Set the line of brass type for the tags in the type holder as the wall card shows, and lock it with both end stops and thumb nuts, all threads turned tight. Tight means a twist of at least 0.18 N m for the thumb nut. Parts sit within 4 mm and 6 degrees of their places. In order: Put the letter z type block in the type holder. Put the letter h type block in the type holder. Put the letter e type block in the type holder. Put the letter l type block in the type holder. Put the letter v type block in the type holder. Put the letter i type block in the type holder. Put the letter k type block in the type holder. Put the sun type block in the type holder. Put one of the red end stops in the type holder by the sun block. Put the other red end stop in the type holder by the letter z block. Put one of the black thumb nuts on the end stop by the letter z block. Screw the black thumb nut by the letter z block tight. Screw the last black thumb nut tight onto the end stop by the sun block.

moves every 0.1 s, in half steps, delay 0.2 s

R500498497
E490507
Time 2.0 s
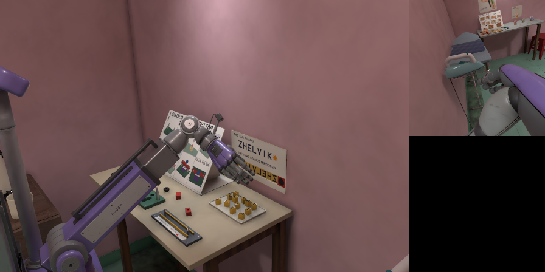C521 R526638528574566516519502402093t515490622i521603619m504605623r487605619l472601598e463622538

E465523
R500500500 E431545
E399566
E380578
E379580
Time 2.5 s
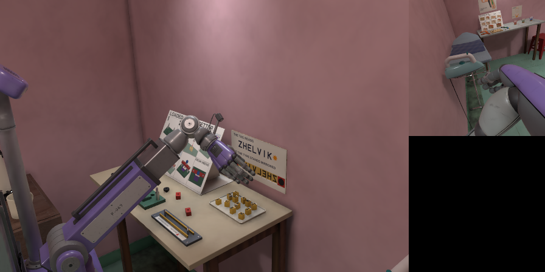C521 R526638528573566516519502402093t515490622i521603619m504605623r487605619l472601598e463622538

E397568
E429547
hold
hold
hold
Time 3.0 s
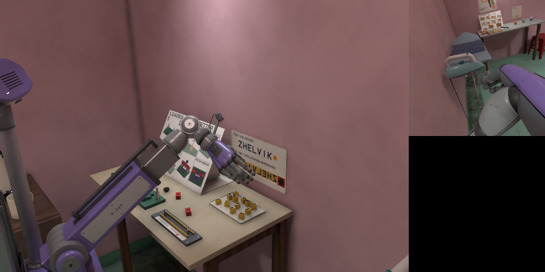C521 R526638528573566516519502402093t515490622i521603619m504605623r487605619l472601598e463622538

hold
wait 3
R498496498
R498488498e500490500
R500480498e500480498
R500470498e500470498
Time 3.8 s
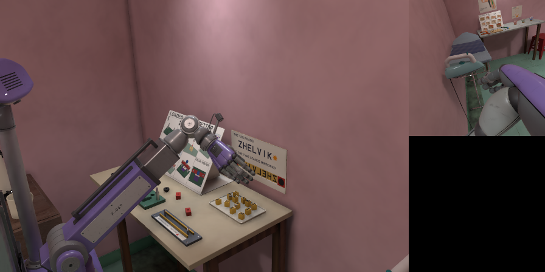C521 R526637528573566516519502402093t515490622i521603619m504605623r487605619l472601598e463621538

R500462498e500462498
R500452498e500454500
R500448498e502450500
R500446498e500448500
R500452498e500454502
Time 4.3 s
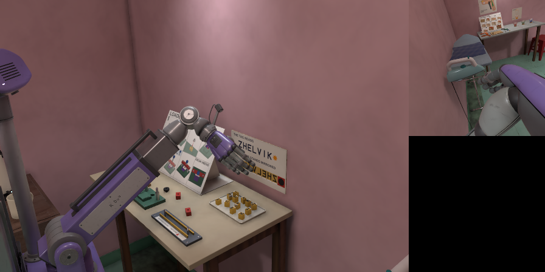C521 R526628528573566516519502402093t515490622i521603619m504605623r487605619l472601598e463611538

R500458498e500460502
R500458498e500460500
R500460498e498460502
R500460498e500460500
R500456500e500456500
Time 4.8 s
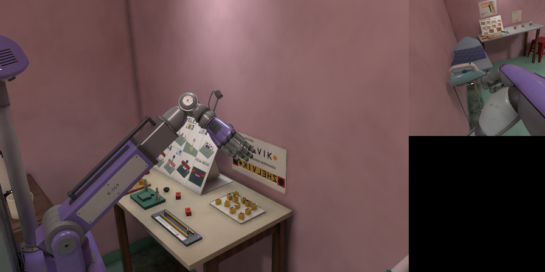C521 R526616528573566516519502402093t515490622i521603619m504605623r487605619l472601598e463600538

R498450498e500452500
R498450498e500450500
R500450498e500450498
R500450498e500450500
R500448498e500450500
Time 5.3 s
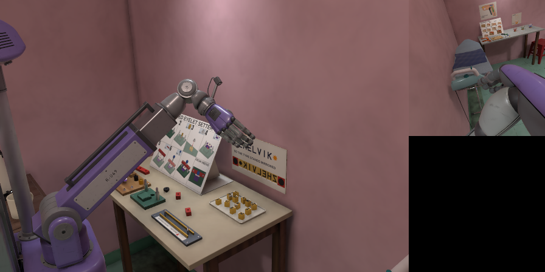C521 R526605528573566516519502402093t515490622i521603619m504605623r487605619l472601598e463589538

R500456498e500456500
R500456498e500458502
R500454498e500456500
R500458498e498458502
R500460498e500460500
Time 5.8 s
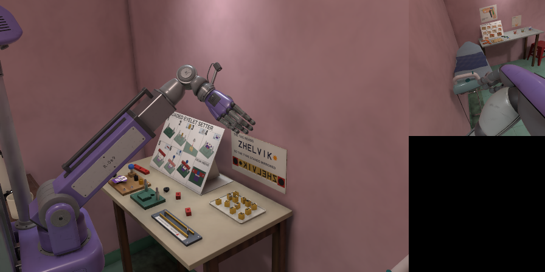C521 R526593528573566516519502402093t515490622i521603619m504605623r487605619l472601598e463577538

R500454498e500456500
R498456498e500458500
R498456498e500458500
R500456498e500456500
R500450498e500452502
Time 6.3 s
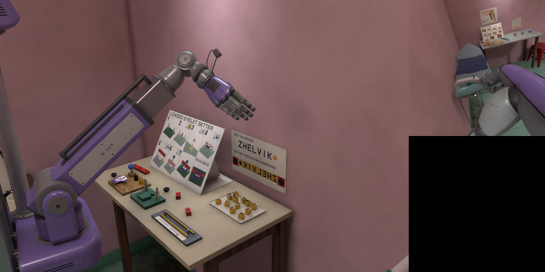C521 R526583528573566516519502402093t515490622i521603619m504605623r487605619l472601598e463567538

R500452498e500452500
R500456498e500456500
R500464498e500464500
R500472498e500472498
R498482498e500484500
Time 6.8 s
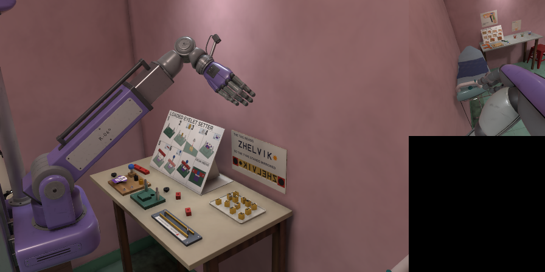C521 R526572528573566516519502402093t515490622i521603619m504605623r487605619l472601598e463556538

hold
hold
hold
R500498498 B500499500
B501494500
B501485500
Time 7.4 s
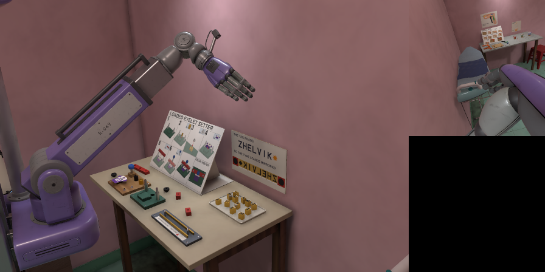C521 R526570528573566516519502402093t515490622i521603619m504605623r487605619l472601598e463554538

B502475500
B503467500
B504459500
B505451500
B506445500
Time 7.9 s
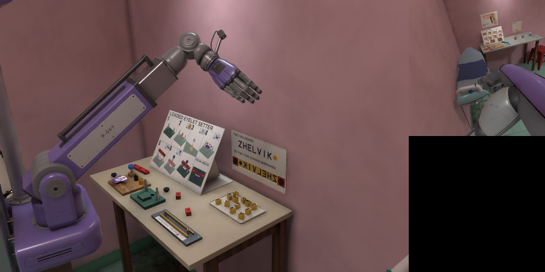C521 R532570518574566516519502402093t515490622i521603619m504605623r487605619l472601598e471554526

B506439500
B506435500
B507431500
B507430500
B507429500
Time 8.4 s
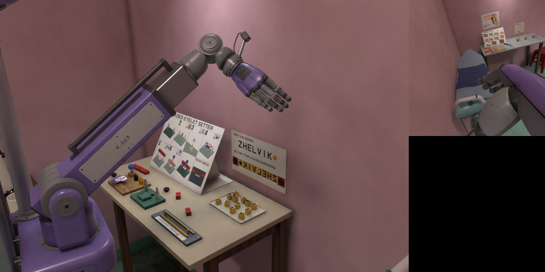C521 R550570492573566516519502402093t515490622i521603619m504605623r487605619l472601598e489554498

B507431500
B507433500
B506436500
B505440500
B505446500
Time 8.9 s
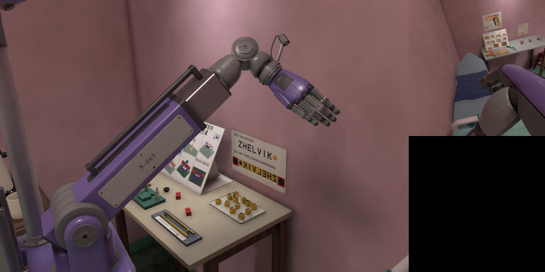C521 R570570461573566516519502402093t515490622i521603619m504605623r487605619l472601598e509554468

B505453500
B504461500
B503469500
B502479500
B501488500
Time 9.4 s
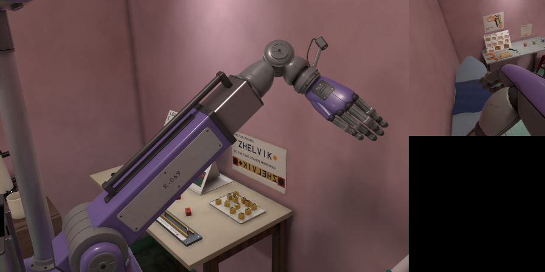C521 R584570439573566516519502402093t515490622i521603619m504605623r487605619l472601598e522554448

hold
hold
hold
hold
hold
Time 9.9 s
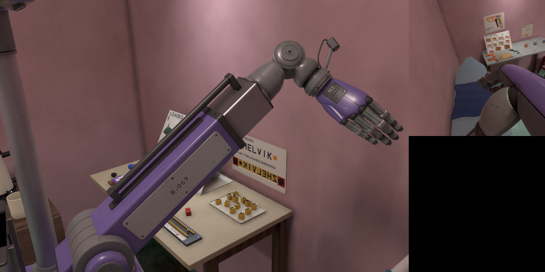C521 R586570436573566516519502402093t515490622i521603619m504605623r487605619l472601598e523554446

E501500
E514499
E539497
E571494
E603491
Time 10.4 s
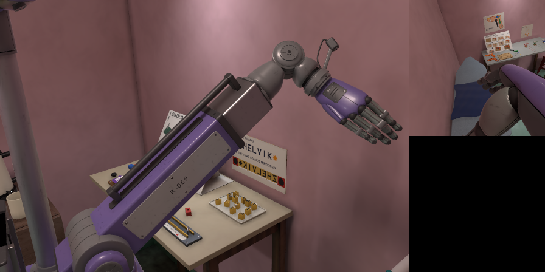C521 R586570436573566516519502402093t515490622i521603619m504605623r487605619l472601598e523554446

E630489
E647488
E650488
E643488
E625489
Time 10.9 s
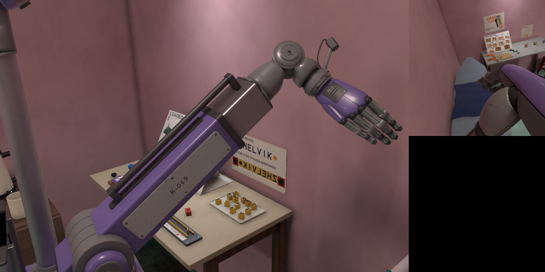C521 R586570436573566516519502402093t515490622i521603619m504605623r487605619l472601598e523554446

E596492
E561495
hold
hold
hold
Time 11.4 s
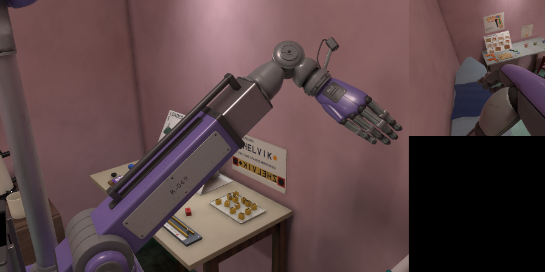C521 R586570436573566516519502402093t515490622i521603619m504605623r487605619l472601598e523554446

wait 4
Ri499500500m500497500
Ri498500500m500484501r500487503l500496502
Ri496500500m500453490r500461499l501477507
Ri495500500m501443474r502436478l506450499
Rm503451465r503443462l509442480
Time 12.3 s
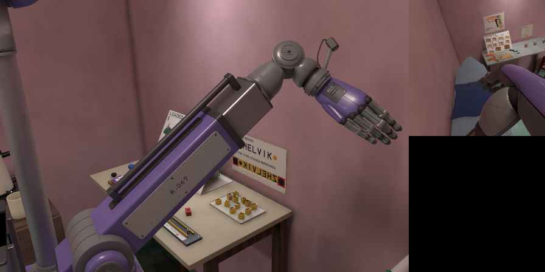C521 R586570436573566516519502402093t515490622i520603619m504595624r487598621l472599600e523554446

Rm502475473r503466461l508455468
Rr501488476l505479474
Rm500497495r501497490l502494489
Rt500501500i500499500r501499496l502498493
R504494500497498497500t500505500i500496501
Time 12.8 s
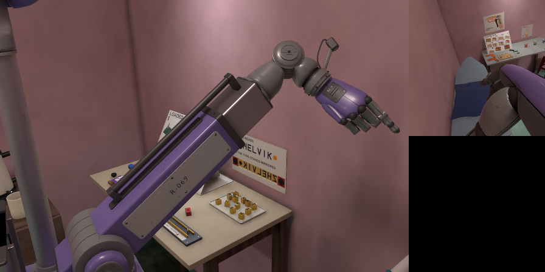C521 R586570436573566516519502402065t515490622i516603619m506537589r491532581l480534576e523554446

R511488506492494493500t500508500i500493502
R525478515484488481500t500510500i500491503
R535466523476482472500t500511500
R537456538465474463500t500511500i500494501
R533452553457468458500t500511500i500494501
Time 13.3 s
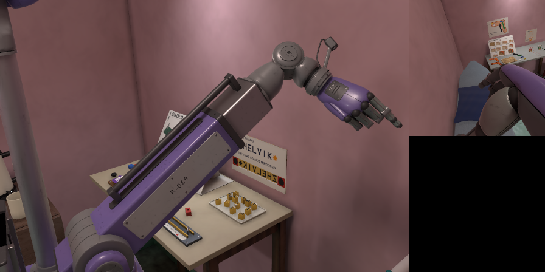C521 R590567438578561515524493403052t515499622i516595621m506536587r492532578l481532571e524556447

R522452567453464456500t500509500i500492501
R511456576451462456500t500507500i500492501
R494464587449458457500t500505500i499491501
R482474594447458461500t500504500i499490501
R468484603445456462500t500504500i500489500
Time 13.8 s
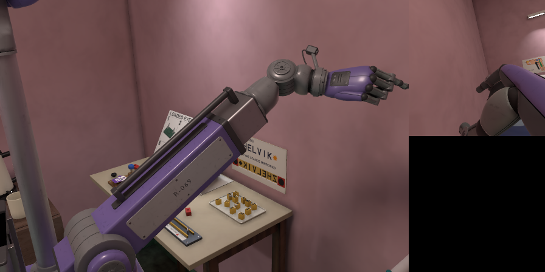C521 R596555453590539520539449424032t515513622i516584623m506536587r492532578l481532571e520567451

R460494613443454462500t500505500i500492500
R450506620444452464500t500506500i500495500
R446518626442452465500t500506500i500497500
R441530631441450468500t500497499i500495499m500500499
R440544631440450470500t501504499i501491499m500499497r500499497l501500498
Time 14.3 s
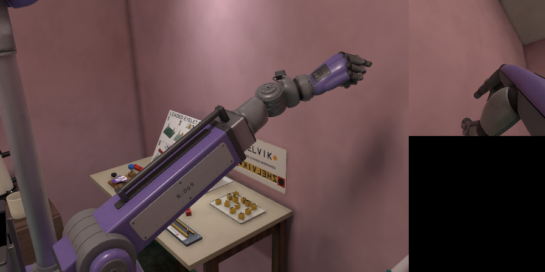C521 R588553481589524539536411473019t515521622i515572623m506536587r492532578l481532571e515578454

R434560629439448473500t500502500i499500500m501500500r500499500l501500500
R429574623440448475500t500503500m500500501
R421590611439448478500t499500500i499503500
R415604603437446478500t499502500i500501500
R417616591437446483500
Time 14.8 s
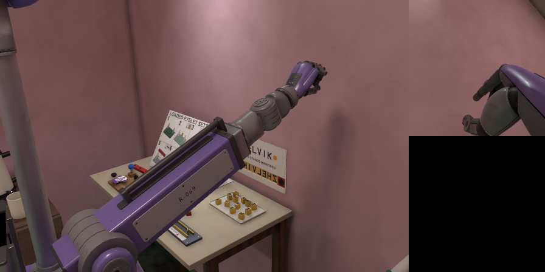C521 R571567514575530560512406532014t515523622i515569623m506536587r492531578l482532570e514587459

R421622583438446485500
R423632566437444487500i500501500
R422636551435444488500
R423640529435444493500
R422642512433444493500
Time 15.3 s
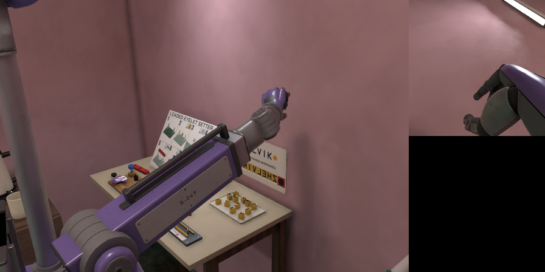C521 R550597535552554566475435572013t515525622i515569623m506536587r492531578l482532570e516593467

R422640490433444498500
R420636471434444500500
R427620452440450503500
R435600444444456504500
R452568449458468504500
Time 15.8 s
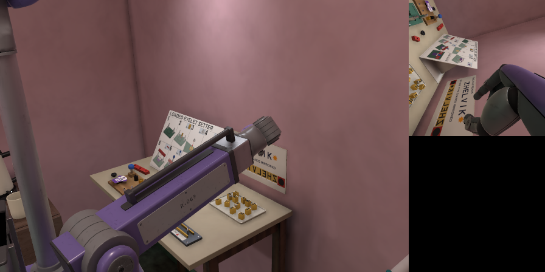C521 R530633534529583547437479575013t515525622i515570623m506536587r492531578l482532570e518600475

R469544461471478504500
R485520478486490502500
hold
R498500496
hold
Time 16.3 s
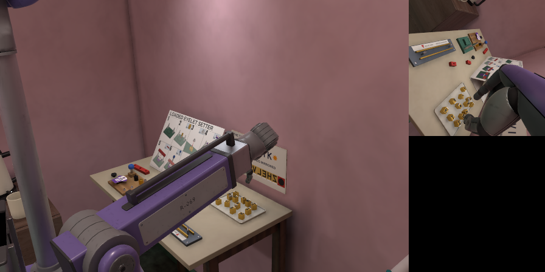C521 R521647525520594529423496564013t515525622i515570623m506536587r492531578l482532570e517603478

hold
hold
hold
R500496496
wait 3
R501498506500512500500
R504498518501528502500
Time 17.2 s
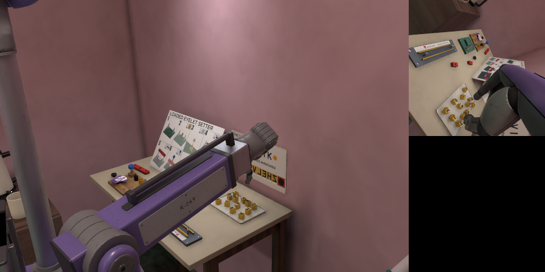C521 R521646525520594529423497564013t515525622i515570623m506536587r492531578l482532570e517603478

R510498535500552500500
R515502551500576500500
R519512564500592500500
R521524570502600499500
R522544571502602499500
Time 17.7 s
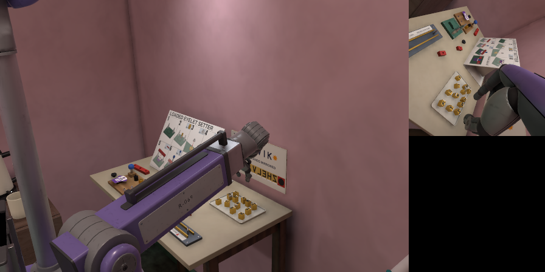C521 R524647533528594518455497589013t515525622i515570623m506536587r492531578l482532570e507604483

R521564574503604497500
R524588575503604497500
R524604577503606497500
R525610574501604497500
R525608574500604496500
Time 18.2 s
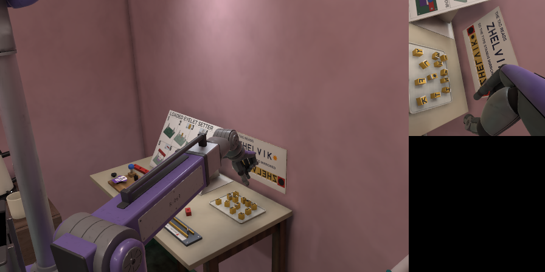C521 R529663550531594490539497592013t515525622i515570623m506536587r492531578l482532570e494618509

R526592565500596496500
R522576556500582496500
R515552537498558496500
R507532521499532498500
R503514507500514500500
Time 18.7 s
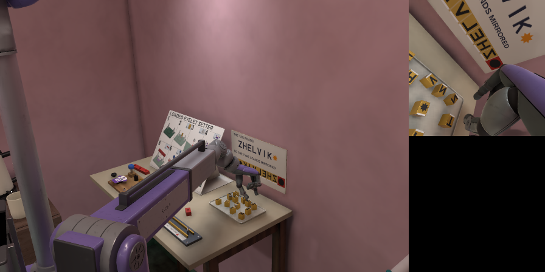C521 R535686565516594470593496538013t515525622i515570623m506536587r492531578l482532570e493637545

hold
hold
hold
R504512498
R509524500501500497500
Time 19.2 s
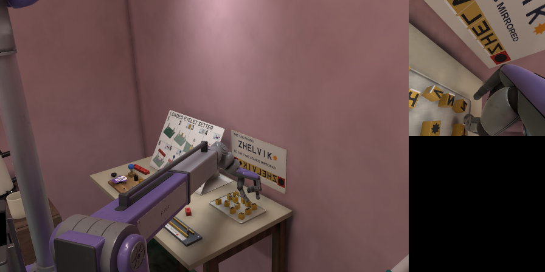C521 R535689567514594468596496528013t515525622i515570623m506536587r492531578l482532570e494639548

R509532500
R504528500
R501518497
R499510498t500501500i500499500
Rt500505500i500496500
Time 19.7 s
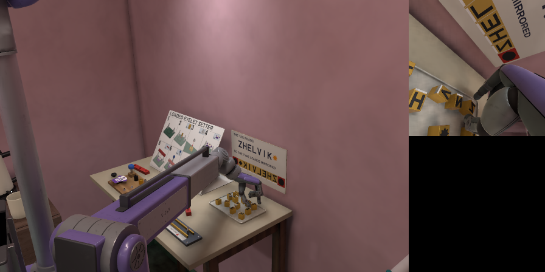C521 R537696567515594468596494528013t515525622i515570623m506536587r492531578l482532570e495645548

R499500498
Rt500504500i500496500
Rt500504500i500496499
Rt500504500i501495499
Rt500504500i500498500
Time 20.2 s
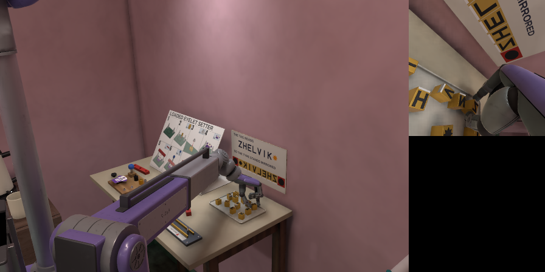C521 R537697567515594469596494528005t515530622i515565623m506536587r492531578l482532570e495645548

Rt501502499i500501500m500500499r500500499
Rt501506497i500496499m500499497r500500497l501500498
Rt501510496i501490498m501498496r500499496l501499496
R499494498m501498496r500499496l502499496
R498480496500498500500m500498496r500499496l502499496
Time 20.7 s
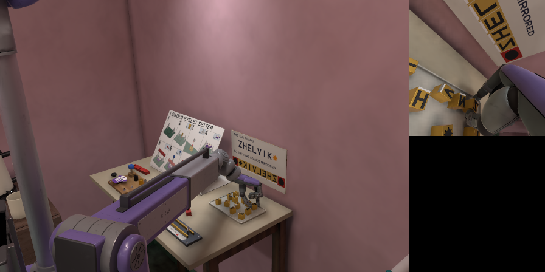C521 R537697567515594469596495528002t515533621i515564622m506535585r492531576l482532568e495645548

R496460495500492500500t501509497i502490498m500498496r500499496l502500496
R482440489500474500500t501510497i502489498m500498496r500499496l501499496
R464430479499452503500m500499496r500499496l501499496
R444446469497424503500t501512497i501488497m500499496r500499496l500499496
R431472461498404505500i501490498m500499496r500499496
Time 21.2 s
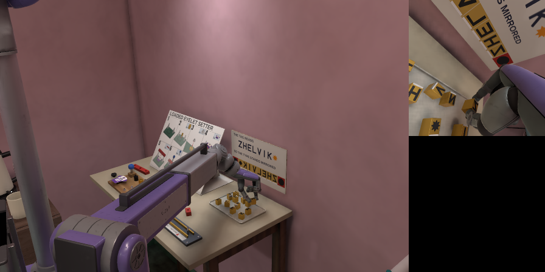C521 R533687566519594471590495544000t515533621i516563622m507532579r492529571l484530562e492637541

R424490456497392503500m500499496r500499496
R424496454495390504500m500499496r500499496l500501499
R425498453495388503500
R428498454495390503500m500500497r500500497l500501499
R429498456496390502500
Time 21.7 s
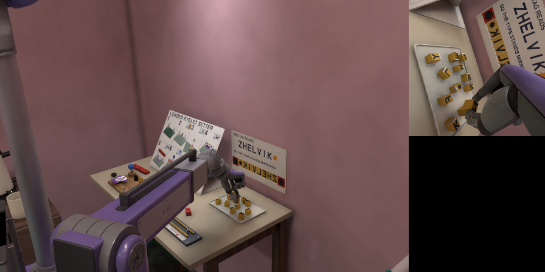C521 R516683557534594491523501597000t515533622i516563622m507531573r492528566l483530558e486632510

R429500456496388502500
R430500458496388502500m500501498r500501498
R429498456494388501500
R430498458496388500500
R430500458496388500500
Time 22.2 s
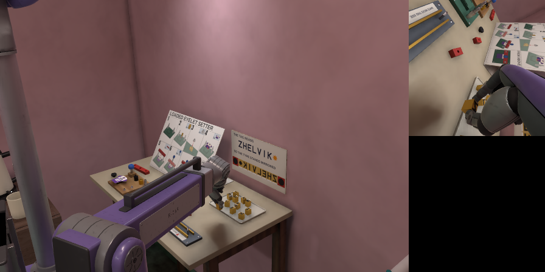C521 R498683547531593519435506576000t515533622i516563622m507532570r492528565l483531557e491631497

R430500458495386498500
R431500459497388497500
R432500459497388497500
R433502460497390497500
R442508465498402496500
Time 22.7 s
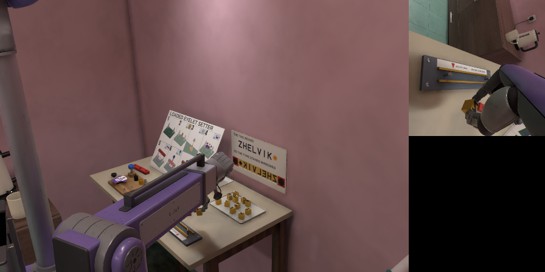C521 R480683538507593536401511492000t515533622i516563622m507532570r492529564l483531557e492630503

R452516472499420498500
R469522481497448499500
R484524490497474499500
R497516495
hold
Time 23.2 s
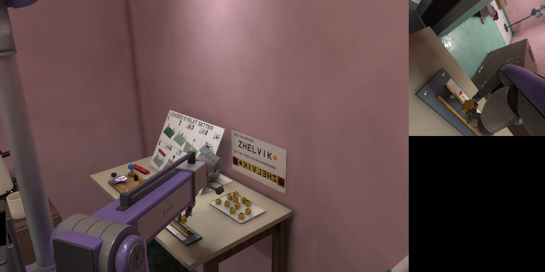C521 R469687532489593534422513439000t515533622i516563622m507532570r492529564l483531557e485633511

hold
hold
R501506502501504502500
R500514504502506504500
R502520504
R500518500
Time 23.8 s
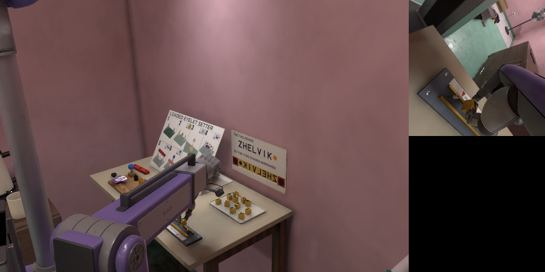C521 R469690532488593535421512441000t515533622i516563622m507532570r492529564l483531557e485635511

R499510498
R498504496t502513496r499500498
R497502495
R495502494499500503500
R499502498493500510500
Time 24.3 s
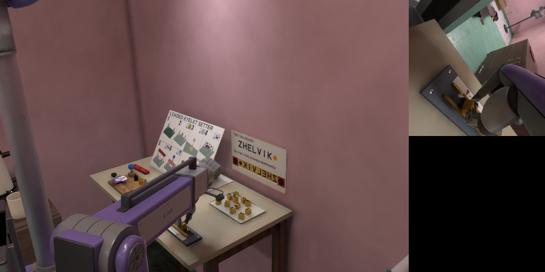C521 R469693532488593535420512441000t515533622i516563622m507532570r492528564l483531557e485638511

R505502502486500517500
R510506502485500520500
R509508500486500517500
R505506497492500510500
R503502497t501511497i501493499
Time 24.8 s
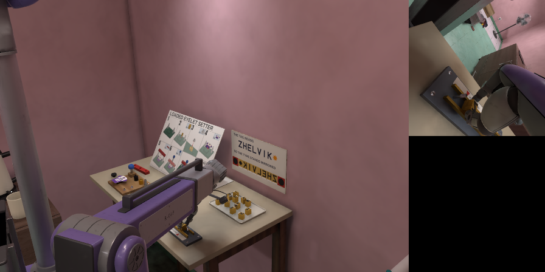C521 R470694532477594526419497441000t515532622i516562622m507532570r492528564l483531557e491642516

R503502497t500504499i500498500r500500499
R501502497t500499500i500501500r500500501
Rr499500500
Rt501498500r500500499
Ri500501500r500500499
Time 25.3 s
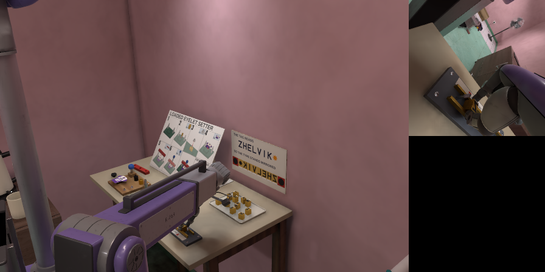C521 R470695532475594525420495441002t515531622i516564622m507532570r492528565l483531557e492644517

Rt501497500i500503500
Rt501493500i499507501m500500504r500500503l500500503
Rt500492499m500501507l500500505
R501498497i499504500m500502512r499502507l500501510
R502484499500502500500t500499500r499501506l500500506
R503470501500506500500t500502500i500498500m499503510r499503509l500502509
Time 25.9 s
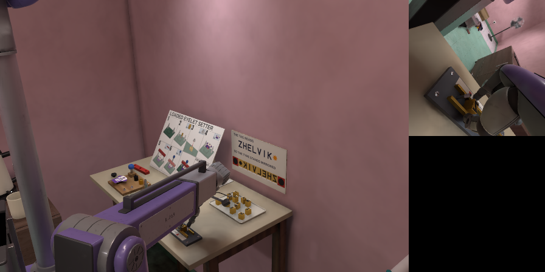C521 R470695532475594525420495441013t515524622i515570623m507533575r492528568l482531560e492644517

R514460511500528500500t500503500i500496500l500501506
R527460525500552500500t500507499i501491499m500501501r500501501l500501503
R541472541501580502500t500502500i500499500m500501501r500500501l500501502
R550486552503598501500i500502500
R555494558502610499500
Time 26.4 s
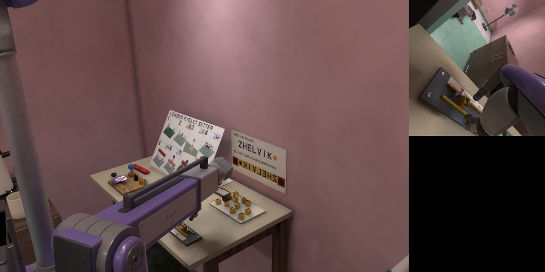C521 R474688536482594529408495462008t515527621i516564623m506536585r491531577l482532569e497637512

R556498560502614499500m500500501
R557498562502614499500
R557498562502612499500
R556496564502614499500
R556498564501614497500
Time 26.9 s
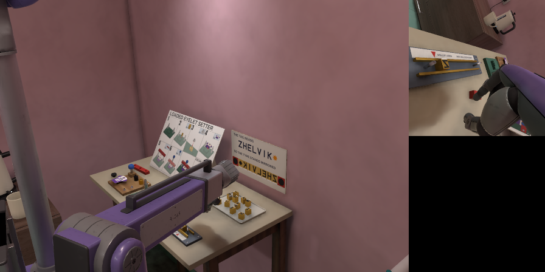C521 R489688551512594531414495550011t515527622i515568623m506536587r491531579l482533570e495637503

R555496563503610497500
R554496561503602497500
R552496560503600497500
R552496560503598497500
R553494562503600497500
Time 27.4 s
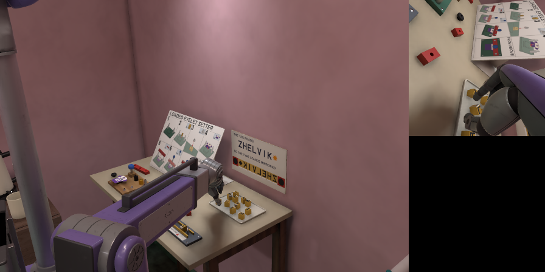C521 R503688566532594508487496599011t515527622i515568623m506536587r491531579l482533570e484637514

R558494564501604497500
R557496562500600496500
R548500551500582496500
R531504534500558496500
R516506515501530497500
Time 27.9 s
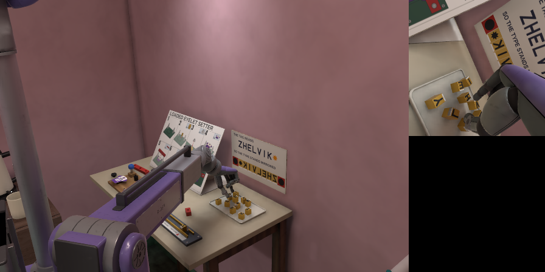C521 R516688580527594481565496576011t515527622i515568623m506536587r491531579l482533570e480637544

R504508505499510498500
hold
R499502498
hold
hold
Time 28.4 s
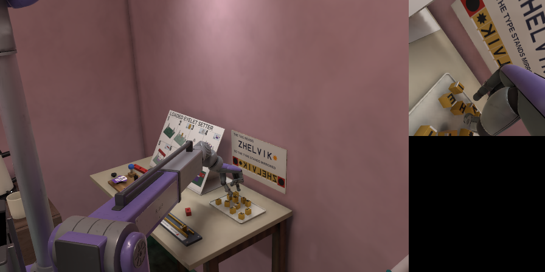C521 R519689583525594476578495562011t515527622i515568623m506536587r491531579l482533570e481639551

R502510499500502500500
R503522501502506499500
R502530499
R500528500
R499520498
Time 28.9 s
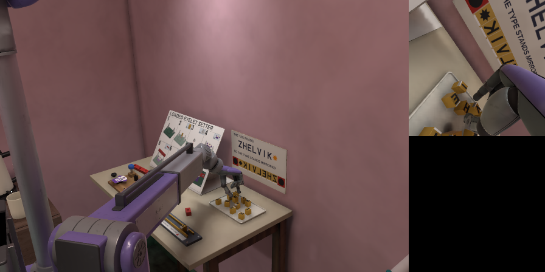C521 R519694583524594476580495560011t515527622i515568623m506536587r491531579l482533570e481643551

R499510498t500501500
Rt500505500i500497500
hold
Rt500504500i500497500
Rt500504500i501496499
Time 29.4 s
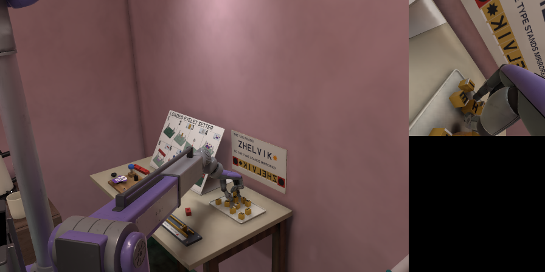C521 R519697583524594476580494560006t515530622i515566623m506536587r491531579l482533570e480645551

Rt500504500i501495499
Rt500499500i500501500
Rt500504498i500497499m500500499r500500498l501500500
Rt501509497i501492499m500498496r500499496l501499497
Rt501512496i501489498l502499496
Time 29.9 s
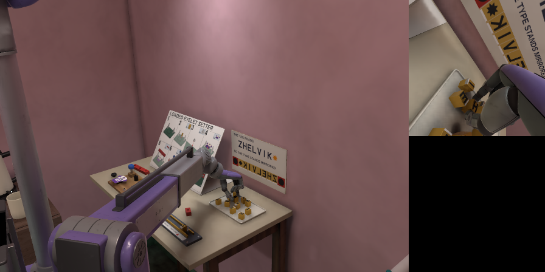C521 R519697583524594476580495560004t515531622i516565622m506536587r491531578l482533570e480645551

R499496498m500498496r500499496
R499480498500498500500t501511496i502488497m500498496r500499496l502499496
R496460495500492500500t501512496i502488497m500498496r500499496l501499496
R485438483498474501500m501499496r500499496l501499496
R470430468496452502500m501499496r500499496l501499496
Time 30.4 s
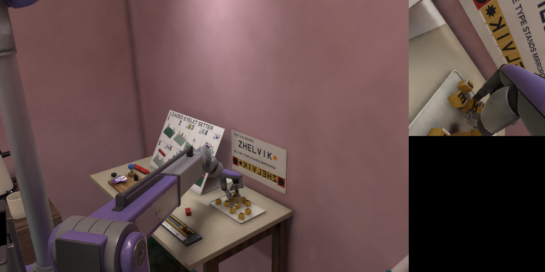C521 R519693583525594476579495561000t515533621i516563622m506533580r491530573l483531564e480642551

R451448452496424502500m500499496r500499496l501500496
R441472444497402503500m500499496r500499496
R438490436495392503500m500499496r500499496
R438496436495390503500m500500496r500500496l500501499
R437498434494388501500
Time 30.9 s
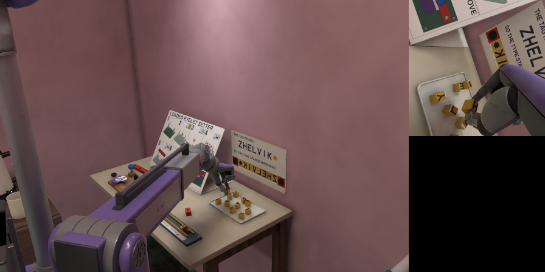C521 R508683573534594492525499597000t515533621i516563622m507532575r492528568l484530558e480633525

R438498436494388501500
R438498436494388501500m500500497r500500497
R438500438496390500500
R440500437496390500500
R438500438495386498500
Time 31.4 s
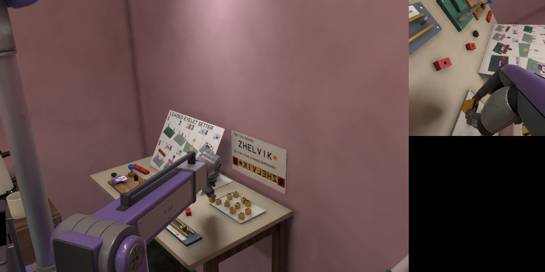C521 R492683558531593519437505577000t515533621i516563622m507532570r492528566l483531557e487631507

R440500437495386498500
R440500437497386497500
R441500439496388495500
R442500441497390495500
R450508448498402496500
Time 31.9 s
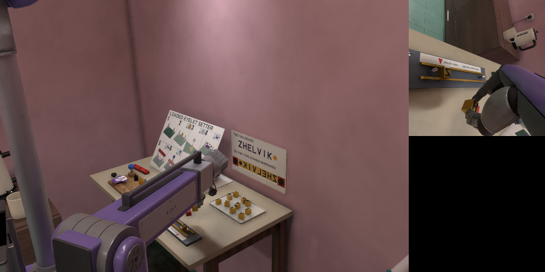C521 R477683544507593536401510493000t515533621i516563622m507532570r492528565l483531557e489630508

R458518458497420497500
R474524472497450499500
R487522486497474499500
R497514495
R499506498
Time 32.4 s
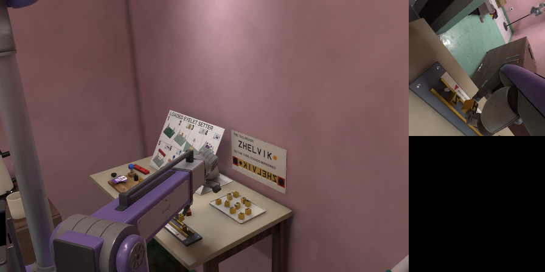C521 R467687535489593535421513440000t515533622i516563622m507532570r492528565l483531557e483633514

hold
hold
hold
R502506499500500504500
R504516498501502506500
R504520498501502506500
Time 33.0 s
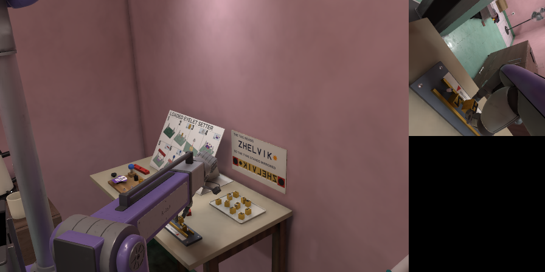C521 R467689535488593534421512439000t515533622i516563622m507532570r492528565l483531557e483634514

R501516497
R499510498t502512496r500501497
R499506498
R497502495
R495500494498500501500
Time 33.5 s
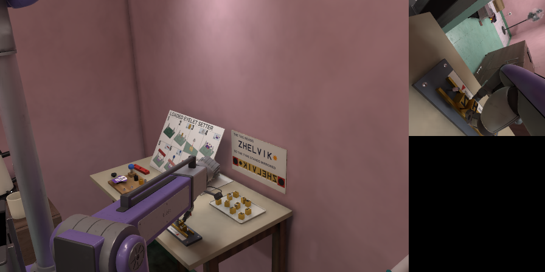C521 R467693536486593535421510440000t516533622i516563622m507532570r492529565l483531557e485638514

R498502496493500510500
R505504502486500517500
R508508503485500520500
R507508501486500517500
R505506497
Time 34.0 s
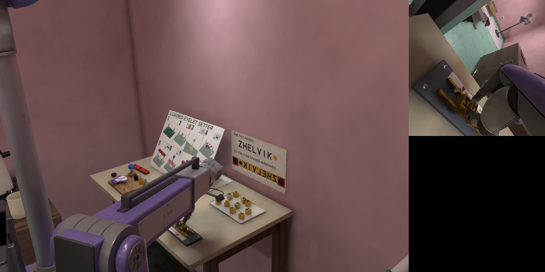C521 R467694535478593528420499440000t516532622i516562622m507532570r492529564l483531557e489642518

R505502496498500505500t502510497i501492498r500500499l501500500
R503502497t500503499i500497499l500499500
Rt500499500i501500500r499500500l500500501
Ri501500500r499500500l500500501
Rt500498500i501500500r500501500
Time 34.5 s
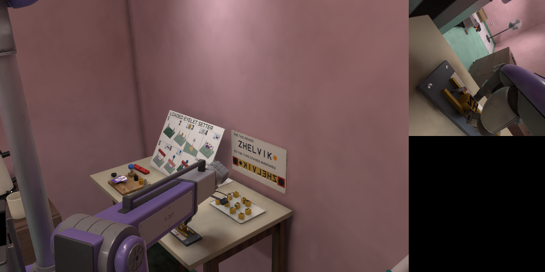C521 R468695535473593525420493440001t515532621i516564622m507532570r492529564l483531556e492644520

Rt501498500i499500500r500500499
Rt501496500i499502500r500500499
Ri499502500
Rt501497500
R501490497t500498500i500501500m500500503r500500502l500500502
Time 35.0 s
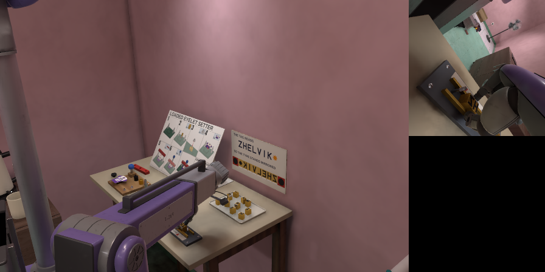C521 R468695535473593525420493440006t516528622i516566622m507532570r492529565l483531557e492644520

R503476501500502500500t499498500i500502500m500499507r500501507
R513464514499516498500m500502508l500500506
R531460534499538498500i499502500m500502506r499502508l500500509
R554466559499564498500i499502500m499504510r499501507l500501509
R573482583502586499500r499501503l500500506
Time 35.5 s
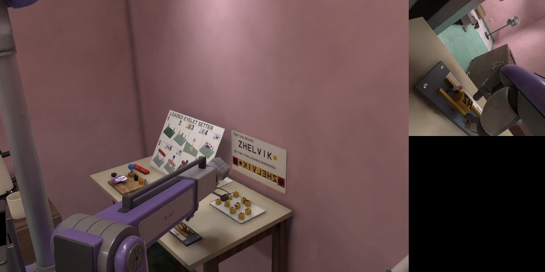C521 R471690539477593527414493449010t515526622i516568622m507533577r492530572l483531563e494639519

R585492597502600499500m499502507r500501503l500500504
R589498602501606497500l500501502
R590498604501608497500m500501502r500500501l500501502
R590498604501608497500
R588496605501606497500l500501502
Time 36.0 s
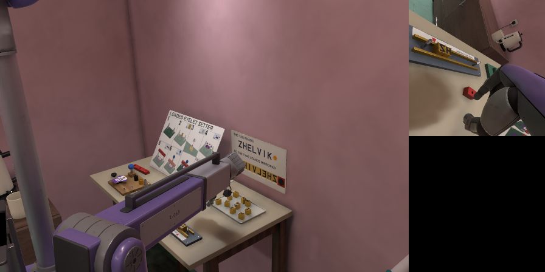C521 R492688562504594534404495528012t515526622i515570622m506536586r491532578l482532569e505637519

R585496602501602497500
R573498587503588497500
R554500565505566497500
R534504540504542498500
R515508517
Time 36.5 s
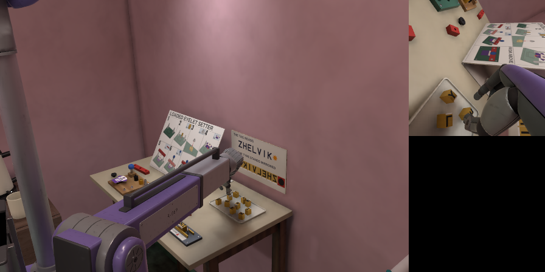C521 R511688585527594520451496587013t515526622i515570622m506536587r491531579l482532570e503637530

R503508503501506497500
R499504498
hold
hold
hold
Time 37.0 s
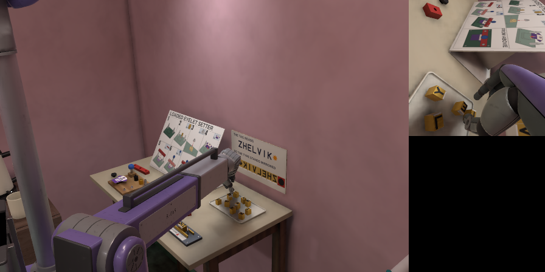C521 R513690587529594518459495591013t515526622i515570622m506536587r491531579l482532570e502639532

R500512500502498499500
R500524500502496499500
R500530500
R502526499
R501520497
R499510498t500501500i500503500
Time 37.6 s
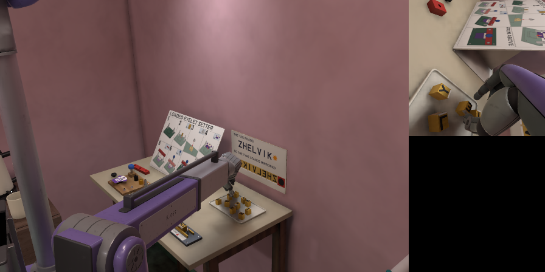C521 R513694588529594519457495590013t515526622i515570622m506536587r491531579l482532570e503644532

R499502498t500504500i500499500
Ri500500501
Rt500504500
Rt500503500i500498500
Rt500503500i501494499
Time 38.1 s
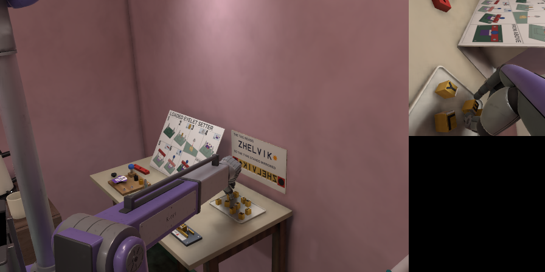C521 R514697588529594519457495590010t515529622i515570623m506536587r491531579l482532570e503645532

Rt500503500i501493499
Rt499503500i500497500
Rt499503500i499502500
Rt500502499i500502500m500500499
Rt501506497i501496499m500499496r500499496l501499498
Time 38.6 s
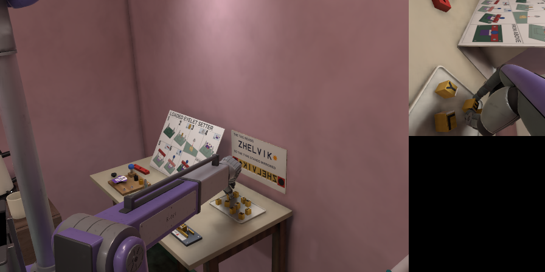C521 R514697588529594519457495590004t515532622i515565623m506536587r491531579l482532570e503645532

Rt501510496i501491498m500498496l501499496
R499494498t501509497i501491498m500498496r500499496l502499496
R498482496m500498496r500499496l502499496
R495466494500504500500m500498496r500499496l501499496
R480446481498516501500m500499496r500499496l501499496
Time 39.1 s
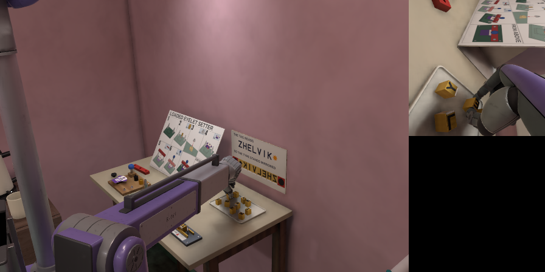C521 R514696588529594519457495590000t515535621i515565622m506535583r491531575l483531566e503644532

R461434463497530499500m500499496r500499496l501499496
R437444439495548498500m501499496r500499496l501500497
R416466422490564498500m501499496r500499496
R404484412488574499500m500499496r500499496l500501498
R401492409491578500500m500499496r500499496
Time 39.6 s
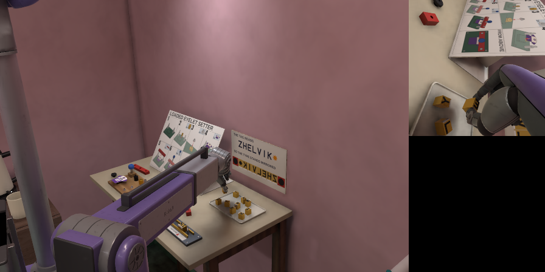C521 R505685579533594509481498598000t515534621i515565622m507533577r492529570l484530560e484633523

R402496407491580500500m500499496r500500496l500501498
R404498406490578502500
R405500405489580505500m500500497r500500497
R409502408489578505500
R422510422491566504500
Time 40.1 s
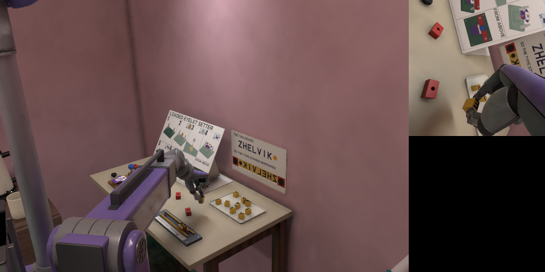C521 R481683556528594481544505590000t515535621i515565622m507532571r492528566l483531557e452631513

R439520440493550503500
R463524462495532504500
R483522482495516504500
R495514494
hold
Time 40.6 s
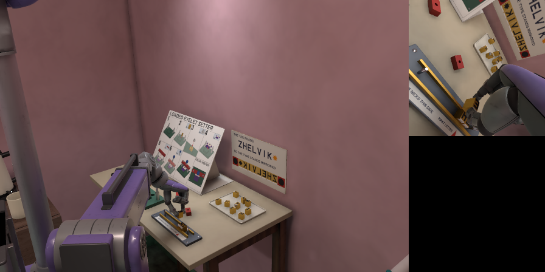C521 R465687540513594468578510562000t515535621i515565622m507532570r492528565l483531557e439633511

hold
hold
R500508496499496498500
R498518492497494497500
R497520493
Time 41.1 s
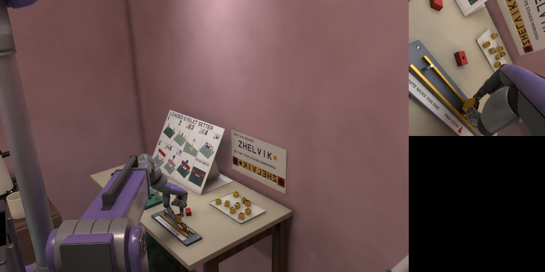C521 R465689540512593466578512561000t515535621i515565622m507532570r492528565l483531557e439634512

R498516496
R500512500
R502508499
R505502502
R507500501502500499500
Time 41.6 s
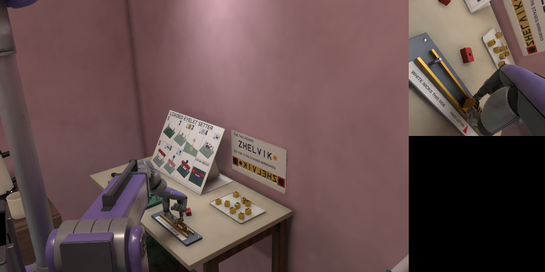C521 R464693539514593465577512562000t515535621i515565622m507532570r492528565l483531557e439638512

R502502499509500491500
R496504495514500483500
R494506492517500479500
R496508491514500483500
R498506492508500490500
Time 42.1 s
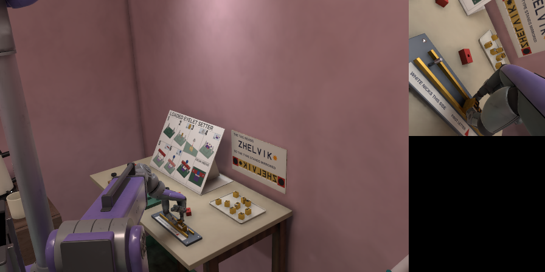C521 R464694539522593472578500563000t515534621i515565622m507532570r492528565l483531557e435641508

R502504495t501506498i501494499
R503502497t500502500i500498500r500500499
R501502497t500499500i500501500r500500501
Rr499500500
Rt500498500r500500499
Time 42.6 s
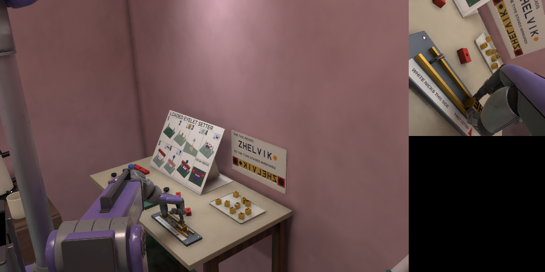C521 R464695538527593475578494563000t515534621i515566623m507532570r492528566l483531557e433643506

Ri500501500r500500499
Rt500498500
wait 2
Rt501499500
R504500498
Ri500499500
hold
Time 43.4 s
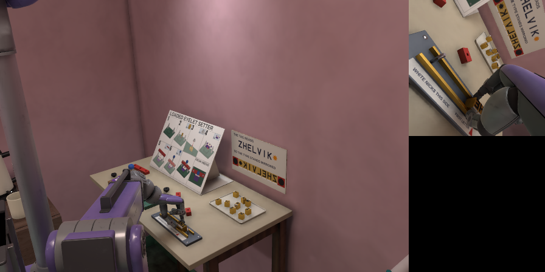C521 R464696538527593475578494563003t515532621i515568622m507532570r492528566l483531557e433643506

hold
R503484501500498500500t500500501
R509468505500490500500t500496501i500503500m499504517r499503512l499501514
R522456514501470502500t500497501i500502500
R539456526503446503500t500502499i500499500m499504513r500503509l499501511
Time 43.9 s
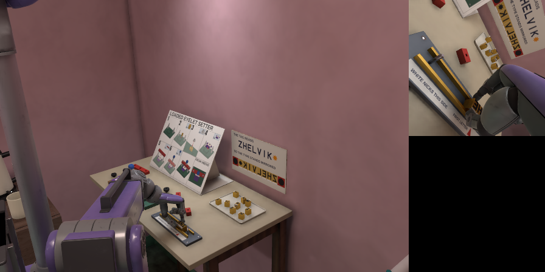C521 R465693539527593476576495565005t515530621i515568622m507532573r492528568l483531559e434641505

R557472542502422504500t500499500i500503500m500502505r500501503
R570488551503404505500i499500500l500501502
R572496551503404505500i499500500
R568496543504412505500i500500501
R566498542504416505500i500499500
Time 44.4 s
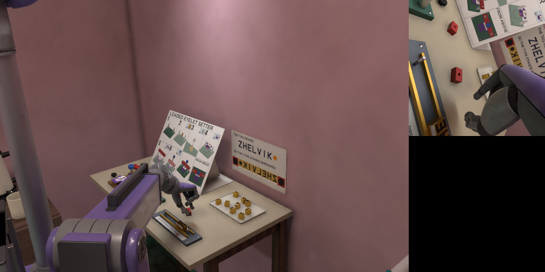C521 R478688550532595495523497597009t515528621i515569623m507536587r491531579l482532570e455636499

R566498542503418505500t500501500i500501500r500500499
R567498544503416505500t500499501i500499500
R571496549501410506500t500501500i500499500
R577496557499400507500t501505498i501494499m500499498r500499497l501500499
R583496561499394507500t500499500i500499500m499500500r500500499l500500501
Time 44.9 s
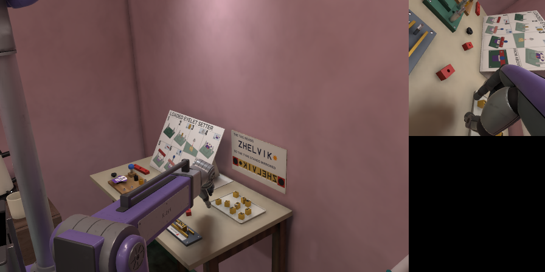C521 R494688561524596516454496589010t515528622i515569623m507536587r491531579l482532570e488636507

R580496560498396505500l500500501
R569498550497412503500t499497501m500501501
R550502536497438503500
R526506519497464503500
R511508506498484501500
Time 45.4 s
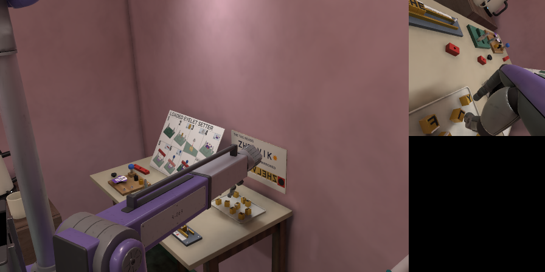C521 R510688575504597525405495532010t515528622i515568623m506536587r491531578l482532570e523637535

R502506499
hold
hold
R499498498
hold
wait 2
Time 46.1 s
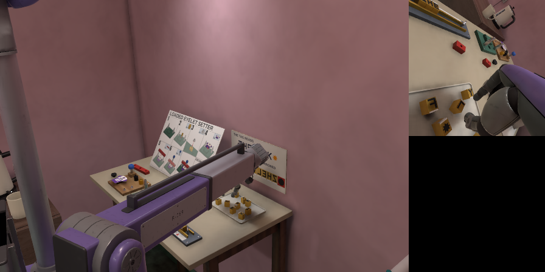C521 R512689576502597525403495525010t515528622i515568623m506537587r491531578l482532570e525638539

R498496496
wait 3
R496512495500504500500
R493524490500506500500
R494530492
R497528495
R498520496
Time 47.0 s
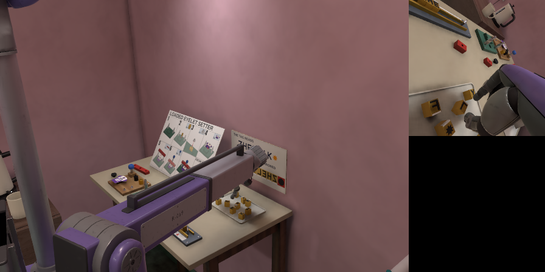C521 R511693575502597525404495528010t515528622i515568623m506537587r491531578l482532570e524641537

R498510496t500502500i500497500
R499502498t500505500i500494499
R499500498i501494499
Rt500505500
Rt501501500i500503501
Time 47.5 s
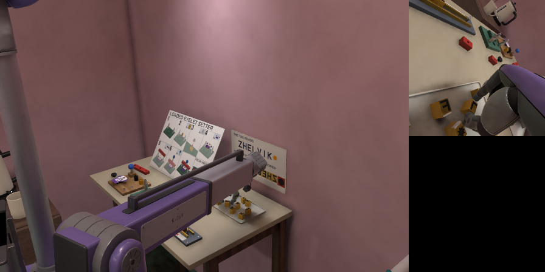C521 R511697575502597525404495528005t515530622i515564622m506537587r491531578l482532570e524644537

Rt501505498i500499500m500499498r500499498l501500499
Rt502510497i501493499m500498496r500499496l501499497
Rt501511496i501490498m500498496l502499496
R499494498m500498496r500499496l502499496
R498482496t501512496i502488497m500498496r500499496l502500496
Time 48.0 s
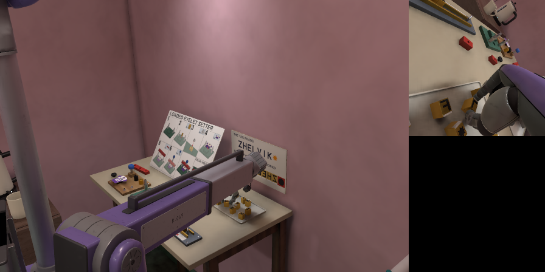C521 R511697575502597525404495528002t515533621i516564622m506535585r491531576l482531568e524644537

R495464494500496500500m500498496r500499496l501499496
R476442480499486498500m500499496r500499496l501499496
R451430465500474496500m500499496r500499496l501499496
R418444446498456492500m500499496r500499496
R396466431498444490500m500499496r500499496
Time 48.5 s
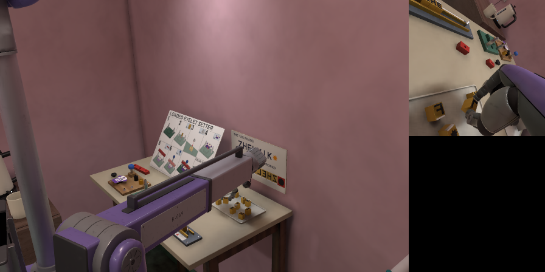C521 R508689573502597524403496522000t515533621i516563622m506533579r492529571l484530562e520636536

R382486420499436489500m501499496r500499496l500501499
R380494417501434488500
R379498415501432488500m500500497r500500496l500501499
R381500418502434490500
R397508431503444492500
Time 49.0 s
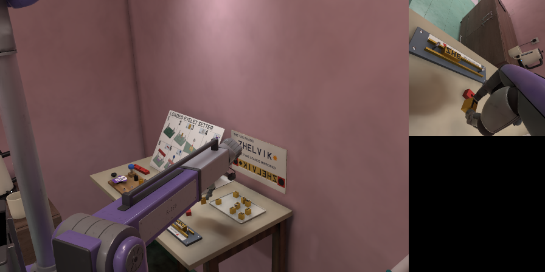C521 R482683556499597525404506474000t515533621i516563622m507532573r492528567l483530558e495630530

R419518443502454495500m500501498r500501497l500500499
R450524464501472497500
R476522482500486500500
hold
R499504498500498500500
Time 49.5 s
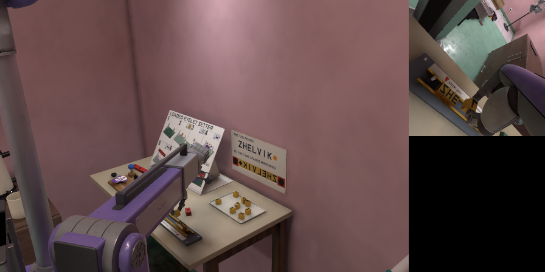C521 R462687542495596527421512440000t515533621i516563622m507533570r492529564l483531556e477632524

hold
hold
hold
R504508498498504501500
R507518501499508503500
R507520501
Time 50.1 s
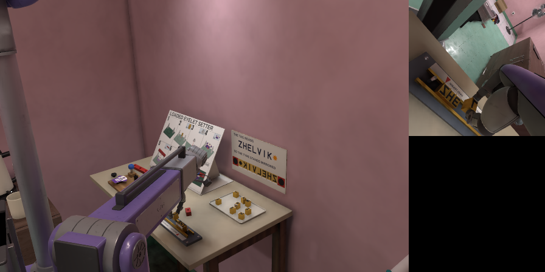C521 R462689542494596526421512440000t515533621i516563622m507533570r492529564l483531556e477633524

R504516498
R501512497
R498506496
R497502495
R495500494499500503500
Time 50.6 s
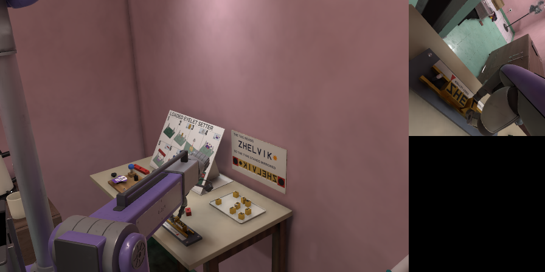C521 R462693542494596526419511442000t515533621i516563622m507533570r492529564l483531556e478637524

R499502498493500510500
R505502502488500517500
R508506503485500520500
R509508500486500517500
R508506498492500510500
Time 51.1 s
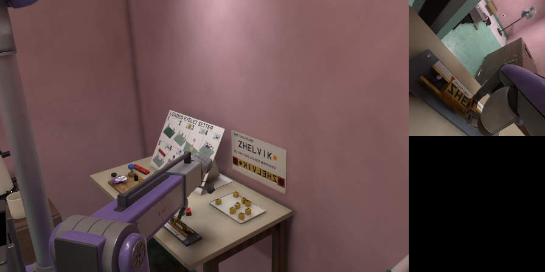C521 R462694542485597520419500442000t515533621i516563622m507533570r492529564l483531556e482640528

R505504497t502510497i501492498
Rt500503499i500497499
R501500497t500499500i500499500r500501500
Ri501500500r500501500
R499500498t500499500i501500500r500499500
Rt500499500i500501500r500499500
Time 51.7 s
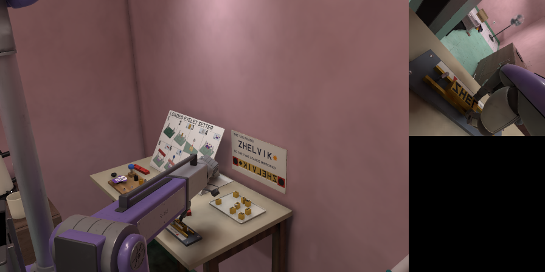C521 R463695542481597516419494442002t515532622i516565623m507533570r492529564l483531556e485643530

Rt500497500i499502500
Rt500496500i499503500
Rt501496500i500501500
R501496497t500498500
R502482499500502500500t500497500i500501500m500500505r500500503l500499504
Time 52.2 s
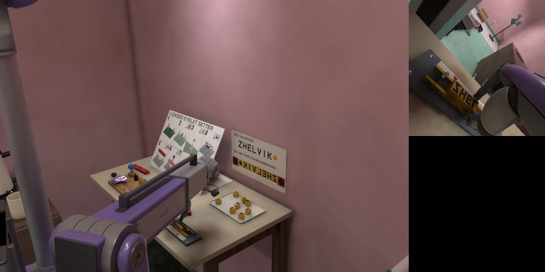C521 R463695542481597516419494442006t515529621i516567623m507533570r492529564l483531556e485643530

R507468501498510501500t500501500i499503500m499503517r499503514l499502514
R519460507495530498500i499500500r499503513
R535462515491552495500i499500500
R553472524487578495500m500502503
R564488530485596496500i500499500
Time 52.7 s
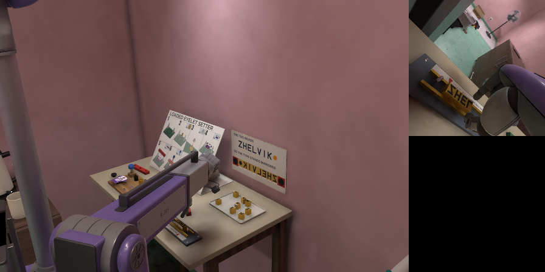C521 R466690543484597516412493453009t515528621i515568623m506535585r492531577l482532569e489637527

R571498534482604499500
R571498535481606502500
R573498534483608506500t500501500i500501500
R575498534484608508500t501506499i501497500m500499498r500499498l501500499
R575500534487608510500t500501500i500501500m500500501r500499500l501500501
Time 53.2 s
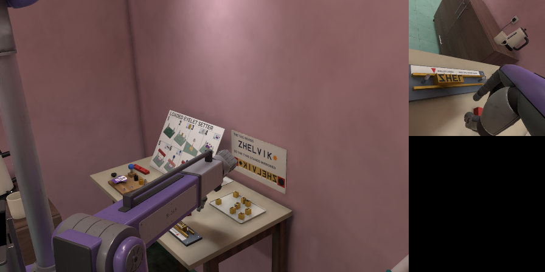C521 R482687551496600508406493533008t515528621i515567623m506536587r492532578l482532570e501636518

R577500533488608512500m500500501
R577500533491608515500t500504499i500497499m500500499r500500499l501500500
R577500533494608516500t500498501i500499500m500501500r500500499l500500501
R576500531497610517500t500502500m500500499l500501500
R573500530500608515500t500505499i500497500m500499497r500499497l500500498
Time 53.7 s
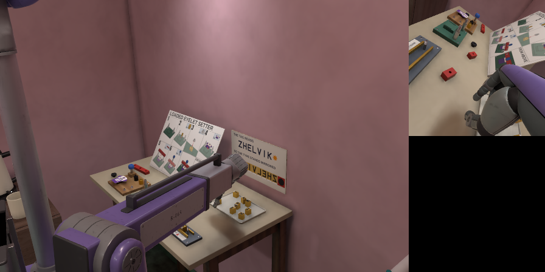C521 R501688560488599502470494595004t515532621i516566622m506536586r492531578l482532570e506636512

R572500528505608515500t501511496i501491498m500498496r500499496l501499496
R572500528509608514500t499496501i499502500m500500501r500500501l500500501
R572498528510606513500t499494502i499504501r500501502
R565498527511600510500t499491502
R552500522511580506500t500496501
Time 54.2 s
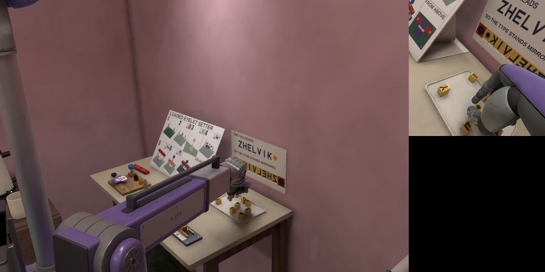C521 R519688568481596518558496581000t515535620i516563622m506536585r492531577l482532568e502638513

R536504516510556502500
R519508507504530500500
R505510502502512499500
R501508497
hold
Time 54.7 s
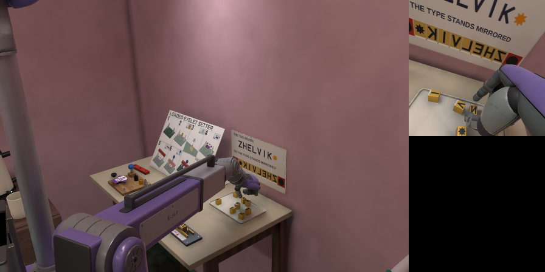C521 R529689573489594533591496542008t515529622i515567623m506536586r492531578l482532570e499641519

hold
hold
R497502512
R495506527
R495512531
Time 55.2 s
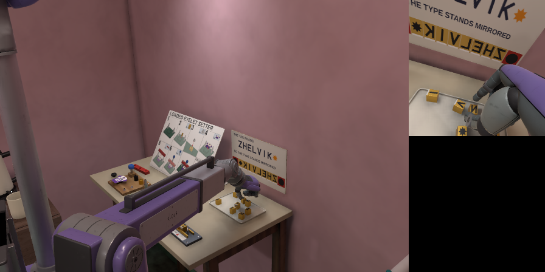C521 R529690574490594533591495542008t515529622i515566623m506536586r492531578l482532570e499641520

R496516524
R497520512
R500522504
R500518500
R501512497t500503500i500498500
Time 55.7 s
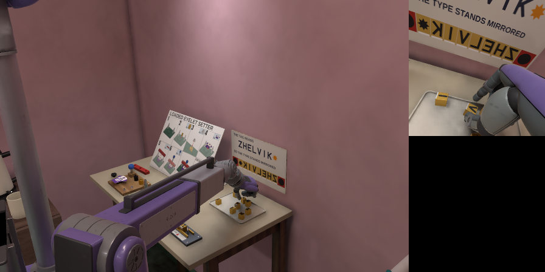C521 R528695579490594533591495542008t515529622i515566623m506536586r492531578l482532570e499645525

Rt500506500i501495499
Rt500506500i501495499
Rt500506500
Rt500502500i499502501
Rt500502499i499504501
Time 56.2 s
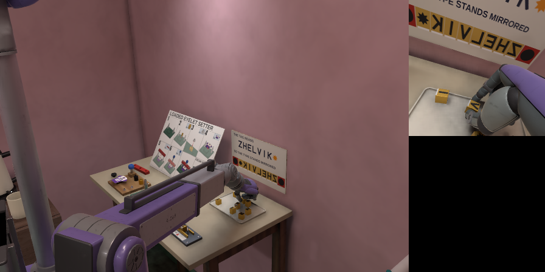C521 R528697579490594533591495542000t515534622i516562622m506536586r492531578l482532570e499647525

R499498498t501505497i500498499m500499498r500499497l501500499
Rt501513495i501490498m500498496r500499496l501499496
Rm500498496r500499496l502499496
Ri501490498m500498496r500499496l502499496
R499494498m500498496r500499496l502500496
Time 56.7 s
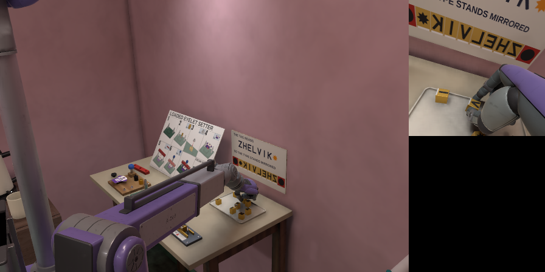C521 R528697579490594533591495542000t515538621i516564622m506535583r492531575l482531567e499647525

R499482498m500499496r500499496l501499496
R496466495500498500500m500499496r500499496l501499496
R480446485500492500500m501499496r500499496l500499496
R458432475500482500500m501499496r500499496
R428442458500470500500m500499496r500499496l500500498
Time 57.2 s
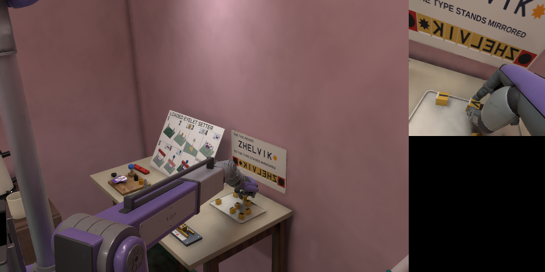C521 R527691579489594533590495544000t515538621i516564622m507533578r492529570l484530561e498642524

R402464444500458500500m500499496r500499496l500501498
R387484436500452500500
R381496434500448500500m500500497r500500497
R380512432501448502500
R380528432501448502500
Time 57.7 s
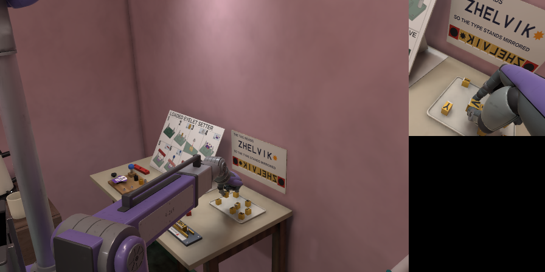C521 R503683566480594527570495571000t515538621i516564622m507532573r492528566l483531557e486635507

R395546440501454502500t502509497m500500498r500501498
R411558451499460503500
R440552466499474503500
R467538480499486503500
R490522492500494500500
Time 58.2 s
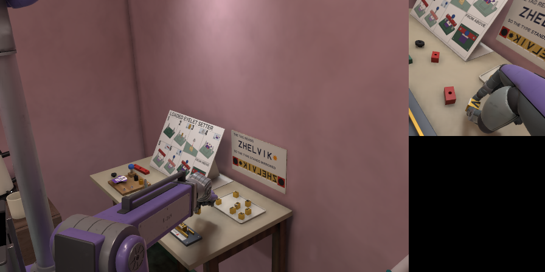C521 R479694552471594519542495591000t515538621i516563622m507532570r492529564l483531557e476643493

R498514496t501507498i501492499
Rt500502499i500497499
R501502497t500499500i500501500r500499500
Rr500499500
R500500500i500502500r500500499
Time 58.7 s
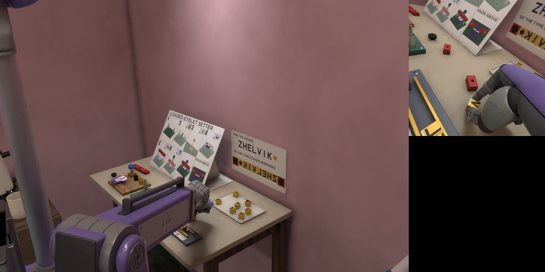C521 R478697551471594518539495592000t515536622i516564622m507532570r493529564l483531557e476646493

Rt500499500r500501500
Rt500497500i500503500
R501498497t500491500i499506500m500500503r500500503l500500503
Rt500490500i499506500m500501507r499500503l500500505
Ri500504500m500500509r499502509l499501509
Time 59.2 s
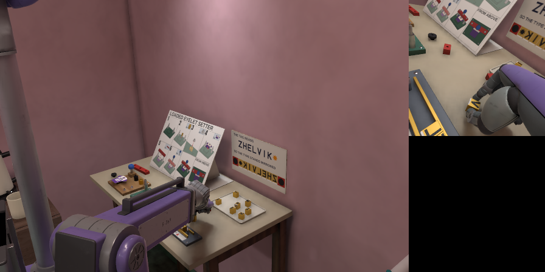C521 R478698552471594518539495592002t515533622i515567623m507532571r493529566l483531558e476646493

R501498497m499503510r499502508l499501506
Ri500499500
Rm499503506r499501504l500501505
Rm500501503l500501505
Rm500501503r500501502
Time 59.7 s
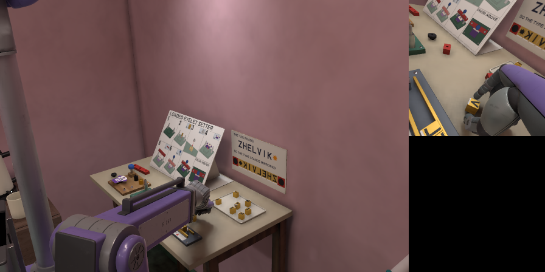C521 R478698551471594518539495592012t515526622i515571623m506535583r491531575l482532566e476646493

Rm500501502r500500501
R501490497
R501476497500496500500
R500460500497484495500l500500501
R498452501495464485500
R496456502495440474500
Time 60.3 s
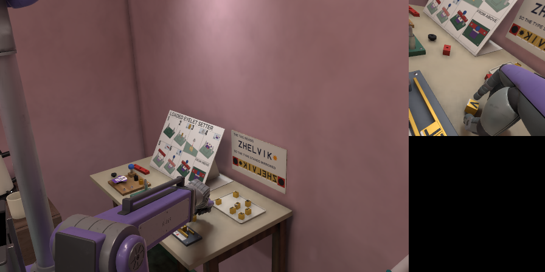C521 R478695551471594517538495593013t515525622i515570623m506536586r491531578l482532570e477643493

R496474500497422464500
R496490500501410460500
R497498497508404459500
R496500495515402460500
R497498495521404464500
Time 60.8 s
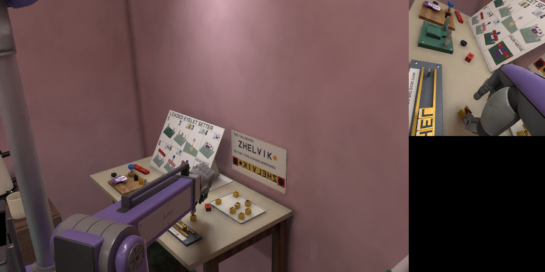C521 R478688551492600504478495597013t515525622i515570623m506536586r491531578l482532570e482636501

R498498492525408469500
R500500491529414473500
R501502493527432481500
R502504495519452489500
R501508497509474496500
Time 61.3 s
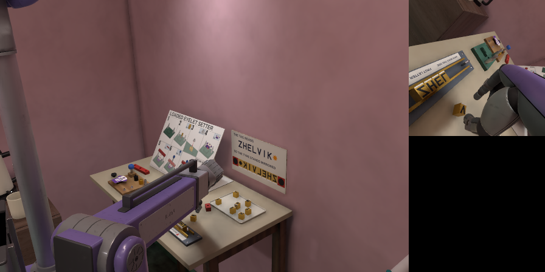C521 R478688551510596526415495553013t515525622i515570623m506536586r491531578l482532570e488637504

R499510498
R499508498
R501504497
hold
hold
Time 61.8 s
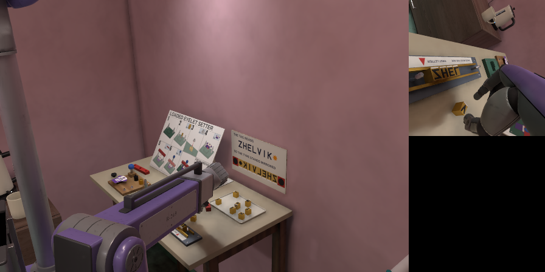C521 R478690551508594533408495538013t515525622i515570623m506536586r491531578l482532570e490639504

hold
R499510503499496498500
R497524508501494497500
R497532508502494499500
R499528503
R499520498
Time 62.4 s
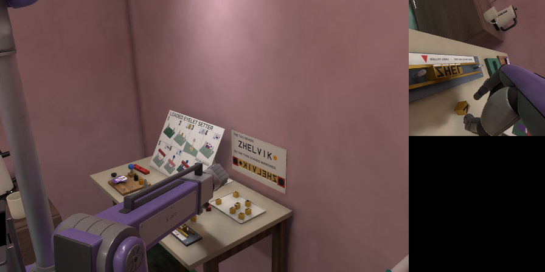C521 R478694552508594534407496535013t515525622i515570623m506536586r491531578l482532570e490642506

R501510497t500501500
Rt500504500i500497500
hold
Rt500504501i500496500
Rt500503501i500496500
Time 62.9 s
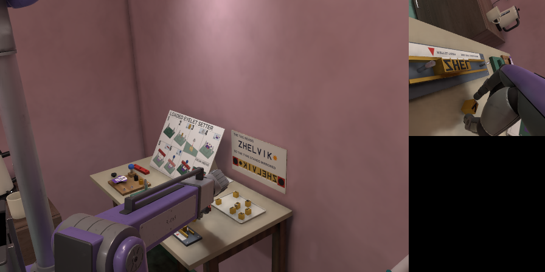C521 R478698552508594534406495535010t515527622i515569623m506536586r491531578l482532570e490645507

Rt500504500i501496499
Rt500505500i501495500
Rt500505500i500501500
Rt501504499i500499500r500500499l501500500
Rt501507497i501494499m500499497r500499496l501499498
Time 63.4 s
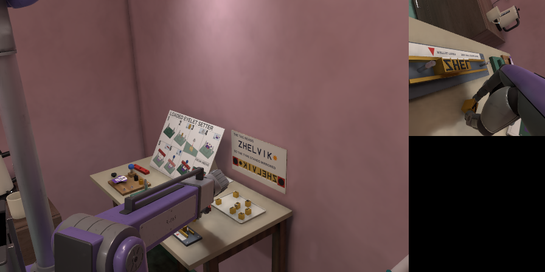C521 R478698552508594534406495535004t515532623i516564622m506536586r491531578l482532570e490645507

R499496498t501510495i501488497m500498496l502499496
R499484498t501509496m500498496r500499496
R497466497499496498500t501511496i502488497m500498496r500499496l502500496
R490444492498482496500m500498496r500499496l501499496
R479430488497462495500m501499496r500499496l501499496
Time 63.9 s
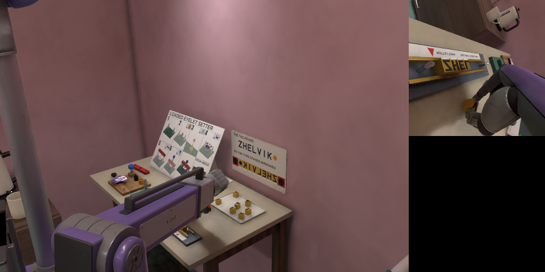C521 R478696552508594534406495535001t515533621i516563622m506535583r491530575l483531566e490643507

R466440483498438490500i501489498m501499496r500499496l501499496
R454460477499420487500m500499496r500499496l501500496
R448482473500408485500m500499496r500499496
R448496473501406484500t501512496m500499496r500499496
R454510477503418488500m500499496r500500496l500501498
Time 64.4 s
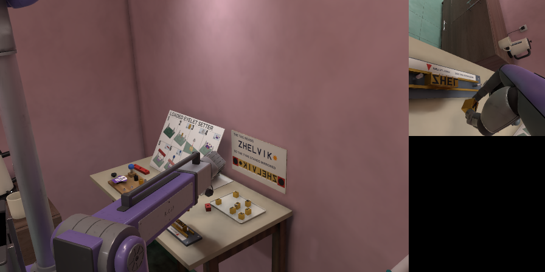C521 R470683548500594535401503490000t515533622i516563622m507533576r492529570l484530559e486631516

R464518484503436492500
R479522488502460495500m500500497r500500497
R490522493501480497500r500500497
hold
hold
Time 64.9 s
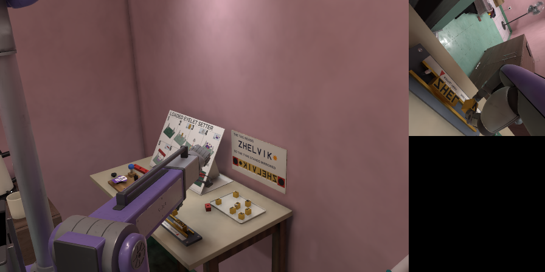C521 R460687544489593534421513440000t515533622i516563622m507532571r492528566l483531557e478633523

hold
R502508499499500503500
R503516501500500504500
R503520501
R502518499
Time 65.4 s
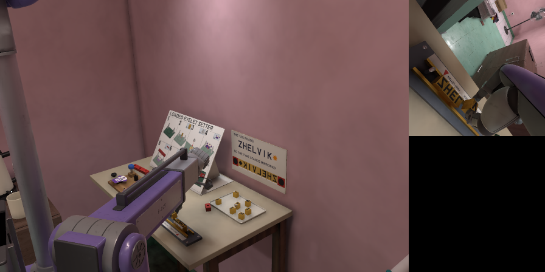C521 R460690545487593534422511439000t515533622i516563622m507532571r492528565l483531556e479635524

R501512497
R501506497
R497500495
R495500494498500501500
R498502496493500510500
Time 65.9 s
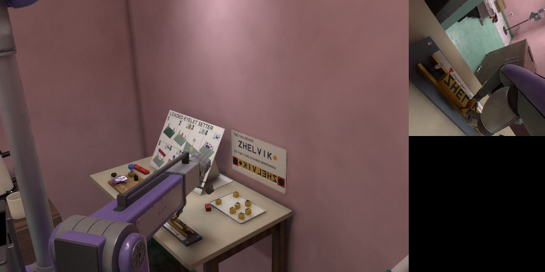C521 R460693544487593534422511439000t515533622i516563622m507532571r492528565l483531556e479638523

R505504502486500517500
R508506503485500520500
R508508503486500517500
R506506499492500512500
R505504497t501510497i501493498
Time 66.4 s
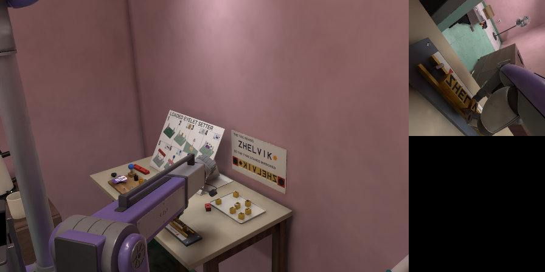C521 R461694545476594525421496438000t515532622i516562622m507532571r492528565l483531556e484643528

Rt500503499i500498499r500500499
R501500497t500499500i500499500r500501500
Ri500499500r499500500
Rt501498500i500499500r500500499
Ri500501500r500500499
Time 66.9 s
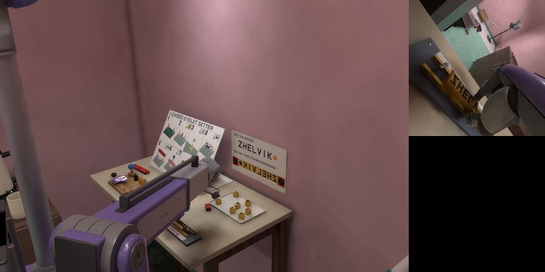C521 R461695544473593524421493439002t514531622i515564622m507532571r492529566l483531556e486644529

Rt501496500i500502500
R501500497t500493500i499507500m500500503r500500503l500499504
Rt500493500m500501507r500500505l499500505
Rt500497500i500504500m500500509r500502509l499500509
Rm499503510l500500506
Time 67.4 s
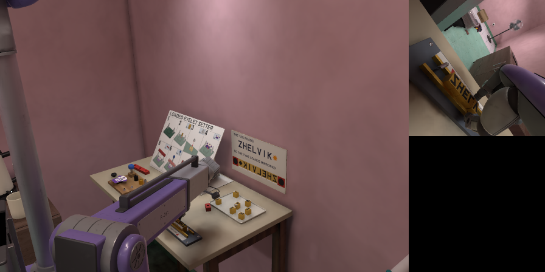C521 R461695544473593524421493439011t515525622i515570623m507532574r492529568l483531559e486644529

R499500498t500501500r499502506l500501508
Rm500503505r499501504l500501506
Rm500501503
Rm500501503
Rl500501502
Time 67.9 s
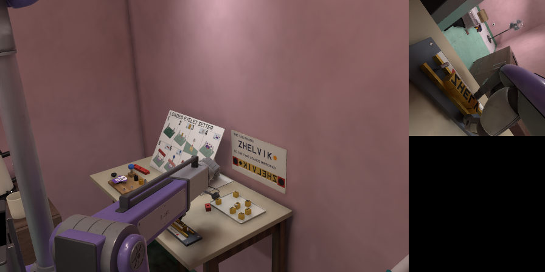C521 R461696544473593524421493438013t515525622i515571623m506535585r491531578l482532569e486645529

R502488499
R505474502500502500500
R522460514500514500500
R546456534500534500500
R574466556499554498500
R596482575501570497500
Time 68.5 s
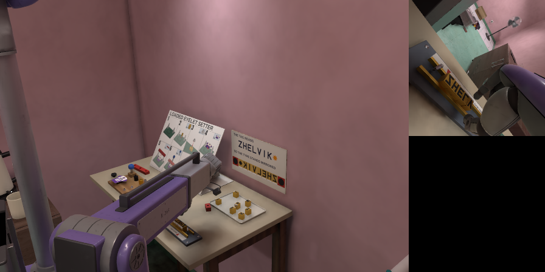C521 R466689548476594526416493447013t515525622i515571623m506536586r491531579l482532570e490639529

R611492588502582499500
R615498592502586499500
R614498590501586497500
R615498592501586497500
R613498591501584497500
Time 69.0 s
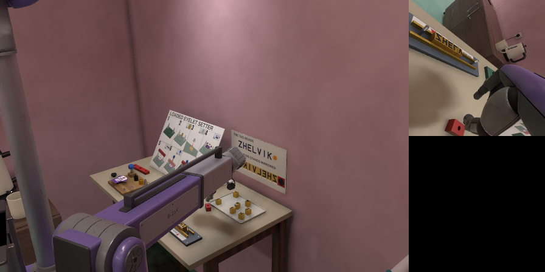C521 R492687569498594534401494510013t515525622i515571623m506536586r491531579l482532570e509637531

R613498591503584497500
R598498578503574497500
R574500560504558498500
R546504538504536498500
R521508517501518497500
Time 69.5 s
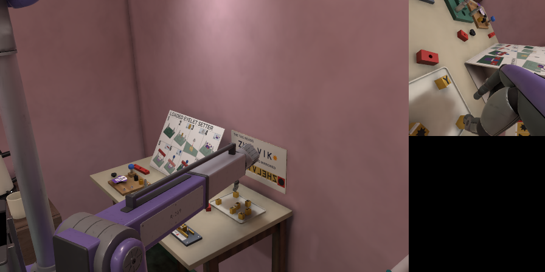C521 R518688590519594528426495567013t515525622i515571623m506536586r491531579l482532570e519637538

R505508502
hold
hold
hold
hold
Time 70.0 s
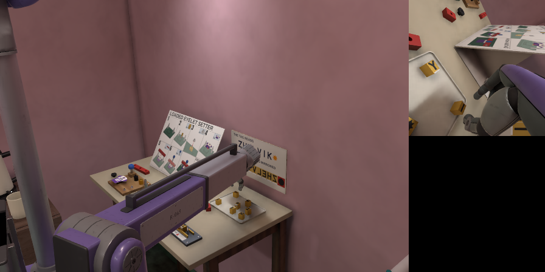C521 R521689592522594526432495573013t515525622i515571623m506536586r491531579l482532570e519639539

hold
R497496499
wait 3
R499512498502494499500
R497526499503490501500
R499534498
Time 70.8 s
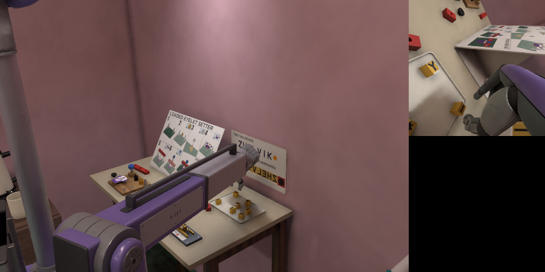C521 R520689592522594527431495573013t515525622i515571623m506536586r491531579l482532570e519639539

R499530498
R499520498
R499510498t500501500
Rt500504500i500497500
hold
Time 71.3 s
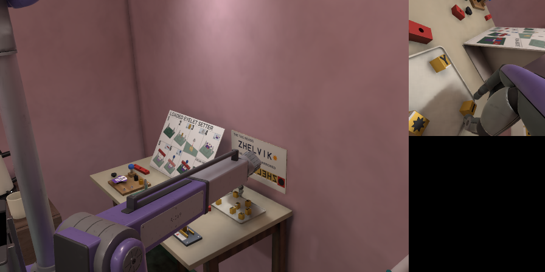C521 R520697593520594528428494570013t515525622i515571623m506536586r491531579l482532570e520646540

Rt500504500i500497500
Rt500504500i500497500
Rt500504500i500496500
Rt500504500i500496499
Rt500499500i501496499
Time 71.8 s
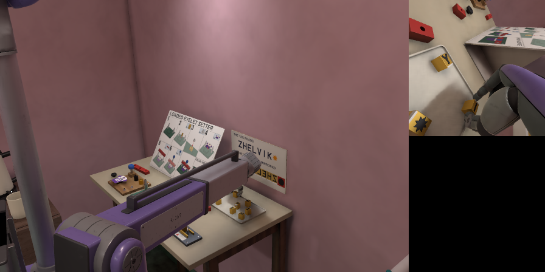C521 R520697592520594528428494570006t515530622i515567623m506536586r491531579l482532570e520646540

Ri500501500
Rt500504499i500499500l501500500
Rt501510497i501494499m500499497r501499496l501500497
Rt501513496i501490498m500498496l501499496
R499494498i501490498m500498496r500499496l502499496
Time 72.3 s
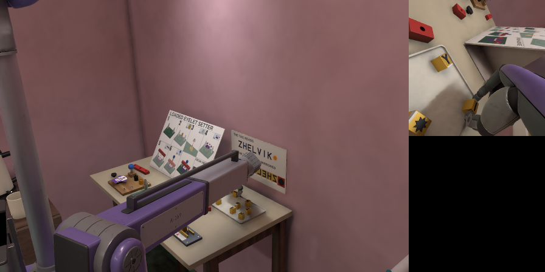C521 R520697592520594528428494570004t515531622i516564622m506536586r491531579l482532570e520646540

R498480496500498500500t501509497i501490498m500498496r500499496l502499496
R492462493499496498500m500498496r500499496l501499496
R474442477499482498500t501510497i502490498m500499496r500499496l501499496
R448430460498466496500m500499496r500499496l501499496
R418444437497446495500m500499496r500499496
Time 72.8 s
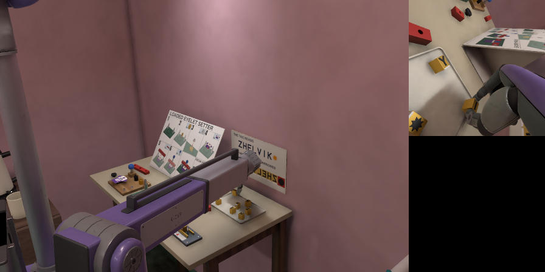C521 R519693592520594528427495568000t515533621i516564622m506533580r492530573l484530563e519640539

R395468421494430492500m501499496r500499496l500500498
R382488411494422492500m501499496r500499496
R379496410496420491500
R378498409498418492500m500500497r500500496l500501499
R379498410498418492500
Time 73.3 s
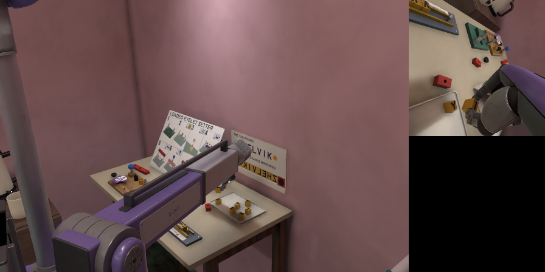C521 R497683575510594534403502523000t515533621i516564623m507532574r492528568l484530559e506632532

R379498410498418492500
R383500413500420491500i501489498m500501498r500500497l500501500
R399510423501430493500
R419518438502444495500
R448522458501464497500
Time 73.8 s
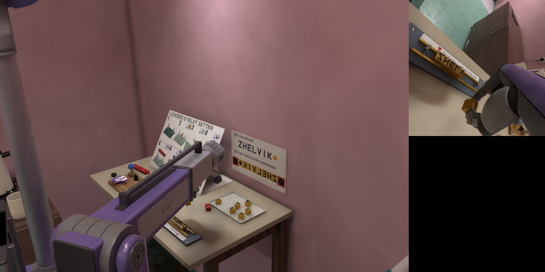C521 R467684554494593536410511458000t515533621i516563622m507532571r492528565l483531557e483631527

R474522477499480498500
R492514493
hold
hold
hold
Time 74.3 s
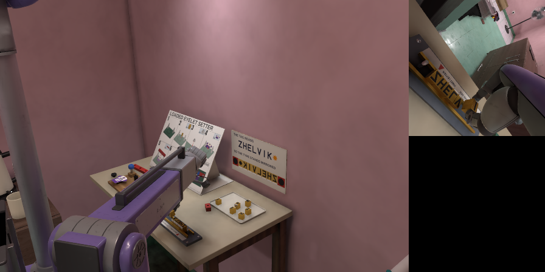C521 R458689547489593534422513439000t515533622i516563622m507533570r492528564l483531557e476634525

R502506499497504503500
R503514503496508506500
R503520503
R500516500
R499512498
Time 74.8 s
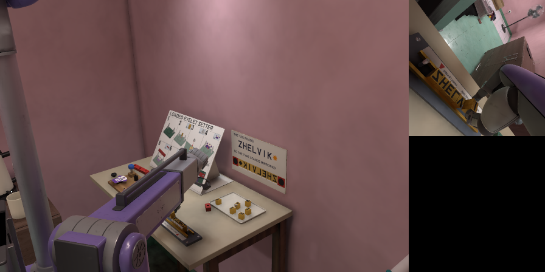C521 R458691548487594533420510441000t515533622i516563622m507533570r492528564l483531557e478637526

R498506496
R497502495
R495500494499500503500
R499500498493500510500
R505502502487500519500
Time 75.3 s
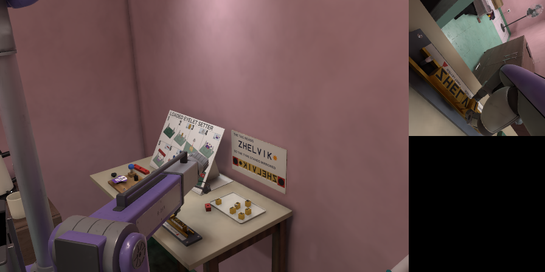C521 R458693547487593533420509441000t515533622i516563622m507533570r492528564l483531557e477639526

R508506503485500520500t502512496i500493498r500501498l501500500
R509508500488500517500
R508506498492500510500
R505502496t502509497i501494499
R501502497t500503499i500498499r499500500
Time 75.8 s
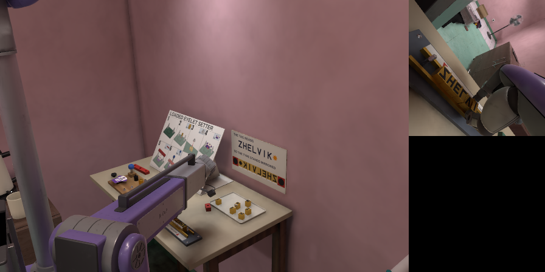C521 R459695547474594523420492441000t516532622i516562622m507533570r492529564l483531556e484644531

Rt500499500i500499500r500500501l500500501
Ri500501500
Rt500499500
Rt501499500i500501500r500500499
R501500497t501496500i500503500
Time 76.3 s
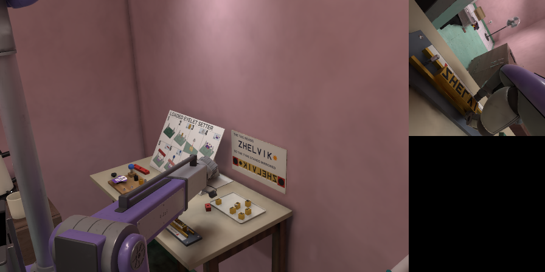C521 R459695547474594523420492441003t515531622i516564622m507533570r493529565l483531557e484645531

Rt500492500i499507500m500500504r500500503l500500504
Rt500492500m500501505r499499505
Ri500504500m499502511r499502509l500500509
Rt500500501i500501500m499501506r499502507l500499507
Rt500502500m499501504r500501504l500501507
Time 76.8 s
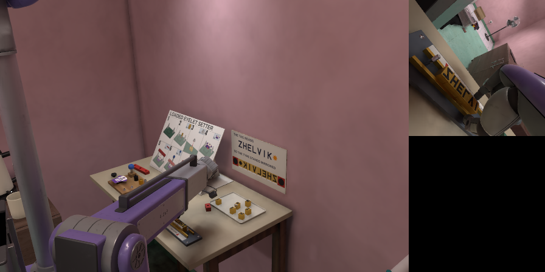C521 R459696547474594523420492441014t515523622i515571623m507533576r492528570l483531561e484645531

Rm500501503r500501503l500501506
Rr500501503l500502504
Rm500501503
Rm500501503l500501502
R502492499m500501503
R504480498500502500500m500501503
R522466499500512500500
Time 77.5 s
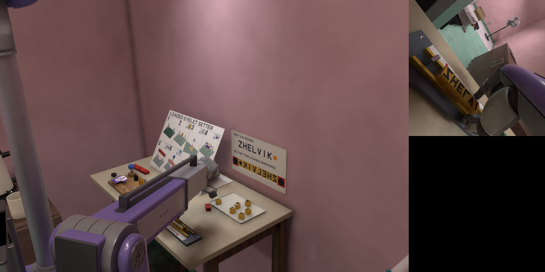C521 R459695547474594523420492441013t515525622i515571623m507535584r492531578l482532570e485644531

R546456499502528499500m500501502
R577462500502546499500
R604478501502564499500
R623492503502574499500
R631498503501580497500
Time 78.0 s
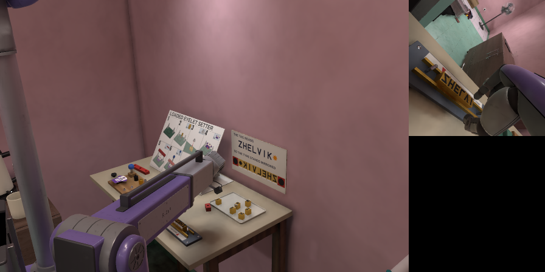C521 R470688548480594529408492461014t515525622i515571623m507537587r492531578l482532570e497638523

R634500504501582497500
R634500504501582497500
R628498505501578497500
R623498505501576497500
R604500505501564497500
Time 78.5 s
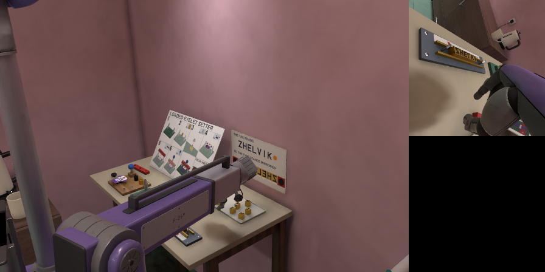C521 R503688550503594534404493526014t515525622i515570623m507537587r492531578l482532570e516637507

R574504503501546497500
R543506502500528496500
R519508498
R505508497499504498500
hold
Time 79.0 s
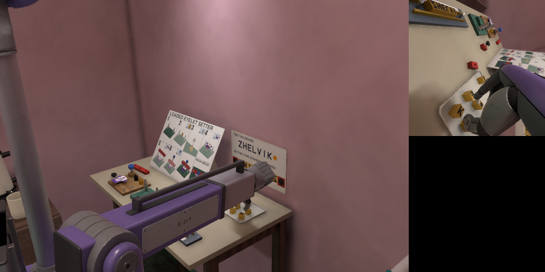C521 R523689551518594530423494563014t515525622i515570623m507537587r492531578l482532570e522638502

hold
hold
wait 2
R495510498502502499500
R493524499502504499500
R493530499500504500500
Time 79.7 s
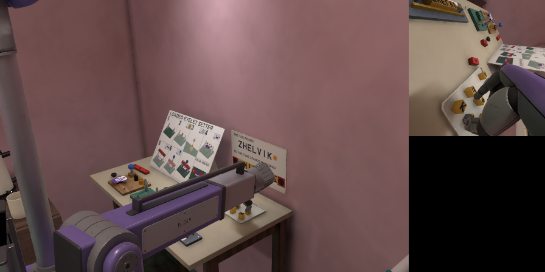C521 R523690551518594529423495564014t515525622i515570623m507537587r492531578l482532570e522639502

R497528499
R499520498
R499512498t500501500i500501500
Rt500504500i500498500
hold
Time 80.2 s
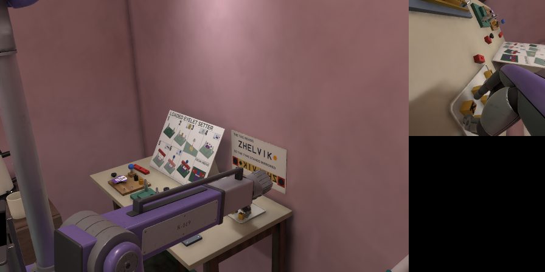C521 R522696551519594529425495565014t515525622i515570623m507537587r492531578l482532570e521645502

Rt500504500
Rt500504500i500497500
hold
Rt500504500i500497500
Rt500498500i501496499
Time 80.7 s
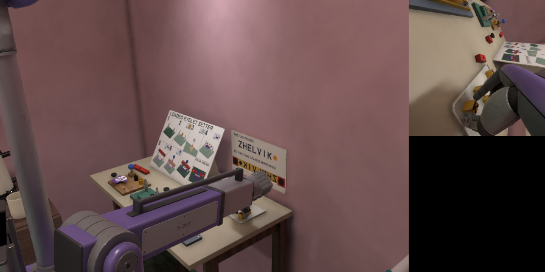C521 R522697551519594529424495565007t515530622i515568623m507537587r492531578l482532570e521645502

Ri501496499
hold
Ri500502500
Ri499503501
Ri499503501
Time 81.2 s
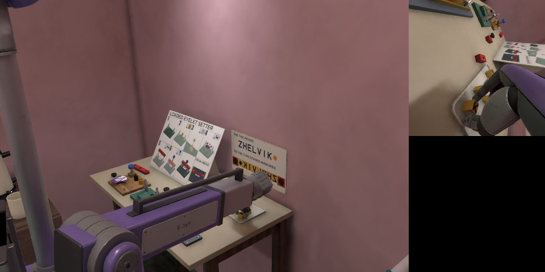C521 R522697551519594529424495565006t515529622i516563622m507537587r492531578l482532570e521645502

hold
Ri500497499
Ri501495499
Ri501497500
Ri500502500
Ri500502500
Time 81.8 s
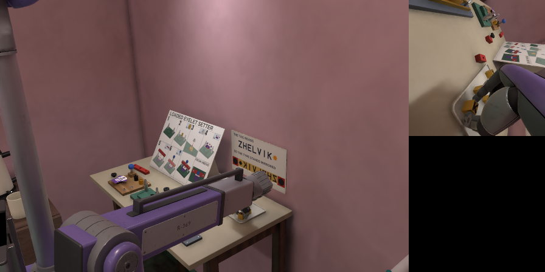C521 R522697551519594529424495565006t515529622i516563622m507537587r492531578l482532570e521645502

Ri500498500
Ri500498500
Ri499500500
Ri500499500
Ri501496499
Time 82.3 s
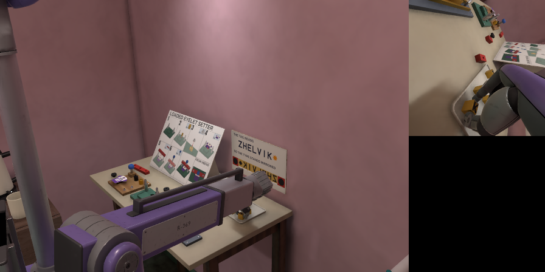C521 R522697551519594529424495565007t515529622i516563622m507537587r492531578l482532570e521645502

hold
Ri500501500
Rt500506499i500498500m500499499r500500499
Rt501510497i501492498m500498496r500499496l501499497
R499494498t501512496i501488497
R498480496m500498496r500499496l502499496
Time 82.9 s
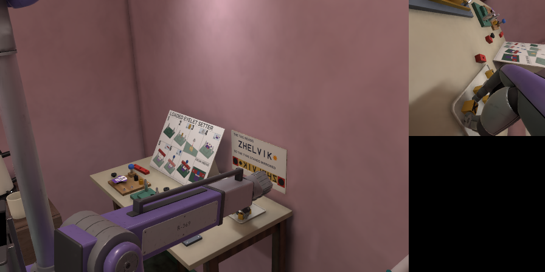C521 R522697551519594529424495565005t515530622i516562622m507536586r492531578l482532570e521645502

R490460498500494500500m500498496r500499496l502500496
R463438497499478498500t501510497m500498496r500499496l502500496
R428430498497458495500m500499496r500499496l501499496
R390448496497434493500m500499496r500499496l500499496
R363472495496418491500m500499496r500499496l500499496
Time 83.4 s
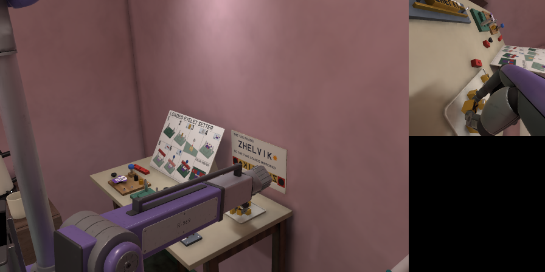C521 R518688551517594530419496558001t515531621i516561622m507533580r492530572l484531563e517636504

R351490496498410490500m500499496r500499496
R346498496498408490500m500499496r500499496l501500498
R344500497499406489500
R349500497499408489500m500500497r500500497l500501499
R364506497502416490500
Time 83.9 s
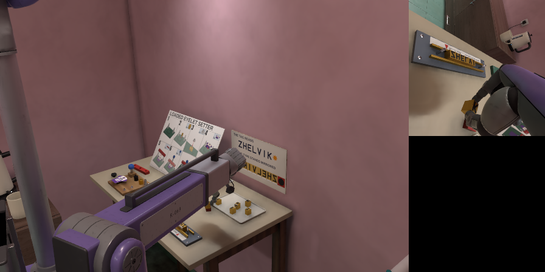C521 R483683551503594535400506492001t515531621i516561622m507532574r492528567l484530558e495631518

R388516497504432494500
R426522497501456497500m500501498r500500497
R464522499500478500500
R490514498
hold
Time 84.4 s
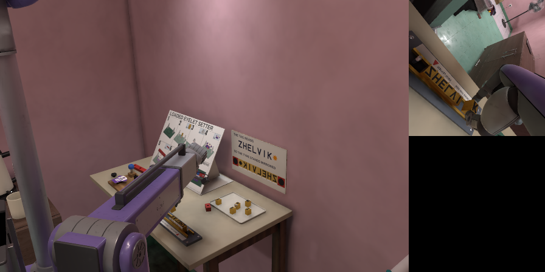C521 R456687550489593534421513440001t515531621i516561622m507533571r492528565l483531557e474633528

hold
hold
R502508499501504502500
R502516499502506504500
R501520497
R501516497501502502500
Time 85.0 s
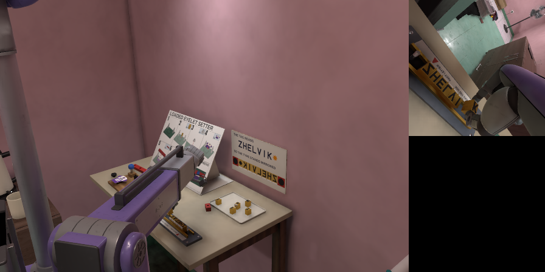C521 R456689550488593535421512440001t515531621i516561622m507533570r492528564l483531557e475636528

R501512497
R499506498
R497502495
R495500494499500503500
R498500496493500510500
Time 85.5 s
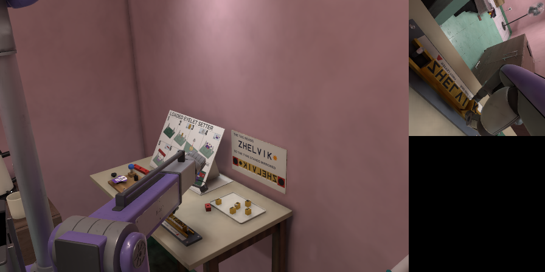C521 R456693550488593535420511442001t515531621i516561622m507533570r492528564l483531557e475638527

R505502502488500517500
R508506503485500520500
R510508502486500517500
R506506499492500510500
R505504496t500508498i501493498
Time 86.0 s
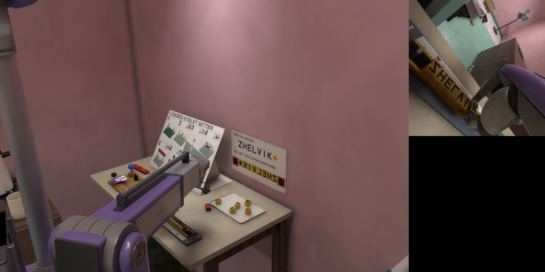C521 R456694550478593528419498441002t515530621i516560622m507533570r492528564l483531557e481643532

Rt500503499i500497499r500500499
R501500497t500499500i500501500r500501500
Rr499500500
Rt501499500r500500499
Rt501498500i500501500r500500499
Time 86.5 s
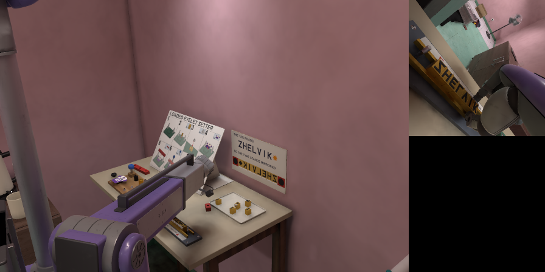C521 R456695550475593525419494441003t515529621i516562622m507533570r493528565l483531557e482644533

Rt501497500i500502500
Rt500497500i500503500
R502496499i500501500
R504484498500502500500i500502500m500500503r500500503l500500502
R512470501500506500500t500501501i499506501m499503516r499503513l499502514
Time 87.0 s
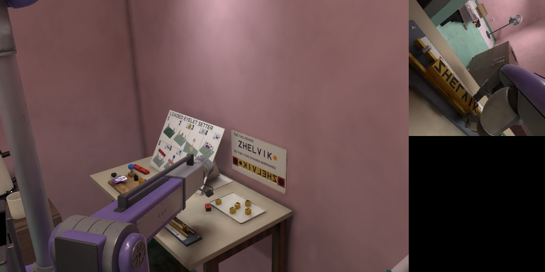C521 R456695550475593525419494441008t515526621i516564622m507533570r493528565l483531557e482644533

R534460506500522500500t500500501i499504501
R562462515500538500500t500505499i500501500m500503511r499502508l500501509
R595474524500558500500t500501500i500501500m500502504r499501503l500501503
R618488531500572500500t500502500i500499500
R629498535500580500500t500505499i500495499m500500499r500500499l501500500
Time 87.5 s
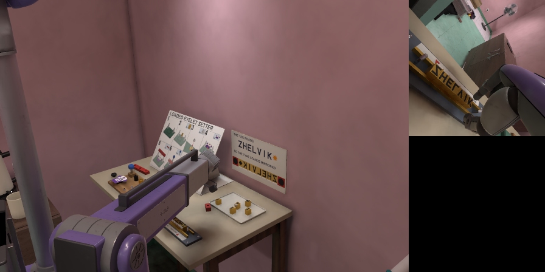C521 R465688552480594529410494457009t515528622i515568623m506536586r492531577l482532570e492638529

R631500536500582500500t501510497i501489498m500498496r500499496l501499496
R632500538500582500500t500499500i500501500m500500501r500500499l500500501
R631498536501582497500t499495501i499503501r500500501
R625498537501578497500t499493502i499504501l500501502
R614500533501572497500i500502500l501501501
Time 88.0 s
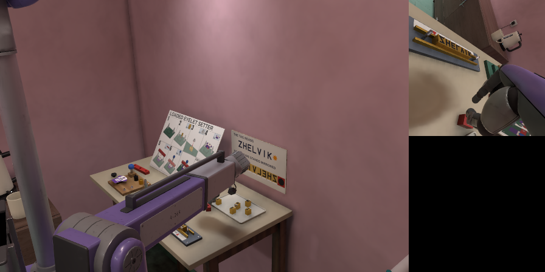C521 R498688562501594534403493522002t516533621i516564622m506536585r491531577l482532569e513638520

R589504525501556497500i500501500
R558506515501538497500
R528508507501520497500l500500501
R509508500
R499506498
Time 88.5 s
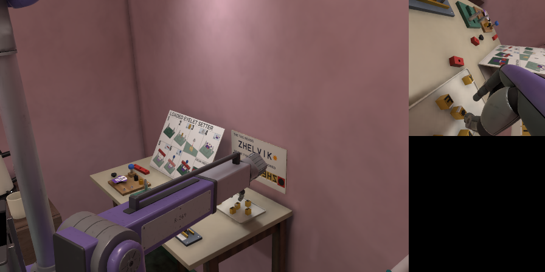C521 R521689569518594529424494565010t515527622i515567623m506536587r491531578l482533570e521639518

hold
hold
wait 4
R499496498
hold
hold
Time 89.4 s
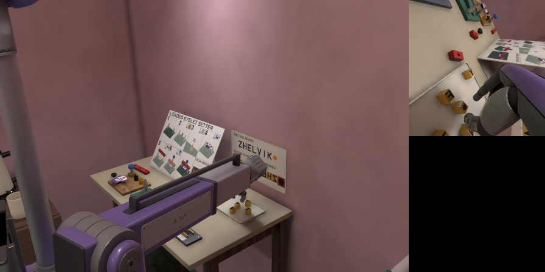C521 R521690569519594529425495566010t515527622i515567623m506536587r491531579l482532570e520639518

hold
R499510498500498500500
R497522499500496500500
R497528499
R497526499
R497520499
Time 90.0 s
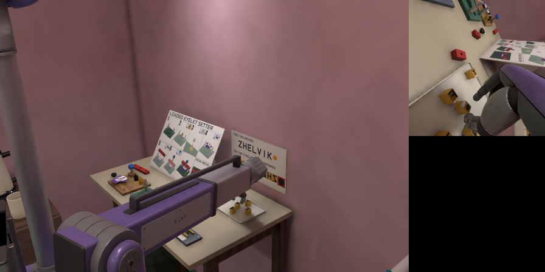C521 R520694569519594529424495565010t515527622i515567623m506536587r491531579l482532570e520642519

R499510498t500502500
R499502498t500506500i500497500
hold
Rt500505500i500497500
Rt500505500i500496500
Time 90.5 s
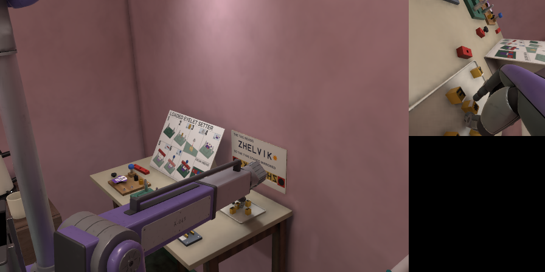C521 R520697570518594529424495565004t515532622i515565623m506536587r491531579l482532570e520645519

Rt501500500i501495499
Rt500499500i501495499
Rt500502499i500499500
Rt500509497i500497499m500499498r500500498l501500499
Rt501514495i501492498m500498496r500499496l501499496
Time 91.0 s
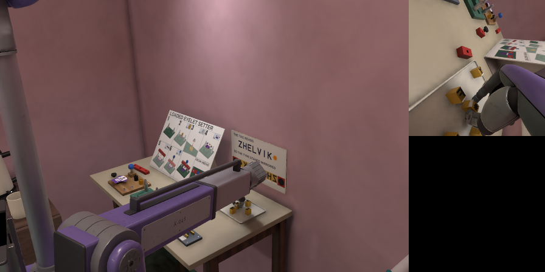C521 R520697570518594529424495565001t515532622i516561622m506536587r491531579l482532570e520645519

R501496497i502489497m500498496l502499496
R501486497m500498496r500499496l502499496
R501474497m500498496r500499496l502500496
R499456498m500498496r500499496l501499496
R499444498m500499496r500499496l501499496
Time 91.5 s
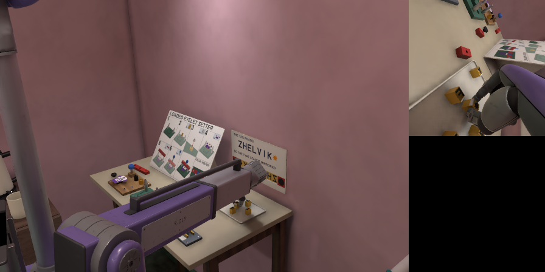C521 R520695570519594529424495565000t515536621i516561622m506534582r492530574l484531565e520643519

R499442498m501499496r500499496l500499496
R499448498m501499496r500499496
R499468498m500499496r500499496l500500498
Rm500499496r500499496l500501498
hold
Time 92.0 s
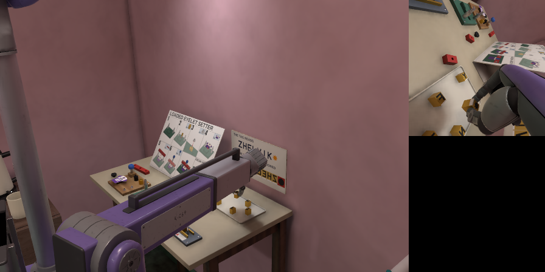C521 R520683570519594529424495565000t515536621i516561622m507532576r492528569l483530559e520633519

Rm500500497r500500496l500501499
hold
B497501500
Rm500501498r500501498 B489505500
R498496496 B477511500
B466517500
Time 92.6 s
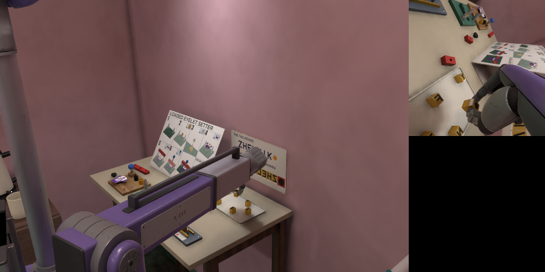C521 R519683570518594529424495565000t515536621i516561622m507532571r492528565l483531557e518633519

B457522501
B448526501
Rt502510497i501489497r500500498 B443528500
B442528500
B443527501
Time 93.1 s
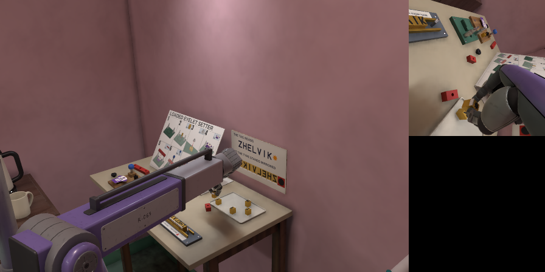C521 R492683569518594529424495565000t515536621i516561622m507533570r492529565l483531557e491633518

B447526501
B453524500
B462519500
B471514501
B483508501
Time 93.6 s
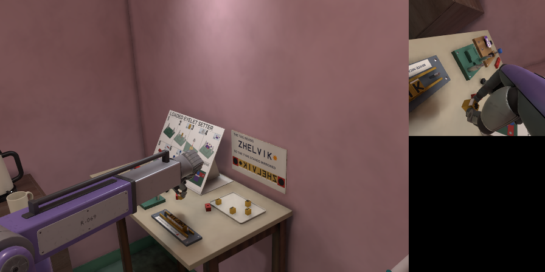C521 R462683568519594529424495565000t516536622i516561622m507533570r492529564l483531557e462633517

R504500498501498502500
hold
hold
hold
hold
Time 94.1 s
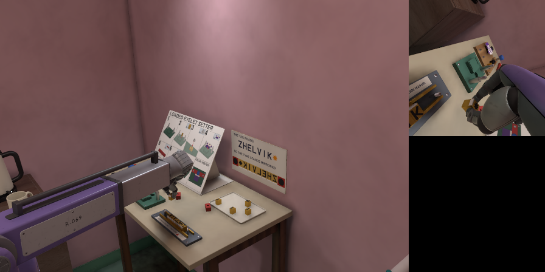C521 R457683568518594530423494564000t516536622i516561622m507533570r492529564l483531557e458633517

R511498486
R528500474500498500500
R555512451500496500500
R576528435500496500500
R581548428500496500500
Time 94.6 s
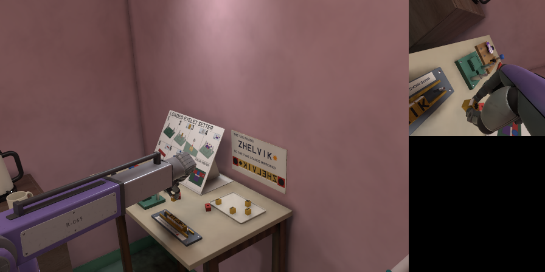C521 R462684564517594530422495563000t516536622i516561622m507533570r492529564l483531557e462634514

R570558437499496498500
R546550457499496498500
R525534478
R508520490
R502510495t500507497i501492498
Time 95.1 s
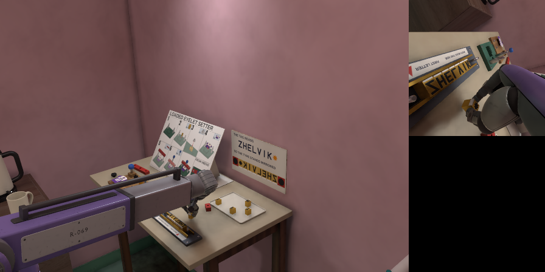C521 R477696551517594530420495560000t516536622i516561622m507533570r492529564l483531557e476645504

R498502496t500503499i500497499r500500499
R499500498t500499500i500501500r500499500l500500499
Rr499500500l500500499
Rt500499500i500501500r500501500l500500501
Rt500499500i500501500r500501500l500500501
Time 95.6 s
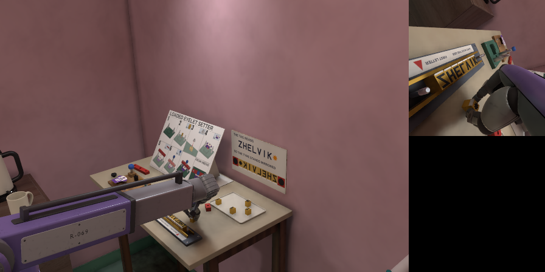C521 R477698551517594530420495560000t515534622i516563622m507533570r492529564l483531556e476646504

Rt500497500i500503500
Rt500496500i500504500
R499494498t500495500i499505501m500500503r500500503l500500503
R499482498500502500500t500494500i499505501m500501510r499501505l500500505
R501466497497508503500t500495500m500501507r499501506l500500506
R502454495491526509500m500500507l500501509
R504450494485548516500m499501506r500501503l500501505
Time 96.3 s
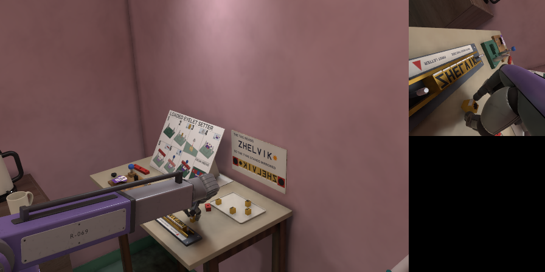C521 R477696551517594530421495561009t515528622i515569623m507533576r492529568l482531560e476644504

R506464495482570524500r500501503
R510482493482584532500r500501503l500501502
R511496491484592538500m500501503r500501503l500501503
R512498488490594542500m500501503
R514498487498596543500m500501502r500500502
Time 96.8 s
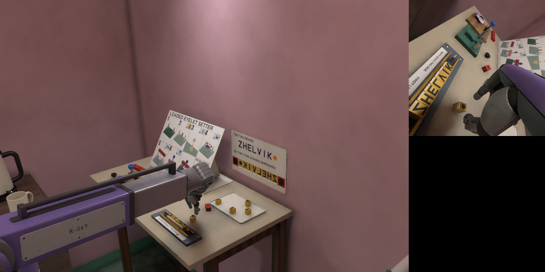C521 R479688549508599509463494593012t515526622i515570623m506534583r492531575l482532566e471637502

R513498485504596542500m500502502l500500501
R512498483509590540500r500500501l500500501
R508498483512580532500r500500501l500500503
R507502486513560523500
R502504490510536513500l501500501
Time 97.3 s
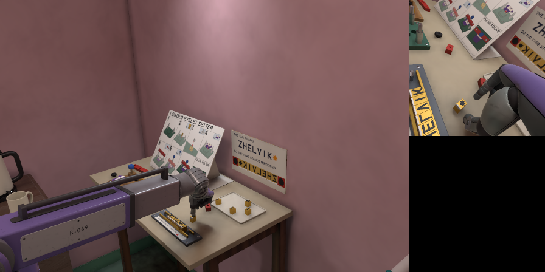C521 R481688547480597515541495591013t515525622i515570623m506536587r492531577l482533569e465639494

R500508496504516505500
R499508498
R499506498l500500501
hold
hold
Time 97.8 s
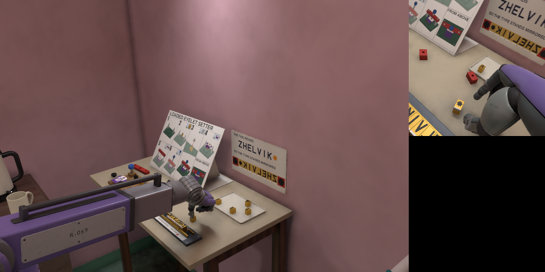C521 R481690546476594525562495578013t515525622i515570623m506536587r492532578l482532570e462642491

hold
R492502510500498500500
R484508523501496502500
R481514526
R485518520
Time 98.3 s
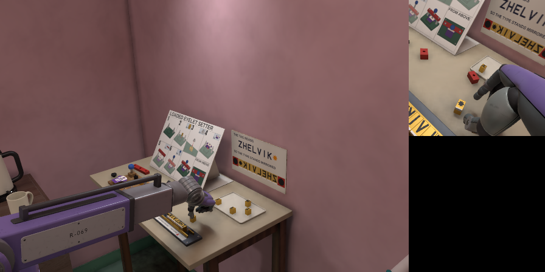C521 R480691548476594524561495579013t515525622i515570623m506536587r492532578l482532571e461642493

R490522511
R495524502
R499518498
R499510498t500501500i500498500
Rt500505500i500495499
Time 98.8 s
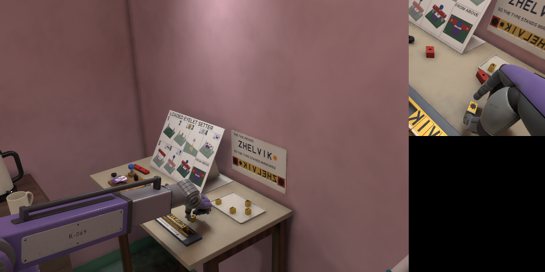C521 R478697551475594525561495579013t515525622i515570623m506536587r492532578l482532571e460647496

R499500498i500494499
Rt500504500
Rt500504500i500500501
Rt500504500
Rt500504500
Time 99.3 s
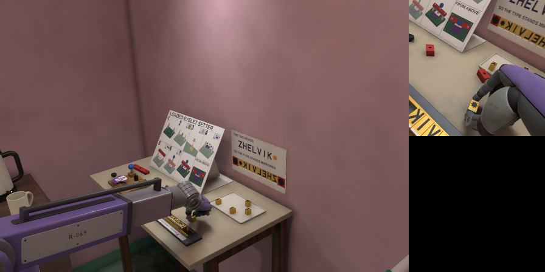C521 R478698551475594525561495579005t515530622i515565622m506536587r492532578l482532571e460648496

Rt500504500i501497500
Rt500499500i501495499
Rt500503498m500500499r500500499l501500500
Rt501508497i501492499m500499496r500499496l501500497
Rt501514495i501490498m500498496l502499496
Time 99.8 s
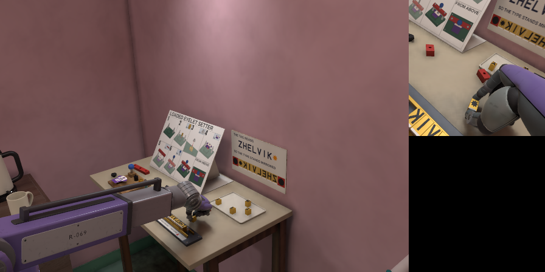C521 R478698551475594525561495579004t515532622i516564622m506536587r492532578l482532571e460648496

R499496498i501489498m500498496r500499496
R499482498m500498496r500499496l502499496
R495466498t502511496m500498496r500499496l501499496
R478444499496506502500m500499496r500499496l501499496
R457430502494514505500m500499496r500499496l501499496
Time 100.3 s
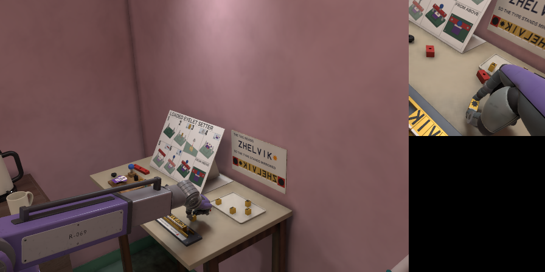C521 R478695551475594524560495579000t515534621i516564622m506534580r492530573l483531564e460645496

R428438506489526509500m500499496r500499496l501500496
R410460510486532513500m500499496r500499496
R410490510487532515500m501499496r500499496
R429512508491526513500m501499496r500499496l500501498
R458520504495516509500
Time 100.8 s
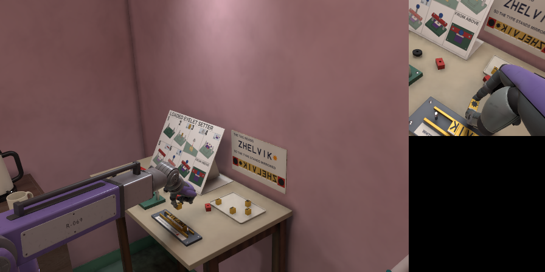C521 R461684553472594521575507565000t515533622i516563622m507532575r492529568l484530559e442633501

R480520500m500500497r500500497
R495512498
R499504498498500501500
hold
Rr499501498
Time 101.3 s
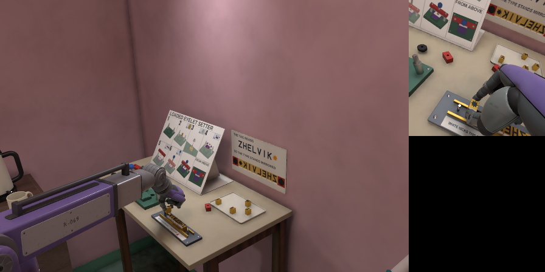C521 R455688554470593521579512560000t515533622i516563622m507532571r492528565l483531557e437636502

hold
R498502496
R496512495500502500500
R493518494
R496518495
R499512498
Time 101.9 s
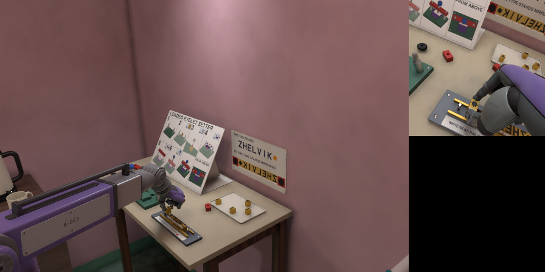C521 R454690554470593520580513559000t515533622i516563622m507532571r492529565l483531557e436637502

R501508497
R502504499
R504500500
R504500500505500496500
R498502496511500486500
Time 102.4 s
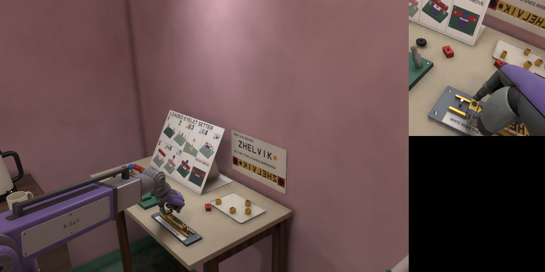C521 R454693554470593520580512559000t515533622i516563622m507532571r492529565l483531557e436639503

R495504494515500480500
R494506492515500480500
R496506491511500486500
R497504493
R500502496t501506498i501495499r500500499
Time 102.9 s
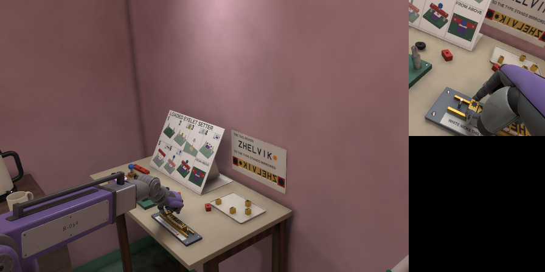C521 R454694553482594529580497559000t516533622i516563622m507532571r492529565l483531557e431644497

R501502497t500499500i500499500r500501500l501500500
Ri500501500r499500500l499500500
Rr499500500l499500500
Rt500500499i500501500r500500499l500500501
Rt500499500i500501500l501500500
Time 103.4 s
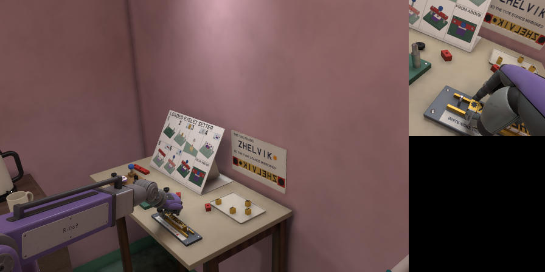C521 R454695553483594530580495559002t515531622i516564622m507532571r492529565l482531557e430645497

Rt500495500i499505501m500500501r501500500l501500501
Rt500494500i499506500m500500506r500501506l500500506
Rm499502510r500501507l500500509
R499492498t500498500i500502500m499501508r499501505
R499484498r499501503l500501507
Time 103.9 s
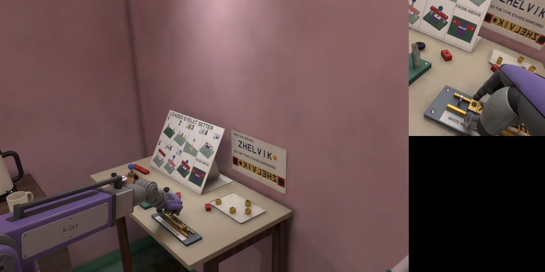C521 R454695553483594530580495559009t515526622i515569623m507532574r492529568l482531560e430645497

R501470497m500501503r499501503l500502504
R501460497m500501503r500501503l500502504
R501456497m500501503r500501503l500501502
R498460496m500501503l500500502
R499472498m500501503r500500502
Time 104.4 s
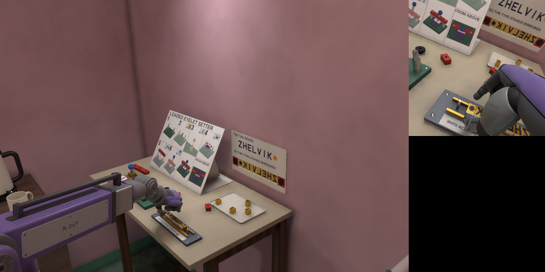C521 R454689553483594530580495559012t515525622i515570623m506534582r491531576l482532568e430639497

Rm500501503
Rm500501502l501500502
Rm500502502
Rm500501501
Rt500499500i500501500
Rt500493502i501509500m499505508
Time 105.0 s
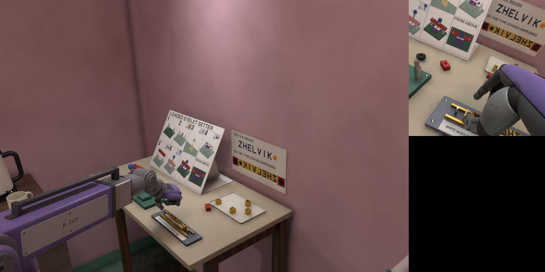C521 R454685553483594530580495559013t515525622i515570623m507536587r491532578l482532570e430636496

Rt499481502i502520499m498520525
Rt500471501i505525498m498548535
Rt500472499i507524496m500555528
Rm502543512
Ri504508498m502528501
hold
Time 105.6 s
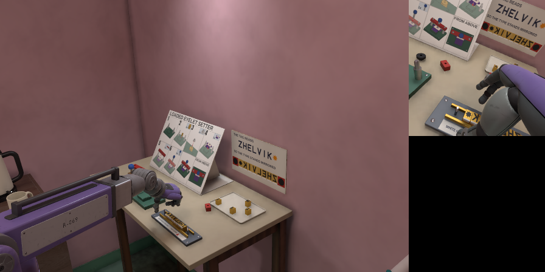C521 R454685553483594530580495559082t515495623i521599621m505586624r491532578l482532570e430637496

Rm500507499
R500498504499504498500t500503499i500497501m500496499
R502498519497510497500t500507500i500494502m500491500
R503498545491520495500t500509500i500491503m500489500
R505498579483532492500t500510500i500490503m500489500
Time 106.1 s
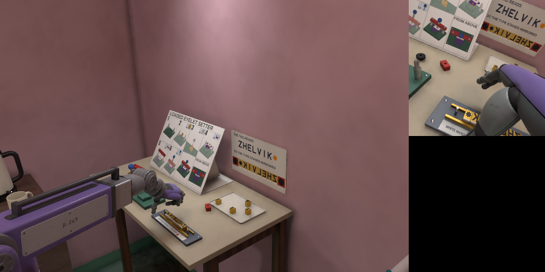C521 R454685554484594530581495558093t515492622i524602620m506602623r491532578l482532570e429636499

R506496609475544489500t500511500i500489502m500489500
R510496627470552487500t500511500i500489501m500489500
R511504629471554489500t500510500i500489501m500489500
R510518618473548493500t500508500i500489500m500489500
R508528591478538495500t500506500i500489500m500489500
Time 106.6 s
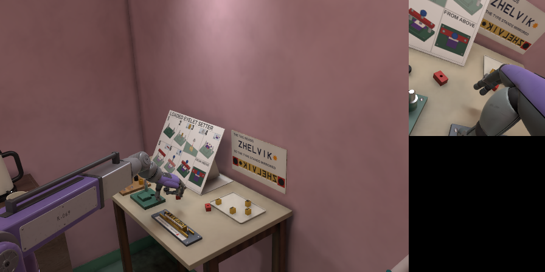C521 R456685576499599515596497529063t515508622i523586623m506584623r491532578l482532570e423634539

R507528558486524498500t500506500i500491500m500494500
R504518527493512499500t500507500i500496500m500495500
R501508506t500508500i500496500
Rt500500499m500499500
R499498498500500500500t500502499i500495500m500496499r500499498l500500499
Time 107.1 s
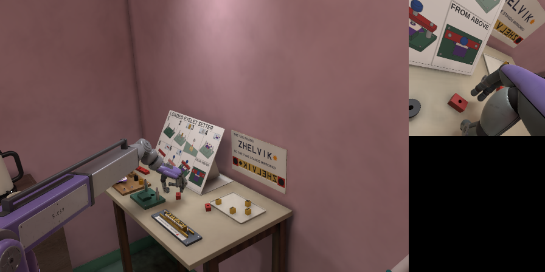C521 R458691593504600501600496506039t515518622i523573623m506572623r491532578l482532570e422639563

Ri500499500m500499500r500500499l500501500
Rt500504500
R505502506t500500501m500501500
R509508516500502500500t500504499i500498499m500498499r500500499l501500500
R511514519t500502500i500501500m500501500r500499500l500500501
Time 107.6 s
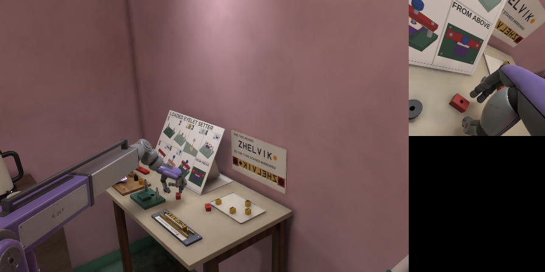C521 R458691593504600500600496506033t515522622i523570623m506570623r491532578l482532570e422639564

R509516516
R506520508l500500501
R503524503
R500520500
R499510498t500501500i500498500m500498500r500500499
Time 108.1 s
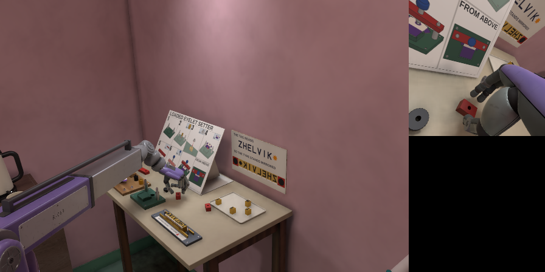C521 R460696597504600500600496505032t515524622i524571623m506571623r491531578l481532571e424644568

R499502498t500505500i500494500m500495500
Ri500494500m500495500
Ri500493500m500495500
Rt499504500i500493499m500495500
Ri500494499m500495500
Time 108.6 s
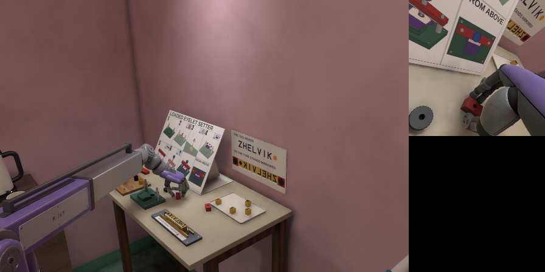C521 R460698597504600500600496505023t516528622i524565623m506566623r491531578l481532571e424645568

Rt500504500i500495499m500495500
Rt501502500i500499500m500499500
Rt501507498i499498500m500498499r500500498l501500499
Rt501512496i499495499m500496497r500499496l502499496
R500496496t501513495m500494497r500499496
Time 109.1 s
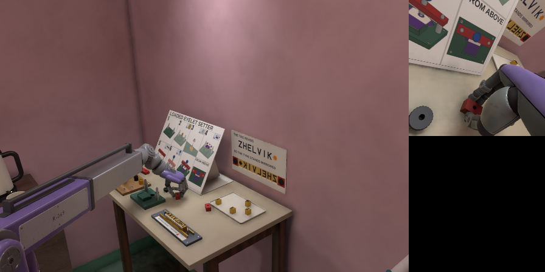C521 R460698597504600500600496505018t515529622i524561623m506562624r491531578l481532571e424645568

R496482486500496500500t501513496i499493498m500493497r500499496l502499496
R494462472500488500500r500499496l502499496
R484436437500472500500r500499496l501499496
R474420400500456500500r500499496l501499496
R464434369500444500500m499494498r500499496l501500496
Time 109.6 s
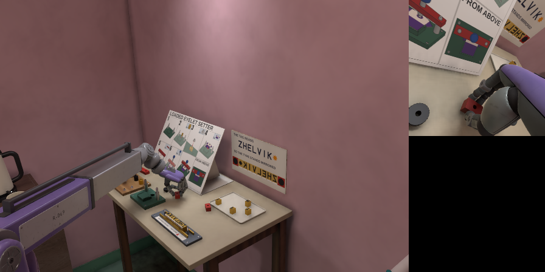C521 R459694594504600500599496510016t515530622i524560622m507562623r492530573l483530564e423640560

R462458359500438500500r500499496
R466488373500444500500r500499496
R476506399500456500500r500499496l500500498
R484518437500472500500
R493520470
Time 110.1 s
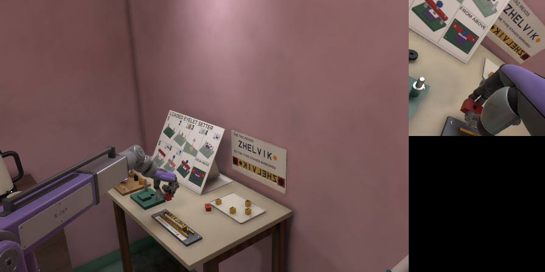C521 R452684564503600502585496553016t515530622i524560622m506562623r492528568l484530559e420632519

R498512492
Rr500501498l500501499
hold
hold
R500502500498504501500r500501498
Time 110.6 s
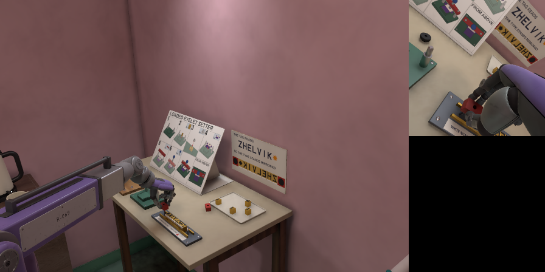C521 R450687559503600502580496560016t515530622i524560622m506562623r492528565l483531556e420635514

R501504502496508500500
R501508502
R500510500
R499510498
R499510498498500501500
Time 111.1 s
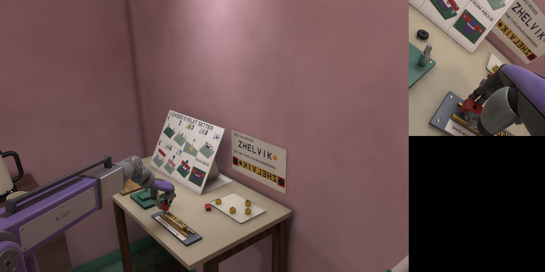C521 R450689559503600500582497557016t515530622i524560622m506562623r492529564l483531556e420636516

R500510500495500504500
R500512500495500509500
R500514500494500511500
R500514500493500510500
R500508500
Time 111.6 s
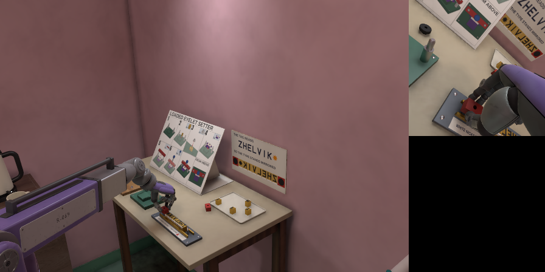C521 R450693559499600497582503557016t514531622i524560622m506562623r492529564l483531556e422638518

R499504498
R499500498
hold
R502500499506494493500
R503500501511492486500
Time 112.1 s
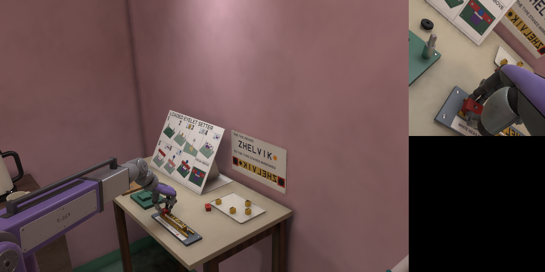C521 R450694559496600495582506557016t514531622i524560622m506562623r492529564l483531556e423638520

R503500501512502483500t503513496
R500500500509516487500
R497500497502510499500
R493500494493498510500
R496500495492494512500t504515495i499495499
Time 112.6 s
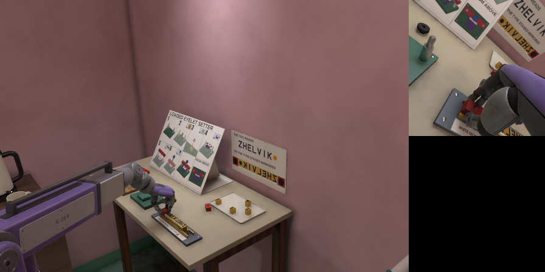C521 R450694559505600501584496555016t514529622i523559622m506561623r492529564l483531556e419641517

R498500496494496507500
R501502497502498499500t503512496i499492498m500493497
R501504497506500493500t502509498i499494499m500494498
R500504496t500503499i500498499m500498499
Rt499500500i500501500m500501500r500500501
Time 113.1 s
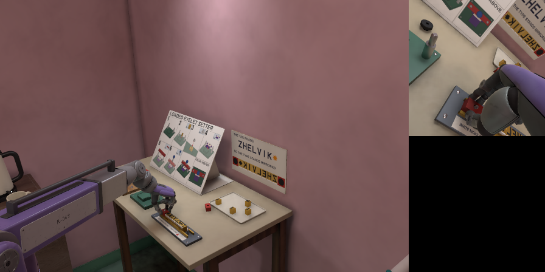C521 R450695559501600499582500557016t515531622i524561623m506562623r492529564l483531556e420641517

R501500497i500501500r500500501
Rt500500499i500502500m500502500r500500499
Rt500499499r500500499
Rt500497500i500505500m500504500
Rt500493500i500509500m500507500r500500503l500499503
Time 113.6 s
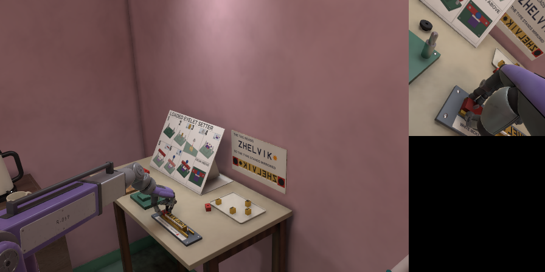C521 R450695559503600499582498557019t515529621i524563623m506564623r492529565l483531556e420641517

Rr499501506l500500505
Rt500496500i500504499l499501510
Rt500500501m500501500l500501507
R502486499502502499500i500499500r500501503l500500504
R508470498502504499500r500501503l500501502
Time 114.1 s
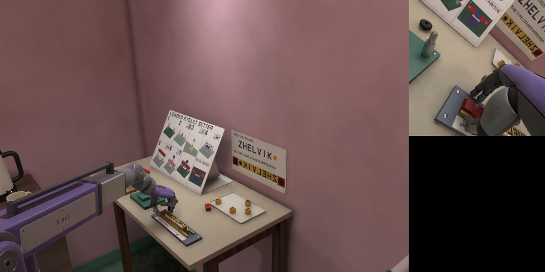C521 R450695559503600499582498557033t515523622i524571623m506571623r492530571l482531564e420641517

R530460499502518499500t500501500r500501503l500501502
R560458501502534499500r499501503l500501502
R581476505502546499500r499501503l500501502
R590498505502552499500l500501502
R572514504504542498500r500500502l500501502
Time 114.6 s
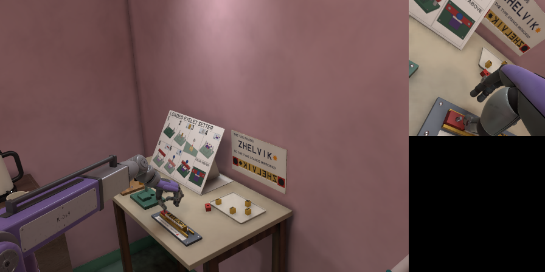C521 R460688560503600500592497540031t515524622i524570623m506571623r491531576l482532567e426635522

R543518502502524499500
R517514499501510497500
Rl500500502
hold
R499498498500500500500l500500501
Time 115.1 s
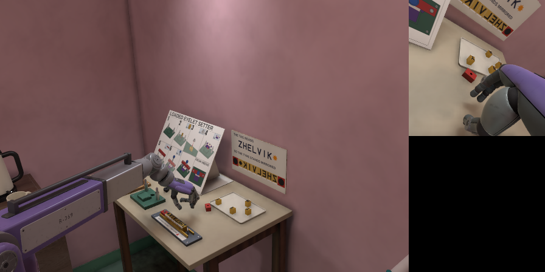C521 R471691561504600501598496520031t515524622i524570623m506571623r491532578l482533569e432639528

hold
R504494498l501500501
R514486502
R533478509500502500500
R558478517l500500501
R574486523501504502500
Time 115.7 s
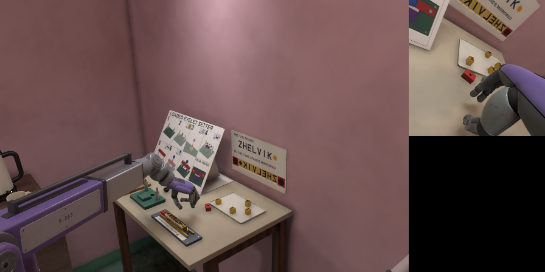C521 R473690561504600501598496520031t515524622i524570623m506571623r491532578l482533570e435637529

R576500522
R562512520500502500500
R540518510
R518514505
hold
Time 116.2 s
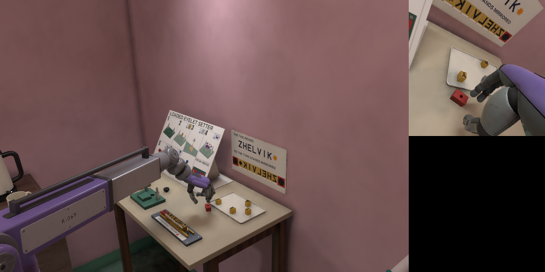C521 R489690567503600500598497518031t515524622i524570623m506571623r491532578l482532570e449638536

R501500497
hold
hold
R503504507500502500500
R506510517
R506514519
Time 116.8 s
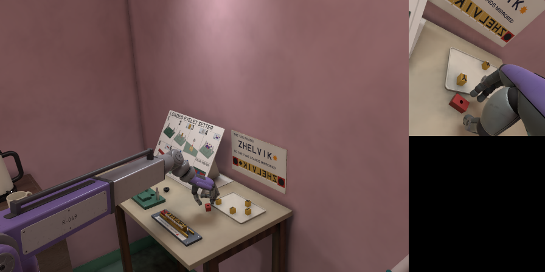C521 R490691567503600501598497518031t515524622i524570623m506571623r491532578l482532570e450639537

R507516515
R503522507
R501524502
R499518498
R499508498t500502500i500499500m500498500
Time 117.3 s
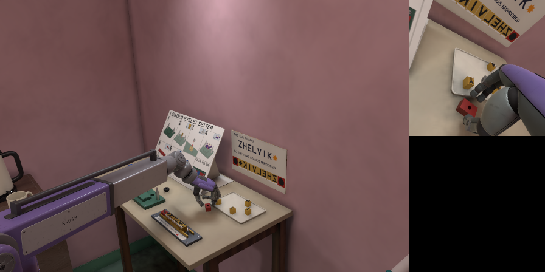C521 R492697571503600500599497517031t515524622i524570623m506571623r491532578l482532570e451644541

R499502498t500506500i500495500m500495500
Rm500495500
Rt500505500i500494500m500495500
R499502498t500505500i500493500m500495500
Rt500505500i500492499m500495500
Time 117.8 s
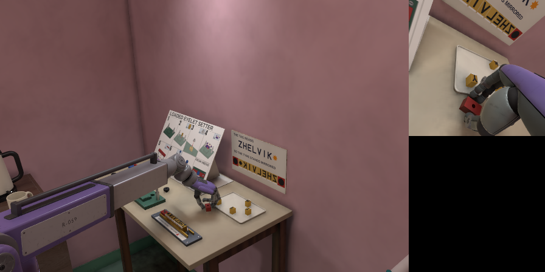C521 R492698571504600501599496517023t515529622i524569623m506566623r491532578l482532570e451645541

Rt500500499i500491499m500497500
Rm500500499
Rt501506498i499499500m500497499
Rt501512497i499499500m500495498r500499496l501500498
Rt502517495i499497499m500493498l502499496
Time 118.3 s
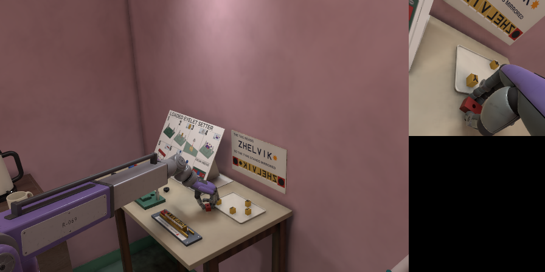C521 R492699571503600501599496517018t515529622i524561623m506563623r491532578l482532570e451645541

Rt502515496i499495499r500499496
R500496496t501513496i499494499r500499496l502499496
R497484488500498500500m499492497r500499496l501499496
R491466476500494500500r500499496l501499496
R478440446500484500500r500499496l501499496
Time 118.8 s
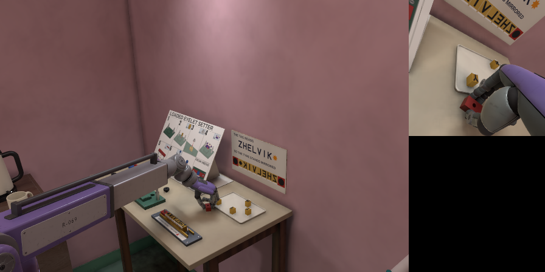C521 R492698571503600500599497517016t515533622i524563623m507563623r491530574l483531565e451644540

R466424416500474500500r500499496l501500496
R456432388500466500500
R450454376501462502500r500499496
R448478372501460502500r500500496l500501498
R450492376500462500500
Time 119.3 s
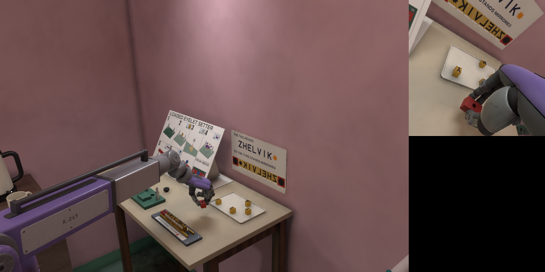C521 R484685553503600501593496536015t515532622i524563623m506563623r492529569l484530559e444632514

R459506396500468500500r500500496
R469514422500476500500
R485518456
R492516482498494501500
R499510494
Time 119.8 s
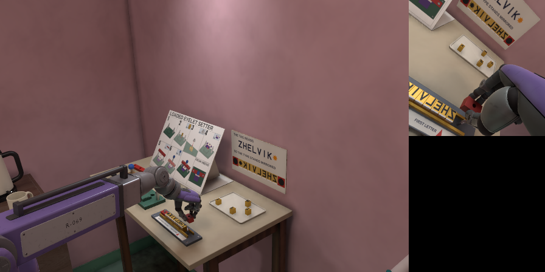C521 R474685528503600503580496559015t515532622i524563623m506563623r492529565l483531557e438633487

hold
R501498497
hold
hold
R499500498
R499502498
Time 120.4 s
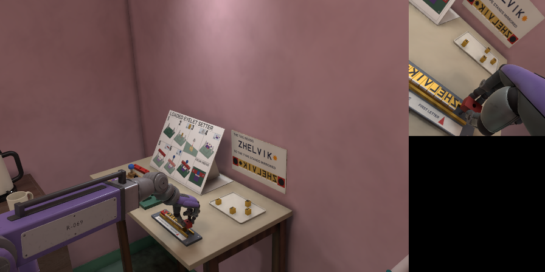C521 R474687527503600502580497561015t515532622i524563623m506563623r492528565l483531557e438634486

R499506498
R499508498501498497500
R500510496
R500510496500500500500
R503512497498500505500
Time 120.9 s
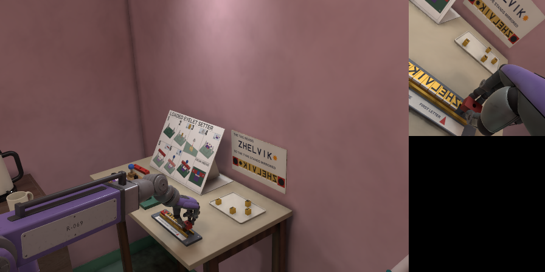C521 R474689527504600502579496561015t515532622i524563623m506563623r492528565l483531557e438636486

R501514497495500509500
R501514497492500510500
R502512499491500509500
R502508499
R499504498499500503500
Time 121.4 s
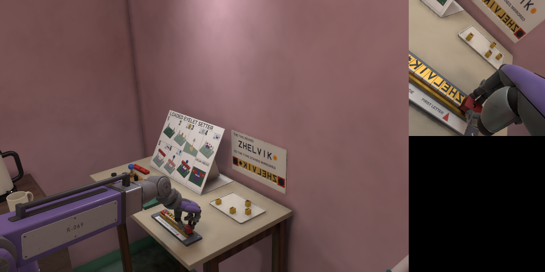C521 R474693527498600497579504561015t515532622i524563623m506563623r492528565l483531557e441638488

R499500498
R499498498502500499500t501512496m499491496r500500497
R502500499506494493500
R503500501511492486500
R502500499512504483500
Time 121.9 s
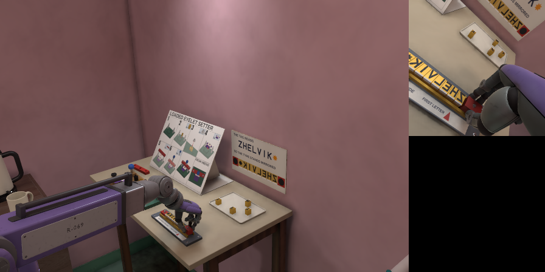C521 R474694527498600498578503562015t515532622i524562623m506562623r492528564l483531556e441638488

R499498498509516487500i500497500m500494498
R498498495502510499500
R495498494493498510500
R498498495491494513500
R498500496i499496499m500492496
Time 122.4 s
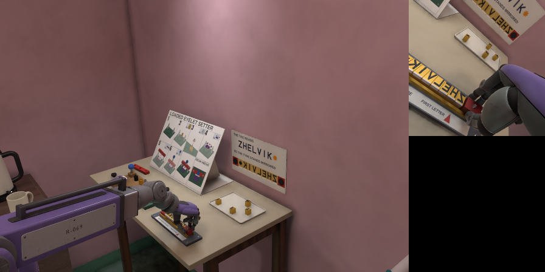C521 R474694527503600501580497560016t514532622i524562623m506562623r492528564l483531556e438640487

R499502498502498499500
R498504501506500493500t501509497i499496499m500493497r500500499
R497504499506500493500t500503499i500499500m500498500l500500501
Rt499500500i501500500m500501501r499500500l500500499
Rt500499500i500501500r499500500l501500500
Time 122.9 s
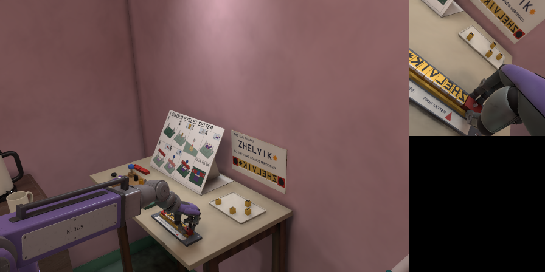C521 R474695527503600501579497561016t515532622i524563623m507563623r492528564l483531556e438641487

Ri500501500m499501500r500500499l501500500
Rt500499500r501500500l500500501
Rt500497500i500503500m500503499
Rt500493500i500506500m500507499r500500503l500500502
Rt501492500r499499505l500499506
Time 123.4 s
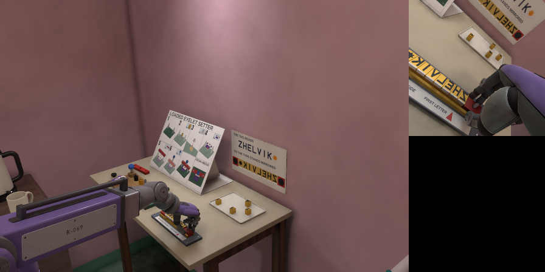C521 R474695527503600502579496561020t514530622i524566623m506565624r493528565l483531556e438641486

Rt501496500m500503500r499502508l500500510
R502496499r499501506l500500506
R501484502500498500500r500501504l500502507
R497470508500496500500r500501503l500501505
R488460536500486500500m500501500r500501503l500501506
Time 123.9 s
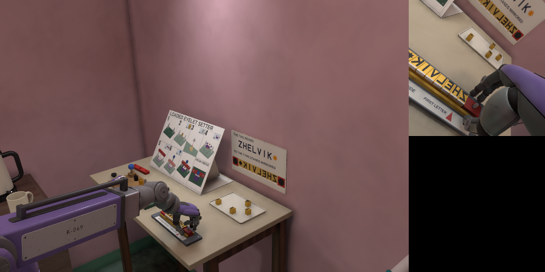C521 R474694528503600502579496561032t515524622i524571623m506571623r492529573l482531565e438640487

R480460571500474500500r500501502l500501503
R470472608500460500500r500501502l500501502
R465488630501452502500
R460498644501446502500l500500501
R461500645503446501500l500500501
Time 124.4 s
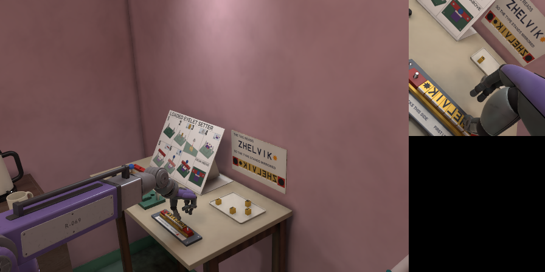C521 R468687547503600502562497579032t515524622i524571623m506571623r492531578l482532570e439635501

R458498649503444501500
R461498645503446501500
R459498646503444501500
R460498644503446501500
R461504636503448501500
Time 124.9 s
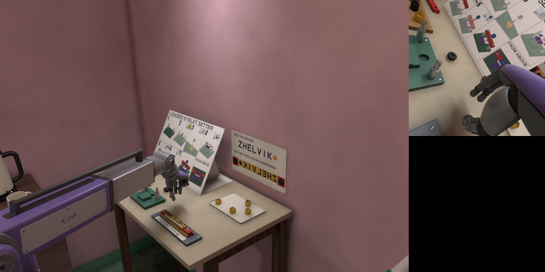C521 R458688583501600502520497598032t515524622i524571623m506572623r492531578l482532570e444635532

R467512621501456502500
R475520584501468502500
R486520546503482501500
R494514516503492501500
hold
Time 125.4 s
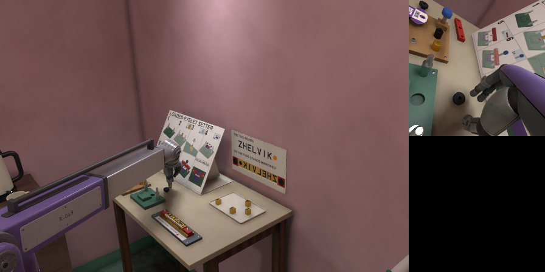C521 R451691609500600503488497599032t515524622i524571623m506572623r492531578l482532570e448638557

hold
hold
R487502501
R478508505
R475514507
R481518506
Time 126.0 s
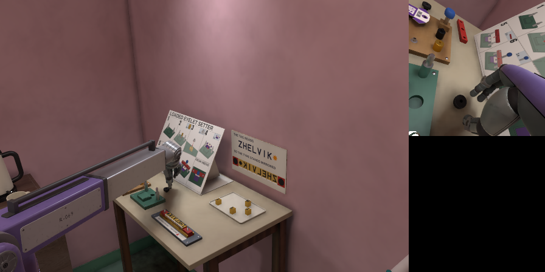C521 R450692610499600503487497599032t515524622i524571623m506572623r492531578l482532570e446640558

R488522503
R496524500
R499518498
R499510498t500503500i499497500m500498500
Rt500506500i499493500m500494500
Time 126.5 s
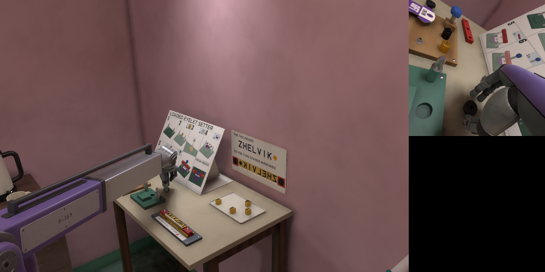C521 R446698611499600503487497599032t515524622i524571623m506572623r492531578l482532570e444645559

hold
Rt500505500i500493500m500494500
Rt500505500i500493499m500494500
Rt500500499i500498500m500494500
Rt500505498i500498500m500499499r500500499
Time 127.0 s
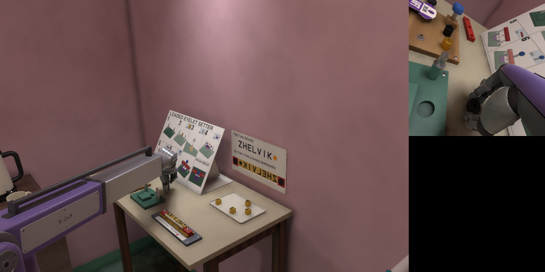C521 R446699611499600503487497599021t515529623i524564623m506565623r492531578l482532570e444646559

Rt501511496i499497499m500498498r500499497l501500498
Rt501514496i499495499m500497498r500499496l501499496
Rt501510497i499495499r500499496l502499496
R500494496r500499496l502499496
R503482488500498500500t501508498m500495498r500499496l501500496
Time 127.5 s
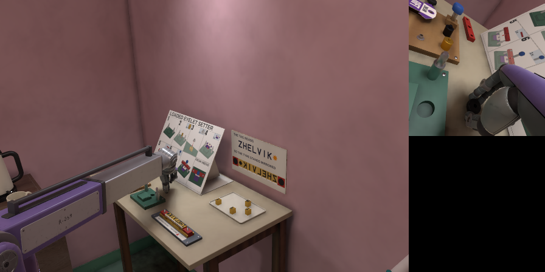C521 R446699611499600503487497599019t515530622i524564623m506565623r492530576l482531567e444646559

R506464475500496500500r500499496l501499496
R517440446500490500500r500499496l501499496
R527426415500482500500r500499496l501500497
R534434388500476500500t501510497r500499496
R539454374500472500500t501511497i499494499r500499496l500500498
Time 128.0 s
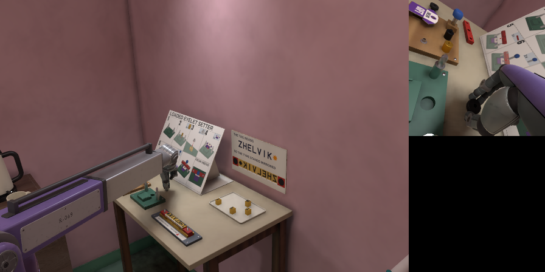C521 R449691604499600503482497598019t515530622i524563623m506564623r492529571l484530561e448637551

R541476367500470500500t501512496i499493498m500494498r500499496l500500498
R542490366500470500500t502513496r500500496
R543498364498470501500l500501499
R543500364498470501500
R543498364498470501500i499493499r500501498
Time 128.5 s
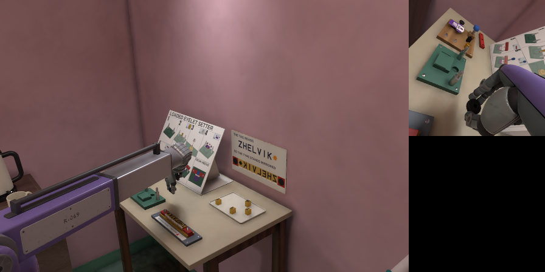C521 R458683574499600504460496591018t515530622i524563623m507564623r492528566l483530557e461632524

R542498366498472501500
R544500366498472501500
R542502371498472501500
R533508390498476501500
R526516418497480499500
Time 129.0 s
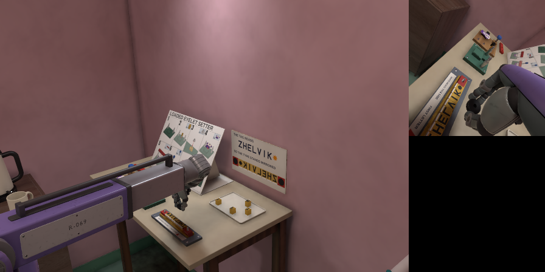C521 R469683541498600504439496579018t516530622i524562623m507564623r492529565l483531557e474632499

R515522451
R507520477
R500512491498498501500
hold
hold
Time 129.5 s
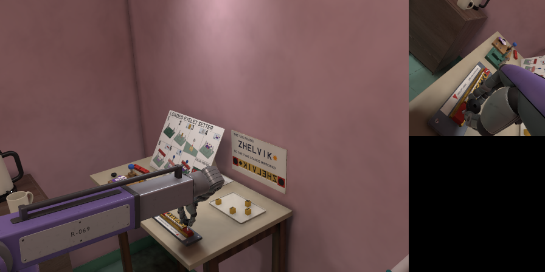C521 R474688527498600503431496572018t515530622i524562623m507564623r492529565l483531557e478636492

hold
R501500497
R501504497
R501508497
R499510498
R499510498
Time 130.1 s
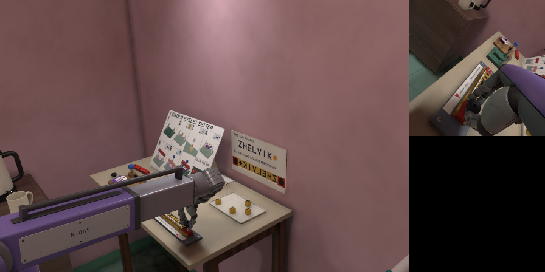C521 R474689527497600502430497571018t515530622i524562623m507564623r492529565l483531557e479637492

R499510498502508499500
R499506498502548499500
R498502496500590500500
R498498496500616500500
R498500496501622497500
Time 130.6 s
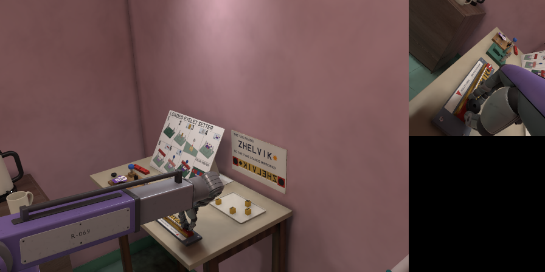C521 R474691527498600503446497584018t516530622i524562623m507564623r492529565l483531557e472638486

R497498497501622497500
R497498499502616499500t502511497i499495499m499495498r499500498
R497498499502610499500t501504499i499498500m500498499r500500499
R497498499501606497500t501500500i500501500m500499500r501500500
R499498498501588497500t501499500m501500500r501500500
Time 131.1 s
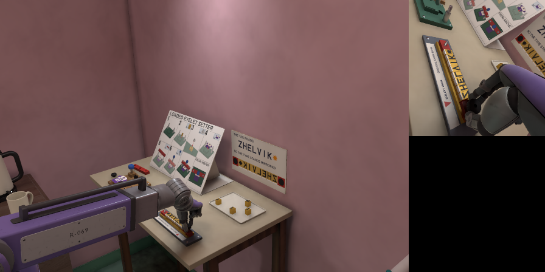C521 R474691527500600503542497591018t514530622i524563623m506564623r492529564l483531557e446638481

R500498500501550497500t501498500m500500499
Ri500501500m500500499r499500500
R501498497t500498500i500502500m500502500
R501498497499500498500t500496500i500506500m500504500
Rt500497500i500503500m500503500
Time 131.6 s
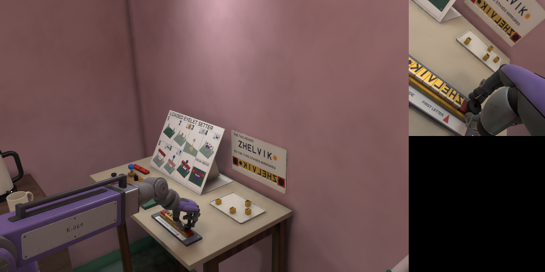C521 R474691527503600503579496561023t515528622i524564623m507566623r493529565l483531557e438638486

Rt500499500i500504500m500501500r500500503l500500503
R497498499i500501499r499501507l500500504
R476498509497500503500r499501505l499500509
R452496520494500507500l500500505
R467496509r500501503l500500506
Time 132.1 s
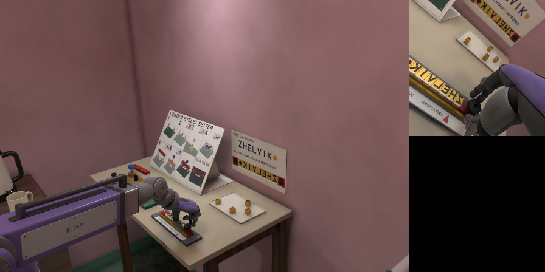C521 R473691528503600502579496561029t515525622i524569623m507569623r492529570l483531560e437638487

R499496483m499496499r500501503l500500505
R525498462m499497499r500501503
R534500454m498494498r500501503l500501502
R532500450m498489497l500501502
R530500455498500501500i498496500m499488497
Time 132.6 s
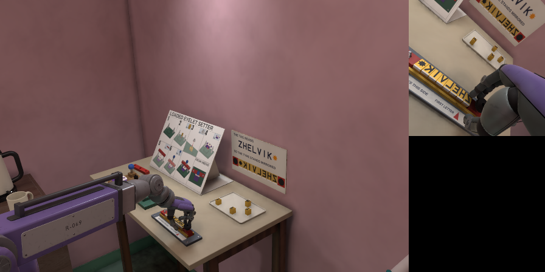C521 R471691527500600500579500561033t515525622i524570623m508578625r492531575l482531568e437637485

R535498486i497490500m500496499
R541498523i498490500m500501501
R522498547i499497500m500503501
R489500549i500501500r500500501l501501501
R468498545
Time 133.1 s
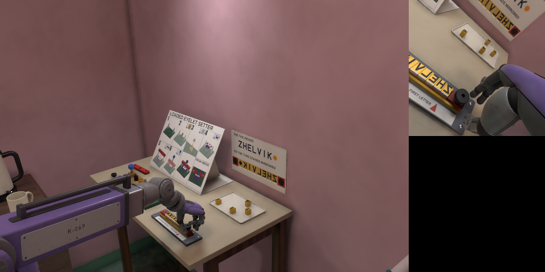C521 R479691524500600499579501561027t515525622i523567623m506567622r492531577l482531569e444637486

R461498544t507503500l500501501
R452498524t511509499
R445500490t509512498
R466498465t502503499
R501498458t499500500
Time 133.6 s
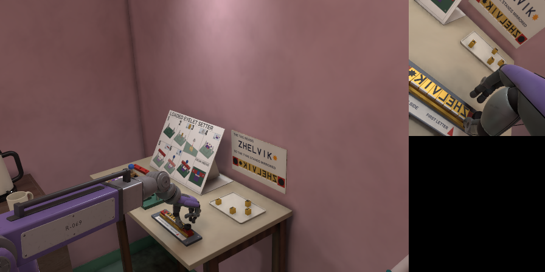C521 R471691533500600499579501561029t516525622i523569623m506569623r492532578l482532570e436637492

R526498460
R534500454t498499501
R532500450m498490498
R529500454m499489498
R535500486i498490499m500496499
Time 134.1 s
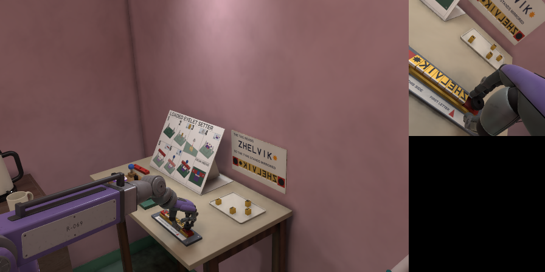C521 R472691525500600500579500562034t516526622i525576624m506574624r492532578l482532570e438637483

R544498524i499489498m500501500
R522498549i500497499
R489498549i500501500
R466498546
R461498544t507502500
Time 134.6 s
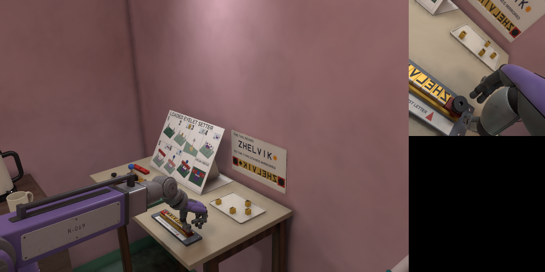C521 R479691527500600499579501561028t512525622i524567622m506569623r492532578l482532570e444637488

R449500523t512508499
R445500490t510512498
R466498465t502503499
R501496460t499500500
R526498460
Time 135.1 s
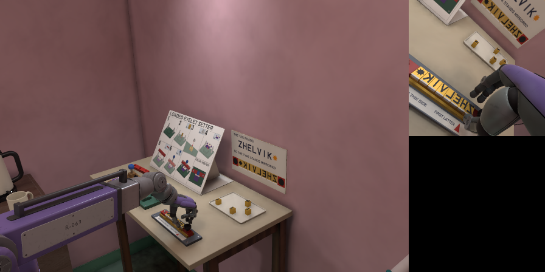C521 R468691531500600499579500561027t518527622i524569623m506569623r492532578l482532570e434637490

R534500454m499495499
R532500450t499499500m498490498
R530500455m499489498
R535500486i498490499m500496499
R542498525i498490499m501500500
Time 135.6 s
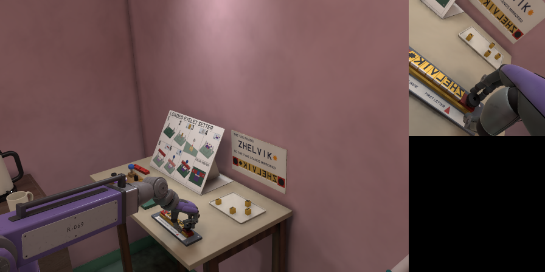C521 R474691522500600500579500561032t516526622i525578623m506569623r492532578l482532570e440637482

R522498547i500497500m500502501
R489498549i500501500
R468498545
R462498546t506503500
R452500524t511509500
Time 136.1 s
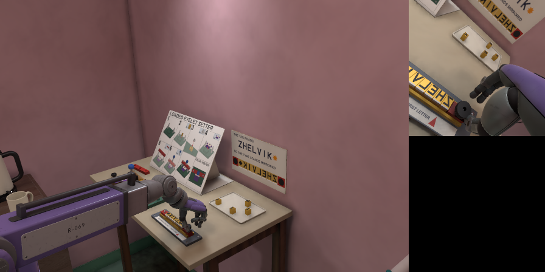C521 R478691528500600499579501561032t507521622i524568623m506569623r492532578l482532570e442637490

R445500490t508512499
R466498463t502503500
R501496458t499500500
R526498460
R534500454m499495498
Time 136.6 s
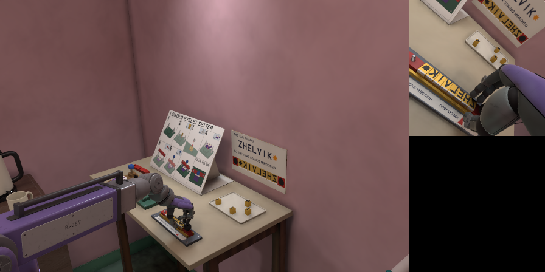C521 R467691530500600500579500561028t517527622i524569623m507571624r492532578l482532570e435637488

R532500450t499499500m498490497
R530500455m499488497
R536500488i498489500m500496499
R542498525i498489499m500500501
R522498547i500497500m500502501
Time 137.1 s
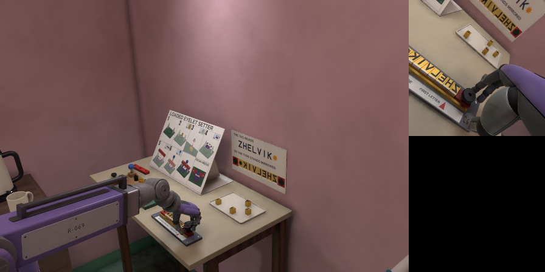C521 R475691520500600500579500561029t515526622i524573623m506567622r492532578l482532570e441637481

R489498549i500501500
R468498545m500501500
R465498544t506503500
R477500513t511509500
R493500470t509512499
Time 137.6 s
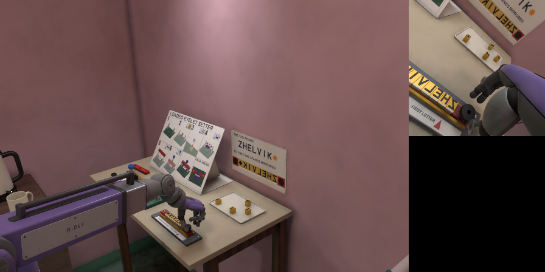C521 R476691531500600499579501561037t507516623i523568623m506569623r492532578l482532570e441637492

R502498457t502504499
R502498475
R501498493t497500500
hold
Rt499499500
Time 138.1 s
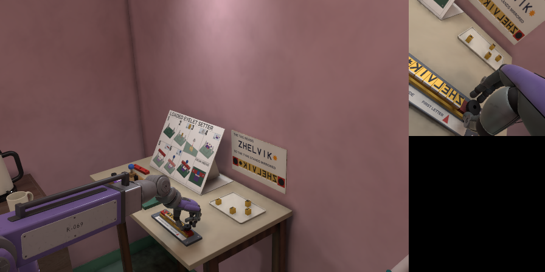C521 R474692528500600500579500561027t517527622i523569623m506569623r492532578l482532570e440637488

hold
hold
R501500497
hold
hold
R501498497
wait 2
R469496510502500499500
R447496518
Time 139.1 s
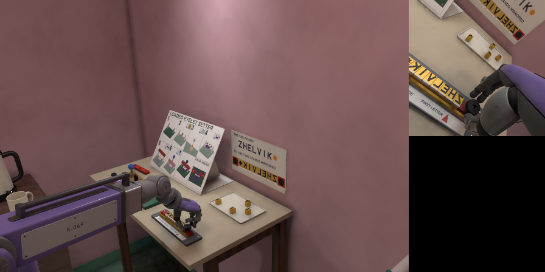C521 R474692527500600499579500561028t515526622i523569623m506569623r492532578l482532570e440637488

R464496503
R502498479
R526498462m500495499
R532498455m499492498
R530498451m498488497
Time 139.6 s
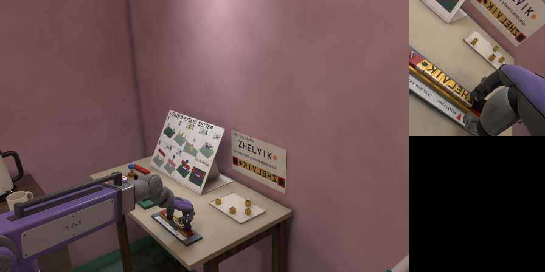C521 R469691528501600500579499562032t515526622i523569623m508577624r492532578l482532570e436637486

R530500455m499488497
R537500490i498490499m500497499
R541498527i499491499m500502501
R520498548i500498500
R488498550i500501500m500503501
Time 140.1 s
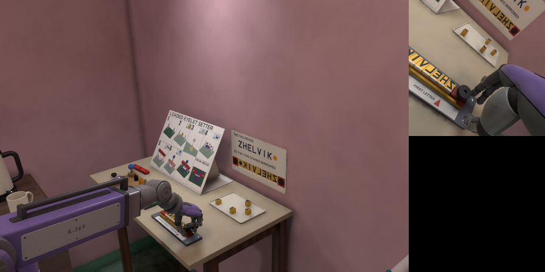C521 R478691522500600500579500561026t515526622i524569623m506566622r492532578l482532570e443637484

R466498546
R459498545
R448498521t512509500
R446498487t509512499
R469498461t502504500
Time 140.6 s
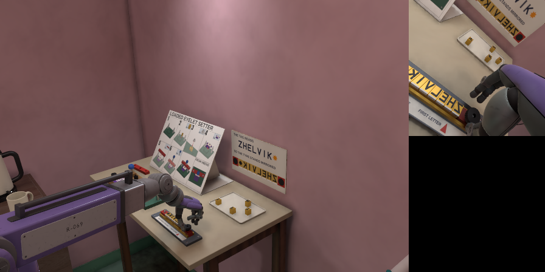C521 R473691533500600500579500561033t513521622i523569623m506569623r492532578l482532570e438637493

R503498459t499500500
R527500459
R534500454t498499500m498494498
R532500450t499499500m498489498
R531500457m499489498
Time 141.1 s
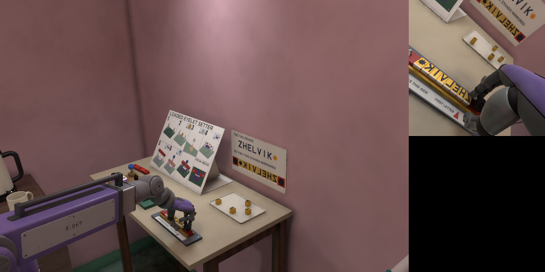C521 R471691526500600500579499562033t516527622i524571623m507578625r492532578l482532570e437637484

R538498492i498489499m500497499
R541498527i499491499m500501500
R520498548i500498500
R487498548i500501501
R466498546
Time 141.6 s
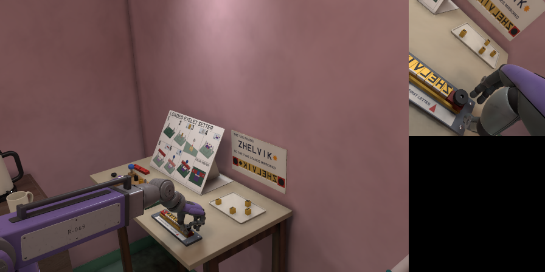C521 R480692524500600500579500561026t515526622i523567622m506568622r492532578l482532570e444637486

R459498545i500501500
R448498521t511509499
R446498487t509512498
R470498463t502504499
R503498459t499500500
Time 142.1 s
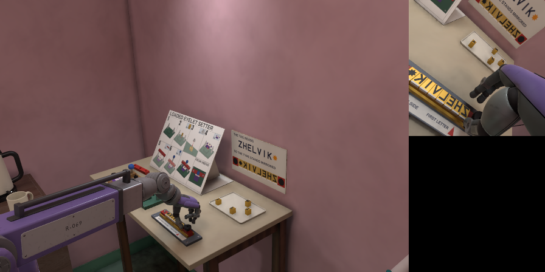C521 R470692533500600500579500561028t515525622i524569623m506568623r492532578l482532570e436637491

R527500459
R535500451
R530500451m498489498
R531498457m499490498
R538498492i498489499m500497499
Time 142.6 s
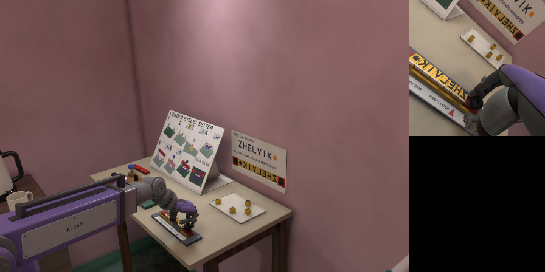C521 R473692524500600501579499562033t515527622i526577624m506573624r492532578l482532570e438637483

R541498527i498490499m501501500
R518498549i500498500
R488498550i500501500
R466498546
R464498541
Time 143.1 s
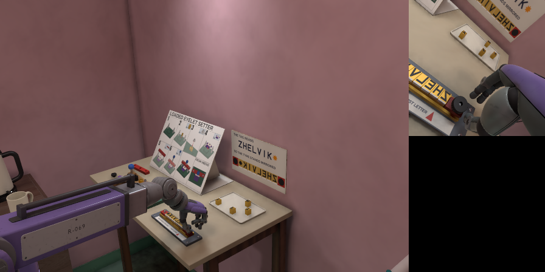C521 R479692527500600500579500561027t512525622i523567623m507568622r492532578l482532570e443637488

R477498508t514507500i500501500
R495498469t515513499
R503498459t508509499
hold
Rt500504499
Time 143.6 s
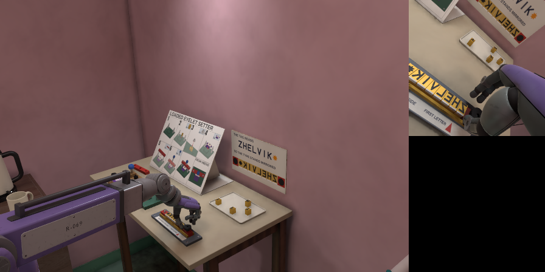C521 R474692529500600500579500561028t519526622i524569623m507568623r492532578l482532570e440637488

Rt498502500
Rt497502500
R498500496504480498500t497501500
R498500495506444495500t496501499
R499500494510416493500t496500499
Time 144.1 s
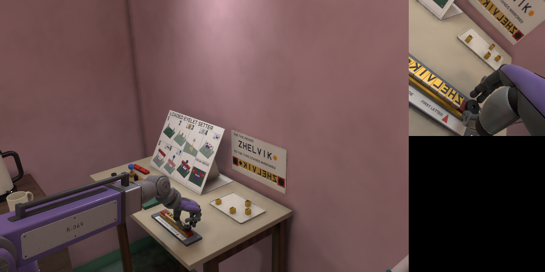C521 R474692528501600501576499564025t519528622i524569623m507568623r492532578l482532570e440637486

R502498495508400494500t496499500
R503496497505396498500t498498500
R504496498504388500500
R503496501503384503500
R503496501503380503500
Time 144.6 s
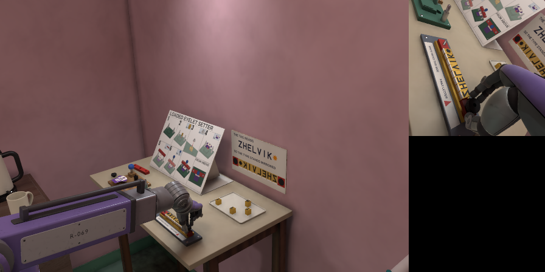C521 R474692527501600506506494600027t514527621i524569623m507568623r492532578l482532570e457639479

R502496499501380502500
R504498498501380502500
R502500499501386502500i500499500m500499500
R502498499501422502500t501504500i500496500m500496500
R501498497499464503500
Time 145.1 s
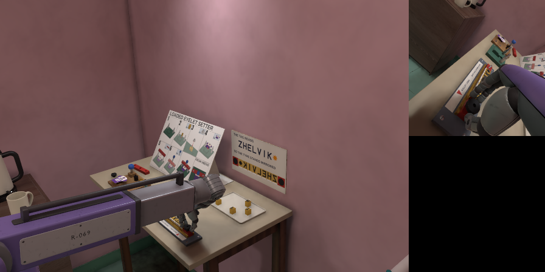C521 R474692527495600505420493560027t514527621i524569623m507568622r492532578l482532570e482640495

Ri500496500m500496501
R499498498t500500501i500499500m500499500
Rt501510497i499494499m499495498r500499498l501500499
Rt503523491i498488497m499489495r500499496l501499497
Rt504529486i498485495m499486493l502499496
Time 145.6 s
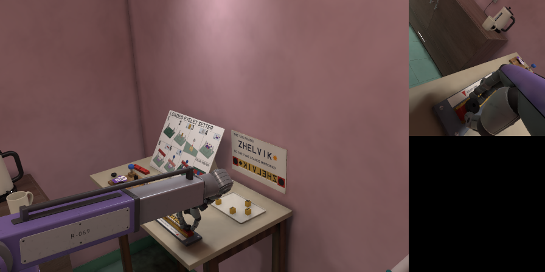C521 R474692527493600504412492546021t515529622i524565623m506565623r492531578l482532570e485640499

R498498496500504500500t503526488i498486496m500488495r500499496l502499496
R498498496500542500500t503526489i498485496m500487495r500499496l502500496
R496498495500588500500r500499496l501499496
R496498495500616500500t504525489i498486496m499488495r500499496l501499496
R497498497500624500500t506522491i498490497m499489496r500499496l500499496
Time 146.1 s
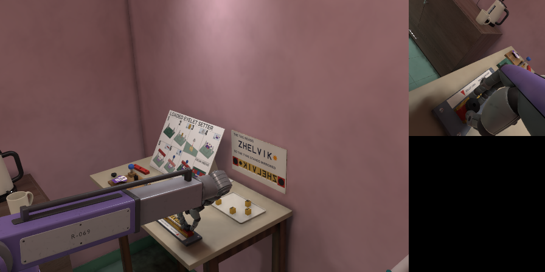C521 R474692527494600505427493568017t512531621i524563623m507564622r492530572l484531563e481640492

R497500499499626498500t509518493i498493498m499490496r500499496
R497498499501626497500t511515495i498494499m499492497r500499496l500500497
R497498499501616497500t513513496i499495499r500499496
R497498499501606497500t514512497m499493498r500500496
R497498499501598497500t513510498i498495499m500494498l500501499
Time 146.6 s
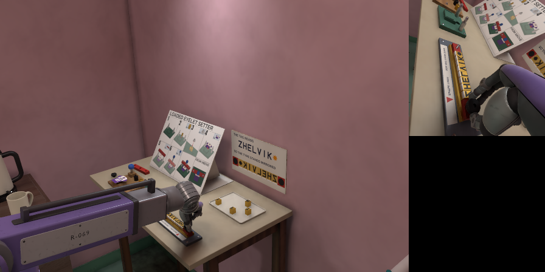C521 R474692527500600506522494597017t508532621i524564623m506564622r492528567l483530558e454639479

R496498502501598497500t512512496i498493498r500500497
R496498502501596497500r500500497
R501496502501572497500t509514495m499492497
Rt506516494m499491496
R502496499499510498500t505521492i498492498m499488495r499501499
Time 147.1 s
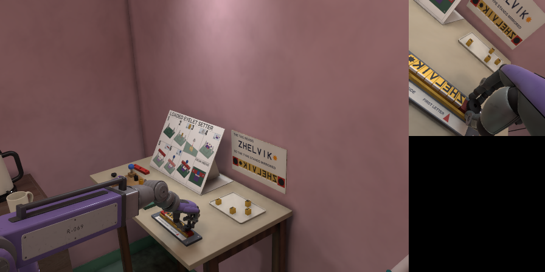C521 R474692527505600505584493555018t516530622i524562622m506565623r492528564l483531557e436639486

R501498497499502498500t505523491i498492498
Rt505524490
Rt505523491m500488495
Rt504515495i499494499m500492497r500500499
Rt501504499i500499499m500498499r500500499
Rt500499500i500501500m499500500r500499500
Rm500501500r499500500
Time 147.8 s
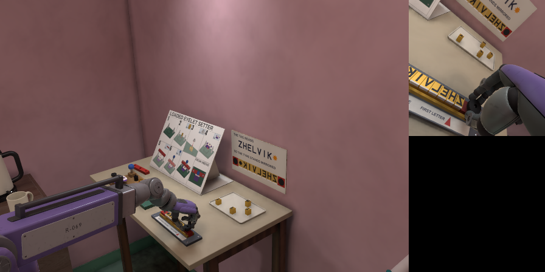C521 R474692528506600504586493551018t515530622i524562623m506564623r492529564l483531557e435639487

Rt501500500i500501500m500501500r500500499
R501498497t501500500i500501500r500501500
Rt501498500i500502500m500502500
Rt501498499m500502500
Rr500500499
Ri500501500m500501500r500500503l500500502
R499498498500490500500t499500500i500502500m500501500r500499505l500500508
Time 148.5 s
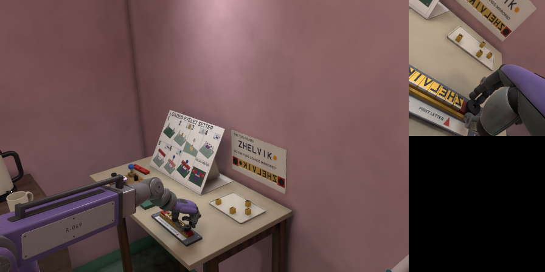C521 R474692527506600504586493551025t516526621i524566623m506568623r492529565l483531557e435639487

R500498496498458501500t499500501i500502500m500501500r499501510l500500505
R502496495498426501500i500502500l500501506
R504496494498408501500r499502505l500500503
R505496496500402500500r500502504l500501506
R504496498503408501500t500502500m500498500l500501506
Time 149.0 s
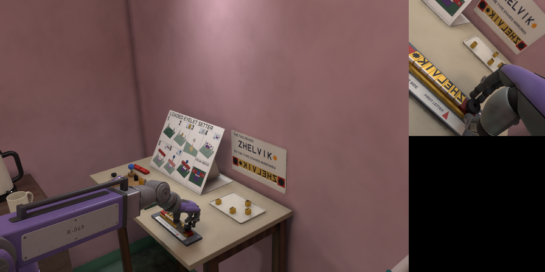C521 R474692527504600504559495581028t515526622i524568623m506569623r491530575l482531564e443639481

R503496501504440500500t500505500i500498500m500495500l500501505
R500496500504474500500t500505500r500500501
Rt500502500i500498500m500496500
Rt500500499i500497501
Rm500499500
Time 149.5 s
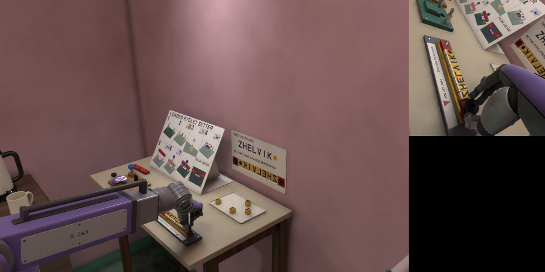C521 R474692527502600507520493598022t515528622i524567623m506564623r491531579l482532570e454639478

Ri500497500
Rt501511497i499497499m500495498r500499497l500500499
Rt502516495i499495498m500492497r500499496l501499496
Rt502516495i499495498r500499496
R501498497500508500500t502517495i499493498m500492497r500499496l502499496
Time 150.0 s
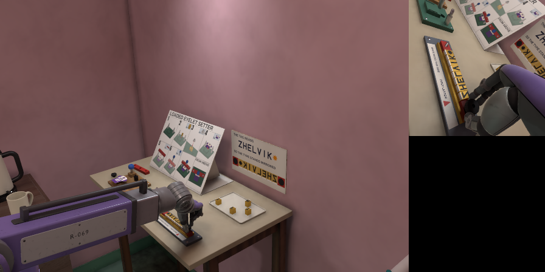C521 R474692527502600507520493598019t515529621i523564623m506563623r491531577l482532568e454639478

R499498498498538501500t502520493i499491498m500490496r500499496l501500496
R497498499498570501500t503521493r500499496l501500496
R496498500500588500500t504521492i498490497m499489495r500499496l501499496
R497498499501592497500t505523491m499487494r500499496l501500496
R500498500501594497500t508523491i498490497m499485493r500499496
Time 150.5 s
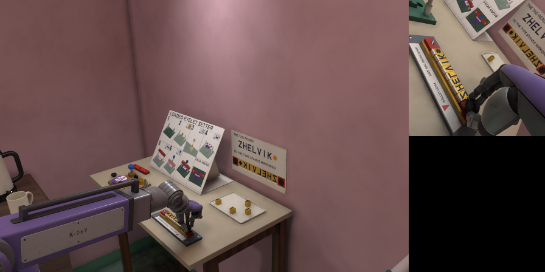C521 R474692527503600505555495583017t511531621i524563622m507564623r492529571l484531562e444639481

R502498499499594498500t511522492i498491498r500499496l500500498
R502498499499594498500t514521492r500499496l500500498
R499496503501586497500t515520493i498491498m498488495r500500496
R499496503501556497500t516517494i498492498m498490496
Rt517515495i499495498m499495498r500500497
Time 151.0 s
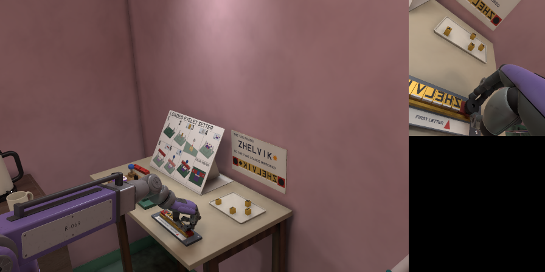C521 R474692527507600501597493522013t506533620i524562622m507559621r492528566l484531557e432639495

R497496503500506500500t516511497i499497499m500497499r500500497
Rt515509498i499498500m500499500
Rt511507498i499497499
R498498505t506503499i499498499m500499499r500500499
Rt497502499i500499499m500498499r500500501
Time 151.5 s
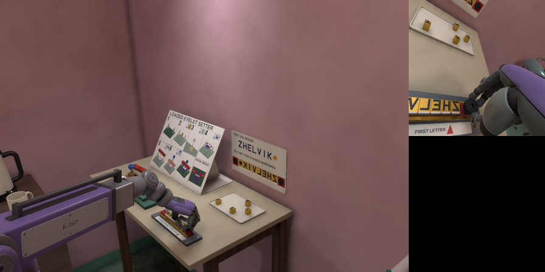C521 R474692527508600500599492512016t509531621i524564623m506561622r492528565l484531556e431639498

Rt497501499m500499499
Ri501500500
Rt501500500i500501500m500500499r500500499
Rt501499500i500502500m500501499r500500499
Rt502495500i500506501m500505500r500500501l500500501
Rt507492501i500507501m500509501r499502505l499500505
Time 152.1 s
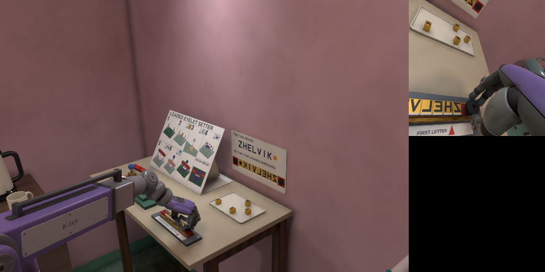C521 R474692527508600500599492511019t505530620i524565622m506563622r492528566l484531557e431639498

Rt508494501m501509501r499501506l500499507
Rt507497501m501505501r500500505l499501509
R501494497t504500501m500501500r500500505l500501505
R501488497i500499500m500499500r500501503l500501503
R499480498r500501502l500501502
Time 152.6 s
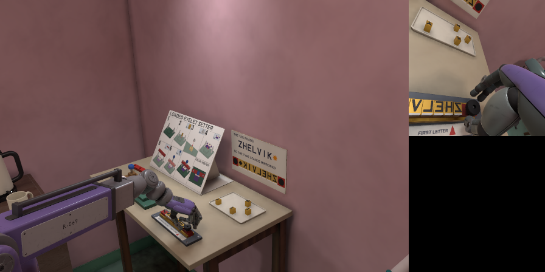C521 R474691527507600500599493511034t514523622i524572623m506572623r492529573l482531565e431639499

R499472498r500501502l500501502
R499468498r500501502l500501502
R499468498l500501502
R499476498r499501501l500501503
Rl500500503
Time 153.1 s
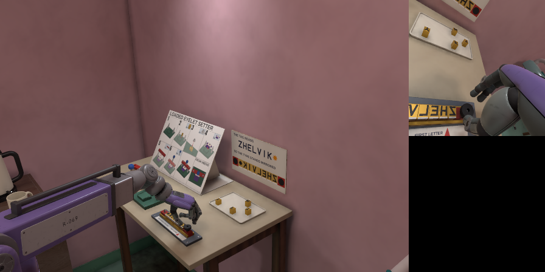C521 R474685527507600500599493511032t515524622i524571623m506571623r492531577l482532568e431634498

R501496497l500500502
hold
hold
B500501500
B499507500
B496519500
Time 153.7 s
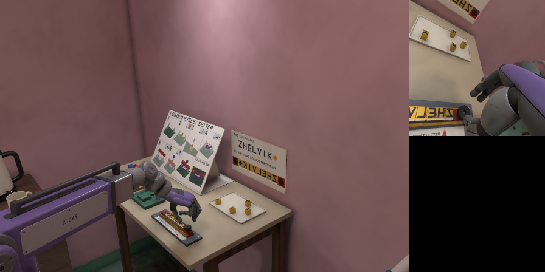C521 R474684527507600501599493511032t515524622i524571623m506571623r491531578l482532570e431633498

B494532500
B492543500
B491550499
B490554499
B489556500
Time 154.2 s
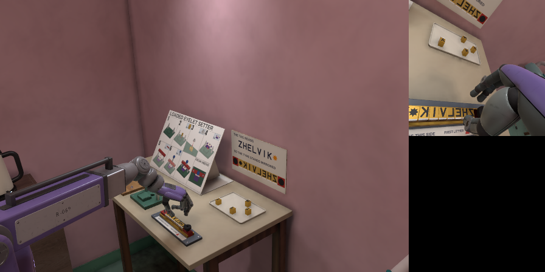C521 R463684541507600501599493511032t515524622i524571623m506571623r491531578l482532570e420633512

B489554500
B491548500
B493540499
B495529500
B497517500
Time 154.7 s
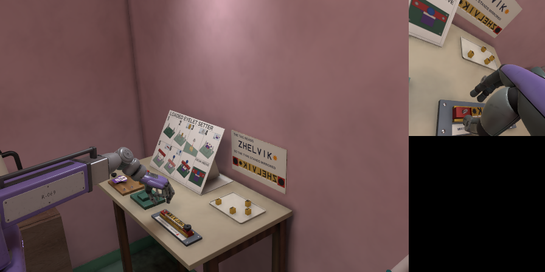C521 R446684562507600500599493511032t515524622i524570623m506571623r491531578l482532570e403633533

hold
hold
hold
hold
hold
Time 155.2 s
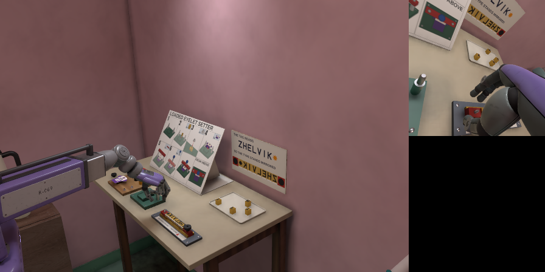C521 R444684565507600501599493511032t515524622i524570623m506571623r491531578l482532570e401633536

hold
hold
R493482508500498500500
R480464523500496500500
R456450553500490500500
R435450578501484502500
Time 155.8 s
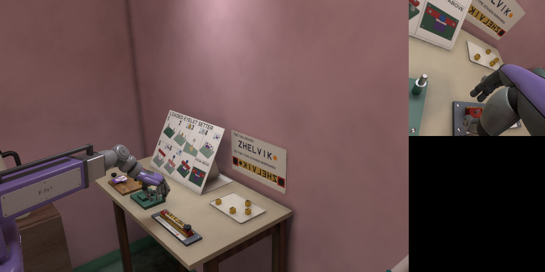C521 R443682567507600500599493512032t515524622i524570623m506571623r491531578l482532570e399630538

R419464601501480502500
R410482612501478502500
R408494615501476502500
R406498616501476502500
R405500614501476502500
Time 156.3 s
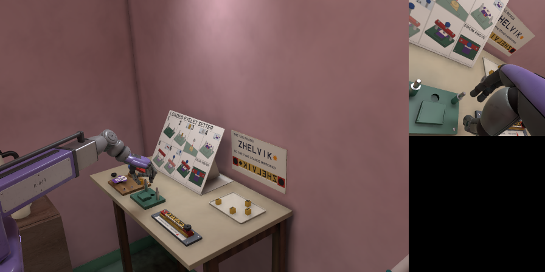C521 R425674589507600501596493526032t515524622i524570623m506571623r491531578l482532570e386624556

R407500613502478504500
R409498612500478504500
R408498615499476503500
R408500615501476502500
R409506612502478504500
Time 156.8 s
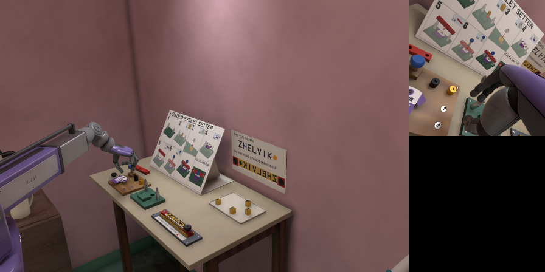C521 R402674618505600501589495544032t515524622i524570623m506571623r491531578l482532570e370624579

R414522605502478504500
R424542594501480502500
R446564569501486502500
R467576539501492502500
R491564513
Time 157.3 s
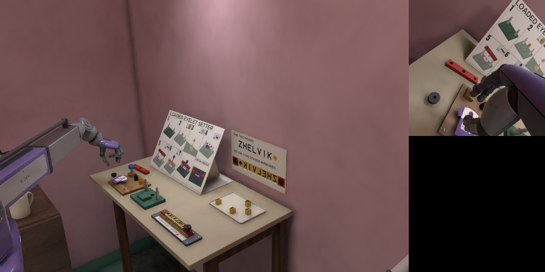C521 R380680644503600501580497560032t515524622i524570623m506571623r491531578l482532570e356630599

R498542501
R501520497
R501506497
hold
hold
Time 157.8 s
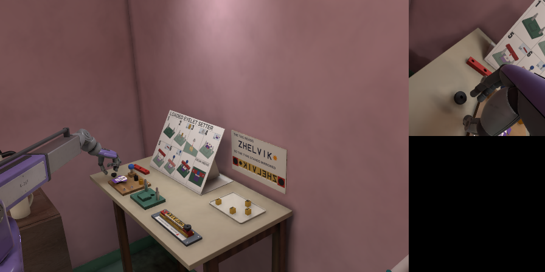C521 R378692647503600502579497562032t515524622i524570623m506571623r491531578l482532570e355639601

R502504514502500499500
R504510529
R504514533
R503516525
R502522514
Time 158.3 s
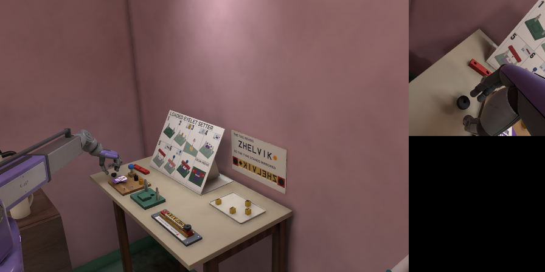C521 R378694652503600502579496562032t515524622i524570623m506571623r491531578l482532570e356641605

R501524506
R500518500
R499510498t500503500i500498500m500499500
Rt500506500i500495500m500495500
Ri500495500
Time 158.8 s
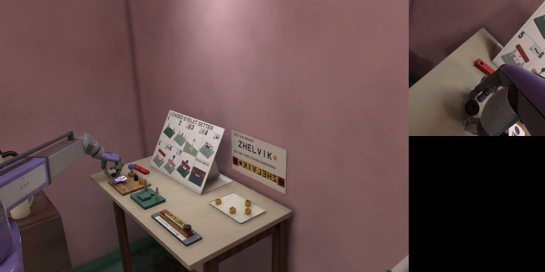C521 R378699654503600502579496561031t515524622i524570623m506571623r491531578l482532570e356645608

Rt500505500i500495500m500495500
Rt500505500i500495500m500495500
Rt500500499i500494499m500495500
Rt501504498i499498499m500499499
Rt501510496i499497499m500498498r501499497l501500498
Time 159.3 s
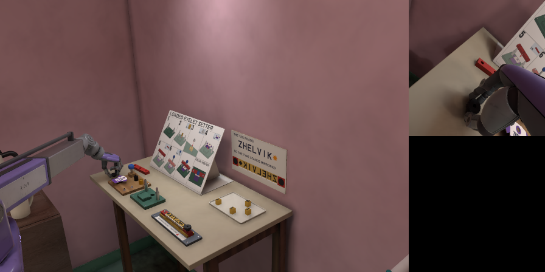C521 R378699654503600503579496561021t515528623i524564623m506565623r491531578l482532570e356646608

Rt502516495i499496499m500497498r501499496l501499496
Rt501514496m500495498l502499496
R501494497t501511497i499493499r500499496l502499496
R501480497m499493498r500499496l501500496
R503460497500498500500r500499496l501499496
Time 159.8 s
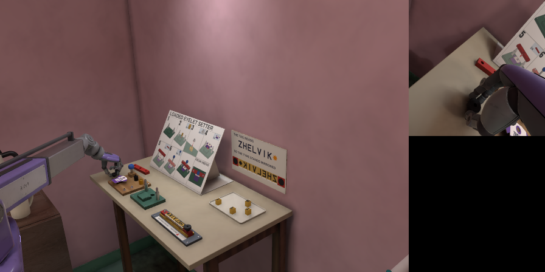C521 R378699654503600502579496561019t515531621i524565623m507566623r492530574l483531565e356645607

R508430488500494500500r500499496l501499496
R517408475500488500500m500495498r500499496l501500496
R540412444500474500500
R564432414500458500500r500499496l500500498
R581462388500446500500
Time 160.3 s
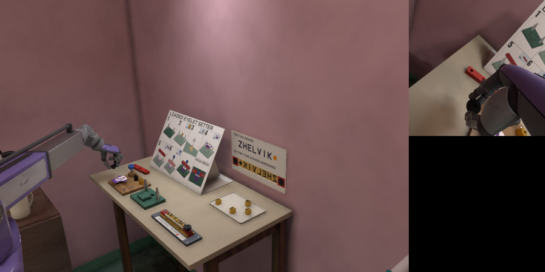C521 R382683649503600503573496568019t515530622i524564623m506565623r492529569l484531559e361632601

R588486380500442500500r500500496l500500499
R591496377500440500500
R593498376500438500500
R592498374500438500500
R592498374500436500500t500511497r500500497
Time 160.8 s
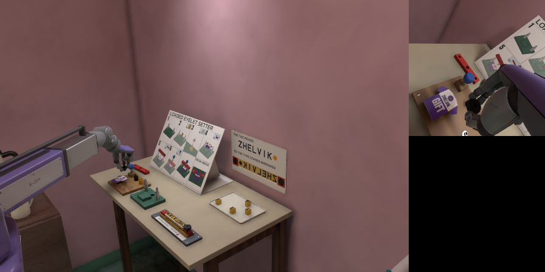C521 R403678621501600504532496595019t515530622i524564623m506565622r492528566l484531557e389628567

R592500374499436498500
R591500377499438498500
R591500377498438501500
R591500377498436501500
R593502376498436501500
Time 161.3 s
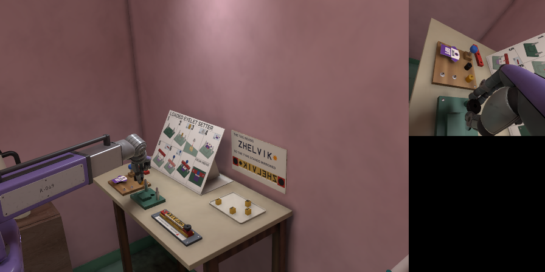C521 R426678590500600505480495598019t514530622i524563623m506565622r492528565l484531557e420628541

R593508376497438499500
R583524387496444500500
R569540402496450500500
R549544434496464502500
R527538463496480502500
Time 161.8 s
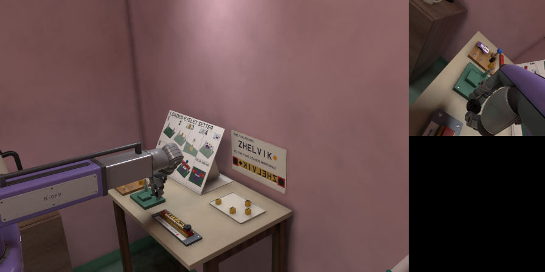C521 R447682563498600505436495577019t514530622i524563623m506565622r492528565l484531557e449631525

R509524485496492500500
hold
hold
hold
hold
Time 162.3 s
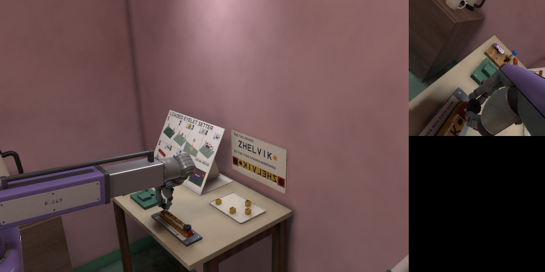C521 R451688558498600503430496571019t514530622i524563623m506565622r492528565l484531557e454636524

R499500498
R499504498
R499508498
R499508498
R499510498
R499510498500508500500
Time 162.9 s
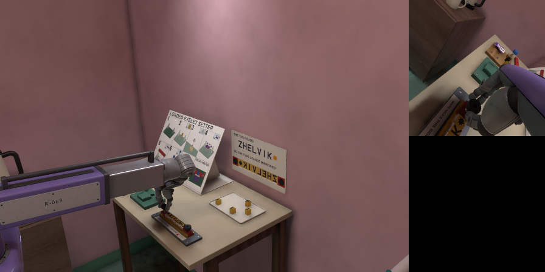C521 R450689558498600503430497571019t514530622i524563623m506565622r492528565l484531557e454637524

R499508498500546500500
R497502497500590500500
R497500497500618500500
R499500498500626500500
R499500498501624497500
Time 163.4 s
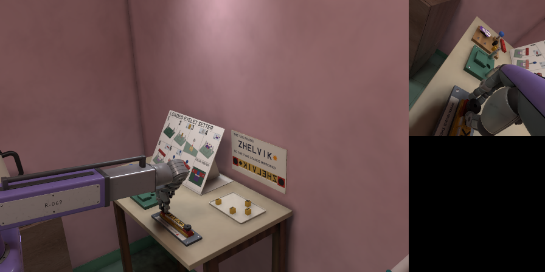C521 R450691558499600502472497596019t514530622i524563623m506565622r492528565l484531557e442638516

R499500498501620497500t502509497i499496499
R499498498501612497500t501503499i500498499m500498499r500500499l500500501
R500498500501604497500t500499500i500499500m500499500r500500501l501500500
R500498500501582497500i499500500m500501500r499500500l501500500
R500498500501546497500t499499500i499500500r500500499l501500500
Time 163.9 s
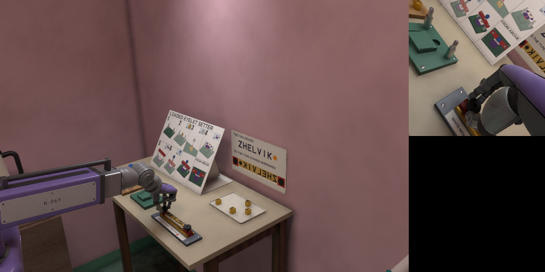C521 R450691558501600502565498576021t514530622i524564623m506566623r493528565l483531557e417637515

Rt500499500i500501500m500501500r500500499l499500500
R499498498499504498500t500497500i500502500m500503500l499500500
Rt500497500i500504500
Ri500503500m500501500r500500501l501500501
R497498499t501499500i500503500r499501506l500500506
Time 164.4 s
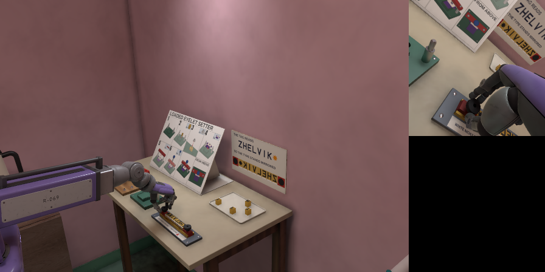C521 R450691558503600502580496560027t514526622i524567623m506569623r493528565l483531556e413638518

R476498511497498503500t501500500l500499507
R455498521494498507500r499500506l499501507
R466498507r500502507
R498498481r500502505l500501503
R525498462l500501505
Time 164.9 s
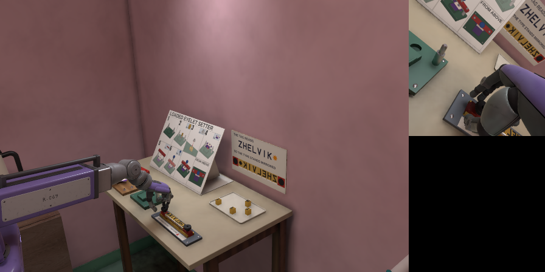C521 R444691561500600500579500561030t514526622i524570623m506571623r492529573l482531564e409637521

R534498454i500499500m499494499
R530500451m498488498
R530500455m499488497
R537500485i497490499m500495499
R541498523i498490498m500501500
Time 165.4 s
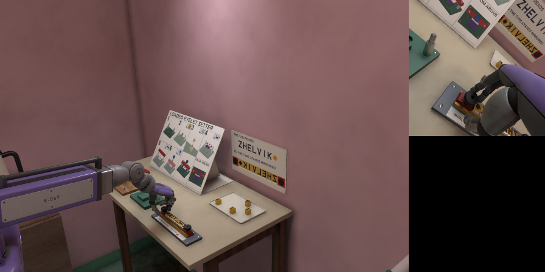C521 R451691552500600500579500561031t514526622i525576624m506567623r492531577l482532568e414637514

R522498547i499497499m500503501r500500501l500500501
R489500549i500501500l500501502
R466498546m500502500
R459498545t506502500m500501500
R449498523t512508500
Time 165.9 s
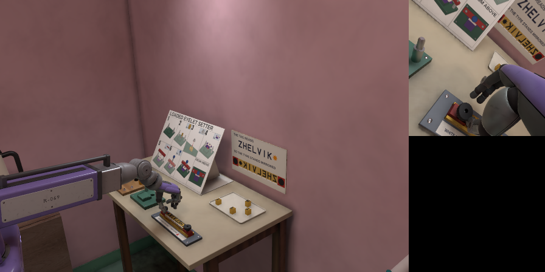C521 R453691561500600499579501561034t505519622i523568623m506568623r492531578l482532570e417637522

R445500490t510512499
R466498465t502504499
R501498458t499500500
R526498460
R534500454
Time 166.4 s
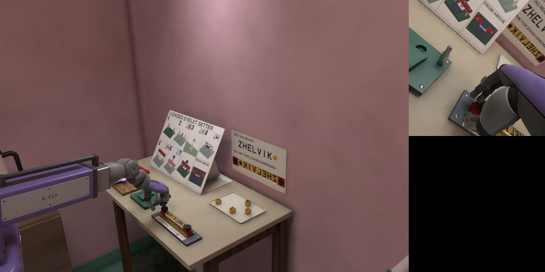C521 R444691560500600500579500561029t517527622i523569623m508573624r492531578l482532570e409637520

R531500453m498489498
R530500455m499489498
R537498485i498490499m500496499
R541498523i499490499m500501500
R522498547i500497500
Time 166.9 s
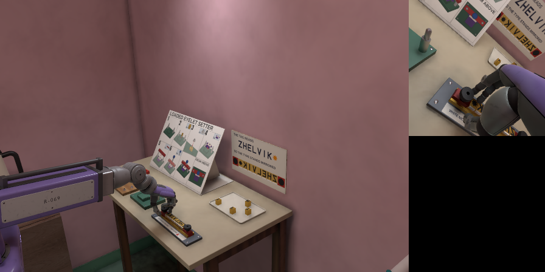C521 R453691552500600500579500561028t516526622i524570623m506567623r492531578l482532570e416637514

R489500549i500501500
R468498545
R460498547
R450498525t511509499
R443500491t509512498
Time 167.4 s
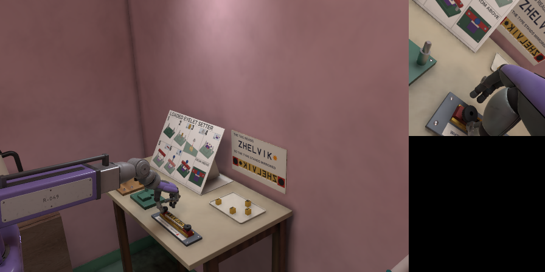C521 R451691563500600499579501561037t510517623i523569623m506569623r492531578l482532570e416637524

R465498463t502503499
R502498457t499500500
R527498459
R534500454
R531500453m498489498
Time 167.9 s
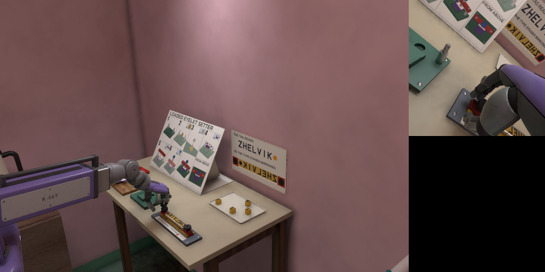C521 R446691558500600500579500561032t516527622i523569623m508578624r492531578l482532570e411637519

R528500456m499489498
R535500486t499499500i498489499m500496499
R542498525i499490499m500501500
R522498547i500497500
R489500549i500501500
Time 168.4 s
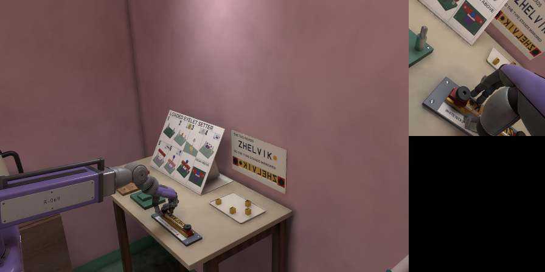C521 R455691554500600500579500561026t515526622i523568623m506567622r492531578l482532570e418637516

R468498545
R460498547t506502500
R450498525t511508500
R443500491t509512499
R466498465t502504500
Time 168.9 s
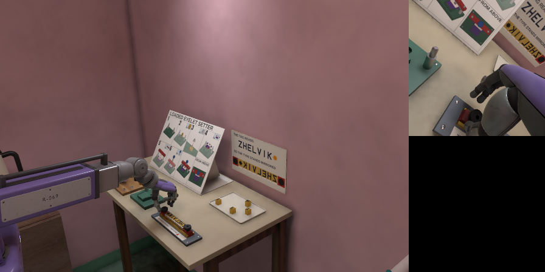C521 R448691564500600499579500561030t514523622i523569623m506569623r492531578l482532570e413637525

R501498458t499500500
R527498459
R536500453
R532500450m498490498
R530500455m499489498
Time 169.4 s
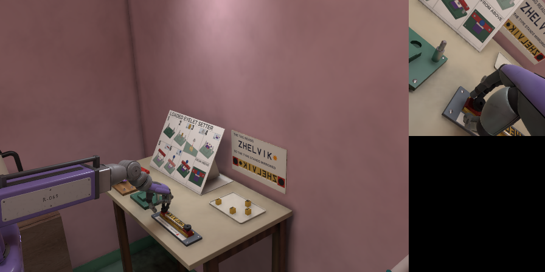C521 R448691557500600500579500561034t516526622i525573623m507577624r492531578l482532570e412637517

R535500486i498490500m500496499
R542498525i499490499m500501500
R522498547i500498500
R489498549
R466498546i500502500
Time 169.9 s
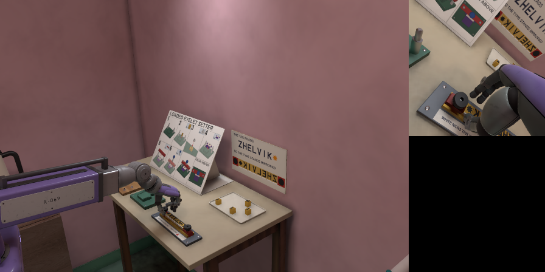C521 R456691557500600500579500561027t515526622i523567623m506569623r492531578l482532570e419637519

R462498546
R475500514t511508500i500501500
R495500469t509512499
R502498457t502504499
R502496475t499501500
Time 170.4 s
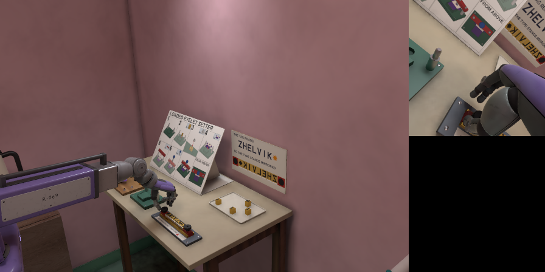C521 R450692562500600499579500561028t516526622i524569623m506569623r492531578l482532570e414637523

R501498493
Rt498499500
hold
R512498492
R536500481
R540500486
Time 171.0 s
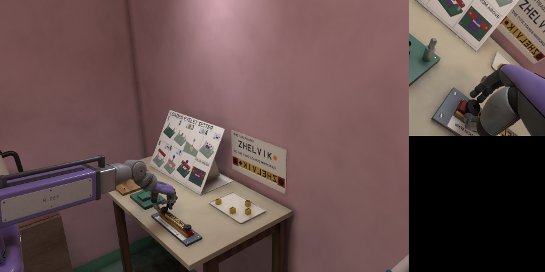C521 R451691559500600500579500561028t515526622i524569623m506569623r492531578l482532570e415637520

R511500510
R478498534
R464498547t502502500
R456498538t509504500
R445500510t512511499
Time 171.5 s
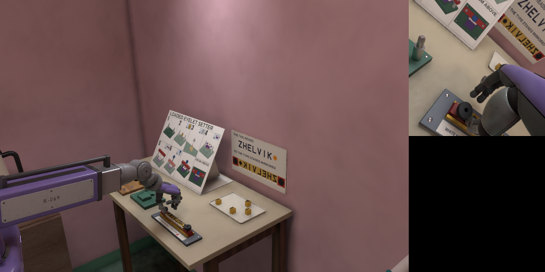C521 R453692560500600499579501561035t506520622i524569623m506569623r492531578l482532570e417637523

R452500478t506509499
R485498463t500502500
R517498459t498499500
R531498457
R531498453m498492498
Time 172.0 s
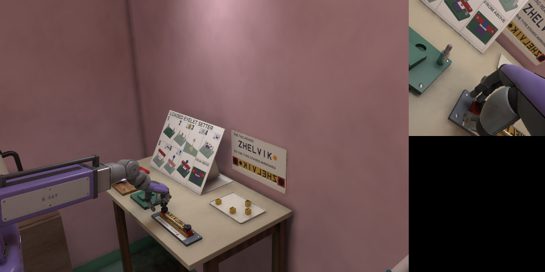C521 R445692560500600500579500561029t517528622i524569623m507574624r492531578l482532570e410637520

R531498453m499489498
R532500470i498492499
R540498506i498490499m500499500
R534498535
R507498545i500499500
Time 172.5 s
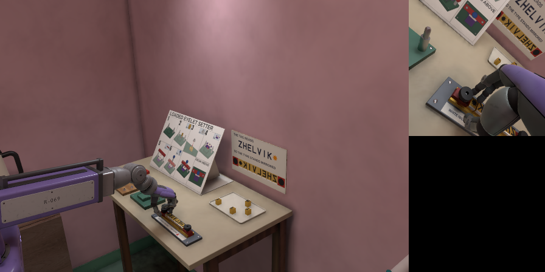C521 R452692552500600500579500561027t515526622i524570623m507566622r492531578l482532570e417637515

R476500548i500501500m500502500
R463500548
R456500538t508504500
R445500510t512511500
R454498477
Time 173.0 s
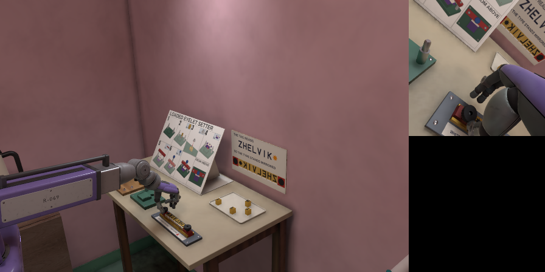C521 R451692563500600499579501561037t509517622i523568623m506569622r492531578l482532570e415637525

R484496461t501502500
R517498459t498499500
R531500457
R533500452m498492499
R530498451i500499500m499489498
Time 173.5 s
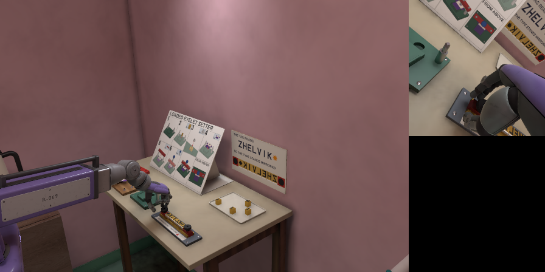C521 R447692558500600500579500561031t516527622i523568623m508577624r492531578l482532570e412637518

R532498468i498492500
R540498506i498490500m500499500
R534498535i499495500
R506498548i500499500m499502501
R476498548i501501500
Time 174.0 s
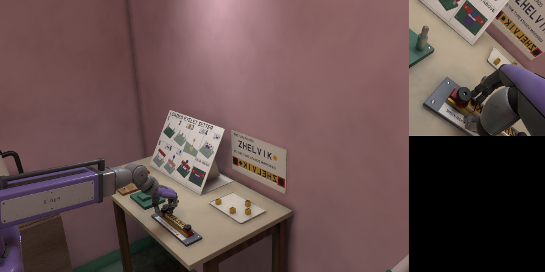C521 R455692554500600500579500561027t515526622i523568623m506567622r492531578l482532570e419637517

R464498547i501502500m500501500
R470498531t508505500
R487500491t512511499
R499500461504486498500t508511498
R500498462508454494500t504507498
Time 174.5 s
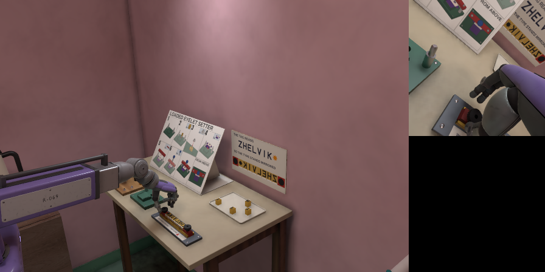C521 R450692563500600499579500561032t513522623i524569623m506569623r492531578l482532570e415637523

R500496480511428491500
R501496493508414494500t498501500
R503498497504412498500t497499500
R503500501502412499500t496498501
R502498499503428501500t497500501i500495500m500497500
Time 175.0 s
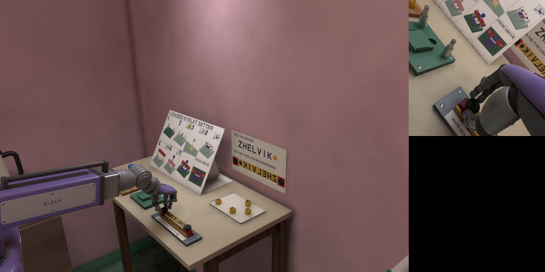C521 R450692558503600505542494591025t518529621i524569623m506569623r492531578l482532570e425639511

R502498499503458501500t498503501i500494500m500495500
Rt499504500
Rt499503499m500500499
Rt499511496i499493498m500497498r500500498l501500499
Rt500519493i498489498m500492497r500499496l501499496
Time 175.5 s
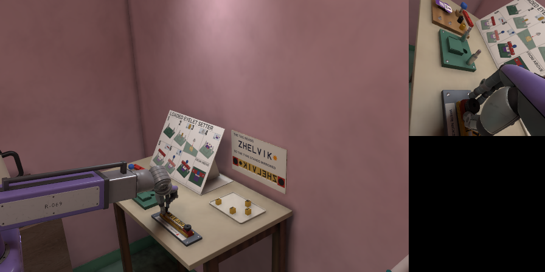C521 R450692558501600507503493600022t517528623i524565623m506565623r492531578l482532570e434639511

R499498498500520500500t501524490i498487496m500490496l502499496
R499500498500562500500t501525489i497485496m500489496r500499496l502499496
R497500499500596500500t500522491i498487496m500491496r500499496l502500496
R497498499502602499500t501516494i498490497m499494497r500499496l501499496
R498498501501598497500t501518493i498488497m499492497r500499496l501499496
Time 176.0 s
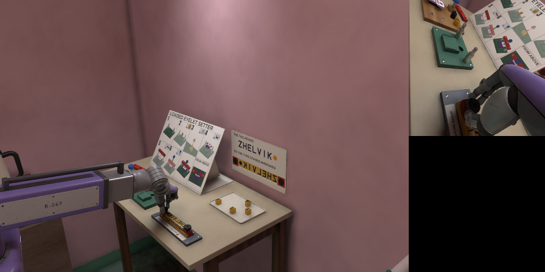C521 R450692558501600506528494596017t516531621i524564623m506564622r492530574l483531565e424639511

R498498501499594498500t503520492m499491496r500499496l500499496
R501498502499598498500i497488497m500490497r500499496
R503498501499604498500t505520492m500490496r500499496l500500498
R503498501499612498500r500499496l500501498
R504498498499620498500
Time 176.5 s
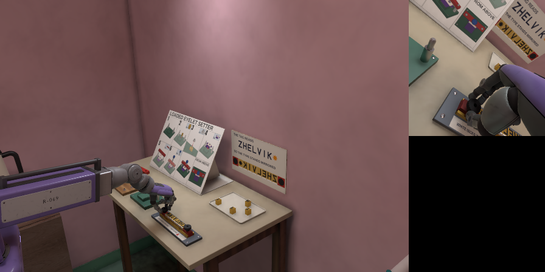C521 R450692558505600503590494543018t513531621i524563623m506565622r492529568l483530559e408639524

R505498497499626498500t506516494i499492498m499491497r500500497
R504498498499618498500t508518494i499491498m499491497
R501498497497576499500t510520493r500501498
R500498496498532501500t512521492m500491496
R500498496t513520493i498494498r500501498
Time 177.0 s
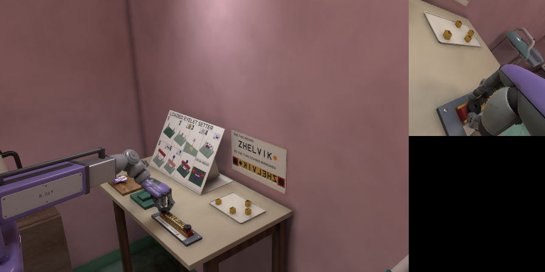C521 R451692559507600497587493451017t510530621i524560622m506565622r492528565l483531557e409640550

Rt513517495i498495499m500492497
Rt511514496i498497499m500494498
Rt501506498i499498500m500497499r500500499
Rt493499500i501500500m500499500r500500501
Ri501501500m500500499
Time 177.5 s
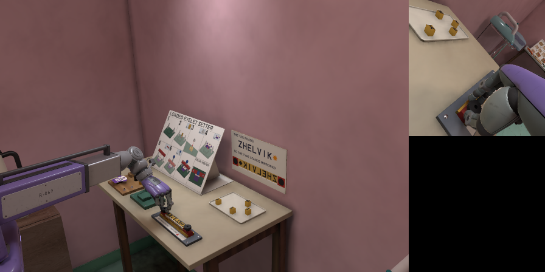C521 R451692559507600496583492445017t517530622i524560622m506565622r492529564l483531557e410640551

Rt496499499m500501499
Rt497500499i500502500m500501500r500500499
Rt498499499i500502500m500502500r500500499
Rt498497499i500504500m500503500
Ri500504500m500502500
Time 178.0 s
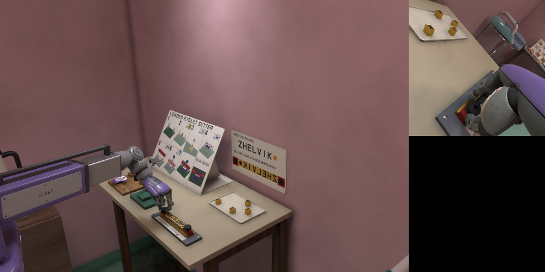C521 R451692559506600496583492445022t512527622i525562623m506566622r493529565l483531557e410640551

Rt500499500r500500501l500500501
Rt503501501i499505500r499501507l500499505
R498498496501470502500t504501501i499503500m500500501r499501506l499500509
R499494494501426502500l500500506
R498494492501392502500r500501503
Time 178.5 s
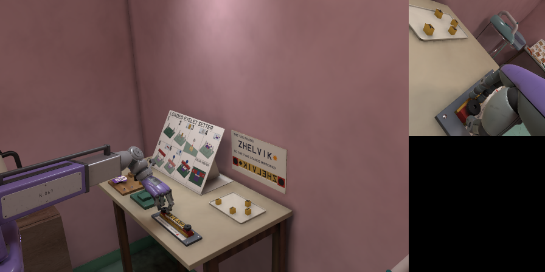C521 R451692559506600496584493446028t512525621i524568623m506569622r492529569l483531560e410640550

R498498492500380500500t501500500r499502506l500502507
R498498496502406499500t501504500i500497500m500497500
R500496496504448498500t501505500i500496500m500495500
R501496497504484498500i500496500m500495500r500500501
Rt500501500i500496500
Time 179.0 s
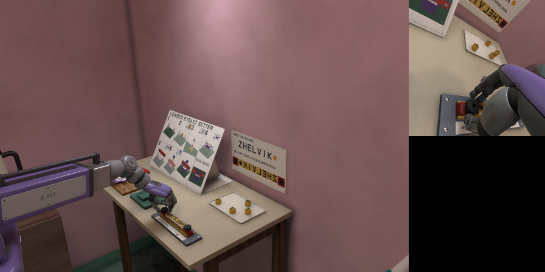C521 R450692558506600500597494522025t515527622i524567623m506567623r491532578l482532569e407639527

Rt501509497i499496499m500496498r500499498l501500500
Rt502521492i498491497m499491495r500499496l501499497
Rt504528488i498487496m499488494l502499496
Rt503525489i498488496r500499496l502499496
R500498500500522500500t504527488i498487496m500488495r500499496l502500496
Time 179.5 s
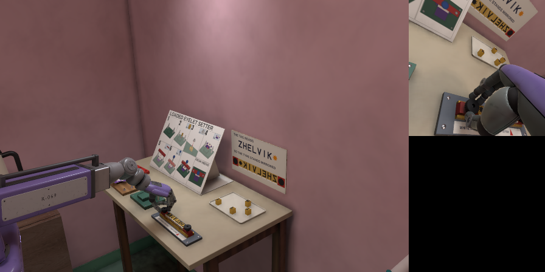C521 R450692558506600502597494525018t515530621i524564622m506563622r491531576l482532568e407639526

R501498502500556500500r500499496l501499496
R501498502498582501500t504526489r500499496l501499496
R503496501500590500500t506525489i498488497r500499496l500499496
R503496501499592498500t509523490i498489497m499489495r500499496
R502498499497594499500t512520492i498492498m499490496r500499496l500500498
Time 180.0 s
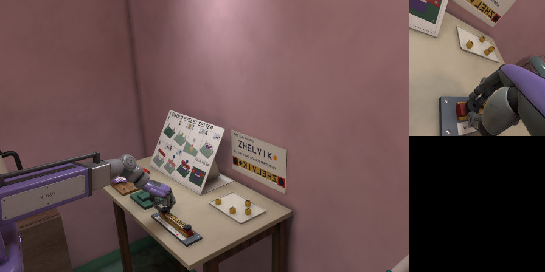C521 R450692558506600499599494487016t509532621i524563622m506563622r491530572l484530562e407639540

R504498498498594501500t515518493i498494498m499491496r500499496l501501498
R504496498498594501500t516516495i498495499m500492497r500500496
R504496500498572501500t515514496m500494498r500500496l500501499
R504496500498538501500t516514496m500495498
Rt516513496r500500497
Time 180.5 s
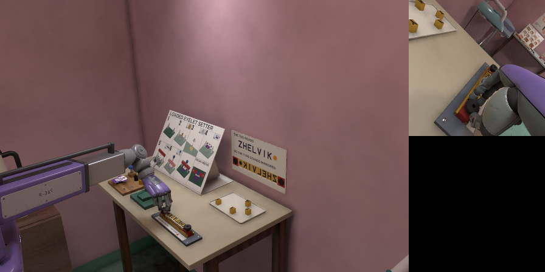C521 R450692558504600495562493422016t507532620i524563622m506562622r492529567l484531557e417640560

Rt515512497i499495499m500495498r500500497
Rt514511497m500497499
Rt510508498i499496499r500500498
Rt501503499i500499500m500499500r500500501
Rt496501499i500500499m500500499l500500501
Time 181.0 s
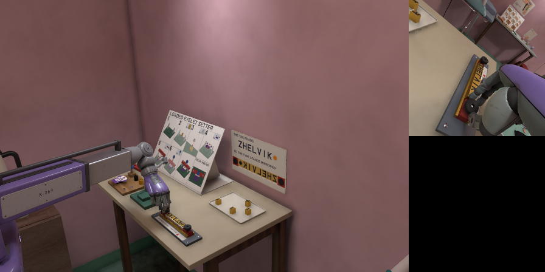C521 R450692558503600494554493416018t512530622i523564623m506563622r492529564l483531557e418640561

Rt497501499i500501500l501500500
R502500499t499500500m500501500l500500499
Ri500502500
Rt500498500i500504500m500503500
Rt503495500i500505500m500506500r500500503l500500505
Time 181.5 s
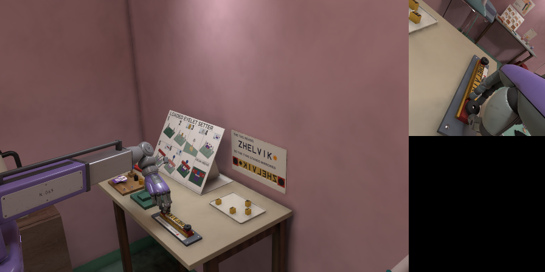C521 R451692558503600494554493416022t508528621i523565623m506564622r492529566l483531556e418640561

Rt506494500m500506500r500501508l500500507
Rt505497500l500499508
R499494498t504499500r499502506l500501508
R499486498i500501500r499502505l500502507
R498472496502500499500t501498500i500504500m500503500r500501503l500501503
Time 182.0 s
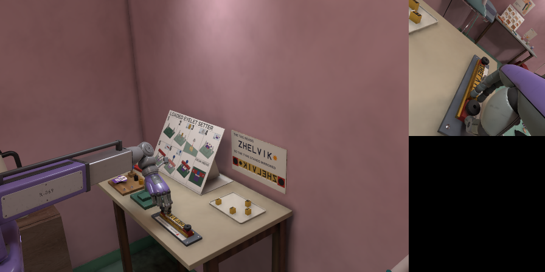C521 R451692558503600494554493416032t513523621i523570623m506571622r492529573l483530563e418640561

R495450489505500496500t501494500i500507500m500507500r500501502l500501502
R487426482509500491500t500491500i500510500m500509500l500501502
R476406471517500484500t500489500i500511500m500511500
R468398464521500479500t500488500i500511500m500511500l500500502
R466402460523500478500t500488501i500510500m500511501
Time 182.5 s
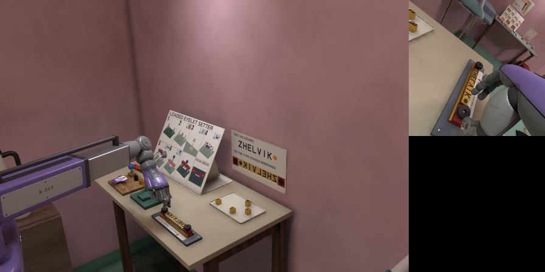C521 R449681557507600498554495416047t515517621i523579623m506579622r491531578l482532569e414628555

R468416464524500480500t500488500i500510499m500511500
R476438471517500485500t500489500i500510498m500511500
R485462481511500491500t500489500i500510497m500511500
R493482490t500489500i500510497m500511500
R498494496501500497500
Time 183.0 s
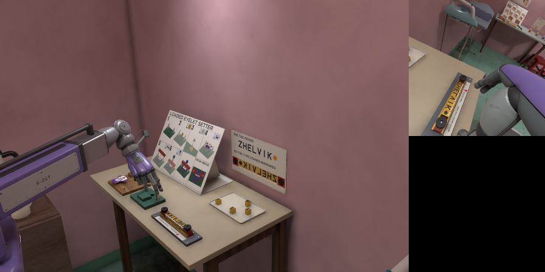C521 R443660549522596516553502415082t515499622i524595622m506596623r491532578l482532570e401613540

hold
hold
hold
hold
hold
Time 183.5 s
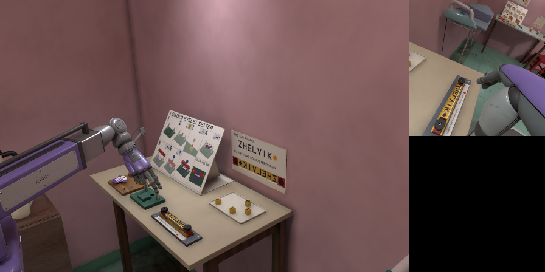C521 R442659549524596517553501415093t515490622i524603619m506605623r491532578l482532570e401613540

hold
hold
hold
hold
hold
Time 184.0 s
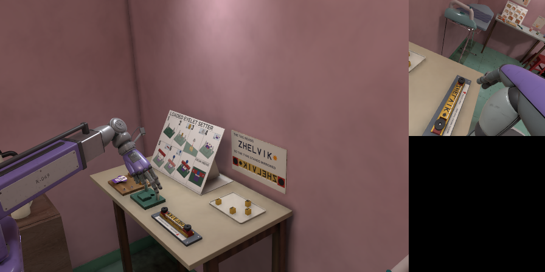C521 R442659549524596517553501415093t515490622i524603619m506605623r491532578l482532570e401613540

hold
hold
hold
hold
hold
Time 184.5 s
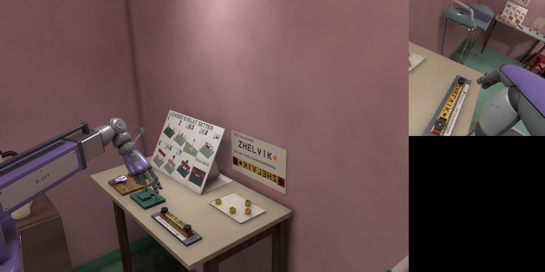C521 R442659549524596517553501415093t515490622i524603619m506605623r491532578l482532570e401613540

done
